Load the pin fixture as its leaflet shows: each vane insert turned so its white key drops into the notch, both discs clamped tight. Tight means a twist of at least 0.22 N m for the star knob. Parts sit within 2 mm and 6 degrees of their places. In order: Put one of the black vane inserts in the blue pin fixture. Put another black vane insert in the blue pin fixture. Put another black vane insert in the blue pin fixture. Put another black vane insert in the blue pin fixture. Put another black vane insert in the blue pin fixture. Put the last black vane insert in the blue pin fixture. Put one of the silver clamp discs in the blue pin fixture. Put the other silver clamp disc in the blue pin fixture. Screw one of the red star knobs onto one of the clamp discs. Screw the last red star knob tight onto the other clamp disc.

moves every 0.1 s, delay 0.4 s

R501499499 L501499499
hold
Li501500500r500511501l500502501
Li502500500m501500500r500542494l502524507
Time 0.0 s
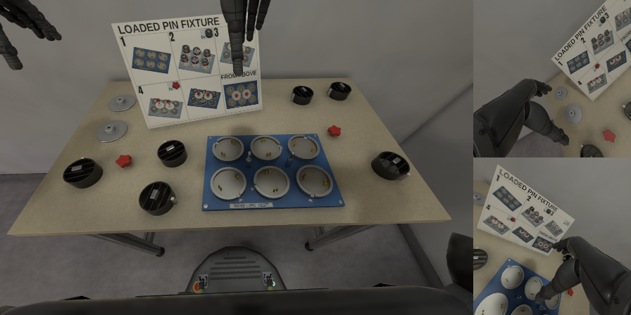C556 R500537335500600500497500600096t515488623i521606624m504606625r487607622l472604602e577506300 L403539343500600500503500400096t515512623i521394624m504394625r487393622l472396602e370538266

Lm502500500r502564467l506554496
Li502500500r503552448l507562468
Lr502524453l504539454
hold
Lr500500493l500499484
Lr500500498l501500495
Lr500500498l501501497
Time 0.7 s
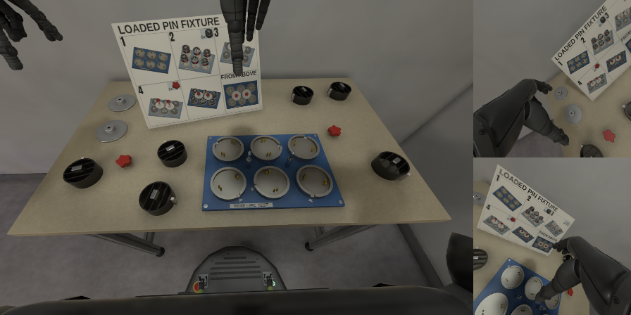C556 R500537335500600500497500600096t515488623i521606624m504606625r487607622l472604602e577506300 L403539343500600500503500400096t515512623i523395624m506394625r490460582l478458588e370538266

Ri501500500r500489501l500498501 Ll501500498
Ri502500500m501500500r500458494l502476507
Rm502500500r502436467l506446496
Rm502500500r503448447l507438468
Ri501500500r502475456l504461454
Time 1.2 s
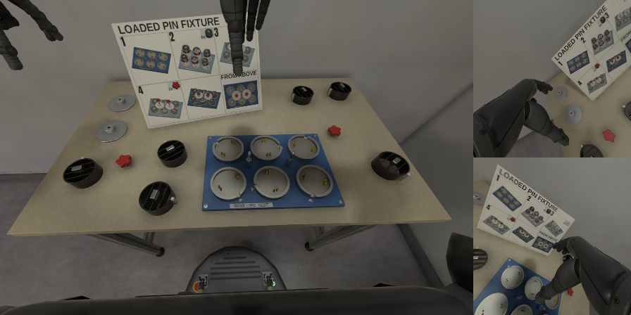C556 R500537335500600500497500600096t515488623i521606624m504606625r487606622l472604602e578506300 L403539343500600500503500400096t515512623i524395624m506394625r490460567l479461561e370538266

Rl502488462
hold
Rr500501495l501500494
Rr500500498l500500498 B499496501
Rr500500498 B496486505
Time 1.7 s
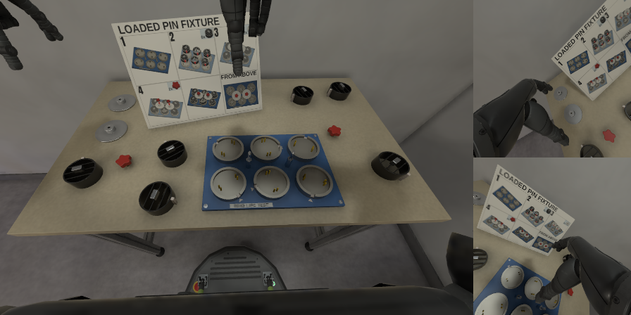C556 R500537335500600500497500600096t515488623i523605624m506606625r490539572l478538570e577506300 L403539343500600500503500400096t515512623i524395624m506394625r490460566l479461560e370538266

Rr500500498 B493473510
Rr500500498 B489460515
Rr500501499 B486449519
Rr500501499 B485443521
B484440522
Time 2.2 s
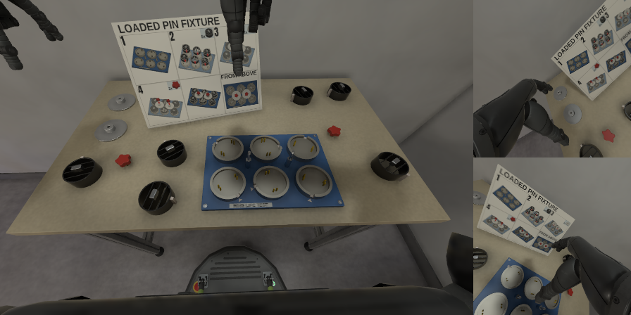C556 R500537334501600500497500600096t515488623i524605624m506606625r490539568l479539560e582506299 L404540342501600499503499400096t515512623i524395624m506394625r490460566l479461560e374538265

L498500500 B485441522
B486443521
B487451519
B489462514
B493474510
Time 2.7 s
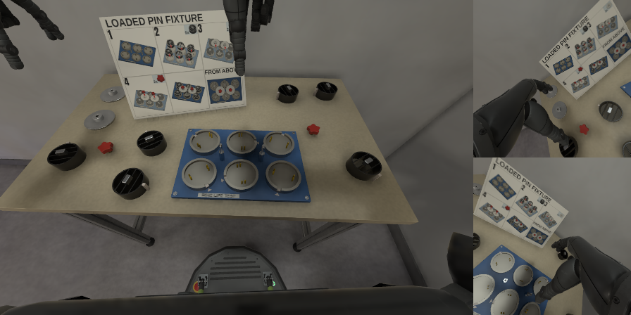C556 R500536335500600500497500600096t515488623i524605624m506606625r490540566l478539560e580506300 L403539343500600500503500400096t515512623i524395624m506394625r490460566l479461560e373538265

B497488505
hold
hold
hold
hold
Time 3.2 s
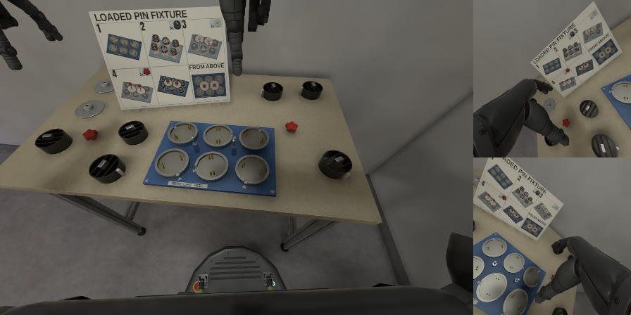C555 R499536335500600500497500600096t515488623i524605624m506606625r490540566l478539560e575506301 L403538343499600500503500400096t515512623i524395624m506394625r490460566l479461560e369538267

hold
hold
hold
hold
hold
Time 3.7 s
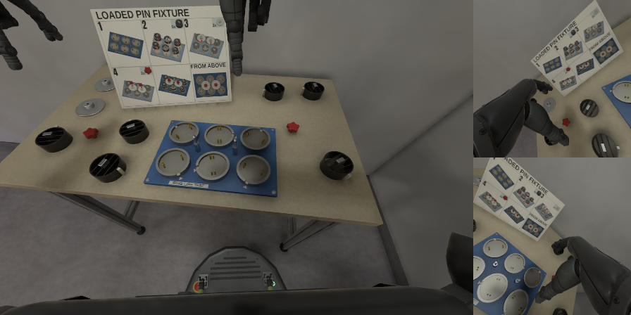C556 R500537335500600500497500600096t515488623i524605624m506606625r490540566l478539560e578506300 L403539342500600500503500400096t515512623i524395624m506394625r490460566l479461560e371538266

hold
R504500501t500502500i500496501m500498500 L502501497t500498500i500504501m500502500
R507503504500501500500t500505501i500494501m500495500 L503506495500502500500t500495501i500506501m500505500
R515510512500502500500t500504501 L503519490500504500500t500496501
R523516521500503500500t500504501i500499500m501500500 L503531485500506500500t500496501i500501500m500501500
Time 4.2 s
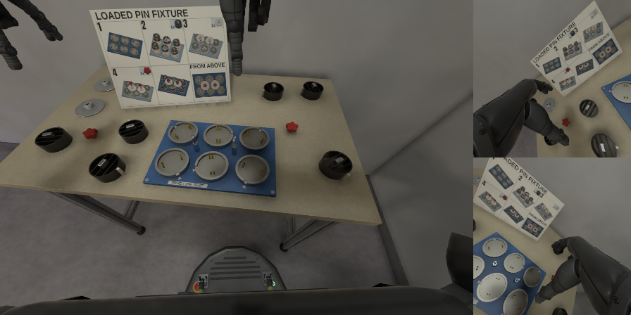C556 R499537335500600500497500600096t515488623i524605624m506606625r490540566l478539560e577506300 L403539343500600500503500400096t515512623i524395624m506394625r490460566l479461560e371538266

R532522529500504500500t500508502i500498501m500498501r500500499l501500499 L503543479500507500500t500492502i500503501m500502501r500500499l500500499
R537525533500504500500t500501500i500501500m500498500r500499500l501500500 L505549476500509500500t500499500i500499500m500502500r501500500
R539527535501505500500i500499500r500500501 L505553475500510500500i499500500r500500501
R540527536501505500500i500501499r500500501 L505554474500510500500i500499499r500500501
R540528536501505500500 L505554474500510500500t500501500
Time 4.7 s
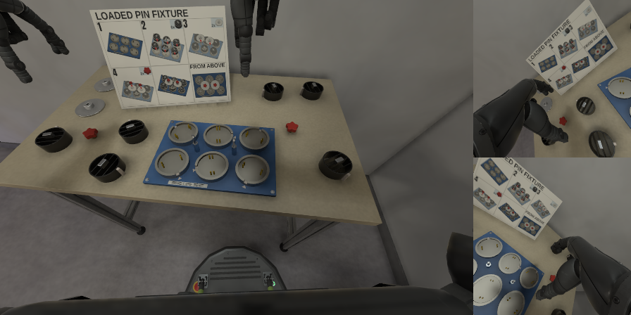C556 R506541341500600499500501600093t515493624i524600625m506603625r490540566l478539560e583511301 L404548338500600500497500400093t515507624i524400625m506398625r490460566l479461560e366544258

R539527536500505500500 L505553475500510500500l500500501
R539528536500505500500 L505552476500510500500
R539527536501505500500 L505548477500509499500
R539528536501505500500 L504539481500507499500
R539527536501505501500 L503528487500505500500
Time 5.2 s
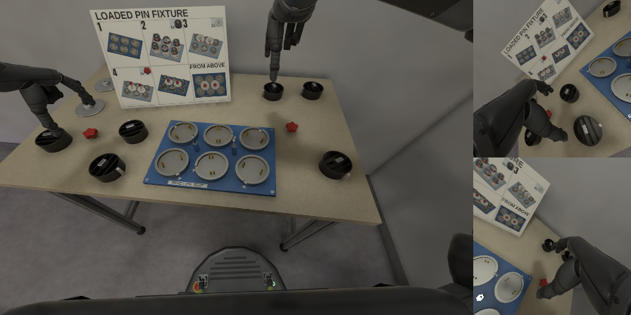C556 R524555358500600500508500600091t515494624i524600625m506600625r490540566l479539560e594522301 L406575327499600500481500402091t515506624i524401625m506400625r490460566l479461559e362549237

R540528536500505501500 L502516493
R540527537501505500500 L501507497
R539528537501505500500
R539528536501505500500
R539528536500505500500
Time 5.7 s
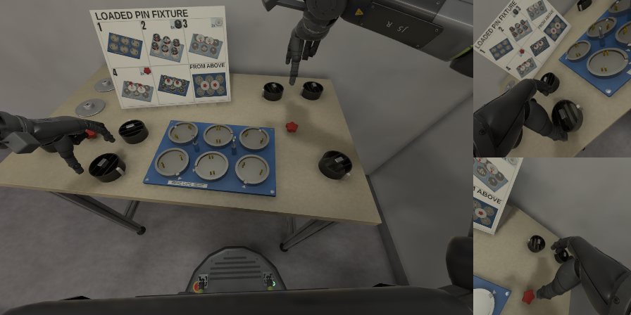C556 R543569376500600500516500599091t515494624i524600625m506600625r490540566l479539560e600532301 L407594318500600500469500405091t515506625i524401625m506400625r490460566l478461560e362548227

R538527536501505500500
R537526536501505500500
R537526535501505500500
R531522530501504500500
R525518523501503500500
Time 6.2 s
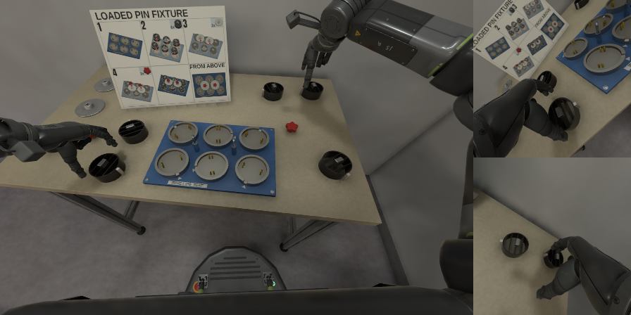C556 R562583394500600499524501597091t515494624i524600625m506600625r490540566l479539560e597540304 L407596318500600500469500405091t515506625i524401625m506400625r490460566l478461560e361548226

R515512514501502500500 L501499499
R507507507
R502503502
hold
hold
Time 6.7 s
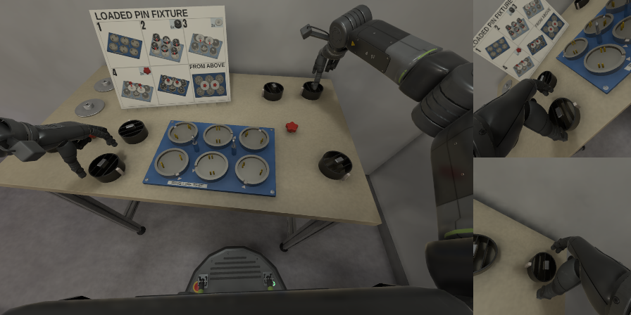C556 R577594409500600499531501595091t515494624i524600625m506600625r490540566l479539560e589546309 L407596318499600500469499405091t515506625i524401625m506400625r490460566l478461560e361548226

hold
hold
R501498499 L501498499
R501498498
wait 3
R501501500 L501501498501501500500
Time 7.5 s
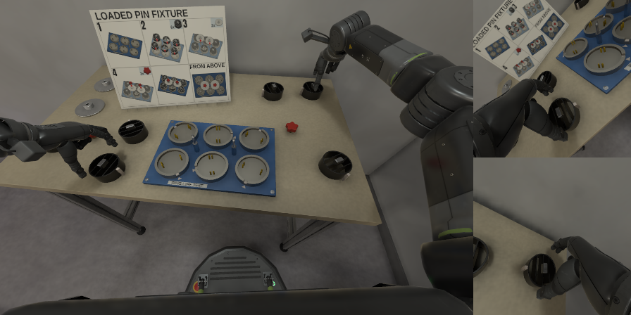C556 R578596410500600500531500595091t515494624i524600625m506600625r490540566l479539560e588547309 L407595318500600500469499405091t515506625i524401625m506400625r490460566l478461560e362548226

R500504500 L500504498
R499510500 L500510498
R499515499 L500515499500500499500
R500519499 L500519499
R500519499t500504500i500496500m500497500 L500519499t500498500i500504501m500503500
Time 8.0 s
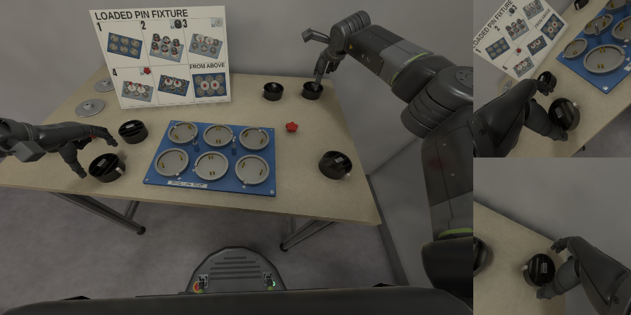C556 R578596410500600500531500595091t515494624i524600625m506600625r490540566l479539560e588547309 L407596317500600500468500405091t515506625i524401625m506400625r490460566l478461560e362548226

R501514499t500509500i500490500m500492500 L500514499t500492500i500510501m500508500
R501508499t500513500i500487500m500488500 L501508499t500489500i500513500m500512500
R501503499t500507500i500494500m500489500 L501503499t500490500m500511500
Rt499500500i500499500m500499500 Lt500500501i500498500m500499500l500500499
Rt500507501i500497501r500500499 Lt500494501i500498501m500499500r500500498l501500498
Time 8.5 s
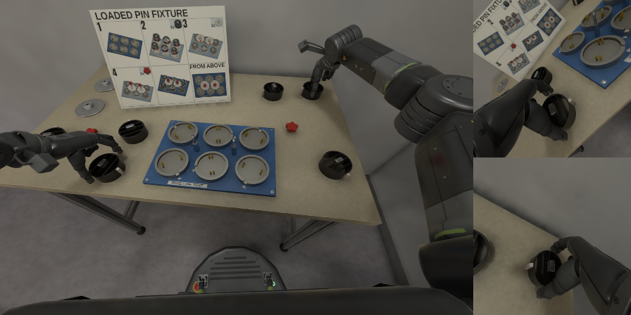C556 R578605410500600500531500595084t515498624i524595625m506597625r490540566l479539560e588551310 L407605317501600500468500405084t515503625i524405626m506403625r490460566l478461560e362548226

Rt500512501i500494501m500498500r500500497l500500498 Lt501489501i499501501m500501500r500500497l501500497
Rt501516501i499493501m500495500 Lm500504500
Rr500500497l501500497 Li499505500m500506500r500500497l501500497
Rt501514500i499492500r500500497 L501496499t500492500i500506500m500507499r500500497
Rr500500497l501501497 L501491499t500491500l501500498
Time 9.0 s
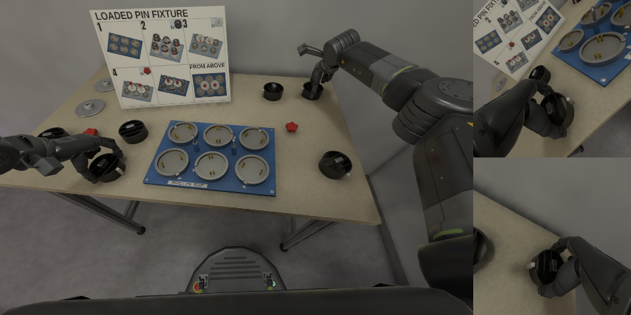C556 R578605410500600500531500595076t515501624i524591625m506592625r490540566l479539559e588552310 L407606317501600500468500405076t515498625i524407626m506407625r490460565l479461558e362548226

Rr500500497 L504480499500502500500t500490500m500507500r500500497l500500498
L508471500500504500500t500489500m500505500l500500498
Rr500501497l500500498 L519467501500509500500
L529470502500513501500t500489501r500499497l500499498
L539479502500518501500
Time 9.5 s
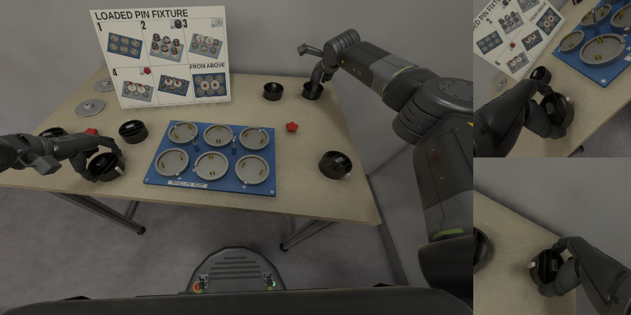C556 R578605410500600500531500595075t515502624i524591625m506592625r490540561l479540555e588552310 L407603317501600500468500405075t515499625i524409626m506409625r490460561l479461555e362548226

Rt502513501r500501498l500501498 L543489503500520500500
L545496503500521500500
L546498503500521500500r499499499l500499499e503504538
Rr499501499l500501499 L546498503500521500500
L545498503500522500500
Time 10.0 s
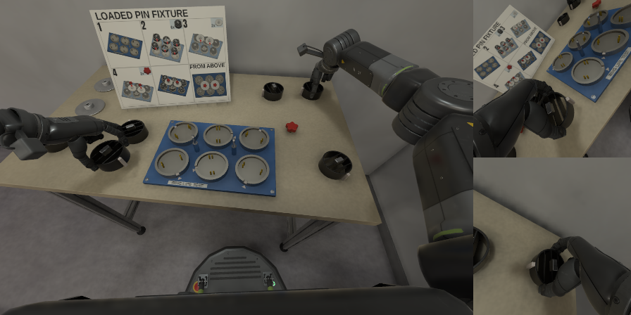C556 R578606410500600500531500595075t515502624i524591625m506592625r490541558l479540553e588552310 L421591319500600500447500415075t515498625i524409626m506408625r490459557l479460552e362550236

L544500502500521499500r500498499
L541500502500519499500
L533502502500515499500
L523504501500511500500
L513507500500506500500
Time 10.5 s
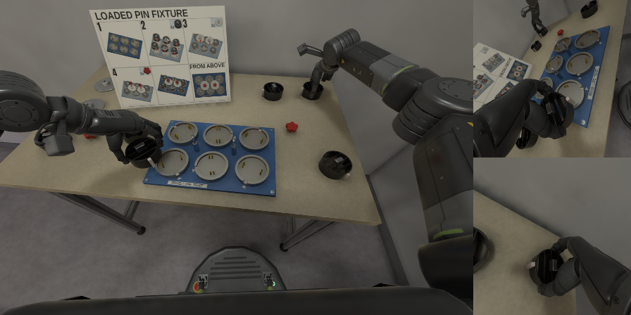C556 R578605410500600500531500595075t515501624i524591625m506592625r490542556l478542551e588552310 L443591320500600500420500440075t515498625i524409626m506408625r490458556l478459551e365552256

L505507499
L501505499
hold
L501500499501500500500
hold
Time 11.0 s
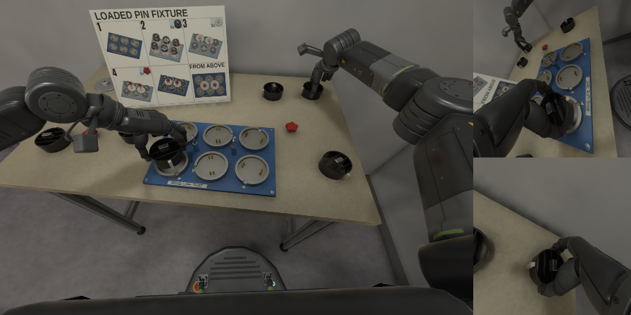C556 R578605410500600500531500595075t515501624i524591625m506591625r490542556l478542551e588552310 L453593321500600500411500454075t515498625i524409626m506408625r490457556l478459551e369555265

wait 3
L500499499500499500500
hold
Rt500514500r500501499 L500500498500498500500
L500503498
L500506499
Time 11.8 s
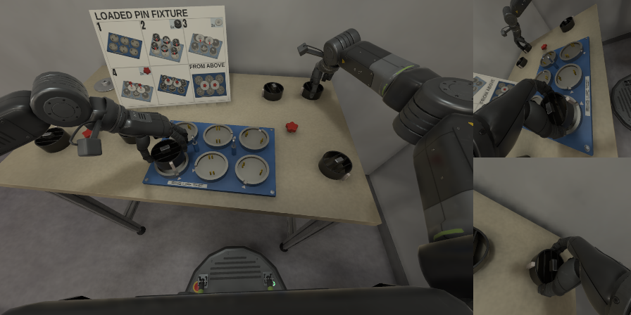C556 R578605410500600500531500595075t516501624i524591625m506592625r490542556l478542551e588552310 L453595321500600500411500454075t515498625i524409626m506408625r490457556l478459551e369555265

L501508499
L501509499
L501509499
L500507499
L500505500
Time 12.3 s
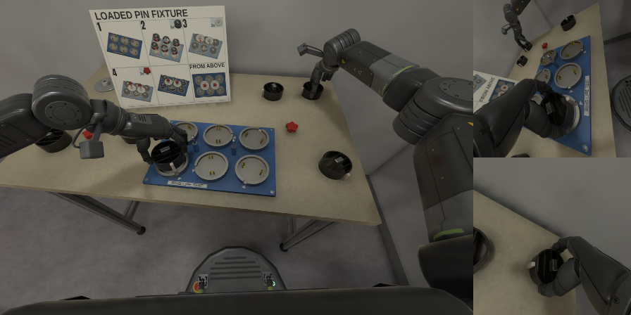C556 R578605410500600500531500595075t515502624i524591625m506592625r490543556l478542551e588552310 L453596321500600500412500452075t515498625i524409626m506408625r490457556l478459551e369556265

hold
hold
L500500499
hold
hold
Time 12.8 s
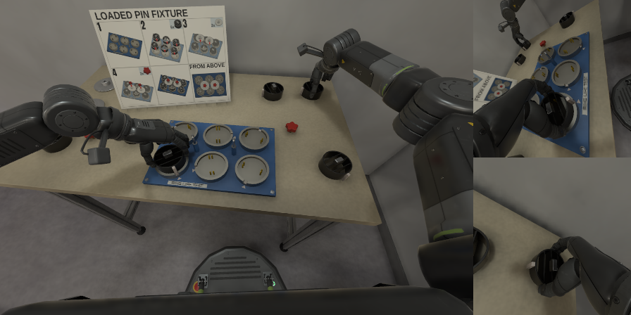C556 R578605410500600500531500595075t515502624i524591625m506592625r490543556l478542551e588552310 L453600321500600500412500452075t515499625i524409626m506408625r490457556l478459551e369557264

R500496499 Lt500495500i500502500m500503500
R500491499 L500499499t500501500i500501500m500501500
R499479498 Li500499500m500499500
R496467495 L500498499t500501500i500498500m500498500
R488458487 L500495499t500501500i500497500m500497500
R479455478 L500491499t500502500i500497500m500497500
R470460469 L500482499t500506500i500494500m500494500r500501504l500500502
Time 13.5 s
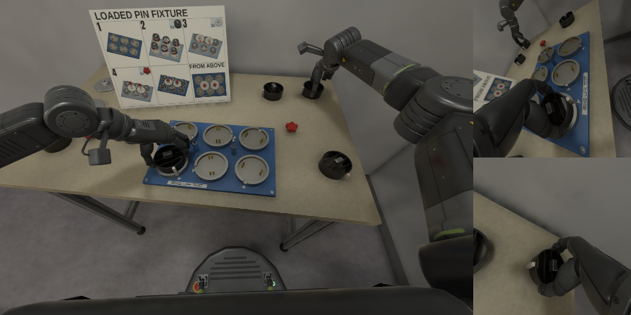C556 R577603410500600500531500595075t515502624i524591625m506592625r490543556l478542551e588550309 L453600320500600500412500452077t515500625i524409626m506408625r490457556l478459551e368557264

R464467464500499500500 L497475500t500504500l500501503
R459479459e513482490 L488474502t500503500r500502507l500502506
R458489458 L476479505500499500500
R457496457499499500500 L461487508500497500500i499499500r500500503l500500503
R456498457 L450494511500496500500r500500502l501500502
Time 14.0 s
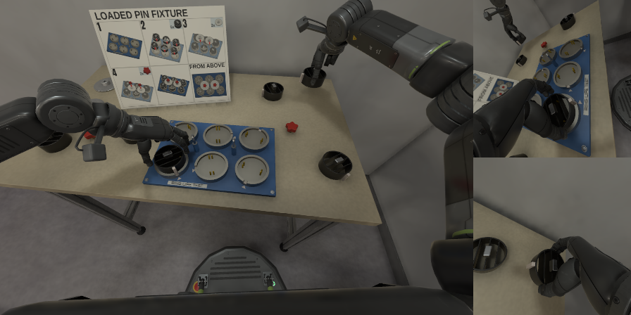C556 R568585401500600500531500595075t515502624i524591625m506592625r490543556l478542551e594542306 L452596320500600500412500452087t515505625i524403626m506402625r490458558l478459552e368556264

R456499457499499500500 L443499512500496500500r500500502
R456499457 L442499513500496500500
R457499457499499500500 L442499513500496501500l500500501
R457500457 L442499513500496501500r500501501l500500501
R456500457499498500500 L442499513500497501500
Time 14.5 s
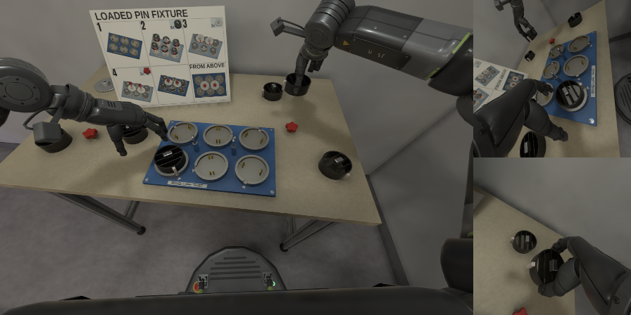C556 R546581379500600501530499595075t515502624i524591625m506592625r490543556l478542551e598535303 L433589325501600500415501448091t515506625i523400625m506400625r490459564l479461558e365553254

R457500457 L442499513500497500500
R457499456 L442499513500496500500e499496498
R457499457500499500500 L443499512500496501500
R458499458 L443498512500496501500
R458499457 L443498513500496501500
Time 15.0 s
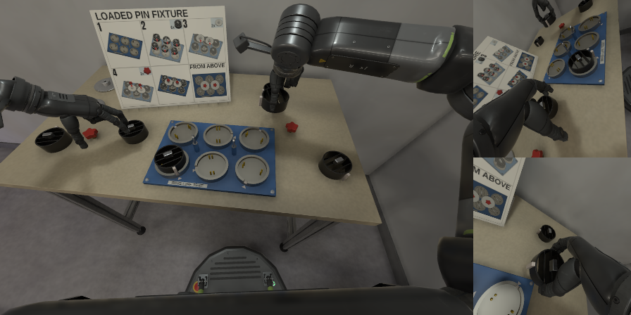C556 R524581359500600501528499596075t515502624i524591625m506592625r490543556l478542551e592532306 L405589332501600500418501443091t515506625i523400625m506400625r490460566l479461559e363553248

R458499457499499501500 L443499513500496501500
R458499457e456488507 L444499513500496501500
R458499458499499500500e454477502 L446499512500496501500
R459499459500499500500e450480500 L450500512500497501500
R464503463500499500500e455489500 L462506509500498501500
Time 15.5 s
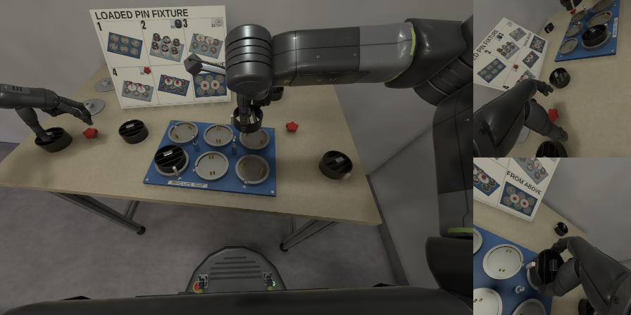C556 R503581339500600501527499596075t515502624i524591625m506592625r490543556l478542551e576529311 L376589339501600500422500438091t515506625i523400625m506400625r490460566l479461559e364552251

R471508469e462491498 L476512506500498501500
R483516480e473492497 L489515502
R492522489e481500499 L496513500
R498526496e489510503 L500507499
R500524498e493512504
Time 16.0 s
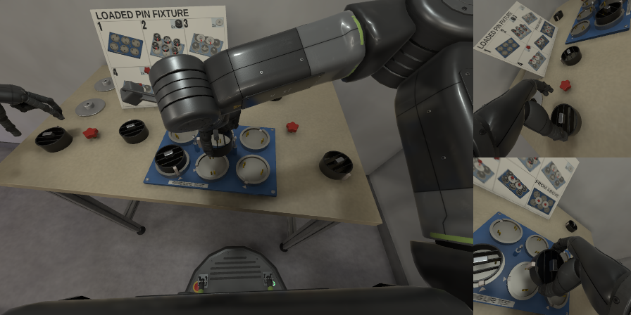C556 R485583321500600501526499597075t515502624i524591625m506592625r490543556l478542551e555522312 L355592344501600500425501434091t515506625i523400625m506400625r490460566l479461559e369553264

R501517499
R501508499500499500500 L501499499
R501502499
hold
hold
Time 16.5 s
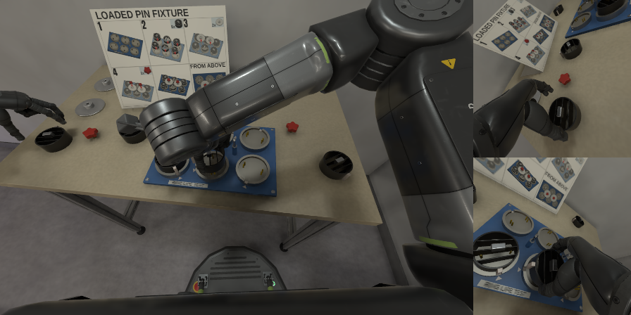C556 R482594318500600500526499597075t515502624i524591625m506592625r490543556l478542551e549524312 L353596344500600499425500434091t515506625i523400625m506400625r490460566l479461559e369554264

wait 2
L501500498
R502499500 L501503498
R502500500500501500500 L501509497
R502501500 L502514497
R501503499 L502517498501500501500
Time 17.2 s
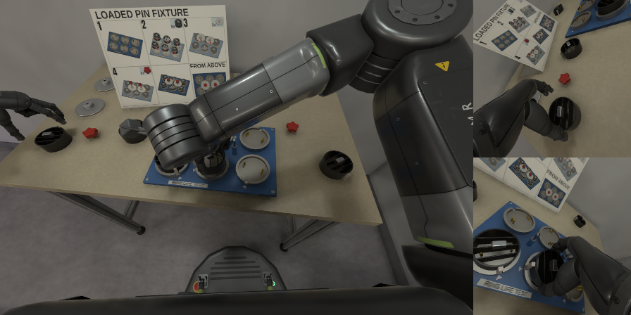C556 R482594318500600500525500597075t515502624i524591625m506592625r490543556l478542551e549524312 L353596344500600500425500434091t515506625i523400625m506400625r490460566l479461559e369554264

R501505499 L502516499t500498500i500502500m500503500
R501507499 L501512499t500492500i500508500m500509500
R501508499 L501507499t500489500i500511500m500512500
R501508499 L501503499500500500500t500490499i500511499m500510500
R501507499 Lt500502500i501500500m501500500
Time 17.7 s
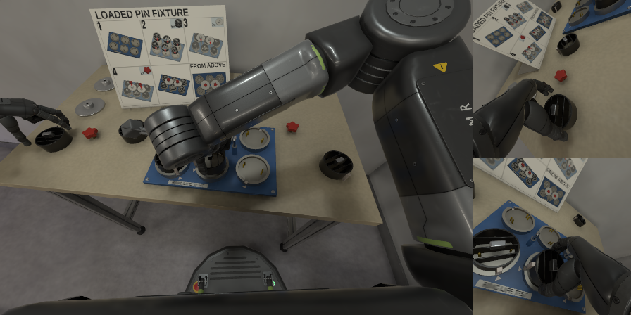C556 R482596318501600500526500597075t515502624i524591625m506592625r490543556l478542551e549525312 L353603344500600500425500434090t515506625i523400626m506401625r490460566l479461559e368556262

R501505499 Lt500496501i500499500m500501500
R501502499 L501499499t500490501i500501501m500503500r500499498l500500498
R501501499t502513501 Lt500486501i499505501m500505500r500500497l501500497
Lt500488501m500506500
Li500506500m500507499r500500497l501499497
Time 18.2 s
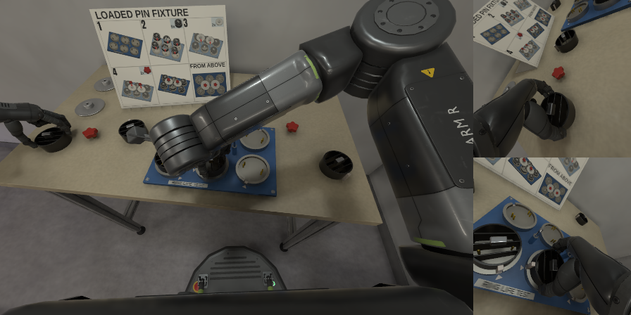C556 R482600318501600500526500597075t515502624i524591625m506592625r490543556l478542551e548527313 L353605344500600500425500434078t515501624i524408625m506409625r490460566l479461559e368557262

Lm500507500r500500497
Lt500489500l500500498
R501500499t501507501i499496501m500497500 L501497499r500500497l500500498
Rt500501500i500500501m500500501 L501494499
R501499499t500499500i500501500m500501500 L502485499r500499497l500499498
Rt500498500i500502500m500502500 L504472499
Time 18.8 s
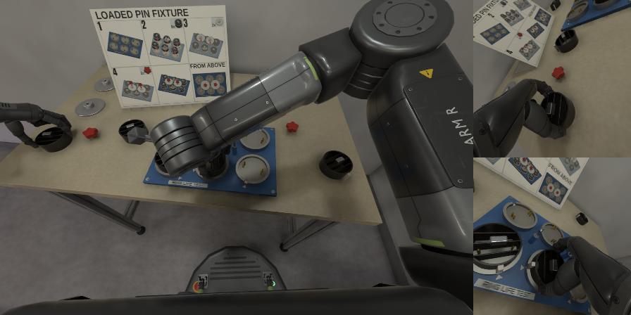C556 R482600318500600500526500597075t515502624i524591625m506592625r490543556l478542551e548528313 L353605344500600500425500434075t515499625i524409625m506409625r490460561l479460555e369557263

R501497499t500498500i500502499m500502499 L512461499500502500500
R501494499t500498500i500503500m500503500 L525456499500503500500r499499499l500499499e497485495
R502486499t500495500i500507500m500506500r500499504l500499503 L538457499500505500500
R502475499 L548462498500506500500
R507468499500502500500i500503500r500498507l501498506 L555472499500507500500t501488501r500499499l500500499
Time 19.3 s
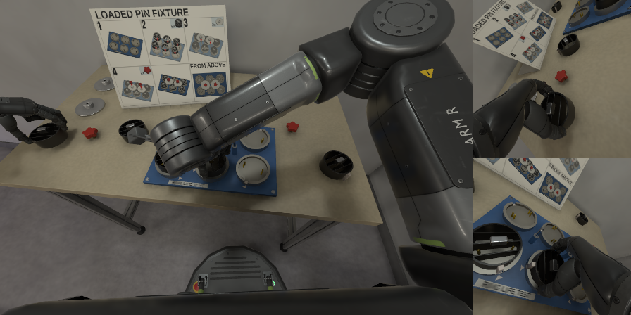C556 R482600318501600500526500597080t515499624i524593625m506594626r490543556l478542551e549527313 L355597344500600500425500434075t515499624i524409625m506409625r490459558l479459552e368555262

R515466500500504500500 L559483499500507500500
R529474500500508500500r500500504l500500503 L561492499500508499500
R544484500500513500500r500500502l500500502 L562497499500508499500
R555493500500516500500r500500502l500500502 L562498499500508499500e503501508
R560497500500518500500e541482488 L562498500500508499500e504499510
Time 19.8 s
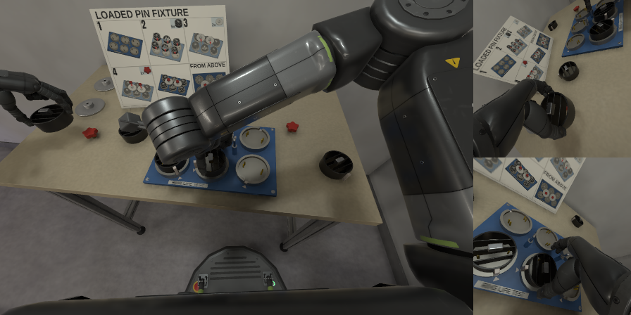C556 R485589318501600500528500596091t515494624i524600625m506599626r490541562l479540556e552521311 L377581344499600500419499442075t516499625i524409625m506409625r490458556l478458551e367551259

R561499500500518500500r500500502e539471480 L562498499500508499500e505499514
R561499500500518500500r500499501e540476479 L562499499500508500500e506501517
R560498500500518500500e544490482 L560498499500508500500e509501520
R561499500500518499500e547501483 L561499499500508500500e512501522
R561500500500518499500e547505481 L561499500500507499500e514501524
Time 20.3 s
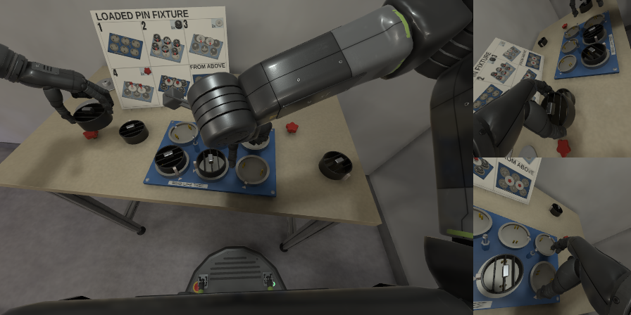C556 R506585319500600500549500587091t515494624i524600625m506600626r490541565l478540559e567517309 L403581344500600500412500452075t516499625i524409625m506409625r490458556l478458551e368551261

R561499501500518499500e547507478 L561499499500508499500e516501527
R561499500500518500500e547508475 L561498499500508500500e518500530
R561499500500518500500 L560499499500508500500e522500531
R559500500500518500500 L561499499500507500500e525500532
R557503500500517499500 L560499499500507499500e527500532
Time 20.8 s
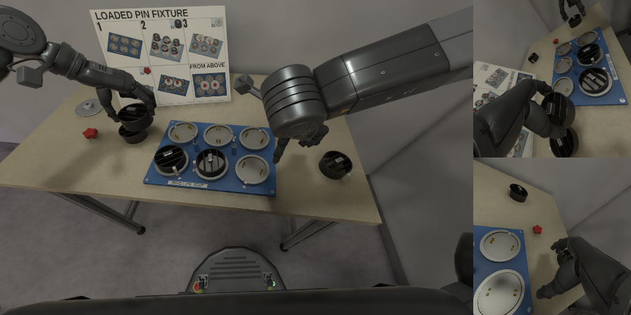C556 R538585319500600500575500567091t515494624i524600625m506600626r490540566l478540559e594513297 L436581344500600500406500465075t516499625i524409625m506409625r490458556l478458551e374551275

R549509500500515499500 L561499499501508499500e530499532
R536517499500511499500 L560498499501508500500e534498532
R521522499500506499500 L560498499500508500500e538497531
R509523499 L559499499500507500500e540497529
R502517499500501500500 L559499499500508499500e542497527
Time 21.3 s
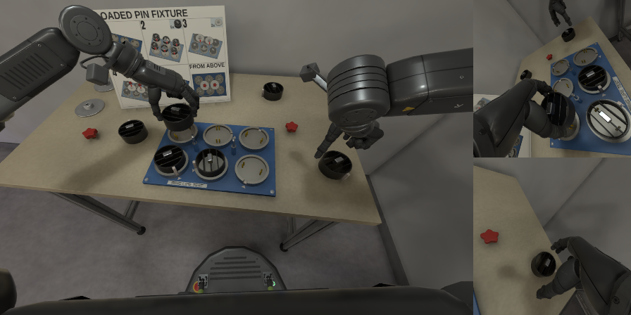C556 R566586319499600500591500542091t515494624i524600625m506600626r490540566l478540559e614520282 L465581344500600500402500478075t516499625i524409625m506409625r490458556l478458551e386551290

R499509499 L559499499501508499500
R499502499 L557499499501507499500
L554501499501507500500t499488500r500499499
R499499499 L543507498500505500500
L528514499500504500500
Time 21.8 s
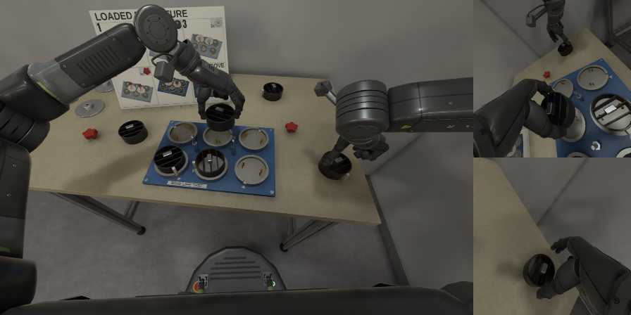C556 R571596319500600500593500537091t515494624i524600625m506600626r490540566l478540559e617525281 L494581344500600499400500491075t516499625i524409625m506409625r490458556l478458551e406550304

L514522499
L504526499e502512500
L500525499e498511499
L499517499
L500510499
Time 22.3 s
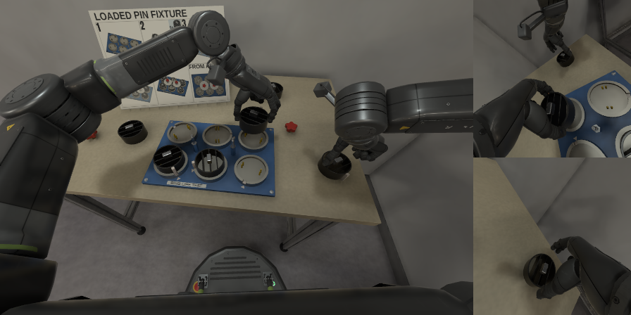C556 R571596319500600500593500537091t515494624i524600625m506600626r490540566l478540559e616525282 L512586344499600499400499499075t515499624i524409625m506409625r490457556l478458551e422552310

hold
L499500499
hold
hold
hold
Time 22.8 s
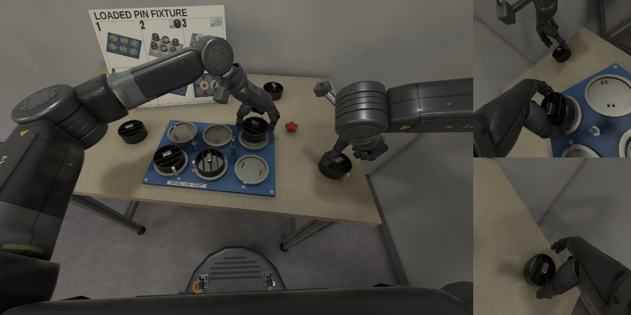C556 R571596319500600500593500537091t515494624i524600625m506600626r490540566l478540559e617525282 L513594344500600500400500499075t515499624i524409625m506409625r490457556l478458551e422556310

hold
R498499499 L498498499t501488501
hold
hold
L498499499
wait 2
R499501499 L499499498502500499500
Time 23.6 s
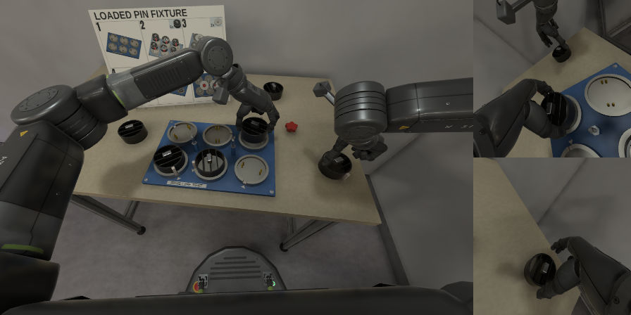C556 R571596319500600500593500537091t515494624i524600625m506600626r490540566l478540559e616525282 L513594344500600500400500499075t516499625i524409625m506409625r490457556l478458551e421556310

R499504500 L500499497503500499500
R499510500501500499500 L500500497503500500500
R499514500 L500501498503501500500
R499517499 L499503498
R499517499t500503500i500497500m500498500 L499506499
R499513499t500509500i500491500m500492500 L499508499
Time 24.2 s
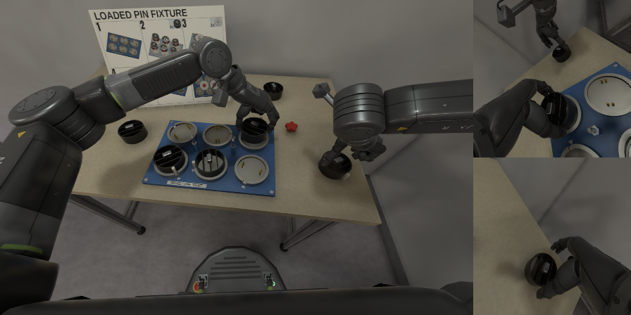C556 R571598320500600500593500537091t515494624i524600625m506600626r490540566l478540559e616526283 L513595343500600503400500500075t516499625i524409625m506409625r490457556l478458551e420556310

R499507499t500512500i500488500m500489500 L499509499
R499502499t500511500i500490500m500489500 L499508499
R499500499t500503501i500499501m500501500 L499507499
Rt500508501i499499501m500500499r500501498l501500498 L499505499
Rt501512501i499497501m500498500r500500497
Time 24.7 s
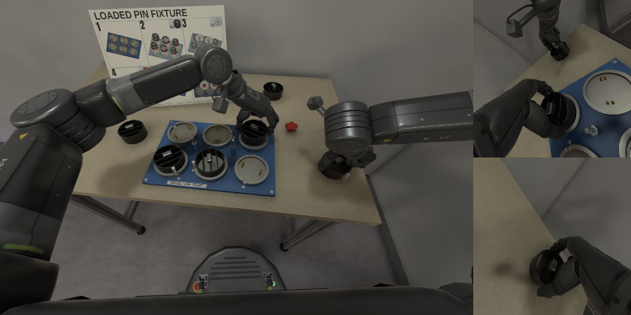C556 R571605320501600500593499537077t515501624i524592625m506593626r490540566l478540559e615529285 L513598343501600504400501500075t516499625i524409625m506409625r490457556l478458551e420558309

Ri499495500m500496500l501500497 L499501499
Ri500493500m500495500r500500497
Rt500510500m500494500r500500497l500500498
Rl500500498
Rm500495500r500500497l500500498
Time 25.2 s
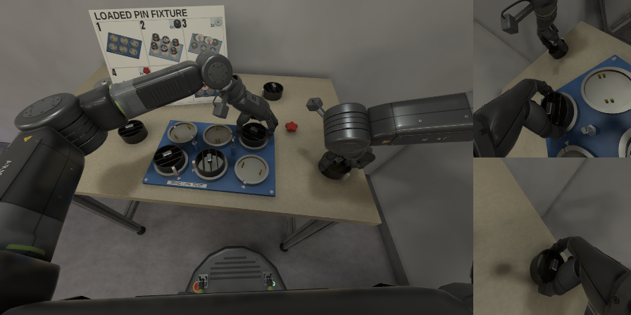C556 R571606320500600501593499537075t515503625i524592626m506593625r490540563l479540556e615529286 L513600343500600504400500500075t516499625i524409625m506409625r490457556l478458551e420559309

R499497499 Lt500494500i500502500m500503499
R499494499r500501497l500501498 L499500499t499500500i500500501m500501500
R498485500 L499499499t500501500i500499500m500499500
R496473500500499500500 Lt500502500i500498500m500498500
R489463502500496500500r500501498l500501498e495481496 L499497499t500502500m500497500
R479457505500492500500e489475500 L499494499t500502500i500497500m500497500
R466457509500487500500 L498487499t500505500i500493500m500493500r500502504l500501503
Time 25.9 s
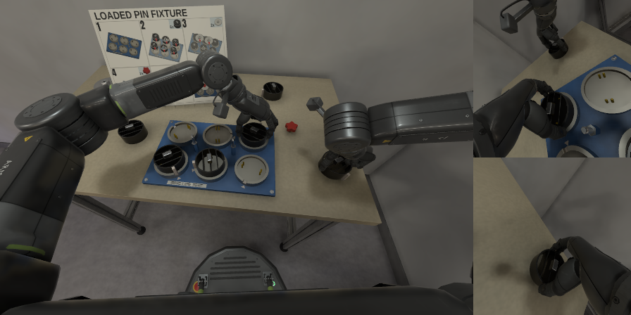C556 R571604320500600500593499537075t515502624i524591626m506592625r490540558l479540553e615529285 L513600343500600504400500500077t515500624i524408626m506408625r490457556l478458551e420559309

R456462512500483500500t501511501r499502499 L497478499500499500500t500504500
R449473514500480500500 L491473500500498500500m500496500r500502507l501502506
R447484515500479500500 L481475501500496500500r500501505l501501503e484485496
R446493515500478500500 L466483502500493500500r500500504e472489491
R445497515500478500500 L452491503500490500500r500500502l500500502e460495484
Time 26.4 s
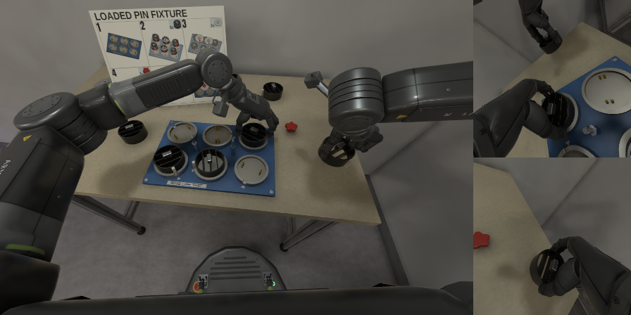C556 R562587323500600501587500549075t515502624i524591626m506592625r490541556l478542551e609518287 L513598343500600504400500500087t515505624i524402626m506402625r490458557l478459552e420557310

R445498515500479501500 L444497504499488500500r500500502e456500479
R445499515500479501500 L440499504499488500500r500500502e454501475
R446499515500479501500 L440499505499488500500l500500502e458502474
R447500515500478500500 L440499505499487500500r500500501e460501472
R447499516501478501500 L441499505499487500500e463500471
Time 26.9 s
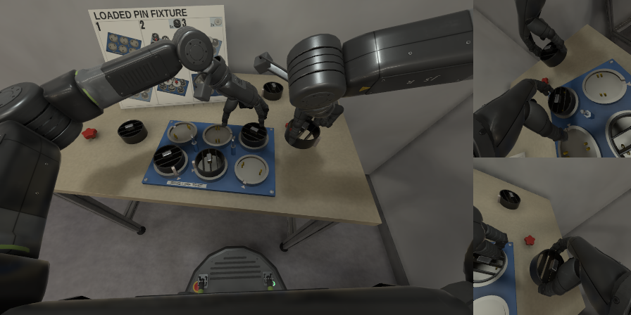C556 R536581330501600500565500576075t515502625i524591626m506592625r489543556l478542551e592513297 L498589345500600504401500489091t515506624i524400625m506400625r490459564l478461557e405553304

R448499516500479501500 L441499504499487500500l501500501e466499470
R448499516500479501500 L441499504499488500500e469500469
R448499515500479501500 L440498505499488500500e472499469
R452502514501480501500 L440499505499487500500
R459505512501483501500 L441499505499487501500
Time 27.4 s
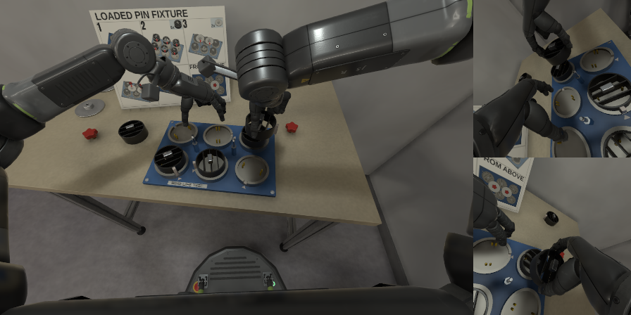C556 R510581338501600500534500594075t515502625i524591626m506592625r489543556l478542551e576514305 L470589347500600503405501468091t515506624i524400625m506400625r490460566l478461559e387553290

R472511509501488501500 L441499505499487501500
R485520505501493501500 L441499505499488500500
R495526502 L444500505500488500500
R500526500 L449501504500489500500
R502520499500500500500 L459506503500491500500e492498485
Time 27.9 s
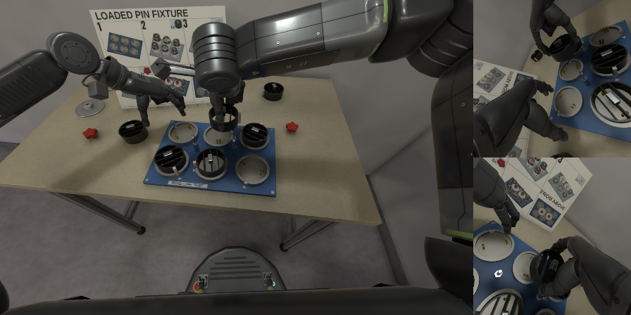C556 R487583345501600499502501600075t515502625i524591626m506592625r489543556l478542551e563519310 L441589350500600501414500449091t515506624i524400625m506400625r490460566l479461560e375554276

R502512499 L473512501499494500500
R501505499 L487515501500497501500
L497513500
L500508499
hold
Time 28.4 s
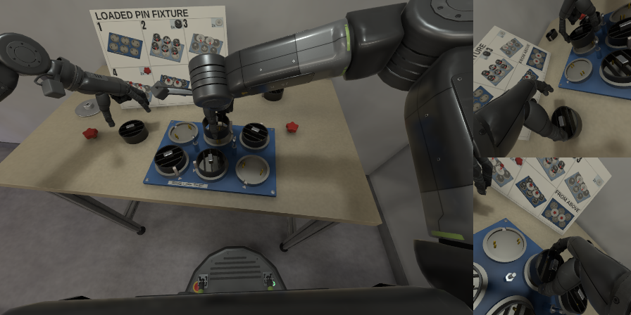C556 R485594347500600500498500600075t515502625i524591626m506592625r489543556l478542551e561524312 L416591353501600500425501434091t515506624i524400625m506400625r490460566l479461560e370554267

hold
hold
hold
hold
R502499499 L502499500
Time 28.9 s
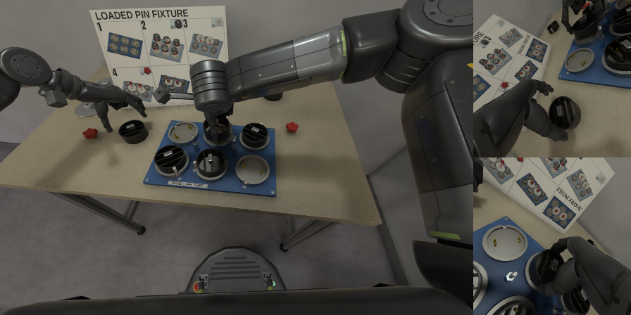C556 R484595347500600500498500600075t515502625i524591626m506592625r489543556l478542551e561525312 L414596353500600500426500433091t515506624i524400625m506400625r490460566l479461560e370555266

R503498499 L503499500
L503499499
hold
R501499499
L501498499
hold
L501500499
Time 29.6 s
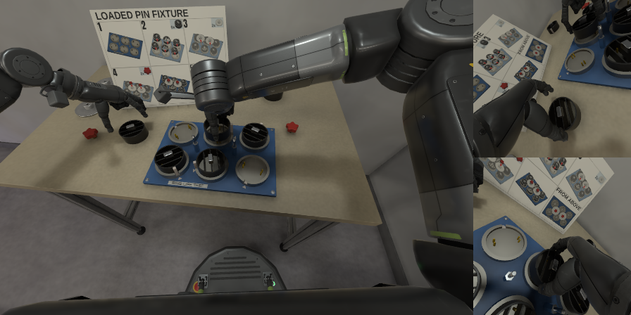C556 R485595347500600500498500600075t515502625i524591626m506592625r489543556l478542551e562524312 L414596353500600500426500433091t515506624i524400625m506400625r490460566l479461560e370555266

R502499500 L501503499
R502500500 L500508498
L500513498
R501502500 L500516498
R501505500 L501517499t500498500i500501500m500502500
R501508499 L501513499t500493500i500507500m500508500
R501508499 L501508499t500488500i500512500m500512500
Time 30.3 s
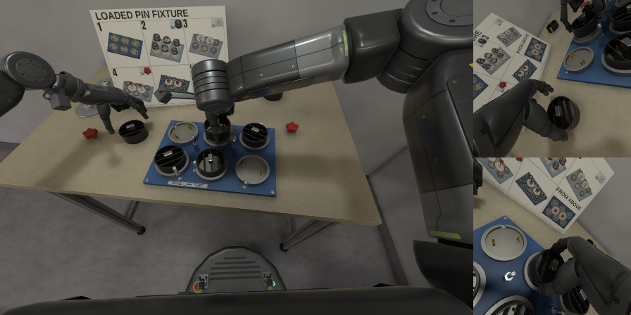C556 R485595347500600500498500600075t515502625i524591626m506592625r489543556l478542551e562525312 L414600353500600500426500433091t515506624i524400625m506400625r490460566l479461560e370556266

R501507499 L501503499t500489500i500511500m500511500
R501507499 Lt500498500i499500500m500501500
R501506499 Lt500493501i499500500m500501500r500500498l500500498
Lt500488501i499502501m500503500r500500497
R501501499i498495500m501496500 Li500504501m500505500l501500497
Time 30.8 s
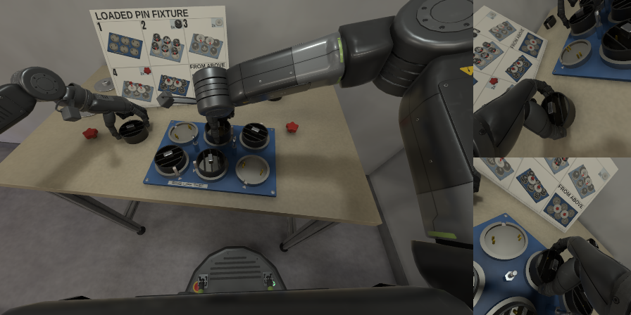C556 R485599347500600500498500600075t515502625i524591626m506592625r489543556l478542551e561527313 L414606353500600500426500433075t515499624i524409625m506409625r490460566l479461560e370558265

Lt500488501i500506501m500507500r500500497
Lt500489500r500500497l501500498
Ll500500498
Lr500500497l500500498
R501500499t501507500i500497500m500497500 L501498499l500500498
Rt500501500i500499500m500499500 L501495499
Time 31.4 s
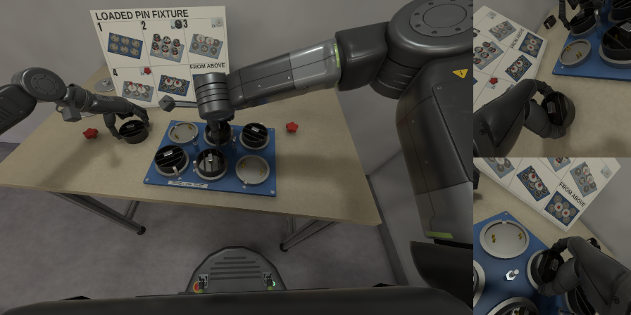C556 R485600347500600500498500600075t515502625i523592625m506592625r489543556l478542551e561528313 L414606353500600500426500433075t515498625i524408626m506408625r490460562l479461557e370558266

R501499499t500499500i500501500m500501500 L503488499r500499497l500499498
Rt500499500i500502500m500502500 L507477499500499500500
R501497499t500498500i500503500m500503500 L515469498500497499500
R501494499t500498500i500503500m500503500 L529467497500493500500r499499499l500499499
R503488500t500494500i500506500m500506500r500498502l500499502 L543472497500490500500e504489510
R506480504t500496500r500499504l500499503e503488496 L555482496500487500500
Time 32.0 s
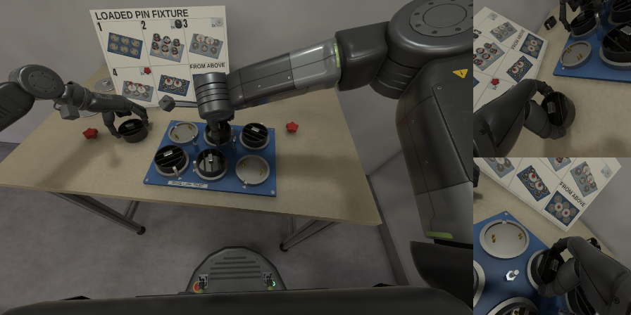C556 R485600347500600500498500600078t515500625i523593625m506593625r489543556l478542551e561528313 L415602353500600500426500433075t515498624i524408626m506408625r490459557l479460553e370557266

R512475511t500497500r501497505l501497504 L559492496500486500500t501488501r500499499l500499499
R521474523t500499500r500499506l501499505 L561497495500486500500
R529482533r500500504 L558499495500487499500
R536490541r500500504l500500503 L549501496500488499500
R539496544 L536504497500491500500
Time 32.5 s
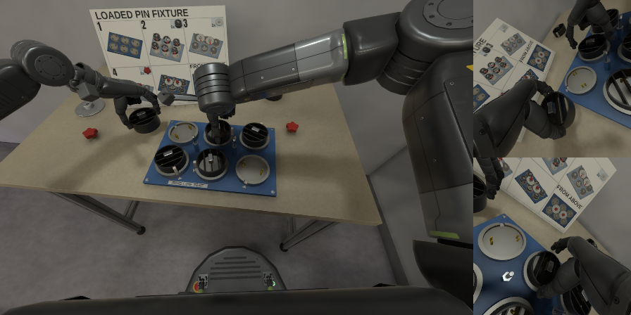C556 R487594349501600500498500600090t515495625i523600625m506600625r490541559l478540554e563524312 L435592351500600500438500421075t515498624i524408626m506408625r490458556l478458552e373552272

R540498545r500500502l500500502 L521507498500495500500
R539499545 L510507498
R539499544r500500501 L503505498500499500500
R539499544l501500501 L501502499
R540499545501499501500
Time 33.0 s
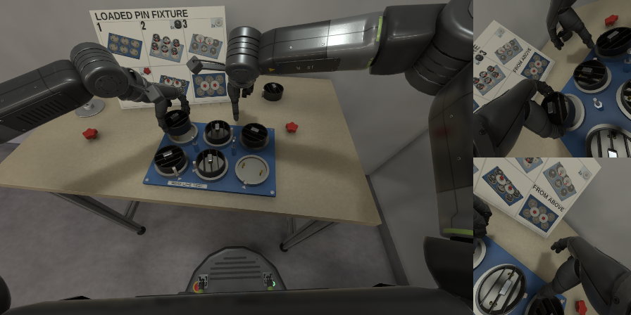C556 R503589368500600499498501600091t515494625i523600625m506600625r490540565l478539558e574525310 L455593350500600500453500412075t515498625i524408626m506408625r490458556l478458551e380553283

R540499545
R540499545
R538500543
R534503538
R527506530
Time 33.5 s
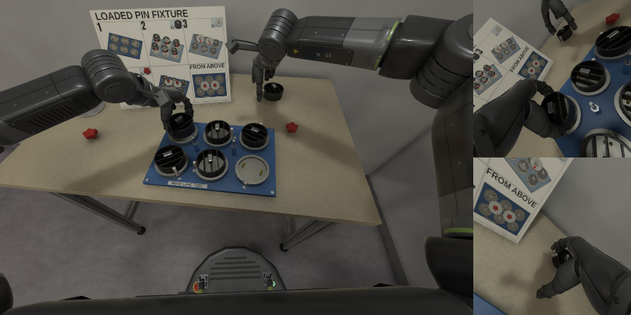C556 R520589388500600499497501600091t515494625i523600625m506600625r490540566l479539560e579530310 L456595350500600500453500412075t515498625i524408626m506408625r490458556l478458551e380554283

R517512519
R508515509
R503513502
R502508500
hold
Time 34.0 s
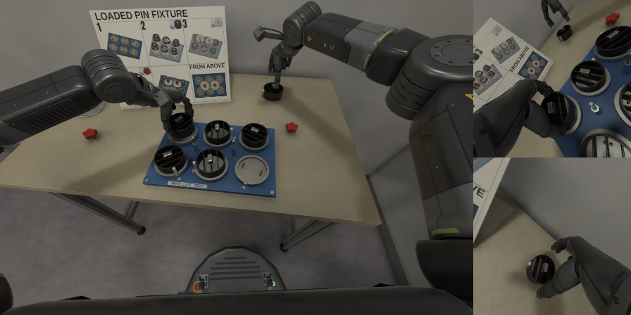C556 R537592407500600499497501600091t515494625i523600625m506600625r490540566l479539560e575540313 L456595350500600500453500412075t515498625i524408626m506408625r490458556l478458551e380554283

hold
hold
hold
hold
R500499498 L500499499
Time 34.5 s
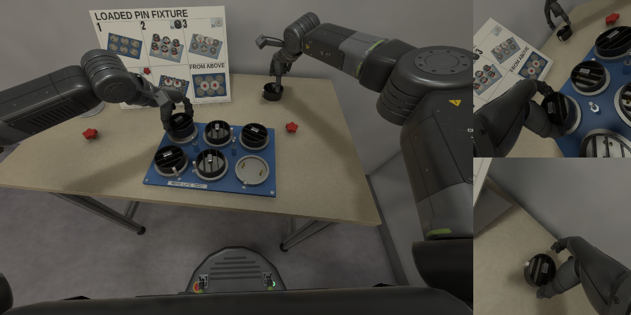C556 R538596409500600500497500600091t515494625i523600625m506600625r490540566l479539560e574542313 L456595350500600500453500412075t515498625i524408626m506408625r490458556l478458551e380554283

hold
R500498498
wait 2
R501499499
R501500499
R501502499 L500499498
R500506499 L500499498500499500500
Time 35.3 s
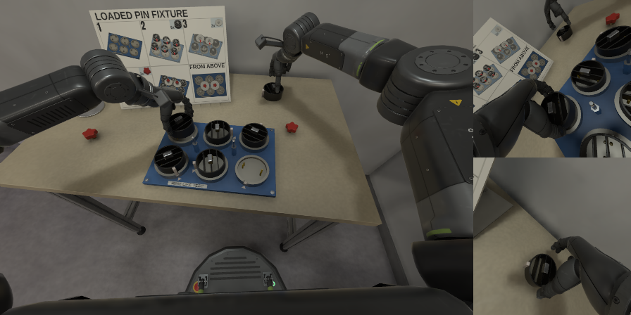C556 R537596408500600500497500600091t515494625i523600625m506600625r490540566l479539560e574542313 L456595350500600500453500412075t515498625i524408626m506408625r490458556l478458551e380554283

R500511499 L500500498
R500516499 L500501499
R501518499 L500504499
R500516499t500504500i500494500m500495500 L501506499
R500511499t500510500i500489500m500490500 L501507499
R500506498t500511500i500487500m500488500 L501507499
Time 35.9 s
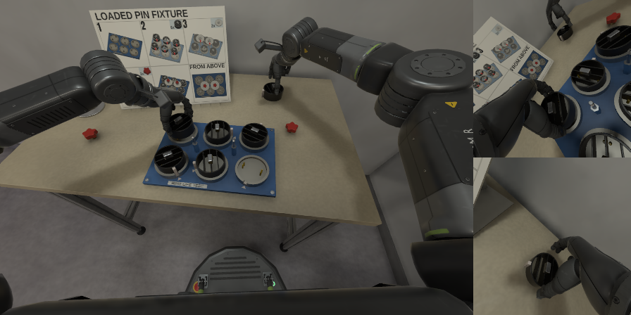C556 R537601409500600500497500600091t515494625i523600625m506600625r490540566l479539560e574544314 L455595350500600500454500411075t515498625i524408626m506408625r490458556l478458551e380554283

R501502498t500510500i500494500m500495500 L501507499
Rt500501500i500498500m499500500 L500506499
Rt500506501i500497501m500499500r500500499l500500499 L500504499
Rt500510501i500494501m500495500r500500497l500500497
Rt500513501i500493501
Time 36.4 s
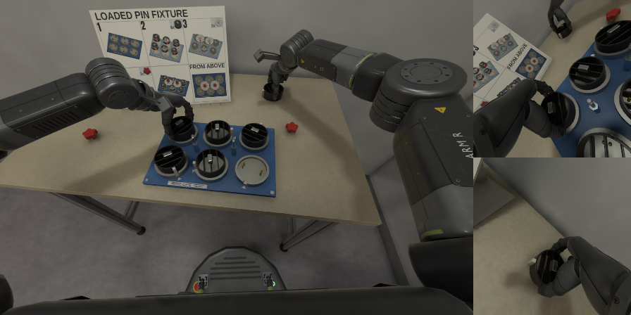C556 R537606409500600500497500600076t515500624i524591625m506591625r490540566l479539560e574547314 L456599350500600500454500411075t515498625i524408626m506408625r490458556l478458551e380555282

R501499499m500494500r500500497
R501496499i499493500r500500497l501501498
R500489498l501501498
R499476496501499500500r500500497l501501498
R497464489501497500500r500500497l500500498
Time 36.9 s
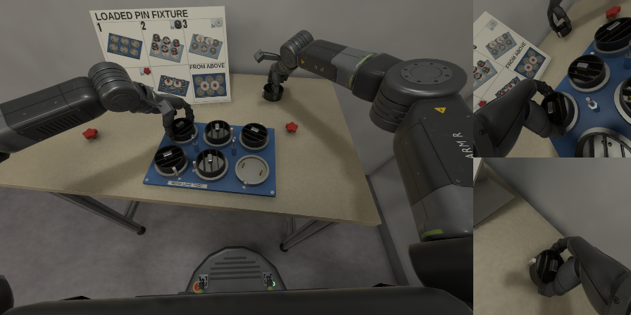C556 R537606409500600500497500600075t515501625i524591625m506591625r490540563l479539557e574547314 L455600350500600500454500411075t516498625i524408626m506408625r490458556l478458551e380556282

R495457476500494500500
R490460463500490500500t501512501r500501497l500500498e529470487
R487469452500487500500 Le499497500
R486481445499485500500
R485490441499485500500r499501499l500501499 Lt499488500i500505500r500499500
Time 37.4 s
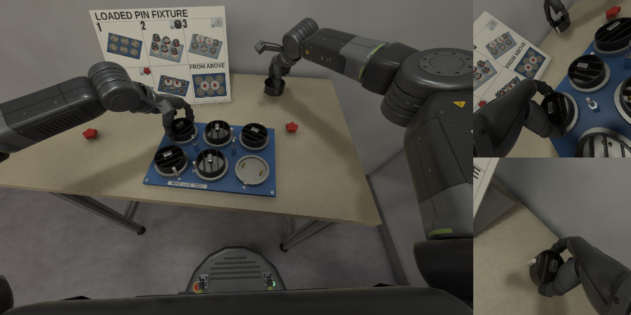C556 R536596406500600501495499600075t515501625i524590625m506591625r490540559l479540554e576542313 L455600350500600500454500411075t516498625i524408626m506409625r490458556l478458551e380556282

R484496440499484500500
R483499440499484500500
R484499441499484500500r500502499l500501499
R484499440499484500500
R483499440499484501500e517496486
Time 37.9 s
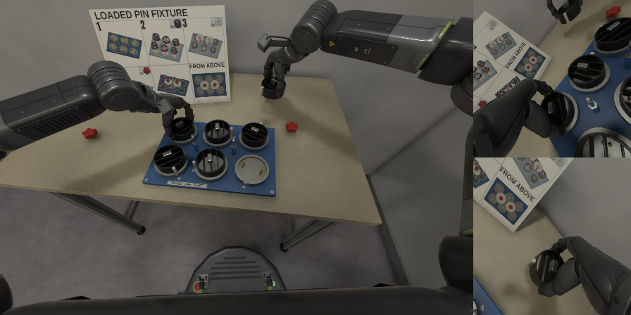C556 R529585379500600501470499595075t515501625i524590625m506591625r490541557l478541552e595530303 L455600350500600500454500411075t515498625i524408626m506408625r490457556l478458551e379555282

R483500440499484501500
R484500441499484500500
R484499441499484500500
R484499441499484500500
R484500441499484500500e504497495
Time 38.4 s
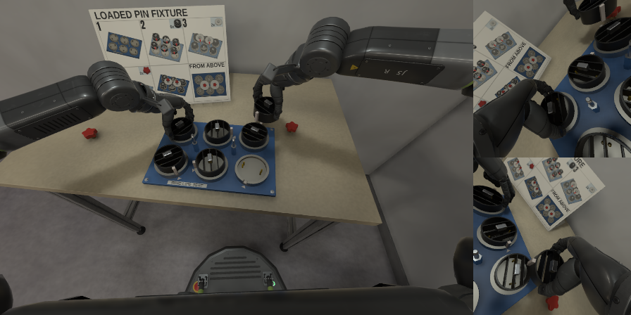C556 R521585351500600501446499584075t515501625i524590625m506591625r490543556l478542551e605529296 L455600350500600500454500411074t515498625i524408626m506408625r490457556l478458551e379555282

R485504446500486500500e501497498
R488509456500488500500e499501501
R491516468499492500500e499505504
R495520482499495500500 Lt501488500
R498519492
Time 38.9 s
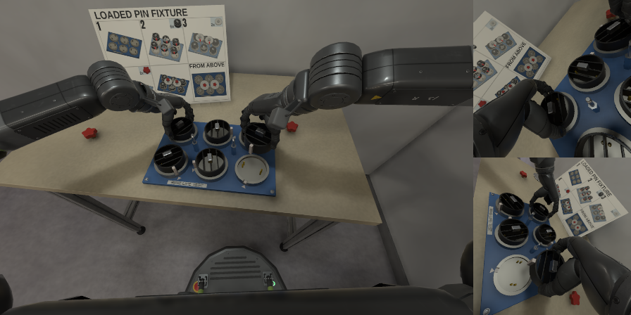C556 R513586323500600501427499568075t515501625i524590625m506591625r490543556l478542551e608528293 L455600350500600500454500411074t515498625i524408626m506408625r490457556l478458551e379555283

R500512498
R500506499
hold
hold
hold
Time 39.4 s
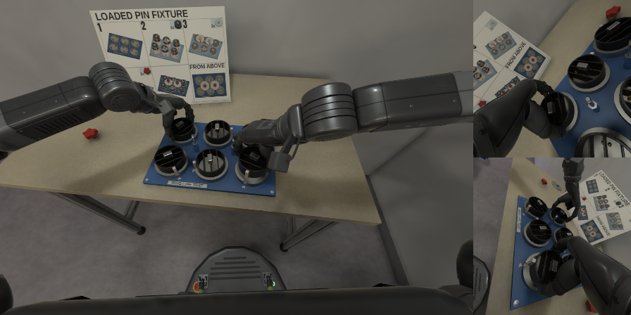C556 R511594315500600500421500562075t515501625i524590625m506591625r490543556l478542551e608532295 L455600350500600500454500411075t515498624i524408626m506409625r490457556l478458551e380555283

R500499500 Lt501493501i500503500m500504500
L501499499t500499500i500501500m500501500
R500499500 Lt500501500i500499500m500499500
R499500500 L500498499t500501500i500498500m500498500
R499503500 L500496499t500502500i500497500m500498500
R500506499 L500493499t500502500i500497500m500497500
R501508499 L501488499t500506500i500494500m500494500r500502502l500501502
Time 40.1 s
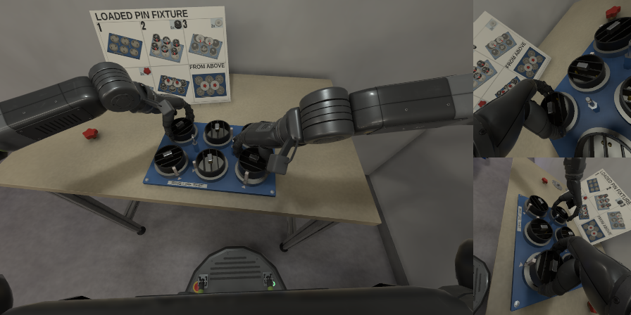C556 R510595315500600500421500562075t515501625i524590625m506591625r490543556l478542551e607532295 L455600350500600500454500411076t515499624i524408625m506408625r490457556l478458551e380555283

R501508499 L500485499i500496500r500501504l500501503
R501508499 L497487500500499500500m500496500r500503504l501502506
R500507499 L491492503500497500500t500496500i499503500m500503500r500501508l501502507
R500505499 L478496508500493500500t500489500i499509500m500510500r500501507
R500502499 L465498513500489500500t500488500i500511500m500512500
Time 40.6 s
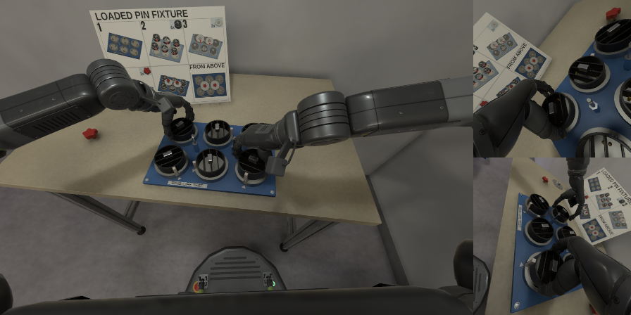C556 R510598315500600500421500562075t515501625i524590625m506591625r490543556l478542551e607534296 L455598350500600500454500411087t515504624i524402626m506403625r490458557l478458552e380554283

L453499518500485500500t500488500i500511500m500512500
R500500499 L447499520500484500500t500488500i500511500m500512500
L444499521500483500500t500488500i500511500m500512500
L444499521500483500500t500498500i500501500m500501500
L444499521501482501500t500493499i500503499m500503499r500500498l500500498e494497491
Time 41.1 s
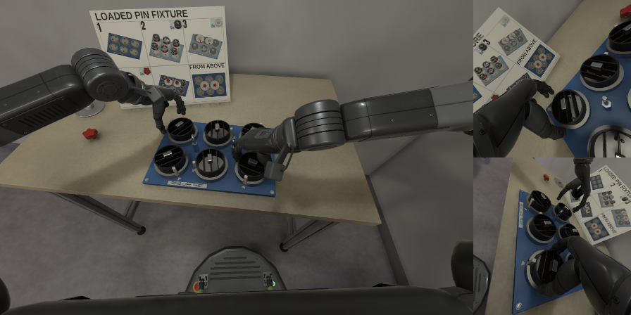C556 R510600315500600500421500562075t515501625i524590625m506591625r490543556l478542551e607536296 L446595354501600500464500407069t515495624i524411626m506411625r490460566l479461559e377553279

L444499521501482501500t500499500i500504500m500502500r499500500l501500500e496496494
L445498521500483501500t500499500i500503500m500503500r499500500e498497497
L445498521500483500500t500495500i500504500m500505500r500500499l500500499e501499502
L444499521500483500500t500499500i500501500m500501500r501500500l500500501e502499503
L445499521501483501500t500495500i500503500m500502500l500500499
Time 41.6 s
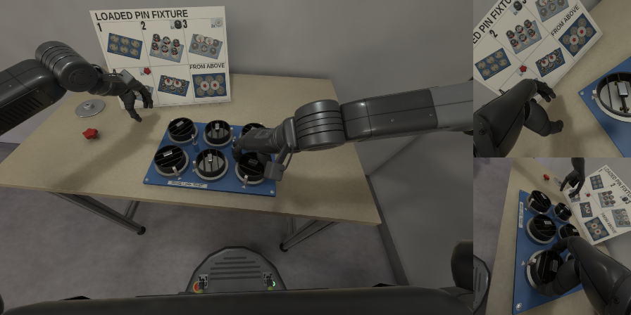C556 R510600315500600500421500562075t515500625i524590625m506591625r490543556l478542551e607536296 L421595363501600500489500401050t515485624i524419625m506420625r490460566l479461559e374553274

L445499521501483501500t500502500i500500501m500499500r500500501l500500501
L446498522501483501500i500499500
L445498521500482501500i500499500
L447499521500483501500
L451500519500484501500
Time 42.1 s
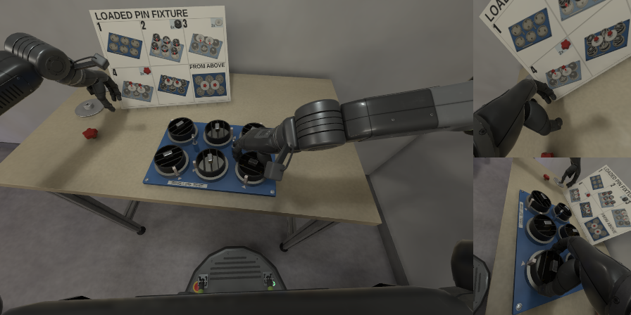C556 R510600315500600500421500562075t515500625i524590625m506591625r490543556l478542551e607536296 L391595375501600500521500402040t515480624i524425625m506425625r490460565l479461559e375552276

L458503517501487501500
L472508511501491501500
L485513506501495501500
L495513502
L499509500
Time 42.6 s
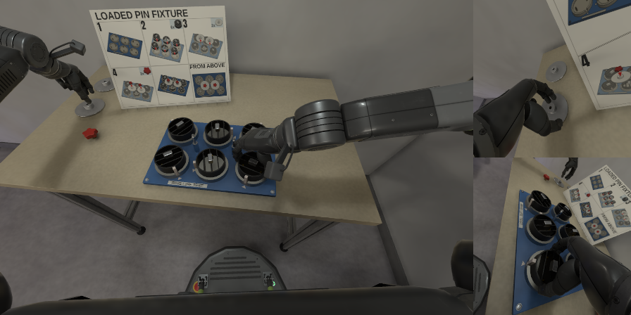C556 R510600315500600500421500562075t515500625i524590625m506591625r490543556l478542551e607536296 L365596385501600499547499412043t515482624i524424626m506424625r490460566l478461559e383552287

L501503499
hold
hold
hold
hold
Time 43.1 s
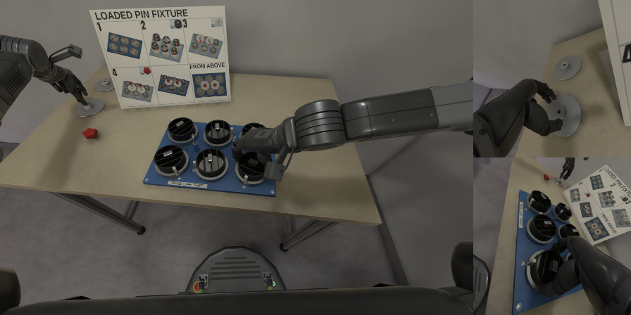C556 R510600315500600500421500562075t515500625i524590625m506591625r490543556l478542551e607536296 L359601388500600500553500415043t515482624i524424626m506424625r490460566l478461559e386554289

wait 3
R501499499t501507501i499497501m500498500 L501500499
Rt499500500i500499500m500499500 L501503499
Rt500499500i500501500m500501500 L500510499
R501498499t500498500i500501500m500502500 L500514499t500497500i500503500m500503500e501503502
R501496499t500498500i500502500m500503500 L500513499t500492500i500509500m500508500
R502493500500501501500t500498500i500503500m500503500 L500508499t500488500i500513500m500512500
R507487502500503501500t500495500i500508500m500507500r500498503l501498502 Lt500489500i500512500m500512500
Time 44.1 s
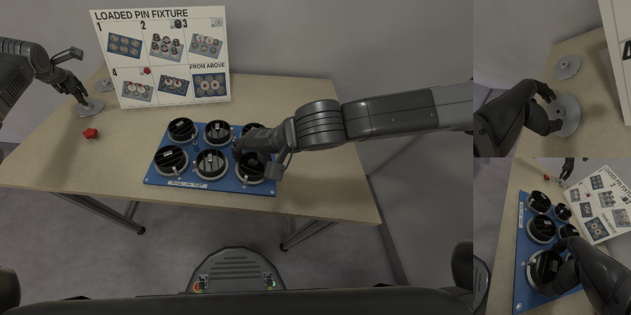C556 R510600315500600500421500562077t515499625i524591625m506591626r490543556l478542551e607536296 L359603388500600500553500415043t515482624i524424626m506424625r490460566l478461559e386555289

R514481506500505500500t500497500r500497504l500499503e509488488 Lt500497500i500506500m500505500
R527479513500510500500r500498507l501498506e519489479 Li500501499m500501499
R538480520500515500500r500500504l500499504e524493473 Lt501493498i499503498m500503498r500500499l501500499
R547482524500519500500r500500503 Lt501488497i499504498m500504498r500500497l501500497
R550481526500519500500r500500502l500500502 Lt501488497i499505499m500505498
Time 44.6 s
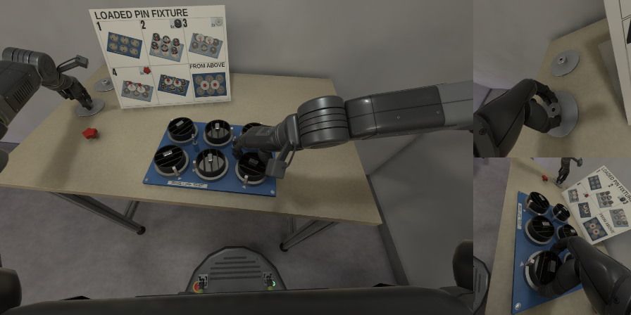C556 R512597316499600500423499564088t515494625i524598625m506597626r490542557l478541552e609533293 L358608388500600500553500415025t515474625i524435626m506434626r490460566l478461559e386556289

R552481527500520500500r500500502 L501495499t501488497i499506499m500506498r500500497
R551482527500520500500r500500502 L501490499r500500497l501500498
R551482527500521499500r500500502l500500501 L502478499l501500498
R550482526500520499500e512501480 L506466497500501500500r500500497l500500498
R547483524500518499500e508498484 L516457492500504500500r500500497l500500498
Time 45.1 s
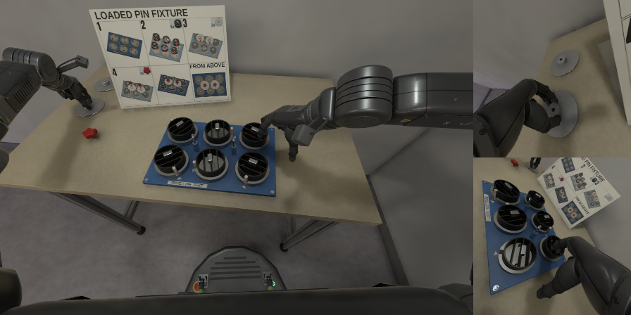C556 R531588326499600500442499582091t515494625i524600625m506600626r490541563l478540557e622533279 L358608388500600500553500415024t515474624i524436625m506434625r490460563l479461557e386556289

R540485520501516500500l501500501 L527454486500507500500
R528490514501511500500 L538458480500510500500r500499497l500499498
R516494508500506500500l501499501 L546464477500512500500
R506497503500502499500 L551476475499514500500
R502498500 L554485474499515500500r499499499l500499499e487496481
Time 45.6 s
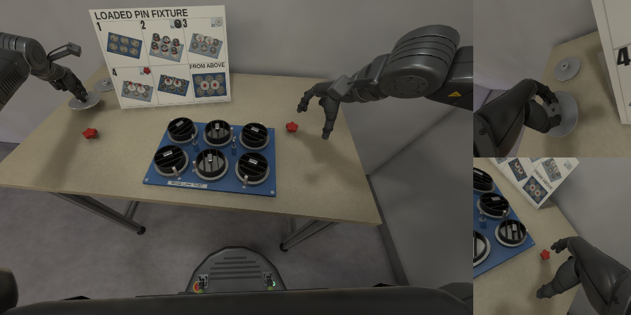C556 R555580339500600500472500596091t515494625i524600625m506600626r490541566l478540559e627534269 L362595386500600500550500413023t515473624i524436626m506434625r490460559l479461554e382550285

L555493473499515499500e489498483
L556497472500515499500e491499486
L556499472500515499500m500507498r500498499l500499499e493501488
L556500473499515500500e496501493
L556499473499516499500e497500495
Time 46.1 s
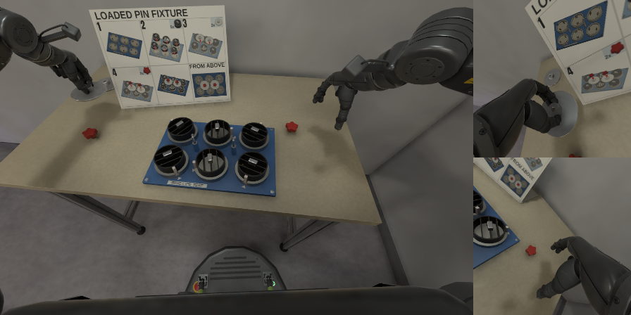C556 R560577342500600500479500598091t515494625i524600625m506600626r490541566l479539560e628534269 L385582375499600500531500405023t515473624i524436626m506434625r490459557l478459552e374547275

L556499473499516499500
L555499473500515499500
L555499473500515500500
R500499499 L555499473500515500500
L555498473499515500500
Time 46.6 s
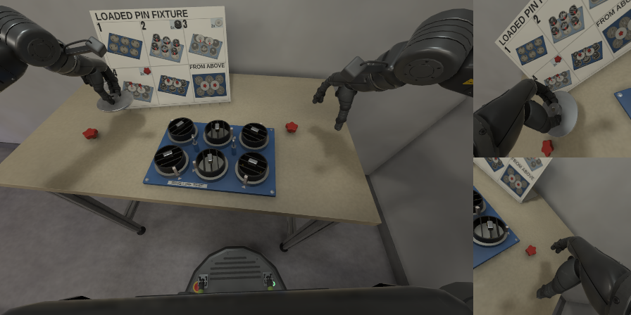C556 R560578342500600500479500598091t515494625i524600625m506600626r490541566l479539560e628534269 L409582364499600500508500400023t515474624i524436626m507434626r490457556l478458551e372548272

L555498473499515499500e508497513
L555499472499515499500e511496516
L555499472500515499500e513496518
L554499473500514500500
L549498476500513500500
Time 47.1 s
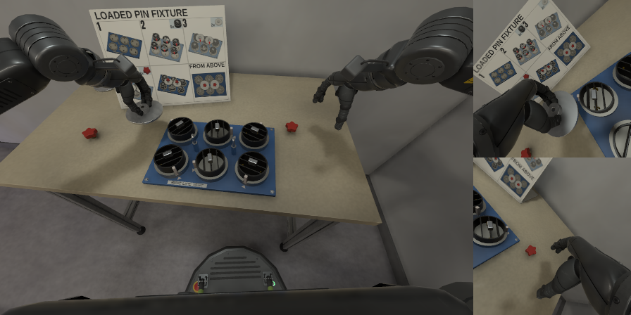C556 R560577342500600500479500598091t515494625i524600625m506600626r490541566l479539560e627534269 L438582350499600500481500402023t515474624i524436626m507434626r490457556l478458551e374548276

L541499479500511500500
L527502485500508500500
L515504491500505499500
L505504496
hold
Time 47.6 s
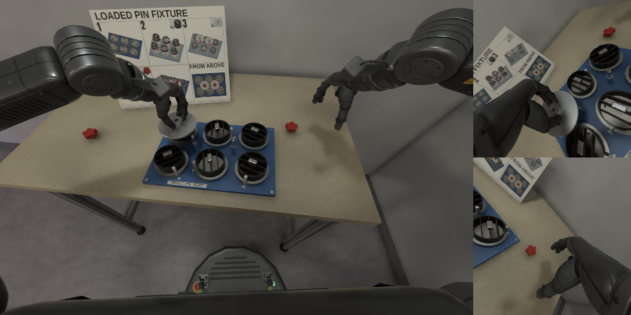C556 R560578343500600500479500598091t515494625i524600625m506600626r490541566l479539560e627534269 L463582337499600500458500409023t515474624i524436626m507434626r490457556l478458551e382547286

hold
L500499499
L500499499
hold
hold
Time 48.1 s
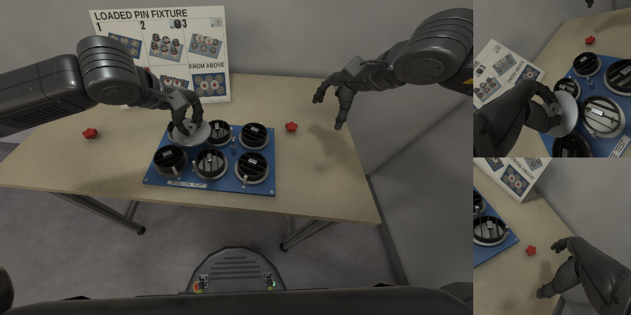C556 R560578343500600500479500598091t515494625i524600625m506600626r490541566l479539560e627534269 L469584334500600500453500412023t516474624i524436626m507434626r490457556l478458551e383548287

hold
hold
R499499499 L498499499
L497499499
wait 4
L500499498
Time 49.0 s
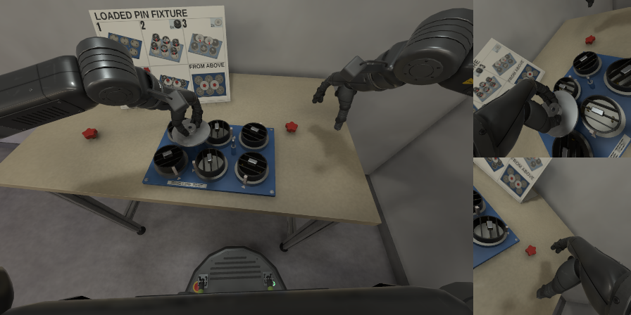C556 R560578343500600500479500598091t515494625i524600625m506600626r490541566l479539560e627534269 L468585334500600500453500412023t516474624i524436626m507434626r490457556l478458551e383548287

L500499497
Lt499489497m499507497
L500499498
L500500499
L500503499
L500506499
L500508498
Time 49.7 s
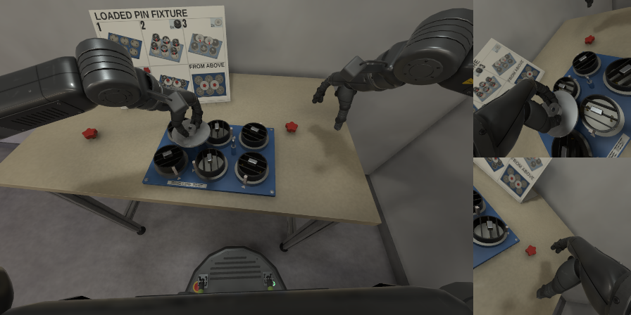C556 R560578343500600500479500598091t515494625i524600625m506600626r490541566l479539560e627534269 L469585334500600500453500412023t515474624i524436626m506435625r490457556l478458551e383548287

L499507499
L499505499
L500502499
L500500499
hold
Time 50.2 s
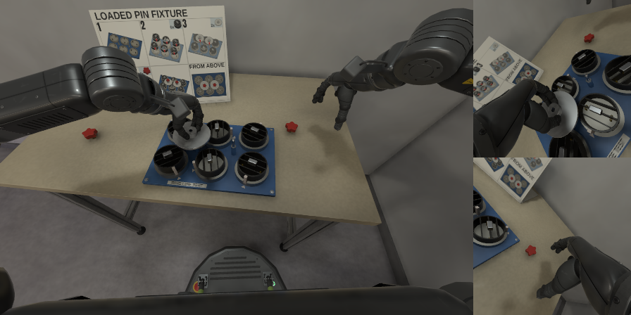C556 R560578343500600500479500598091t515494625i524600625m506600626r490541566l479539560e627534269 L469588334500600500453500412023t515474624i524436626m506435625r490457556l478458551e382550287

hold
L499500499
L499503499
L500508499
L500511498
L500510498
L499506499t501491498i500504499m500505498
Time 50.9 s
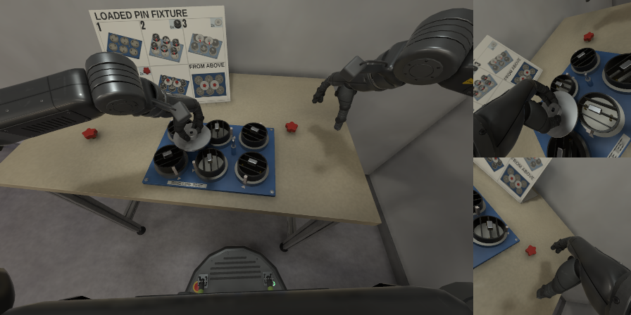C556 R560578343500600500479500598091t515494625i524600625m506600626r490541566l479539560e627534269 L469589334500600500453500412023t515474624i524436626m506435625r490457556l478458551e382551286

Lt500497500i500501500m500502500
Lt500501500i500499500m500499500
Lt500501500i500498500
L499498499t500502500i500498500m500498500
L499496499t500502500i500497500m500497500
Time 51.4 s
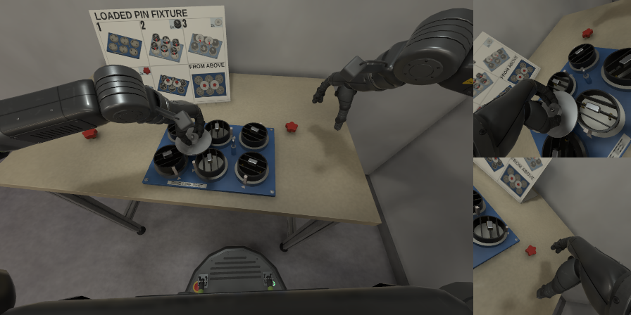C556 R560578343500600500479500598091t515494625i524600625m506600626r490541566l479539560e627534269 L469594334500600500453500412023t515474624i524437626m506435625r490457556l478458551e382553286

L500493499t500505500i500493500m500494500r500501501l500501501e501493501
L500490499t500507500i500490500m500492500r500501502
L498487499t500505500r500502506l500501504
L489487500500499500500r500501504l501502506
L478488500500498500500
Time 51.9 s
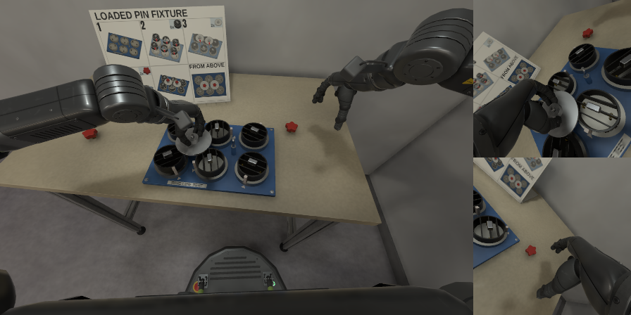C556 R560578343500600500479500598091t515494625i524600625m506600626r490541566l479539560e627534269 L469593334500600500453500412031t515478624i524432626m506430626r490457556l478458551e382552286

L463490501500497500500r500502503l500500503
L452489501500496500500m501500500r500502503l500500502
L444488503500495500500r500501503
L441488503500495500500r500500502l501501502
L441488503500495501500
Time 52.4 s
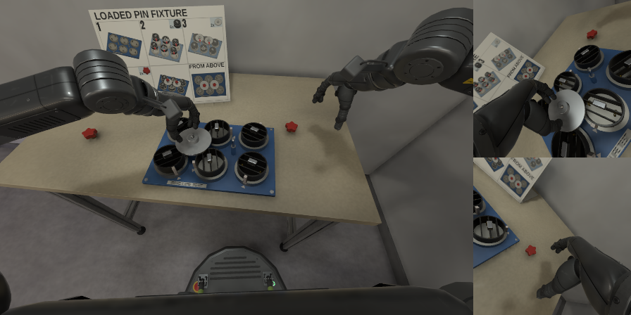C556 R560578343500600500479500598091t515494625i524600625m506600626r490541566l479539560e627534269 L461587334500600500455500411043t514483624i524424626m506424626r490459561l478460557e378549281

L441488503500495501500r500499502e482495460
L441487503500495500500
L442487503500495500500
L449490502500496500500
L459492502500497501500
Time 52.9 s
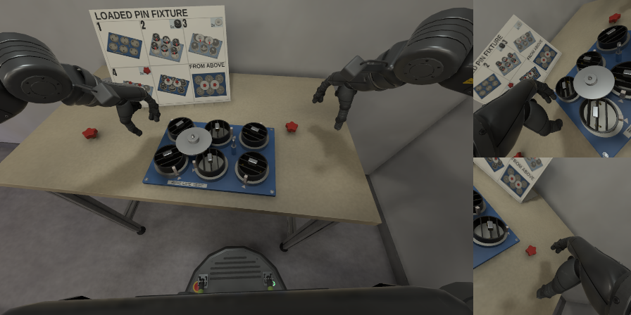C556 R560578343500600500479500598091t515494625i524600625m506600626r490541566l479539560e627534269 L434582336500600500462500407044t515483624i524424626m507424626r490461565l479461559e367549262

L474494501
L487496501500499500500
L496498500500499500500
hold
hold
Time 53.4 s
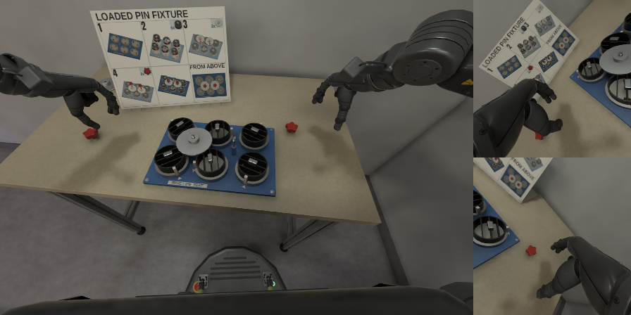C555 R560578343500600500479500598091t515494625i524600625m506600626r490541566l479539560e628534269 L411578338500600500468500405044t515483624i524424626m507424626r490460566l479461560e364548250

hold
hold
L501499500
L502499500
hold
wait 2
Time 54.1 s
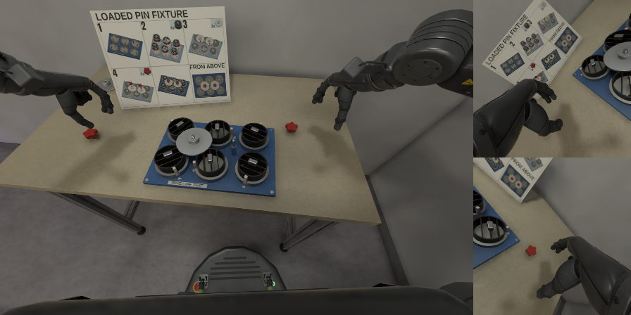C555 R560578343500600500479500598091t515494625i524600625m506600626r490541566l479539560e627534269 L410578338500600500469500405044t515483624i524424626m507424626r490460566l479461560e363548250

hold
B501506496
B502517488
B503530480
B504540473
B506549467
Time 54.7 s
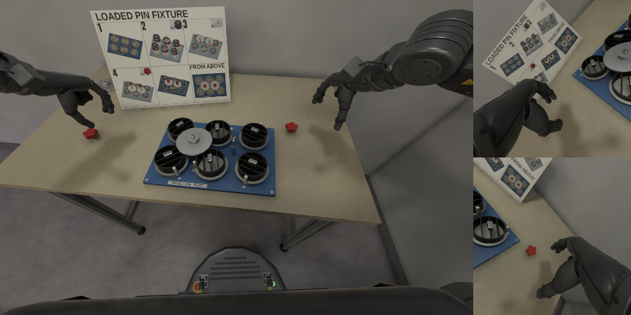C555 R560578343500600500479500598091t515494625i524600625m506600626r490541566l479539560e627534269 L410578338499600500469500405044t515483624i524424626m507424626r490460566l479461560e363548250

B507555462
B508559460
B508559459
B508558460
B507555463
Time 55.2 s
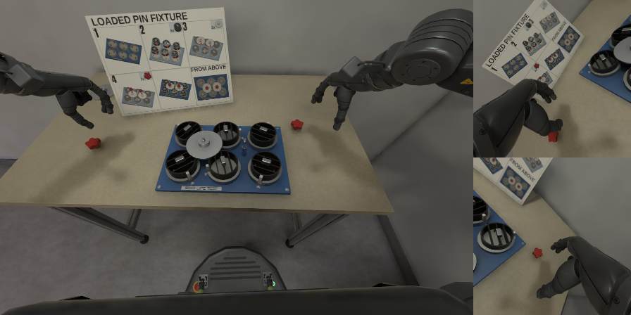C555 R560578343500600501479499598091t515494625i524600625m506600626r490541566l479539560e627534270 L410578338500600500469500405044t515483624i524424626m507424626r490460566l479461560e363548250

B506548467
B505538473
B504527481
B502516490
hold
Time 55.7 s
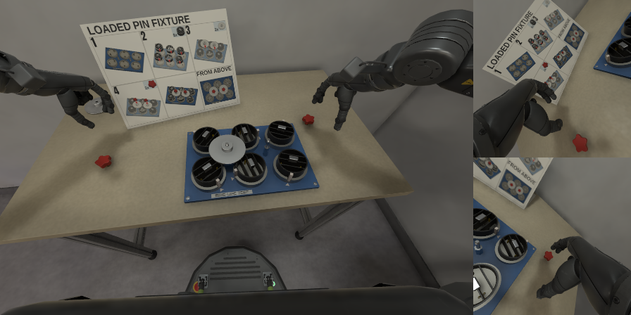C555 R560578343500600500479500598091t515494625i524600625m506600626r490541566l479539560e630534271 L411578338500600500469500405044t515483624i524424626m507424626r490460566l479461560e366548249

hold
hold
hold
hold
hold
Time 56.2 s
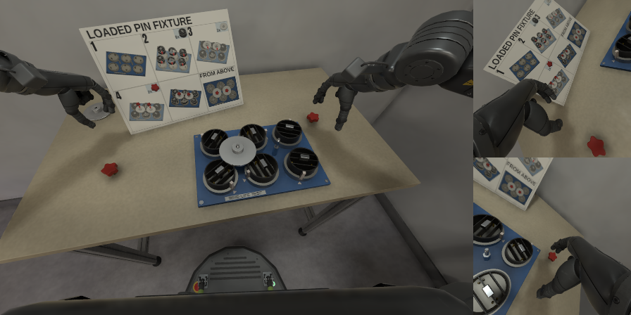C556 R561578343500600500479500598091t515494625i524600625m506600626r490541566l479539560e628534269 L411578338500600500469500405044t515483624i524424626m507424626r490460566l479461560e364548251

hold
hold
R504499502 L499500502
R507499506 L494501505500499500500
R515499513 L484505514500498500500
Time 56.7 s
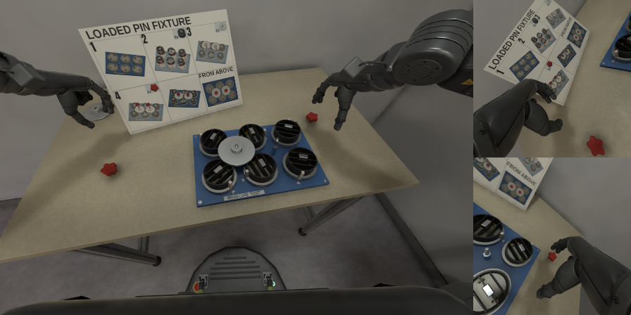C556 R560578343500600500479500598091t515494625i524600625m506600626r490541566l479539560e628534269 L410578338500600500469500405044t515483624i524424626m507424626r490460566l479461560e364548250

R523499520 L474508522500497500500
R525499521 L463512528500497500500
R521499518 L456514530500496500500
R513499511500500500500 L452515531501496500500
L452515531501495500500
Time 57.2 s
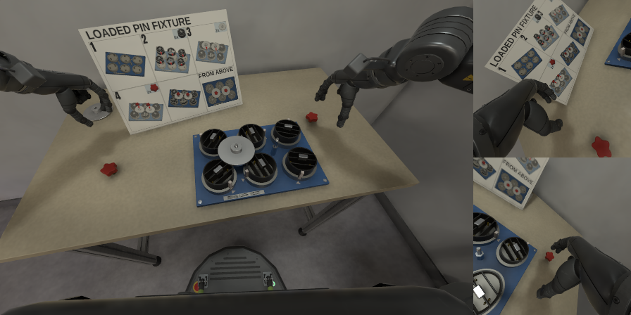C555 R565578347500600500479500598091t515494625i524600625m506600626r490541566l479539560e628535269 L405580343500600500471500404044t515483624i524424626m507424626r490460566l479461560e364549252

R501499501 L454514533501495500500
L456514537500495501500
L463514543501496501500e517503540
R501500499 L470515547501496501500e523501546
L480514546501496501500
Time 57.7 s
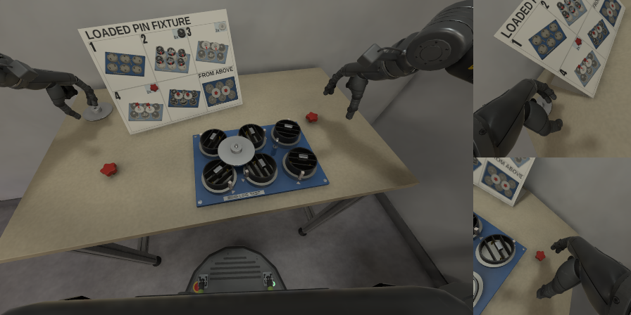C556 R571578352500600500479500598091t515494625i524600625m506600626r490541566l479539560e628535269 L383587358501600500478500402044t515483624i524424626m507424626r490460566l479461560e366551259

L488514540501496501500
L496516528
L499517515
L500513505
L500508500
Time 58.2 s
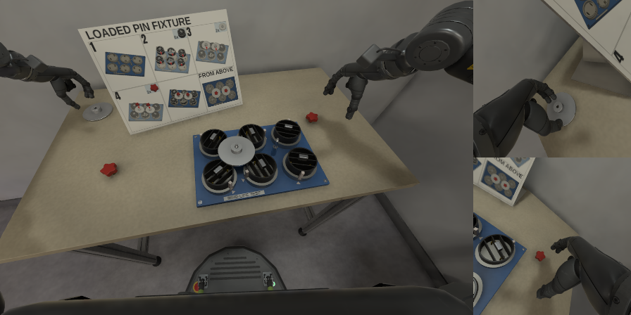C556 R571578352500600500479500598091t515494625i524600625m506600626r490541566l479539560e628536269 L369595379501600500484500401044t515483624i524424626m507424626r490460566l479461560e378553280

L501503499
hold
hold
hold
hold
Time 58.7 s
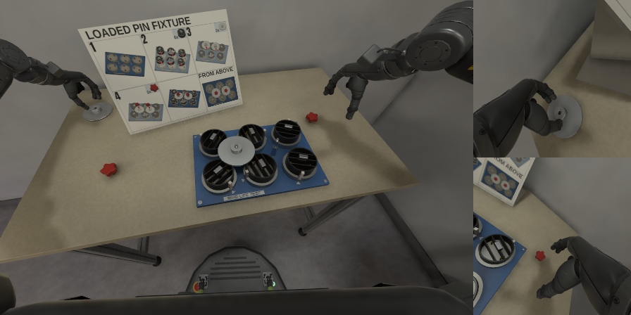C556 R571578352500600500479500598091t515494625i524600625m506600626r490541566l479539560e628536269 L369601383500600500485500401044t515483624i524424626m507424626r490460566l479461560e381555284

hold
R501499499
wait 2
L499501499500499500500
L498505498
L498512498
L498516498t500497500i500504500m500504500
L499514499t500491500i500510500m500509500
L500509499t500488500i500514500m500513500
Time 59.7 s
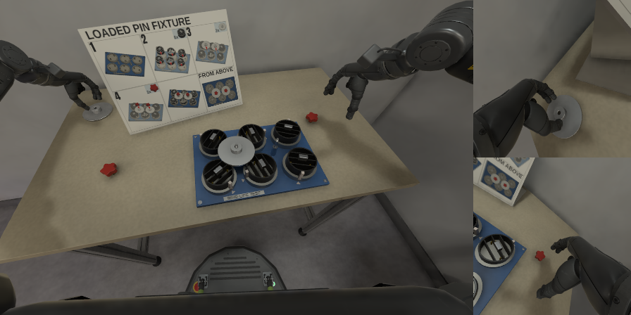C556 R571578352500600500479500598091t515494625i524600625m506600626r490541566l479539560e628536269 L368602383500600500486500401044t515483624i524424626m507424626r490460566l479461560e381556284

Lt500488500i499509500m500512500
Lt500501500i499507500m500506500
Lt501497499i499503499m499502499
Lt501492497i499505498m499503497r500500498l500500498
L500500499t502485496i499505498m499504497r500500497l501500497
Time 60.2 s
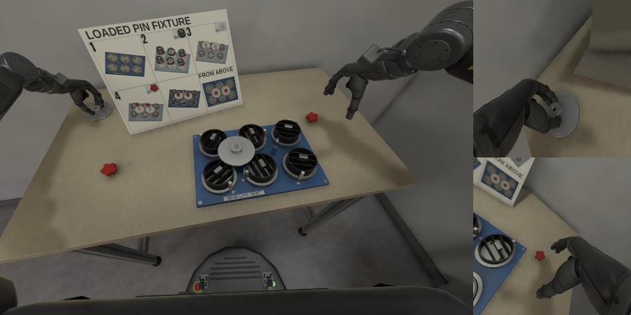C556 R571578352500600500479500598091t515494625i524600625m506600626r490541566l479539560e628536269 L368608383500600500486500401025t514475625i524435626m507434626r490460566l479461560e381559284

L500499499m500504498
L500496499t501487497i499506498m500505498r500500497l501499497
L501491499r500500497
L501478498l500500498
L502466494500500500500r500500497l500500498
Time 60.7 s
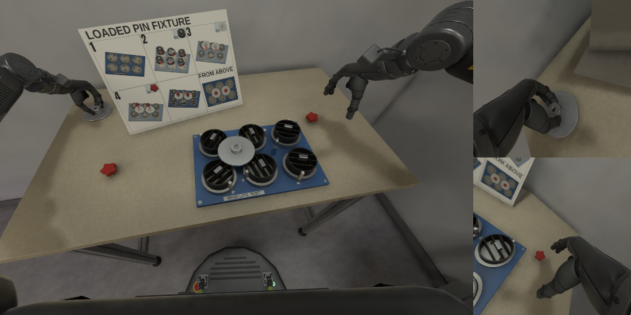C556 R571578352500600500479500598091t515494625i524600625m506600626r490541566l479539560e628536269 L368608383500600500486500401024t515475624i524436626m506435625r490460563l479461557e381559284

L506457483500501500500
L510454471r500499497l500499498e477482470
L515457460500502500500e473483460
L520464453499503500500
L525477448499503499500r500499498l500499498
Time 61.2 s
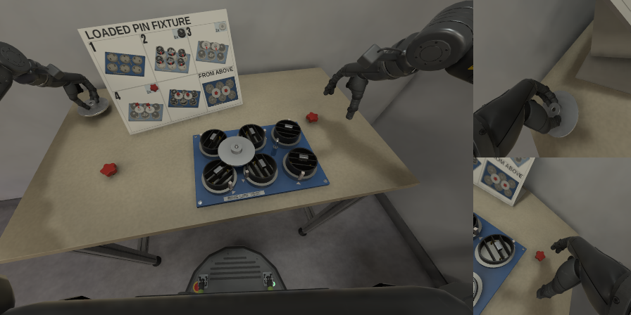C556 R571578352500600500479500598091t515494625i524600625m506600626r490541566l479539560e628536268 L368600381500600500486500401024t515475624i524436625m506435625r490460560l479460554e380556283

L529486447500503499500
L533494448499504499500
L537497450499504499500t500488497r499498499
L542498455499504499500
L546499459500503499500
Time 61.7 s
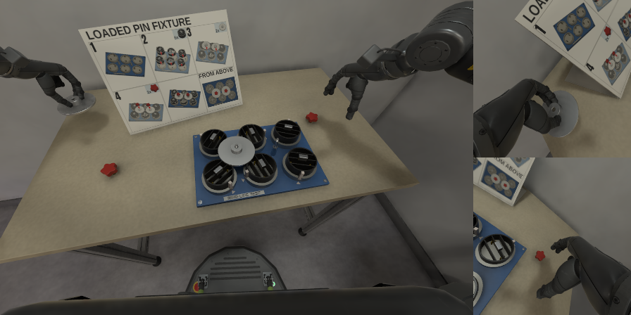C555 R571578353500600500479500598091t515494625i524600625m506600626r490541566l479539560e628536269 L377584362500600500482500402024t515475624i524436625m506435625r490459557l478459552e368550264

L550499464500503500500
L553499469499504500500
L556499476499504499500
L558499481499504499500
L559499487e504497524
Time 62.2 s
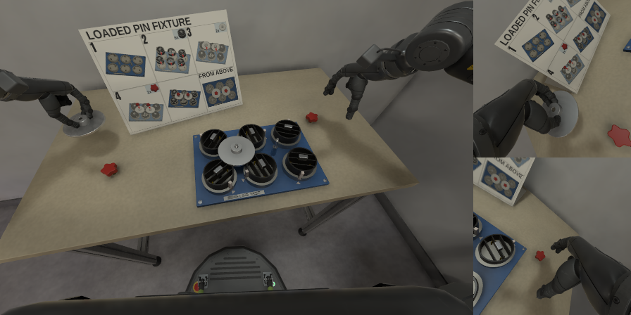C555 R571578353500600500479500598091t515494625i524600625m506600626r490541566l479539560e628536269 L398583338500600501476501403024t514475624i524436625m506435625r490457556l478459551e362550244

L560498491500503500500
L561498495500504500500
L561499498499504500500
L560499502499503499500
L560499503500503499500e526496553
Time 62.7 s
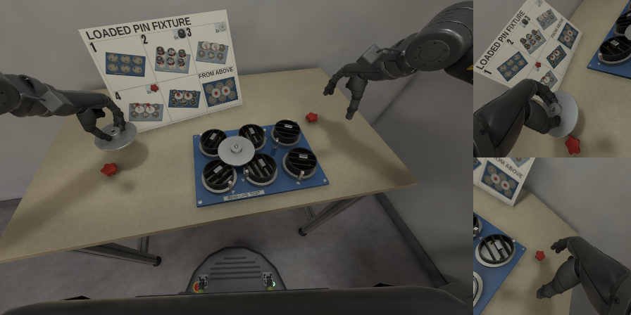C555 R571578353500600500479500598091t515494625i524600625m506600626r490541566l479539560e628536269 L426583329500600500471500404024t514475624i524436625m506435625r490457556l478459551e364549251

L560499505500504500500e530494553
L560499506500504500500
L560499507500503500500
L559498506501503500500
L559498506501503500500
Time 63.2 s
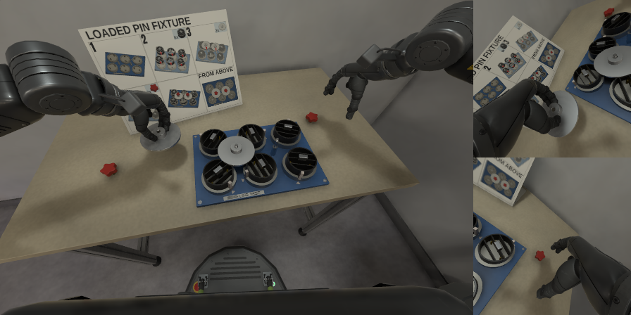C556 R571578353500600500479500598091t515494625i524600625m506600626r490541566l479539560e628536269 L455583330500600500465500406024t514474624i524436625m506435625r490457556l478459551e375548276

L559498506501503499500e550494538
L560499504500503499500e552493534
L559498503500503499500
L559498501500504500500
L559498499501504500500
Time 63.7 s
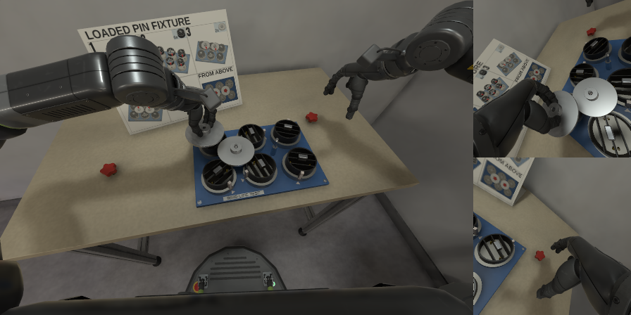C556 R571578353500600500479500598091t515494625i524600625m506600626r490541566l479539560e628536269 L484583333500600500460499408024t514474624i524436625m506435625r490457556l478459551e397546299

L557499495501503500500
L554499492501503499500e552496512
L543500491e542495507
L531501492501502499500
L516502494
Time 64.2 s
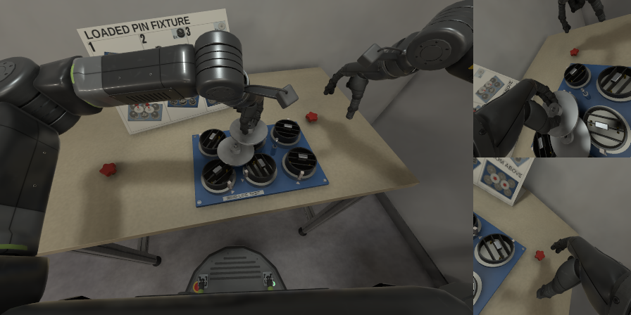C556 R571578352500600500479500598091t515494625i524600625m506600626r490541566l479539560e627535268 L513583334499600499455499411024t514474624i524436625m506435625r490457556l478459551e423544310

L506504497
L500502499
hold
hold
hold
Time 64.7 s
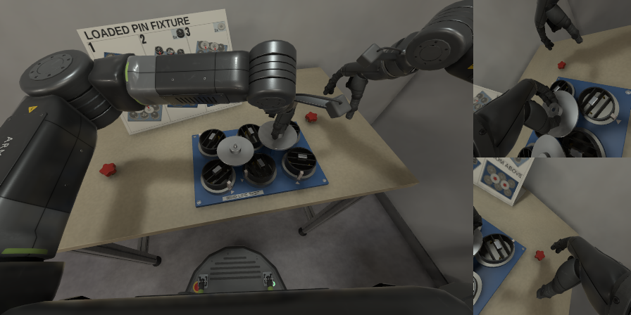C556 R571578352500600500479500598091t515494625i524600625m506600626r490541566l479539560e627535269 L527584331500600500453500412024t514474624i524436625m506435625r490457556l478459551e435543313

hold
hold
L497498499t502488497
hold
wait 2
L499499498
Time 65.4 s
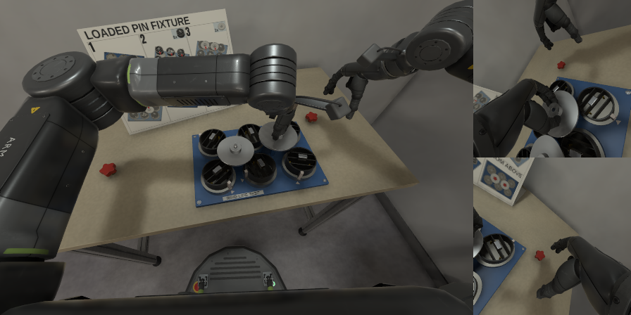C556 R571578352500600500479500598091t515494625i524600625m506600626r490541566l479539560e627535269 L527585331500600500453500412024t514474624i524436625m506435625r490457556l478459551e436544313

hold
L499498497
L500498498
L500499498
L499501499
L499504499
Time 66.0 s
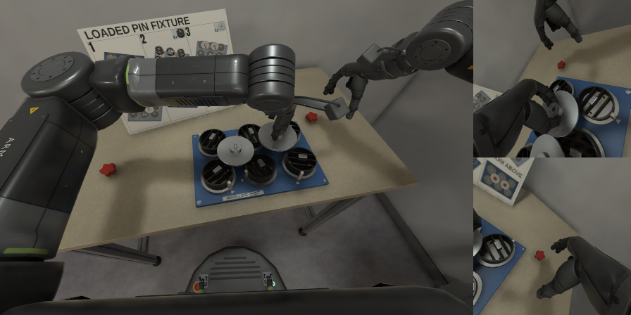C556 R571578352500600500479500598091t515494625i524600625m506600626r490541566l479539560e627535269 L527585331500600500453500412024t514474624i524436625m506435625r490457556l478459551e435544313

L499506499
L499508499
L499507499
L499505499
L499502499
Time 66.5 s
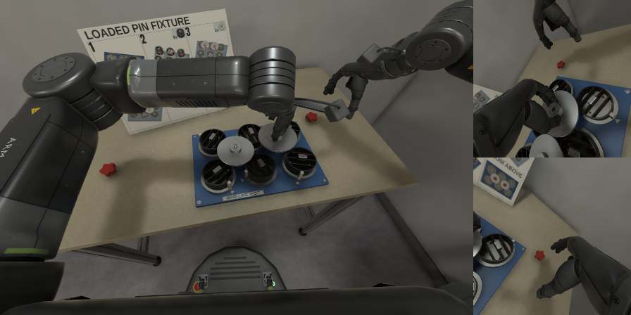C556 R571578352500600500479500598091t515494625i524600625m506600626r490541566l479539560e627535269 L527586331500600500453500412024t514474624i524436625m506435625r490457556l478459551e436545313

hold
hold
hold
R498501501t500505500i500494500m500495500 L499500499
R497505505500501500500t500510500i500489500m500489500 L499503499
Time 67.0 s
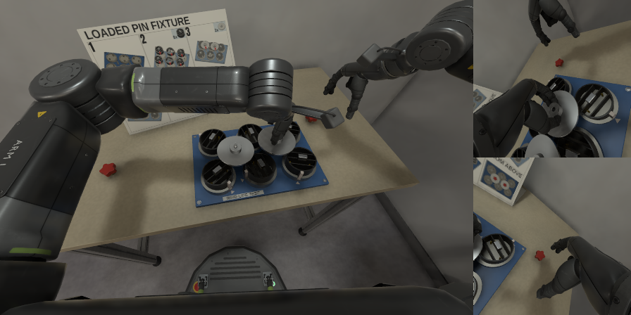C556 R571578352500600500479500598091t515494625i524600625m506600626r490541566l479539560e627535269 L527589331500600500453500412024t514474624i524436625m506435625r490457556l478459551e436546313

R495514515500503500500t500511500i500489500m500489500 L499508499
R493523525500505500500t500510500i500489500m500488500 L499511499
R491530533500506500500t500510500i500488500m500488500 L499510499
R491534534500506500500t500510500i500495500m500495500e482501529 L499506499t500491498i500505499m500504499
R492532527501505499500t500502500i500496500m500495500 L499501499500500500500t500497500i500502500m500501500
R495528518501504499500t500502500i500498500 L499498498t500501500i500499500m500499500
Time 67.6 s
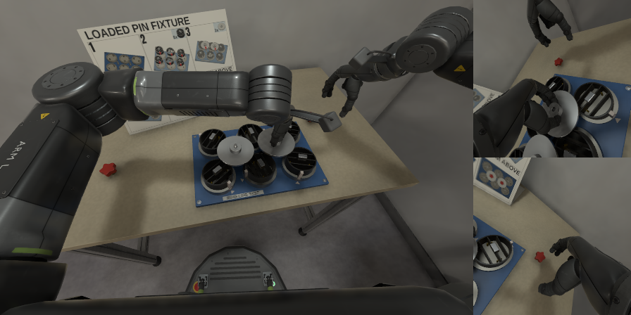C556 R570583358500600500483500598067t515505625i524588626m506588626r490541566l479539560e625536274 L527592331500600500453500412024t514474624i524436625m506435625r490457556l478459551e435548313

R497521509t500499500i500499500m500499500 Lt500501500i499498500m500499500
R499514503t500505499i500497499m500498499r500500499l500500499 L499498498t500502500i500498500m500498500
R499506500t500501500i500499500m500499500r500499500l500501500 L499496498t500502500i500498500m500498500
Rt500501500i500499500m500498500 L498492499t500505500i500493500m500493500r500501501l500501501
Rt500501500m500499500r500500501 L493484499t501506500i500491500m500492500r500501502l501503503
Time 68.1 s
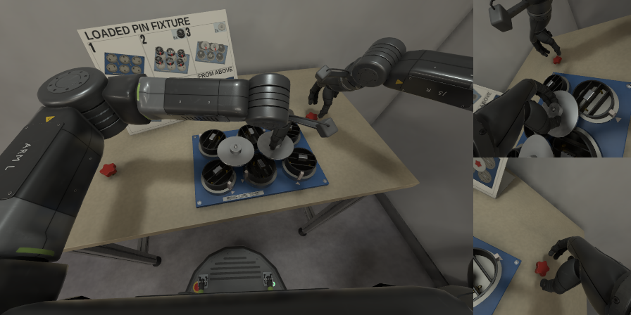C556 R567598370500600499490501600052t515513625i524580626m506579626r490541566l479539560e618538284 L527594331500600500453500412027t514476624i524434626m506434626r490457556l478459551e436549313

R499499499t500501500 L485477498t501504500r500502506l500501504
Rl500499500 L471478495r500501504l500501503e474487496
Rm500501500 L458484494r500501506l500500505e461492493
L446491493t500503500i500497499m500497499r500501505e450496488
L441495492l501500504
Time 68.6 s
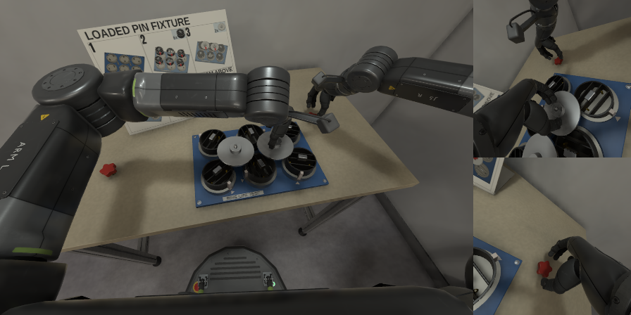C556 R567600370500600500490500600048t515515625i524578625m506578625r490540566l479540560e618539285 L525589330500600500453500412041t515482624i524425626m506425626r490458558l478461553e433547312

L439498491i500498500m500498500r500500502
L439500491r500500501
L440500492499499501500
L440499492e445502463
L440499492e446501457
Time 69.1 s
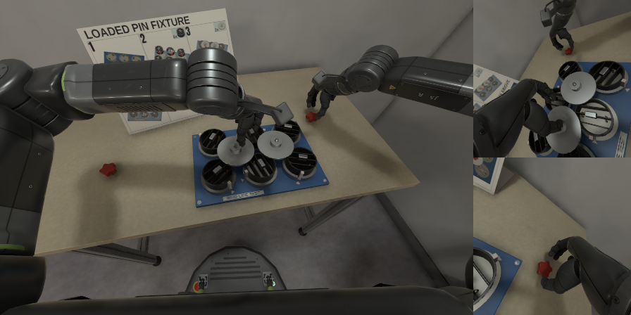C556 R567600370500600500490500600048t515515625i524578625m506578625r490540566l479539560e618538285 L501585327501600501453501412047t515484624i524422625m506422625r490460565l479461559e410545306

L439499492500500500500
L439499492
L439499492
L440499492
L440499492
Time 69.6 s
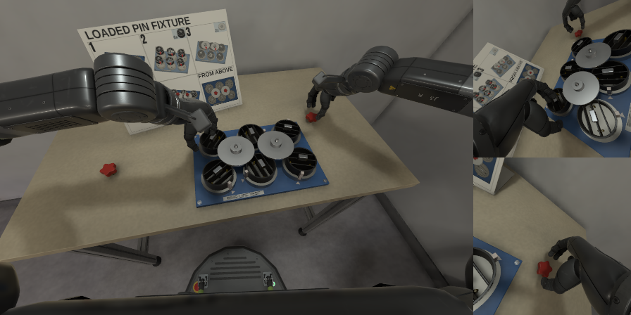C556 R567600370500600500490500600048t515515625i524578625m506578625r490540566l479539560e618539285 L472585324500600500454500411048t515485624i524422626m506422625r490460566l479461559e383547287

L440499492
L440499492
L441500492
L441501492500499500500
L443506492
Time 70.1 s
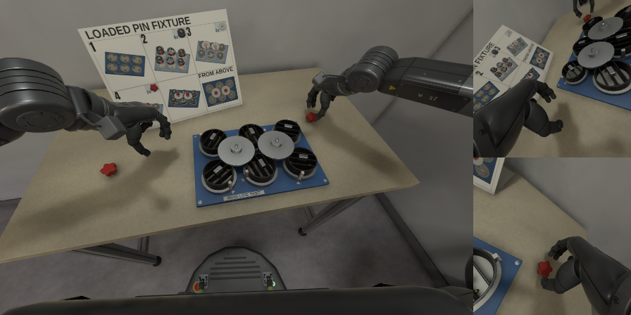C556 R567600370500600500490500600048t515515625i524578625m506578625r490540566l479539560e618539285 L446585321500600500454500411048t515485624i524422626m506422625r490460566l479461559e368549264

L448512493
L462522495
L475529497
L489529498
L496524499
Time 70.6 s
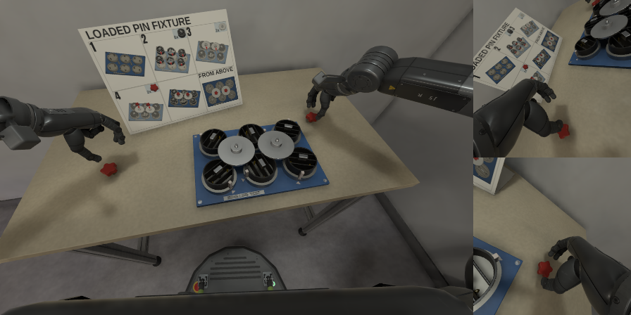C555 R567600370500600500490500600048t515515625i524578625m506578625r490540566l479539560e619539285 L415587317501600500455500411048t515485624i524422626m506422625r490460566l479461559e361549231

L500515500
L501507500
hold
hold
hold
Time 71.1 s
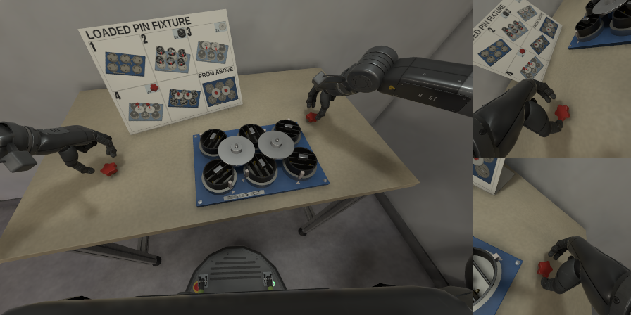C556 R567600370500600500490500600048t515515625i524578625m506578625r490540566l479539560e619539285 L408599316500600500454500411048t515485624i524422626m506422625r490460566l479461559e361548226

hold
hold
L502500500
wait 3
R500502500 L500501500
R501505501 L500505500
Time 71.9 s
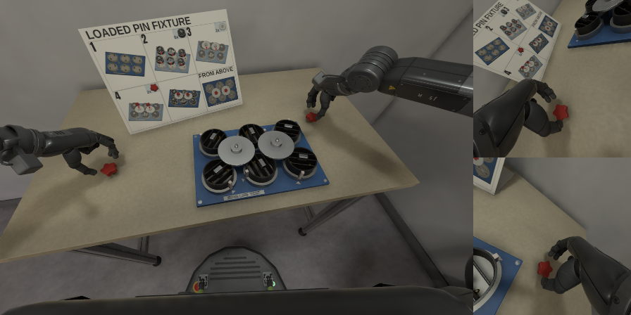C555 R567600370500600500490500600048t515515625i524578625m506578625r490540566l479539560e618539285 L408600317500600500454500411048t515485624i524422626m506422625r490460566l479461559e361549226

R501512502 L501511500
R501516502501500501500t500503500i500497500m500497500 L501516500t500497500i500503500m500503500
R500516501t500509500i500492500m500492500 L501514500t500491500i500509500m500509500
R501510501t500512500i500488500m500488500 L500509499t500488500i500512500m500512500
R500504500t500512500i500488500m500488500 L500504499t500489500i500513500m500512500
L500501499i500506500m500502500
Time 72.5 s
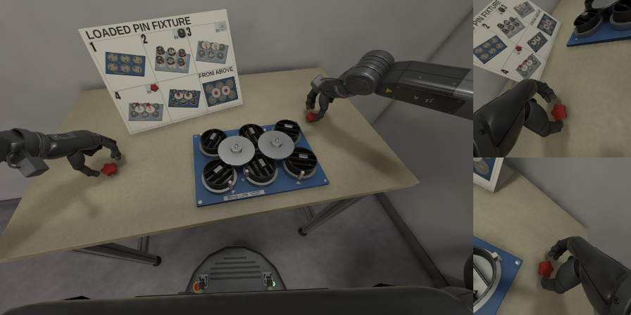C555 R567604371500600500490500600047t515516625i524578625m506578625r490540566l479539560e618540286 L409604317500600500454500411047t515484624i524422626m506423625r490460566l479461559e361549227

Rt500503499i500500499m500500499r500500499l500500499 L500500499500500501500t500499499i499501499m500502498
Rt501508497i499499498m500499498r500500497l501500498 Lt501494498i499502499m500504498r500500499l500500499
Rt501512496i499498498m500498497l501500497 Lt501490497i499504498m500507497r500500497l500500497
R501500500t501510497i499496499r500500497 Lt501492499i499503499m500505499l501500497
R501496500t501510498i499493499m500494499r500500497l501500497 Lr500500497
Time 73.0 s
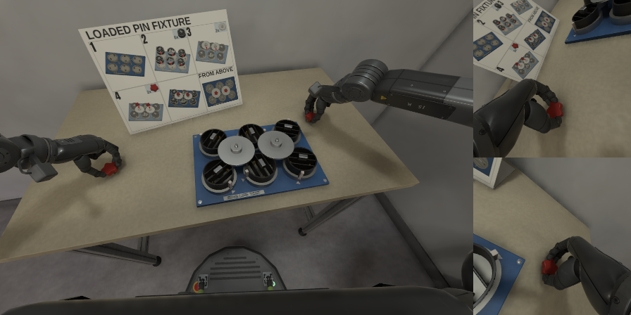C555 R567607372500600501490499600030t515523625i524568626m506568626r490540566l479539560e618542286 L409607317500600500454500411030t515477625i524433626m506430626r490460566l479461559e361549227

R501491500r500500497 Lr500500497l501499498
R499479499r500500497l501501498 Ll501500498
R496468496500498500500t501511498i499494499r500500497l500500498 Lr500500497l500500498
R488458488500494500500 Lr500500497l500500498
R479456479500490500500r500501497l500500498e503482491
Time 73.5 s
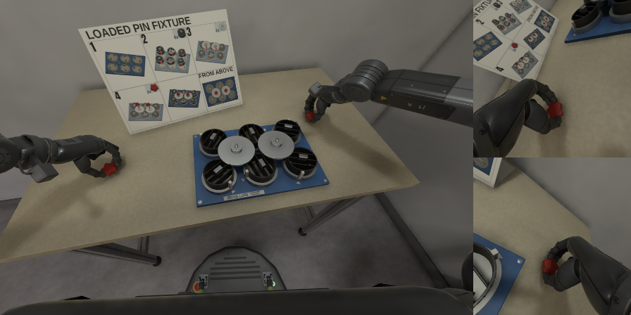C556 R567606371500600501490499600029t515525624i524569625m506569625r490540562l479539555e618541286 L408607317499600500454500411029t515477624i524433625m506431625r490460562l479461556e361549227

R471459470500485500500
R465466464499482500500 Lr500499498l500499499
R461477460499480500500r499501499l500501499
R459487458499479500500
R458495457500479500500 Lr500498499l500499499
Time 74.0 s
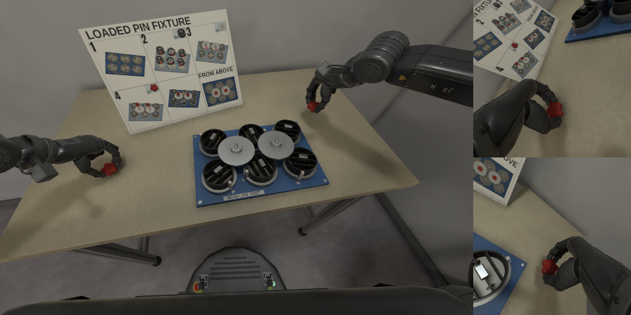C555 R560588365500600501478499598029t515525624i524568625m506569625r491541558l479539553e620535283 L408607317499600500454500411029t515477624i524433625m506431625r490460559l479460553e361549227

R457499457500479500500r500501499l500501499e498496502
R459500459500479500500e495495505
R462500462499480501500e493495507
R471501471499485501500
R481503481499490501500 Lt499493499
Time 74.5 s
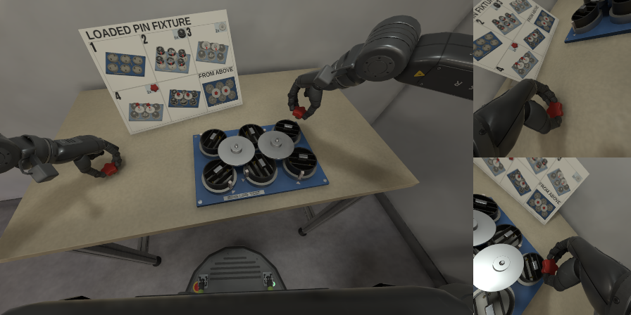C555 R540582345500600501447499585029t515525624i524568625m506569625r490541557l479540552e620532281 L408607317499600500454500411029t515476624i524433625m506431625r490458557l478459552e361549228

R491505490 L501500500
R497504496
R500503499
R501501500500500500500 Lt500491498
Lr499499499
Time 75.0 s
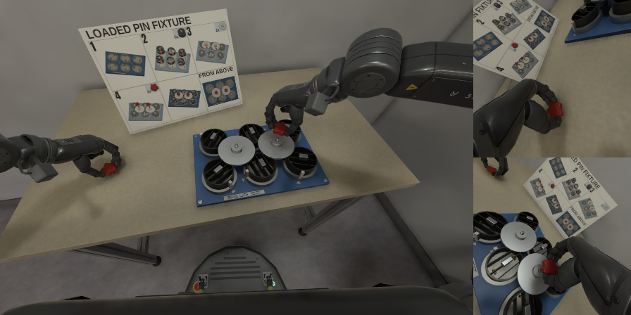C556 R527583332500600500429500570029t515525624i524568625m506569625r490542556l478541551e617531284 L409607317499600500454500411029t515477625i524433625m506431625r490458557l478458552e361549227

Lt500489497i500504499m500506498
hold
Lt500490498
hold
hold
Lt501489498
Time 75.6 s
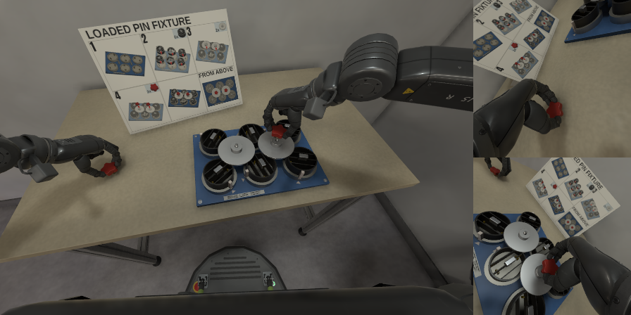C556 R527584332500600500429500570029t515525624i524568625m506569625r490542556l478541551e617531284 L409607317499600500454500411029t514476624i524433625m506431625r490457556l478458551e361549227

R501500501 Ll500500499
hold
R501500501
hold
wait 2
R502499499
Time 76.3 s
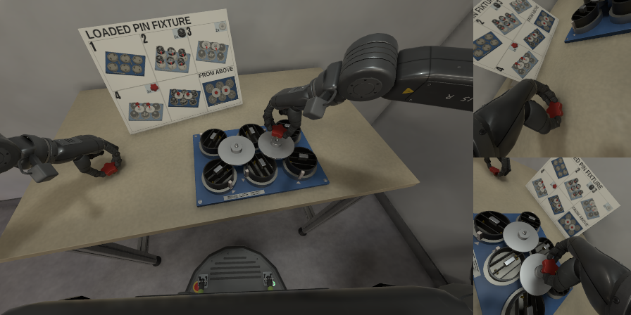C556 R527584332500600500429500570029t515525624i524568625m506569625r490542556l478541551e617531284 L409607317499600500454500411029t514476624i524433625m506431625r490457556l478458551e361549227

hold
R503499498
hold
R502500498
hold
R501502500
R501505500
R501507500
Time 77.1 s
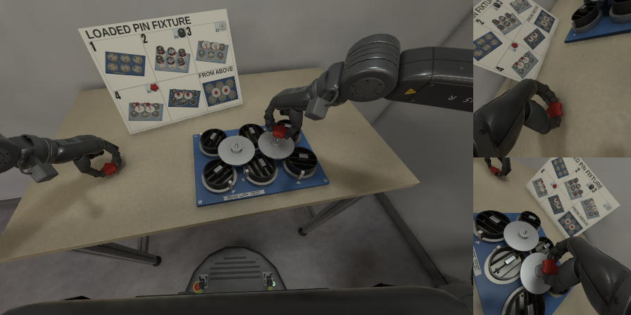C556 R528584331500600500429500570029t515525624i524568625m506569625r490542556l478541551e618531284 L409607317499600500454500411029t514476624i524433625m506431625r490457556l478458551e361549227

R500506500
R500503500
R501501500
hold
hold
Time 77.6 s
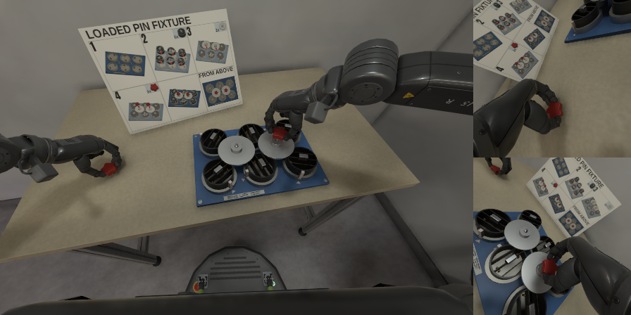C556 R528586331500600500429500570029t515525624i524569625m506569625r490542556l478541551e618533284 L409607317499600500454500411029t514476624i524433625m506431625r490457556l478458551e361549227

R500500501t500505499i500497499m500497499
R499500502t500499500i500499500m500499500
R498499504i500501500m500501500
R497499505t500499500i500503500m500502500
R496499505t500500499i500504500m500504500
R496499504t500500499i500504500m500504500
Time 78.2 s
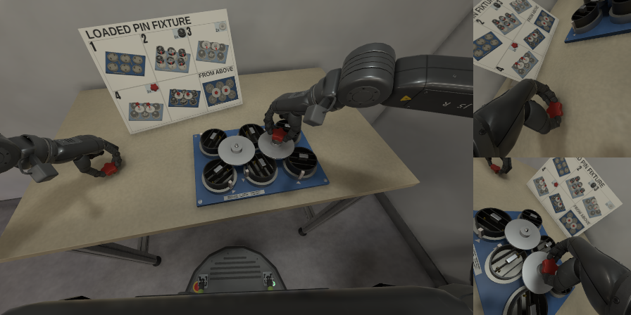C555 R528587331500600500429500570029t515524624i524568625m506569625r490542556l478541551e618533284 L409607317499600500454500411028t515476624i524433625m506431625r490457556l478458551e361549228

R493499500t499496499i500508500m500508500r500500503l500500502
R489499497t500497500i500507500m500508500r500499504l500499503
R483499498r500497505l501498506
R479499502i500502500m500502500r500499506l500499504
R479499511l500500503e481493517
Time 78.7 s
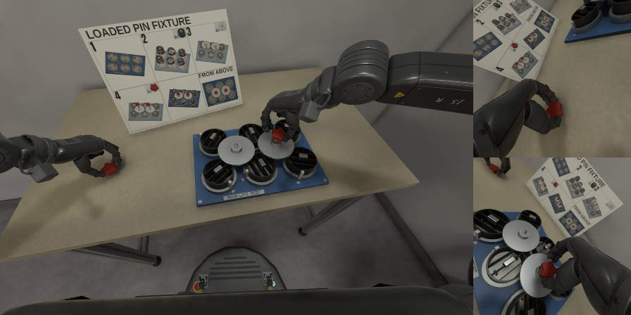C555 R526586333500600500429500571042t515515624i524572625m506573625r490542556l478541551e616532287 L409607317499600500454500411029t515476624i524433625m506431625r490457556l478458551e361549228

R485499520t502507500r500501503l500500503e482494515
R497500526t500509500r500500502l500500502
R510500526t496509499r500500502
R523501517t493506499l501500501
R529500505t492501500
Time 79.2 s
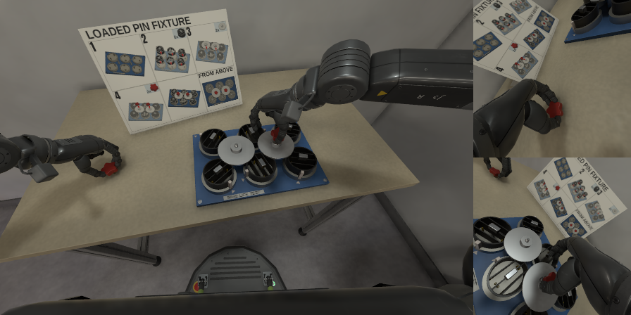C555 R519586334500600500429500570056t516508624i524579625m506579625r490540563l478540557e611530292 L409607317499600500454500411028t515476624i524433625m506431625r490457556l478458551e361549228

R526501490t492497500
R518501479t495492501
R504500474t498491501
R491499475t502490501
R479499484t505493501
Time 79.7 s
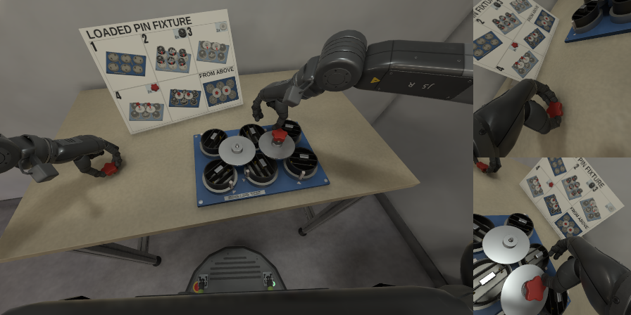C556 R525586342500600500429500571041t515523623i524579625m506579625r490540566l479539559e614532289 L409607317499600500454500411028t515476624i524433625m506431625r490457556l478458551e362549227

R474500495t507497501e482490516
R476500509t508501501e479493519
R483499520t506507500e482495516
R496499526t503510500
R509499526t498512500
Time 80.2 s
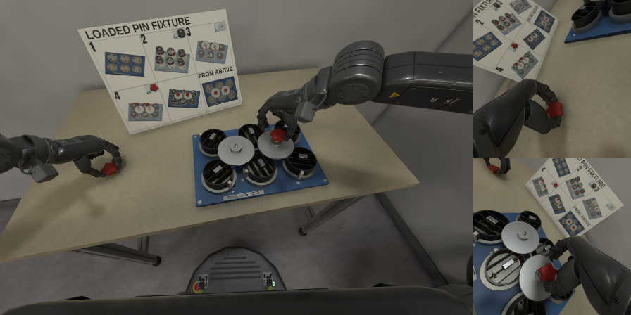C555 R524587333500600500429500570054t508510624i524579625m506579625r490540566l479539559e615532288 L408607317499600500454500411028t515476624i524433625m506431625r490457556l478458551e361549228

R522500518t494509499
R529501507t492503500
R527501491t490497500
R519502479t492491501
R504501473t495488501
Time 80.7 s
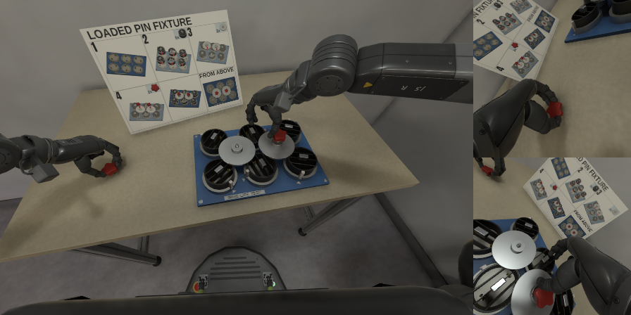C555 R519587341500600500429500571046t524518624i524579625m506579625r490540566l479539559e610531293 L409607317500600500454500411028t515476624i524433625m506431625r490457556l478458551e362549228

R491500474t500487501
R479499483t504490501
R474499495t507495501e483492516
R476500509t508499501e479493519
R483499521t507505500e482494516
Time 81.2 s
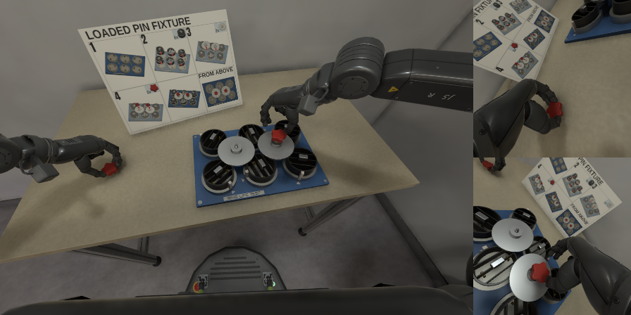C555 R526587335500600500429500571047t507517624i524579625m506579625r490540566l479539559e616533287 L408607317499600500454500411028t515476624i524433625m506431625r490457556l478458551e361549227

R496499526t504509500
R509499526t499512500
R523500518t494510500
R530501507t492505500
R528502492t490498500
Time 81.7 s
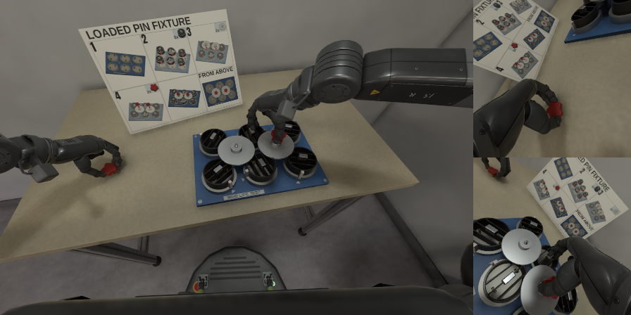C555 R517587337500600499429500570060t521504624i524579625m506579625r490540566l479539559e608530294 L409607317499600500454500411028t515476624i524433625m506431625r490457556l478458551e362549228

R519502479t490491501
R505502473t494486501
R491501473t499485501
R479500483t504489501
R473499495t506494501
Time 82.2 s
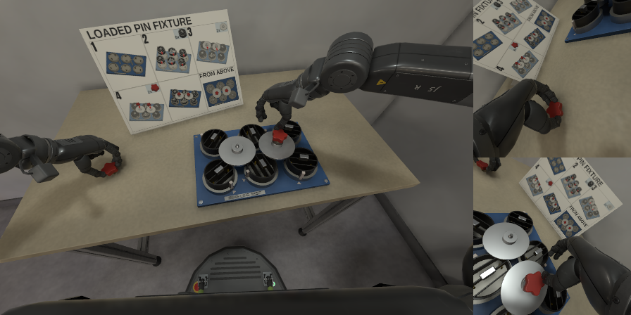C556 R526587341500600500429500571037t517527623i524579625m506579625r490540566l479539559e614532289 L409607317499600500454500411028t515476624i524433625m506431625r490457556l478458551e362549227

R476499509t507498501e478492519
R484499520t507505501
R498499526t504510500
R510499526t499513500
R522500519t494512500
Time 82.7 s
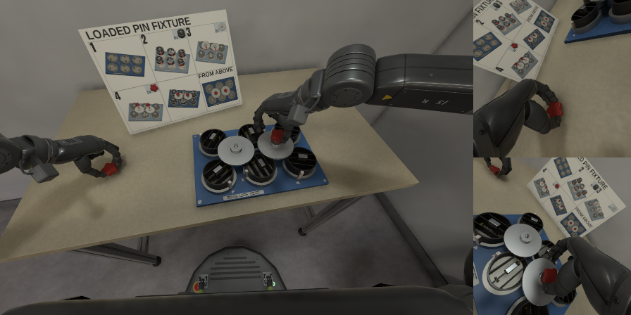C555 R520588333500600500429500570060t511504624i524579625m506579625r490540566l479539559e611531292 L409607317499600500454500411028t515476624i524433625m506431625r490457556l478458551e361549228

R530501508t489506500
R528502492t489499500
R521502480t489491501
R507501475t494487501
R496500476t499486501
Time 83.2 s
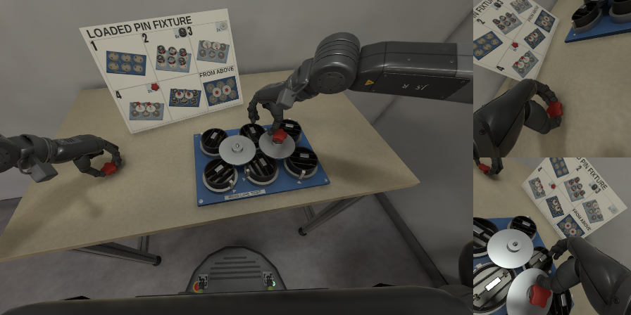C556 R522587342500600500429500571042t524522624i524579625m506579625r490540566l479539559e612532291 L409607317500600500454500411028t515476624i524433625m506431625r490457556l478458551e362549227

R489500482t503490501e498494501
R488499489t506494501
R490499495t507498501
R493500498t507502500
Rt506504500
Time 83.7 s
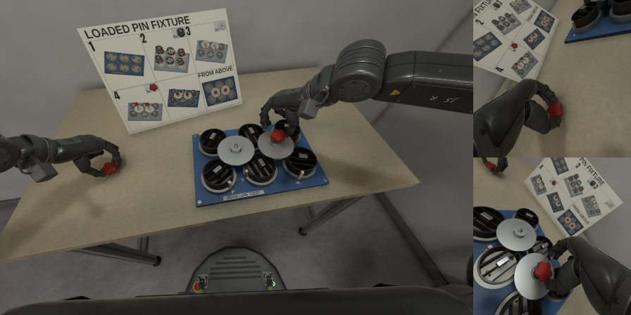C556 R526587334500600500429500570051t508513624i524579625m506579625r490540566l479539559e616532287 L409607317499600500454500411028t515476624i524433625m506431625r490457556l478458551e361549227

Rt505506500
R500499500t504507500
Rt503508500
Rt501509500
R503499501500501500500
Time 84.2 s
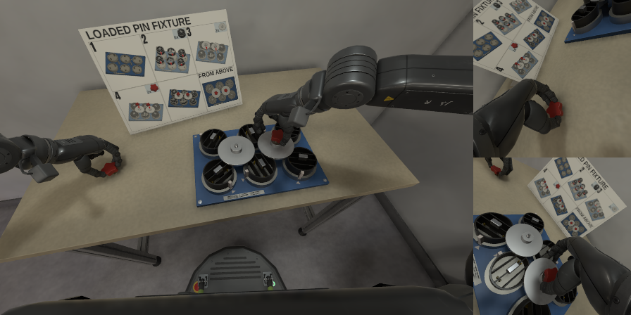C555 R522588332500600500429500570057t514507624i524579625m506579625r490540566l479539559e614531289 L409607317499600500454500411028t515476624i524433625m506431625r490457556l478458551e361549228

R508500501500502500500t499507499
R512500501500503500500t498507499
R515501501500504500500t496506499
R513501502t494503500
R509500502500502500500t493502500
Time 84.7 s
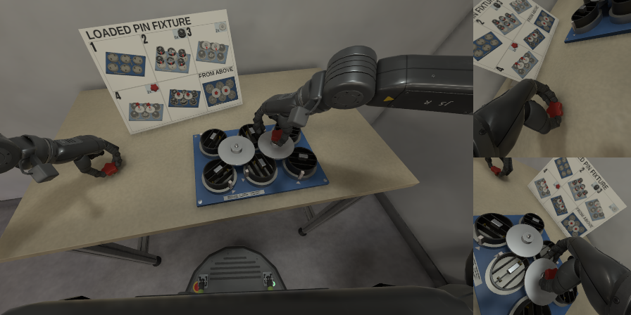C555 R523588332500600500430500571051t519513625i524579625m506579625r490540566l479539559e615532288 L409607317499600500454500411028t515476624i524433625m506431625r490457556l478458551e361549228

Rt494501500
hold
R500500501t500499500i500494500m500494500
Rt502499500i500489500m500489500
Ri500488500m500488500
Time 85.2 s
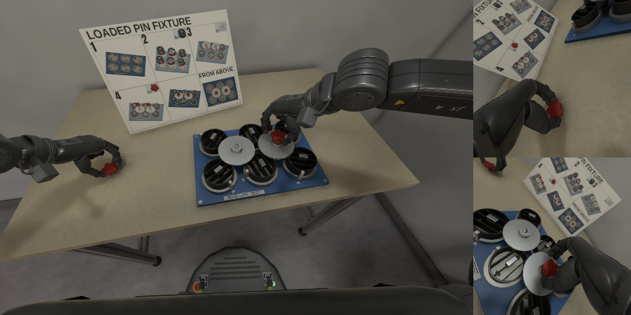C555 R527588332499600500433500574047t516517624i524579625m506579625r490540566l479539559e617533285 L409607317499600500454500411028t515476624i524433625m506431625r490457556l478458551e361549228

Ri500488500m500488500
Rt501505500i499500500m500500499
Rt502519497i499495498m500497497r500500498l500500498
Rt503532492i498489496m500492495r500500497
Rt504533490i498486495m500489495l500500497
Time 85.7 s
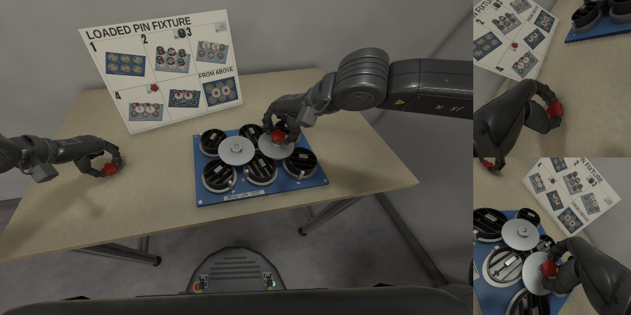C555 R527588332499600500433500574037t514516624i524569626m506568625r490540566l479539559e617533285 L409607317499600500454500411028t515476624i524433625m506431625r490457556l478458551e361549227

R500499501501506500500t504534489i498483494m499489495r500500497
R500499501501515500500r500500497l501501498
R500499501500527500500m499489496l501501498
R500499501500537500500r500500497l501501498e482486515
R500499501500543500500l500500498
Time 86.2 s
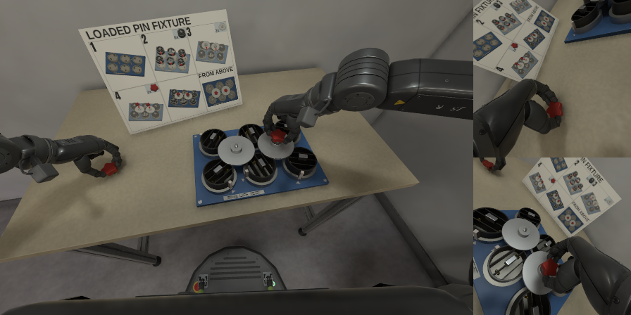C555 R528588332500600500433500574032t514521624i524569625m507566623r490540563l479540557e617533285 L409607317499600500454500411028t515476624i524433625m506431625r490457556l478458551e361549228

R500499501500545500500
R500499501500546500500r500501497l500500498
R500499501501544500500
R500499500501541499500
R500499500500538499500t507532489r499501499l500501499e462489520
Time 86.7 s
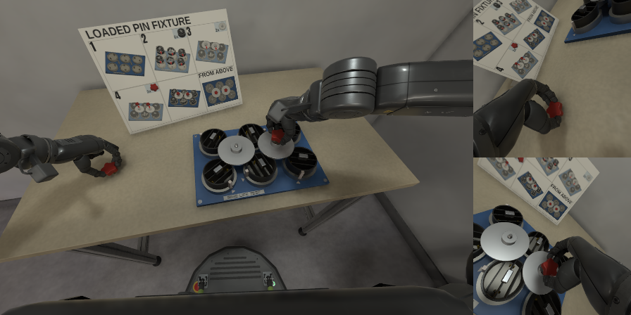C556 R528588332500600500480500598031t513521624i524569625m506566624r490540560l479540554e609527293 L409607317499600500454500411028t515476624i524433625m506431625r490457556l478458551e361549227

R500499500500535500500
R500499500500532500500
R500499500500529500500t510532490m499487495r500501499e471487508
R500499500499527500500e471476502
R500499500500524500500e475477500
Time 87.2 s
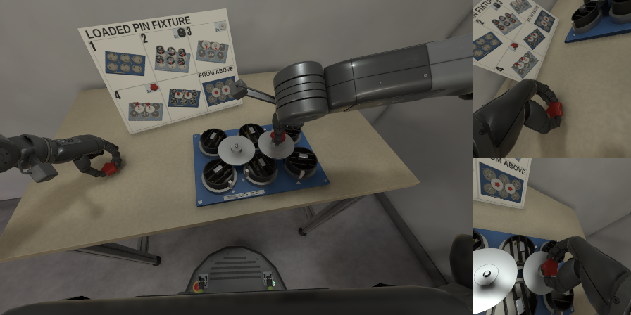C556 R528588332500600500546500589031t511522624i524569625m506567624r490542557l479541552e592523303 L409607317499600500454500411028t515476624i524433625m506431625r490457556l478458551e362549227

R500499499500520500500t512532490i497483495e479484500
R500499499500514500500
R500499499500508500500t514531490m499485494e491494500
hold
hold
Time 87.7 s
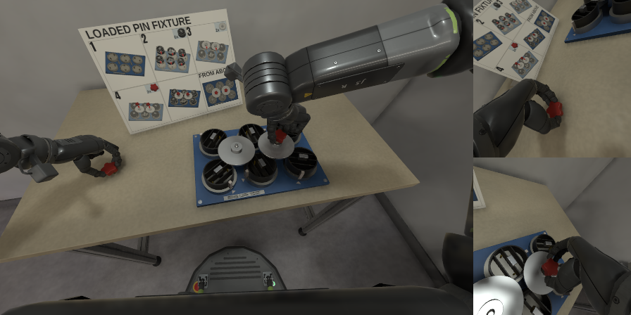C555 R528588332500600500580500561031t509522623i525569625m506568624r490542556l478542551e580515305 L409607317499600500454500411028t515476624i524433625m506431625r490457556l478458551e362549227

Rt515532489
hold
hold
hold
R500499500499497501500t512524494i497486496m499488496 L501496500
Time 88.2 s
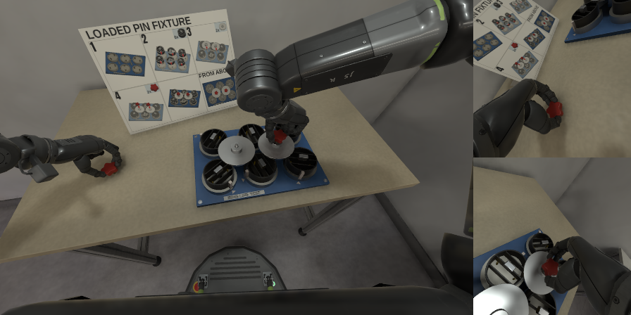C556 R528588332501600501585499553031t510522623i524569625m506568624r490543556l478542551e578514305 L409607317499600500454500411028t515476624i524433625m506431625r490457556l478458551e361549227

R500499500499493501500t504508499i499495499m500496499 L501491500
R500499500500490501500t499500500i500501500m500501500 L503479500500499500500
R500498499500490500500t499499500i501501500m500502500 L506468500500498500500
R500496499500493500500t499499500i501501500m500502500 L517459502500495500500
R501492500t500498500i500502500m500503500 L530456503500491500500
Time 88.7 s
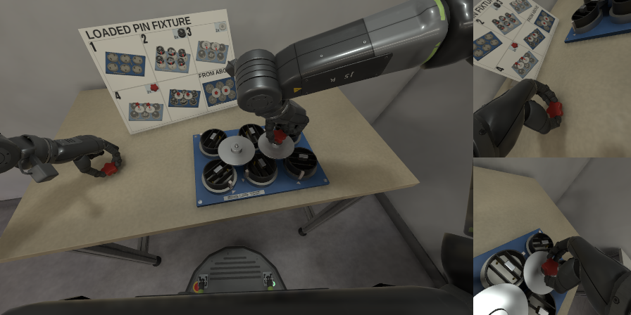C556 R528588332500600500583500556032t511522624i524570625m506568624r490543556l478542551e580514304 L409606317500600500454500411028t515476624i524433625m506431625r490457556l478458551e362549227

R507485501500498501500t501494500i500505500m500506500r500499501l500499501 L544460504500486500500
R515479503500496501500t503492500i499510500m500510501r500497503l500499504 L552466505500483500500e503500554
R530480505500492500500t503494500i499507500m500508501r500498506l500499503 L558477506500481500500e509497567
R543485508500488500500t503497501l501499506 L560487507500480500500e517494576
R554492511500486500500r500500503 L562495507500480500500e527494583
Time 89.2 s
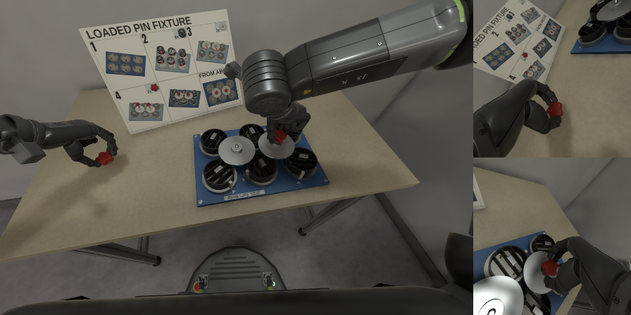C555 R528586332500600500576500565038t510519624i525573625m506571624r490542556l478542551e583513302 L416590318500600500463500407028t515476624i524433625m506431625r490457556l478458551e362549235

R558495512500484500500t501501500r500500502 L562497507500480500500e539490585
R560497512500483500500t501501500r500500502l500500502 L562499506500480500500
R559497511500483500500r500500502 L561499506500480500500
R559496511500484500500r500500502e546527453 L561499505500480500500e569483569
R556496510500484500500r500500502l500499501e538527454 L561499505500480500500e574469556
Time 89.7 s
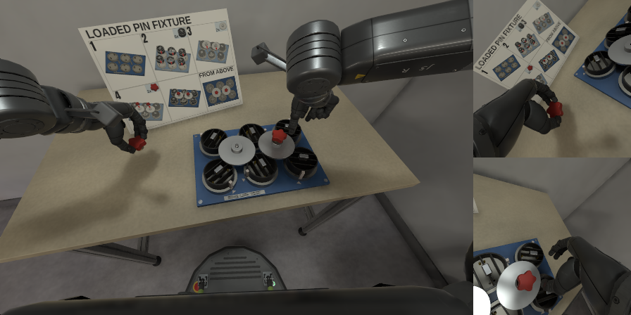C556 R545579335500600500564500577053t514512625i523581625m506580625r490540562l479540558e606515289 L444582321500600500493500400028t515476624i524433625m506431625r490457556l478458551e372547271

R547497508500487500500 L560499505500480500500e575458542
R536498506500489499500 L559499506500480500500
R521497504 L556499505501480499500e577452517
R509498501501497499500 L550501504500483499500e571451505
R501497499501499500500 L536500504501487499500e553458497
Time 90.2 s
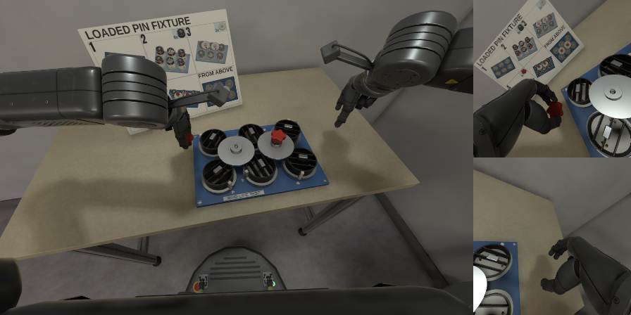C556 R573578341499600499540501592052t515513624i523581625m506580625r490540565l478539560e626528267 L473582324500600500527500404028t515476624i524433625m506431625r490457556l478458551e404535302

L524503502500492499500e535485500
L511503501500496500500
R498499500 L503504500500498500500
hold
hold
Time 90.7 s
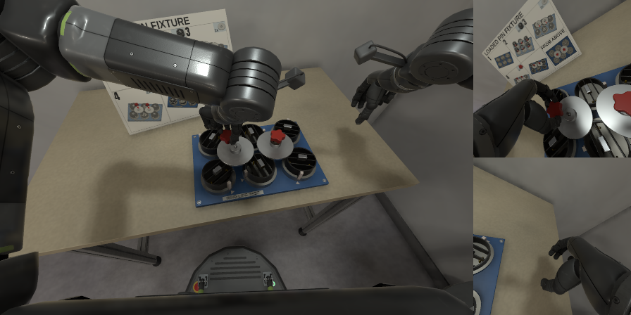C556 R581578343500600499533501595052t515513624i523581625m506580625r490540566l478539560e628531263 L496583327500600500552500415028t515476624i524433625m506431625r490457556l478458551e433518306

hold
hold
hold
R498498498 L498499498
R497498498
hold
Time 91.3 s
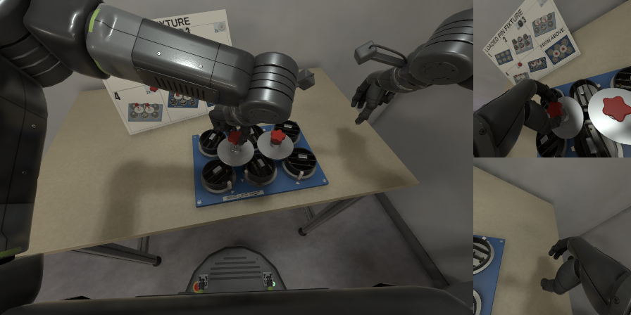C555 R581578343500600499533501595052t515513624i523581625m506580625r490540566l478539560e629531263 L499584327500600500555500416028t515476624i524433625m506431625r490457556l478458551e436519307

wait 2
L499499498
L499499497
hold
L499499497
hold
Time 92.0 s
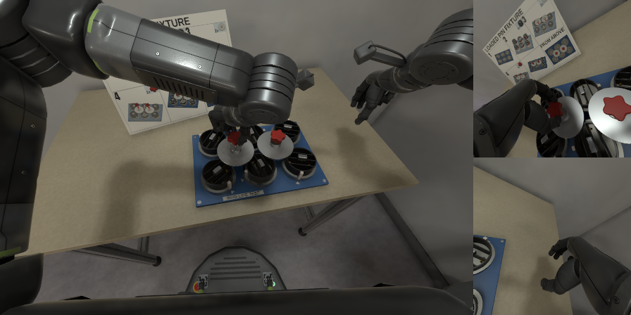C556 R580578343500600499533501595052t515513624i523581625m506580625r490540566l478539560e628531263 L498584327500600500555500416028t515476624i524433625m506431625r490457556l478458551e435519307

L499501498
L499503499
L499505499
L499504499
L499503499
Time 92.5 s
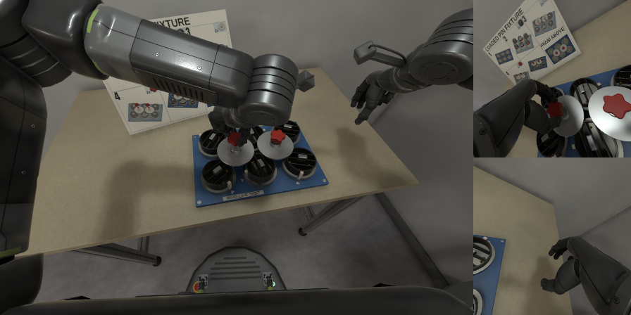C555 R580578343500600499533501595052t515513624i523581625m506580625r490540566l478539560e628531263 L498585326500600500555500416028t515476624i524433625m506431625r490457556l478458551e435519307

hold
hold
hold
L498499500t501494499i499502500m500503500
L497499501t500501500i500501500m500501500
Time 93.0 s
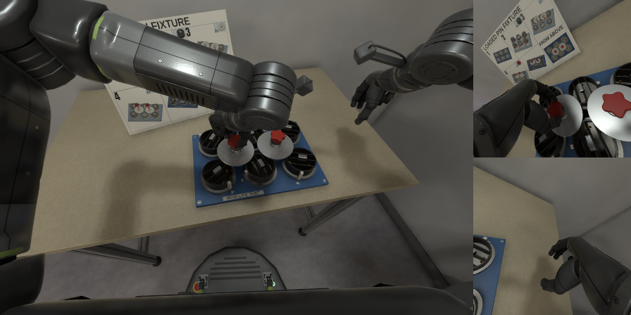C556 R580578343500600499533501595052t515513624i523581625m506580625r490540566l478539560e628531263 L498587326500600500555500416028t515476624i524433625m506431625r490457556l478458551e436520307

L496498503i500499500m500499500
L495498505t500501500i500498500m500498500
L496498505t500500499i500496500m500497500
L495499504t500499500i500496500m500496500
L492499500t500503500i500490500m500492500r500502504l501501503
L487499498t500503500m500492500r500501503
L481499501r500502507l501502506
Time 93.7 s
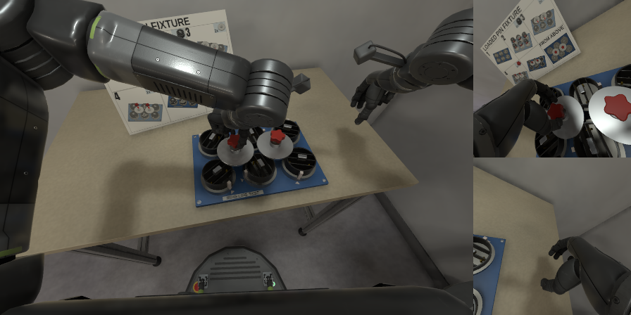C555 R580578343500600499533501595052t515513624i523581625m506580625r490540566l478539560e628531263 L497586328500600500555500416037t515483625i524431625m506429626r490457556l478458551e434520307

L478499506t498500499r500500504l500501503
L481499515t498497499i499499500r500500504
L488499523t499494499r500500502l500500502
L502499525t500492500r500500502e505500501
L514499522t504492500r500500502
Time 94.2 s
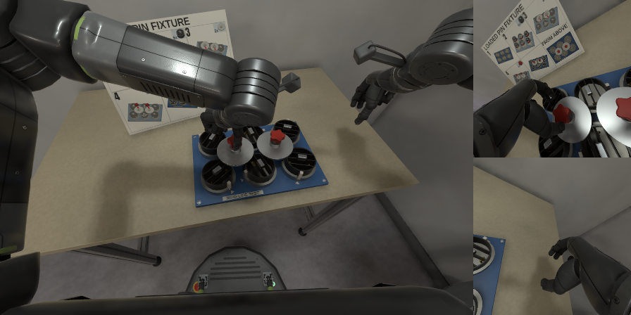C555 R580578343500600499533501595052t515513624i523581625m506580625r490540566l478539560e628531263 L492586328500600500555500416056t516492625i524422625m506420626r490459562l478461556e428520307

L524500510t507494501l501500502
L528500498t508498501r500501501
L522500484t507502501
L512500475t505506501r500501501
L497500472t502508501
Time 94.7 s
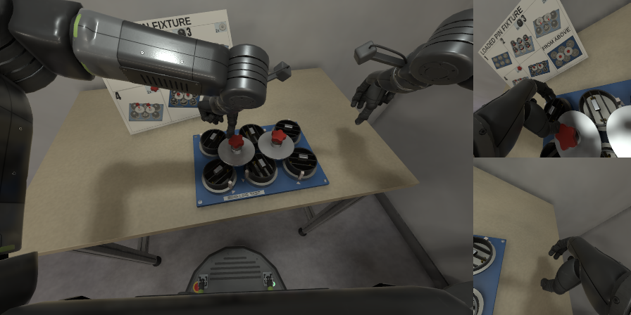C556 R581578343500600499533501595052t515513624i523581625m506580625r490540566l478539560e629531263 L493586338500600500555500416045t511481623i523421625m506420626r490459565l478461558e431521307

L485500476t498509501
L475500488t495507500
L472500501t493503500
L477499515t492499499e480499496
L487499524t494494500e490500498
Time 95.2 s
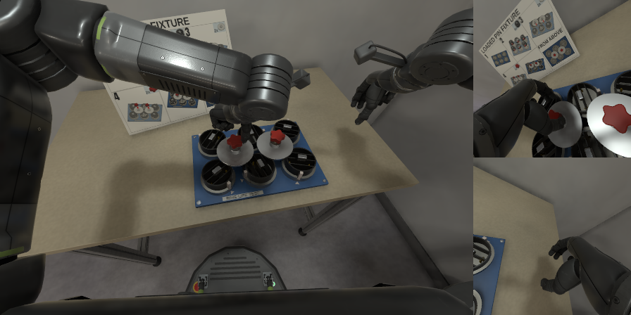C556 R580578342500600499533501595052t515513624i523581625m506580625r490540566l478539560e628531263 L497587329500600501555500416050t523486625i523421625m506420626r490460566l479461559e433521307

L501499526t497492500e503501501
L514499522t502490500
L524499512t507491500
L528499499t511496501
L522500485t510503501
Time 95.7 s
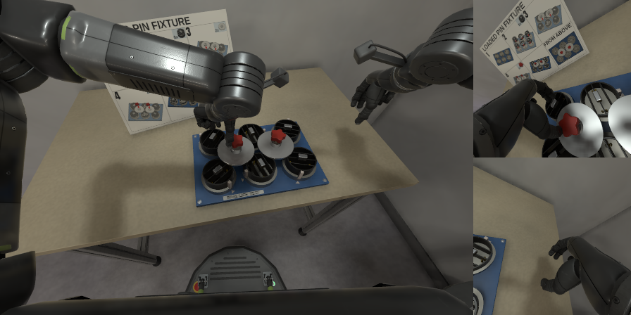C556 R581577343500600499533501595052t515513624i523581625m506580625r490540566l478539560e629531263 L489587335500600500554500416056t507492624i523421625m506420626r490460566l479461559e427521306

L513501475t508508501
L497500472t503510501
L484500476t499510501
L475499489t496508501
L473500501t493504500e477496495
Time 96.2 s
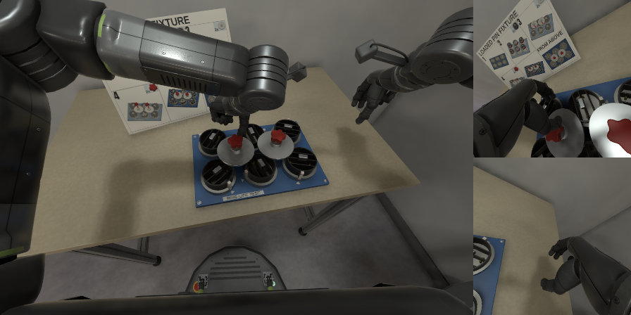C556 R581577342500600499533501594052t515513624i523581625m506580625r490540566l478539560e628531262 L499586333500600500555500416043t519478624i523421625m506420626r490460566l479461559e435521307

L478500515t492500500
L486499524t493495500
L501499526t497491500
L513499523t502489500
L524499512t507490500
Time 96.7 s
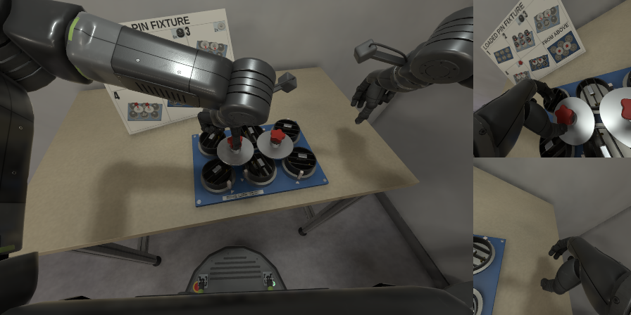C556 R580577343500600499533501595052t515513624i523581625m506580625r490540566l478539560e628531264 L490587330500600500554500416060t516496624i523421625m506420626r490460566l479461559e427520306

L528500500t512495501
L523500485t511502501
L513500475t509508501
L498500472t504510501
L485500477t499510501e488495497
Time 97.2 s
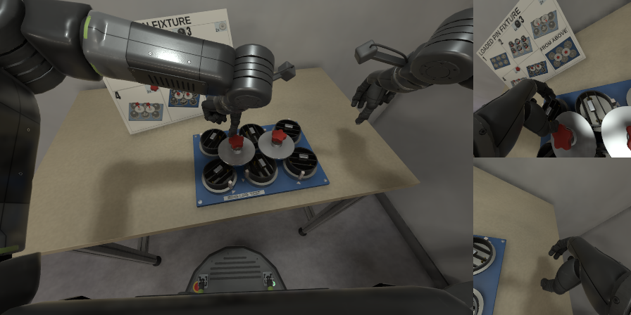C556 R581577342500600499533501595052t515513624i523581625m506580625r490540566l478539560e629531263 L495587337500600500554500416043t508479623i523421625m506420626r490460566l479461559e431522307

L475500489t496508501e478496496
L472500501t493505500e476499496
L477499515t492500500e480502497
L487499524t493495500e489503499
L502499527t496491500e504503502
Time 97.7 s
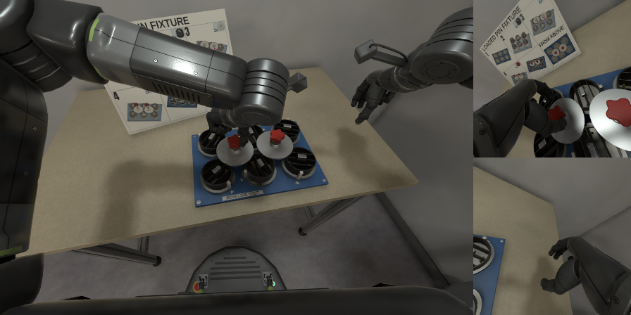C556 R580577342500600499533501595052t515513624i523581625m506580625r490540566l478539560e628531263 L494587328500600501555500416054t523490625i523421625m506420626r490460566l479461559e431521307

L514499523t501489500e515502504
L524499512t507490500e524502505
L528500500t511496501e526500504
L523500486t511502501
L514500475t509508502
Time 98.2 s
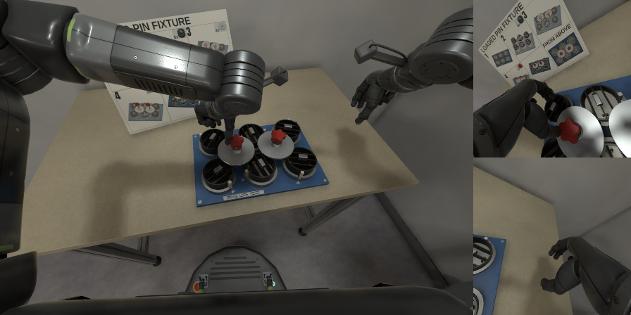C555 R581577343500600499533501595052t515513624i523581625m506580625r490540566l478539560e629531263 L491587337500600500554500416051t505487623i523421625m506420626r490460566l479461559e429522307

L500500473t504511501
L490500478t500511501
L485499486t496509500
L485499492t494506500
L488499497t493503500
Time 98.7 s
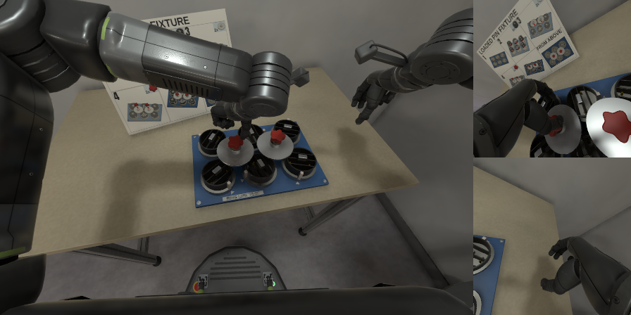C556 R580578342500600499533501594052t515513624i523581625m506580625r490540566l478539560e628531263 L499587331500600500555500416045t522481624i523421625m506420626r490460566l479461559e435521307

L492499499t493500500
Lt493498500
L497499500t495495500
Lt497494500
Lt498493500
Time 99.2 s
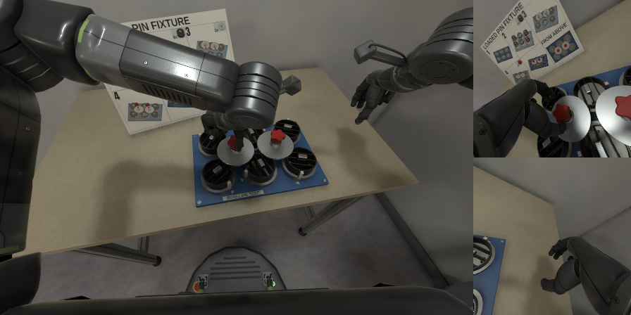C556 R580577342500600499533501595052t515513624i523581625m506580625r490540566l478539560e628531263 L493587327500600500555500416057t517493624i523421625m506420626r490460566l479461559e431521307

Lt500493500
L502500499500501500500t502493500
L507500498500502500500
L512501497500503499500t504494500
L514501498500504499500t506496500
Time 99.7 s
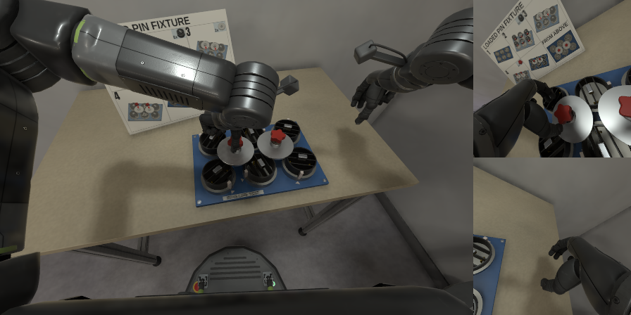C556 R580577342500600499533501595052t515513624i523581625m506580625r490540566l478539560e628531263 L493587327500600500555500416054t511490624i523421625m506420626r490460566l479461559e430521307

L512501498t507497500
L506500499501502500500
Lt505498500
Lt500501500
Lt499495500i500505500m500506500
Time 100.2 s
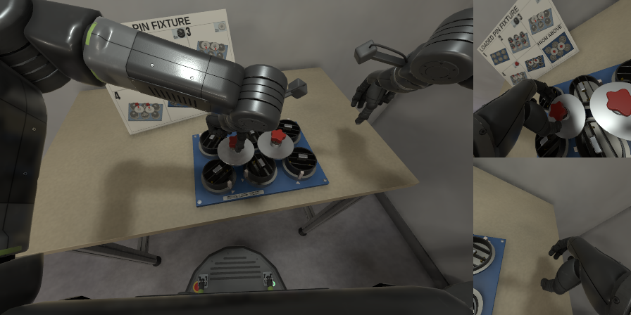C556 R581577342500600499533501595052t515513624i523581625m506580625r490540566l478539560e629531263 L498588326500600500550500414049t513485624i523421625m506420626r490460566l479461559e434522308

Lt498490500i500511500m500512500
Lt498500500i500512500m500513500
Lt498502500i500512500m500513500
Lt499493498i500501499m500502498
Lt501476495i499505498m500507496r500500498l500500498
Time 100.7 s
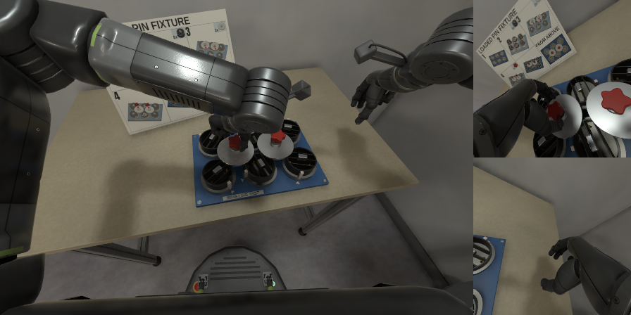C556 R580577342500600499533501595052t515513624i523581625m506580625r490540566l478539560e629531263 L498588326500600501550500413041t517482625i523426625m506426626r490460566l479461559e434521308

Lt503462488i499509496m499511493r500500497
Li499511497m499513495l501500497
L499499500500505500500t502464487i499514495m499516493r500500497
L498499501500516500500t502465488m500517493r500500497l501499498
L498499501500528500500l500500498e477497495
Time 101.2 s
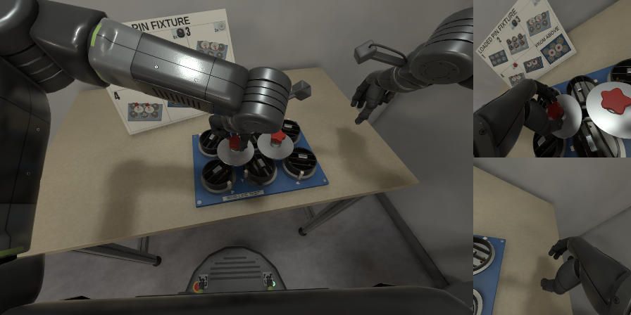C556 R580577342500600499533501595052t515513624i523581625m506580625r490540566l478539560e628531263 L498588326500600501550500413033t517480624i523432625m506431625r490460564l478461558e434521308

L498499500500538500500i498514496r500500497l500500498
L498499500500545500500
L498499500500547500500r500499497l500499498
L498498500501547500500e455510488
L498498500501545500500
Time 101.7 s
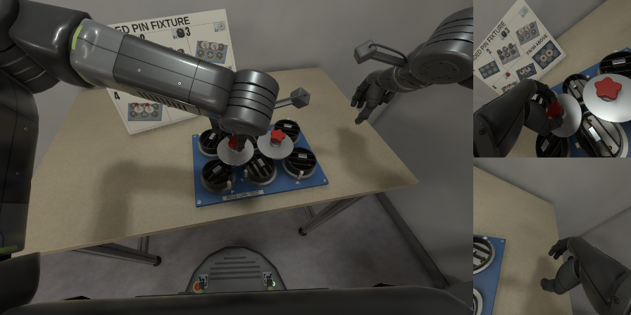C556 R580577342500600499533501595052t515513624i523581625m506580625r490540566l478539560e628531263 L498588326500600500520500402032t517479624i524433624m506431625r490460561l479460555e426521306

L498499501500541499500t500465488r500499498l500499498
L498499501500538499500
L498498501501534499500
L498498501501532499500t498465488r500499499e485507493
L498498501500529500500
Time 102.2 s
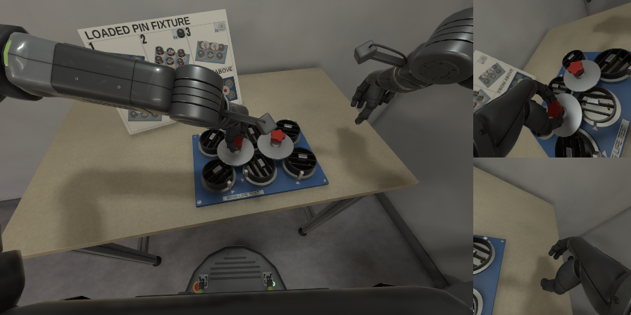C556 R580577343500600499533501595052t515513624i523581625m506580625r490540566l478539560e629531263 L499588326499600500453499412032t519478624i523432625m506431625r490459558l478459553e410525302

L498498501500526500500
L499498501501523499500
L498498501501520499500t495466488i499517495m499516494r499499500
L498498501500515499500
L499498501500508500500t493466488
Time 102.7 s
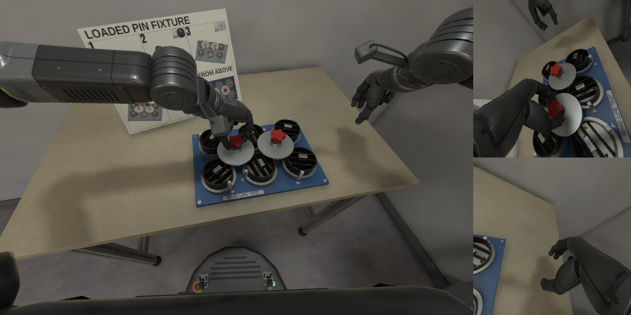C556 R581577342500600499533501595052t515513624i523581625m506580625r490540566l478539560e629531263 L499588326499600499413499451032t521478624i523431625m506431625r490458556l478459551e401531299

hold
Lt492466487
hold
Lt494474492i500513497m500512496
Lt497491498i500504499m500504499
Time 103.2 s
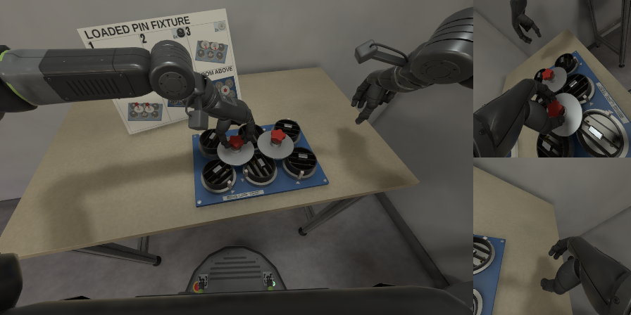C556 R581577342500600499533501595052t515513624i523581625m506580625r490540566l478539560e629531263 L499588326500600499405500469032t521478624i523430625m506431625r489457556l478459551e400534300

Lt500501500i500499500m500499500
Lt500501500m500499500
Lt499501500i500498500m500498500
Lt498502500i500498500m500498500
Lt497505500i500494500m500495500r500501501l500501501
L499499499t494510500i500490500m500491500r500500503
Lt493508500i501493500m500492500r500501504l501502505
Lt495504500r501503505l501501504
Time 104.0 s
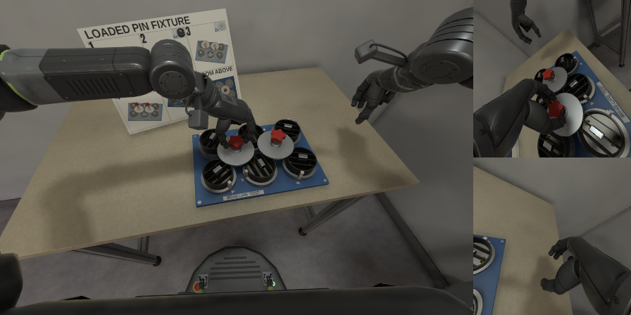C556 R581577342500600499533501595052t515513624i523581625m506580625r490540566l478539560e629531263 L499588326500600500405500469038t523481624i523428625m506429625r489457556l478459551e400534300

Lt497499500r500502506l501502504
Ll501500504
Lm501499500r500499503l500500504
Lr500500502
hold
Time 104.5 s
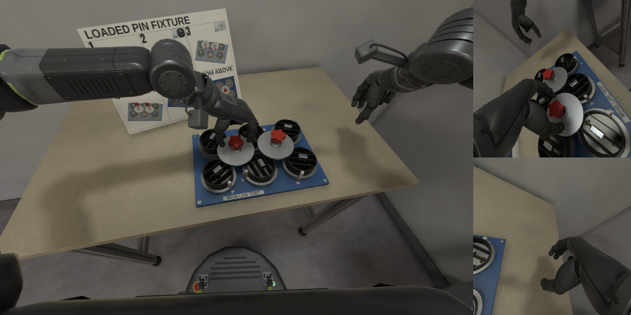C556 R581577342500600499533501595052t515513624i523581625m506580625r490540566l478539560e629531263 L499588326500600500405500469055t516490625i524419625m506420625r490460561l478461555e400534300

hold
L499499499500501500500l501500500
L500499499500508500500
L500499499500516500500
L499499499500524500500
L499499499500530499500e507517507
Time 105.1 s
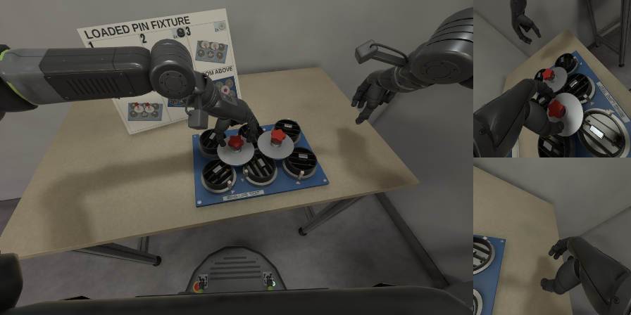C556 R581577342500600499533501595052t515513624i523581625m506580625r490540566l478539560e629531263 L499588326500600500405500470054t515488625i524419625m507419625r490460566l478461560e400534300

L499499499500531499500
L499499499500529499500
L499499499500518500500
L499499499500508500500
hold
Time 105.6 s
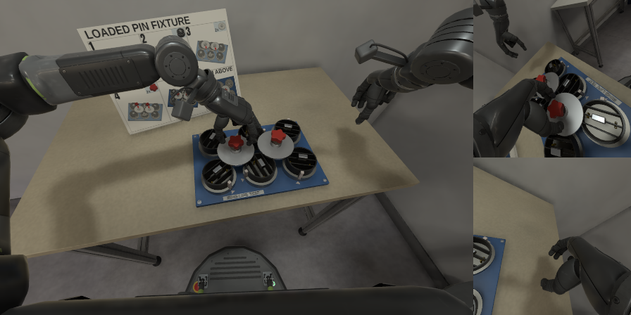C556 R581577342500600499533501595052t515513624i523581625m506580625r490540566l478539560e629531263 L499588326500600500400500509054t515488625i524419625m507419625r490460566l479461559e403541303

Lt500497500i500503500m500503500
Lt500492500i500508500m500508500
L499499499t500488500i500512500m500512500
Lt500489500i500512500m500512500
Lt500489500i500512500m500512500
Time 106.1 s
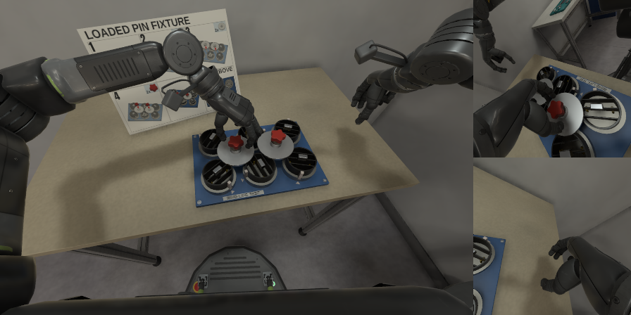C556 R581577342500600499533501595052t515513624i523581625m506580625r490540566l478539560e629531263 L499588326500600500403500525053t515487625i524420625m507419625r490460566l479461559e406544304

Lt500496500i500499500m500505500
Lt500502499
Lt501485496i498510497m499505497r500500499l500500499
Lt502473491i498519495m499512494r500500497l500500497
Lt502473492m499512495
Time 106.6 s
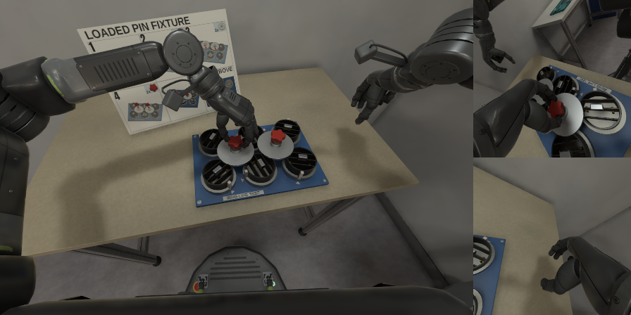C556 R581577342500600499533501595052t515513624i523581625m506580625r490540566l478539560e629531263 L499588326500600500403500525030t515477625i525430626m507434626r490460566l479461559e406544304

L499498499500502500500r500500497
L499498499500513500500t502471490i497518495m500512495r500500497l501499498
L499499499500525500500t502468488i497520494m500514494l501499498e518506509
L499499499500532499500t502465486i496521493m500515493r500500497l501499498
L499499498500531499500t498466486m500516493r500499497l500500498
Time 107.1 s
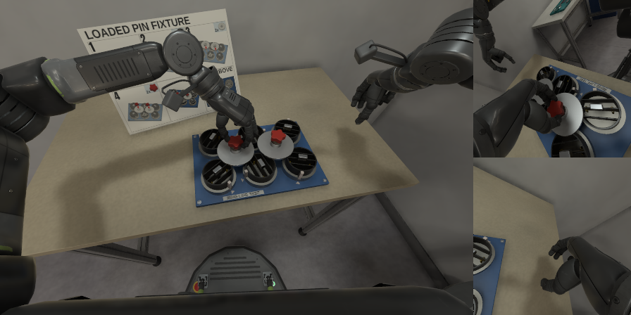C556 R581577342500600499533501595052t515513624i523581625m506580625r490540566l478539560e629531263 L499588326500600500403500525026t516475624i525431626m506436625r490460563l479461557e406544304

L499498497500529500500m500515493l500500498
L498498497500526500500t493467486r500499497l500500498
L498498498500523500500e522499507
L498498498500519500500t491467486r500499498l500499498
L498498498500512500500t490467486
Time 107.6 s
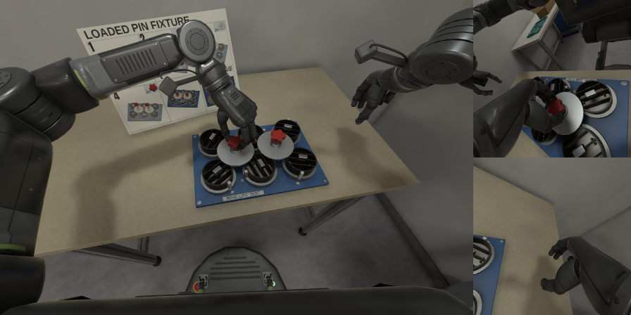C556 R580578342500600499533501595052t515513624i523581625m506580625r490540566l478539560e628531262 L499588326501600499423501564023t523473624i524432625m505437624r490459559l479460553e415547308

Lt488468486m501513494r500498499
L497498497
Lt487467486l500499500
hold
L497498497500499501500t495483495i499511497m501507497
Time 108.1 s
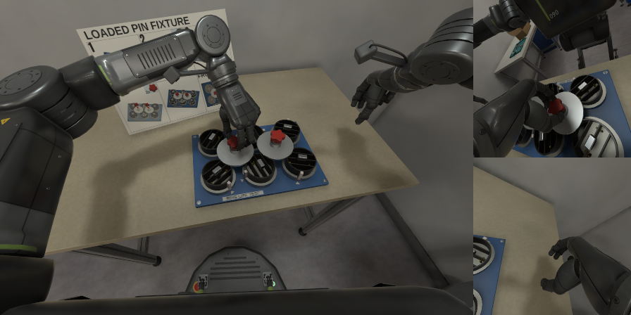C556 R580578342500600499533501595052t515513624i523581625m506580625r490540566l478539560e628531263 L499588326501600499441501581023t524473624i523431626m504438624r490458556l478459551e421548310

L497498497500495501500t501500500i500501500m500501500l500501500
L497498498500492501500t500501500i500499500m500499500
L497498498500490500500t500501500i500498500m500498500
L498497498500491500500t500501500i500498500m500498500
L498494498t500503500i500497500m500498500
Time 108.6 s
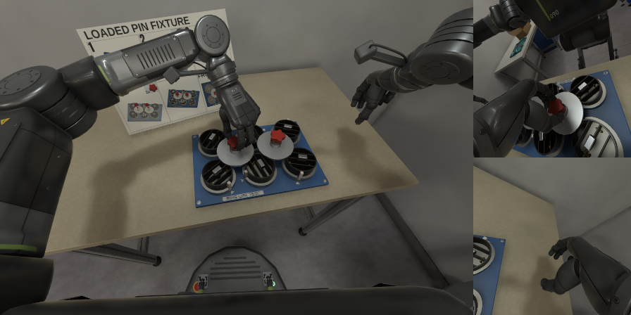C556 R580578342500600499533501595052t515513624i523581625m506580625r490540566l478539560e628531263 L499588326501600499438501579024t524473624i523431626m504437625r490457556l478458551e420548310

L495488498500497500500t497508500i500491500m501489500r500502503l500500502
L490480497500497500500t494512500i500487499m501483499r500503504l501501503e492488497
L478478495500494500500t493510500i500492499m502483498r500502506l501502506e478487491
L463481494501490500500i500498499m503491499e463490484
L450488493500487500500t497502500i500502500m502500500r500500502l500500503e452496477
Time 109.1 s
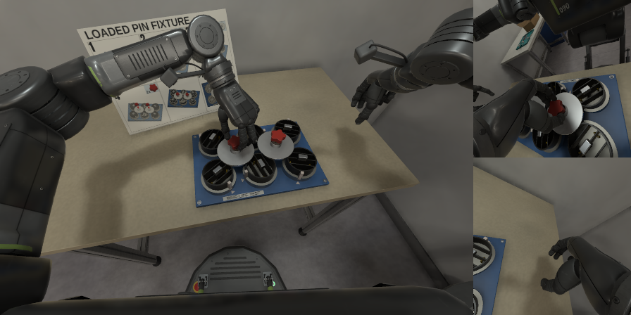C556 R580577342500600499533501595052t515513624i523581625m506580625r490540566l478539560e629531263 L498586326500600499430501572034t523477624i524426626m503431626r490457556l478459551e418547309

L443493492500485500500m501503501r500500502l500500502e448499471
L441496492500484501500m500503501r500500502e447501465
L440497491500484501500l501500502e450500461
L440497491500484501500i500501500r500500502
L440497491499484500500r500500502
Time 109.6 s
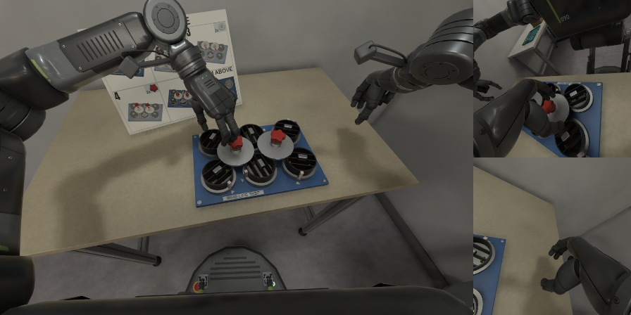C556 R580578342500600499533501595052t515513624i523581625m506580625r490540566l478539560e629531263 L483579324500600500421501561054t516487624i524419625m506417624r490460562l478461557e405543304

L444497491499485500500
L449497492499487500500
L461497494500490501500
L476498496500494501500
L489499498500497501500
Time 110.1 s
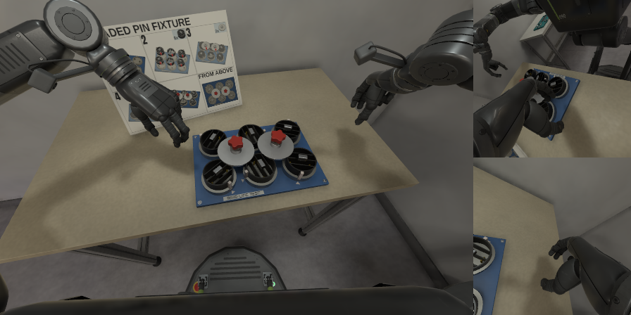C555 R581578343500600499533501595052t515513624i523581625m506580625r490540566l478539560e629531263 L452578320500600500406500535053t516487624i524420625m506419625r490460565l479461559e377545280

hold
hold
hold
hold
hold
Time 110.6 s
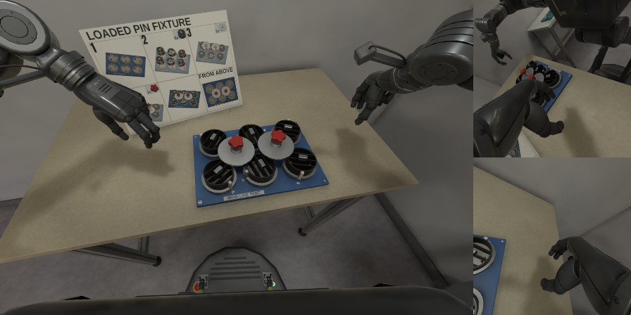C555 R581578343500600499533501595052t515513624i523581625m506580625r490540566l478539560e629531263 L441578319499600500403500525053t516487624i524420625m506419625r490460566l479461559e371546271

hold
hold
hold
hold
hold
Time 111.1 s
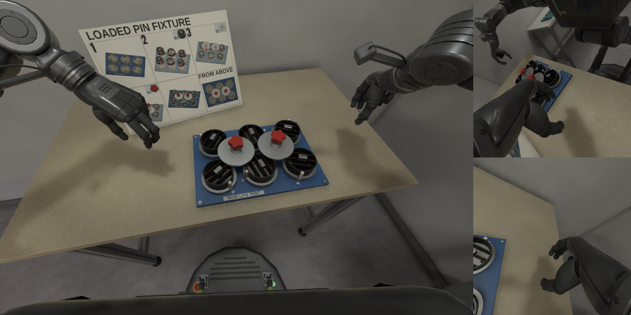C555 R581578343500600499533501595052t515513624i523581625m506580625r490540566l478539560e629531263 L441578319499600499403499526053t516487624i524420625m506419625r490460566l479461559e371546271

hold
hold
hold
hold
hold
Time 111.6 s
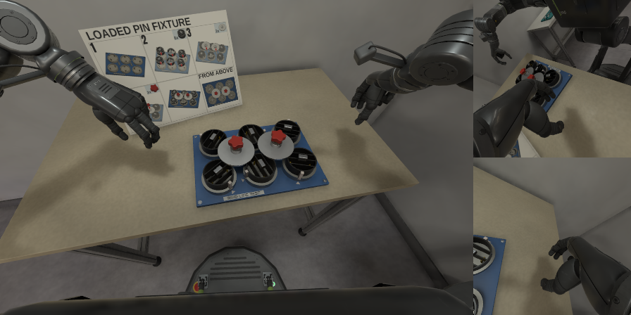C555 R581578343500600499533501595052t515513624i523581625m506580625r490540566l478539560e629531263 L441578319499600499403499526053t516487624i524420625m506419625r490460566l479461559e371546271

done
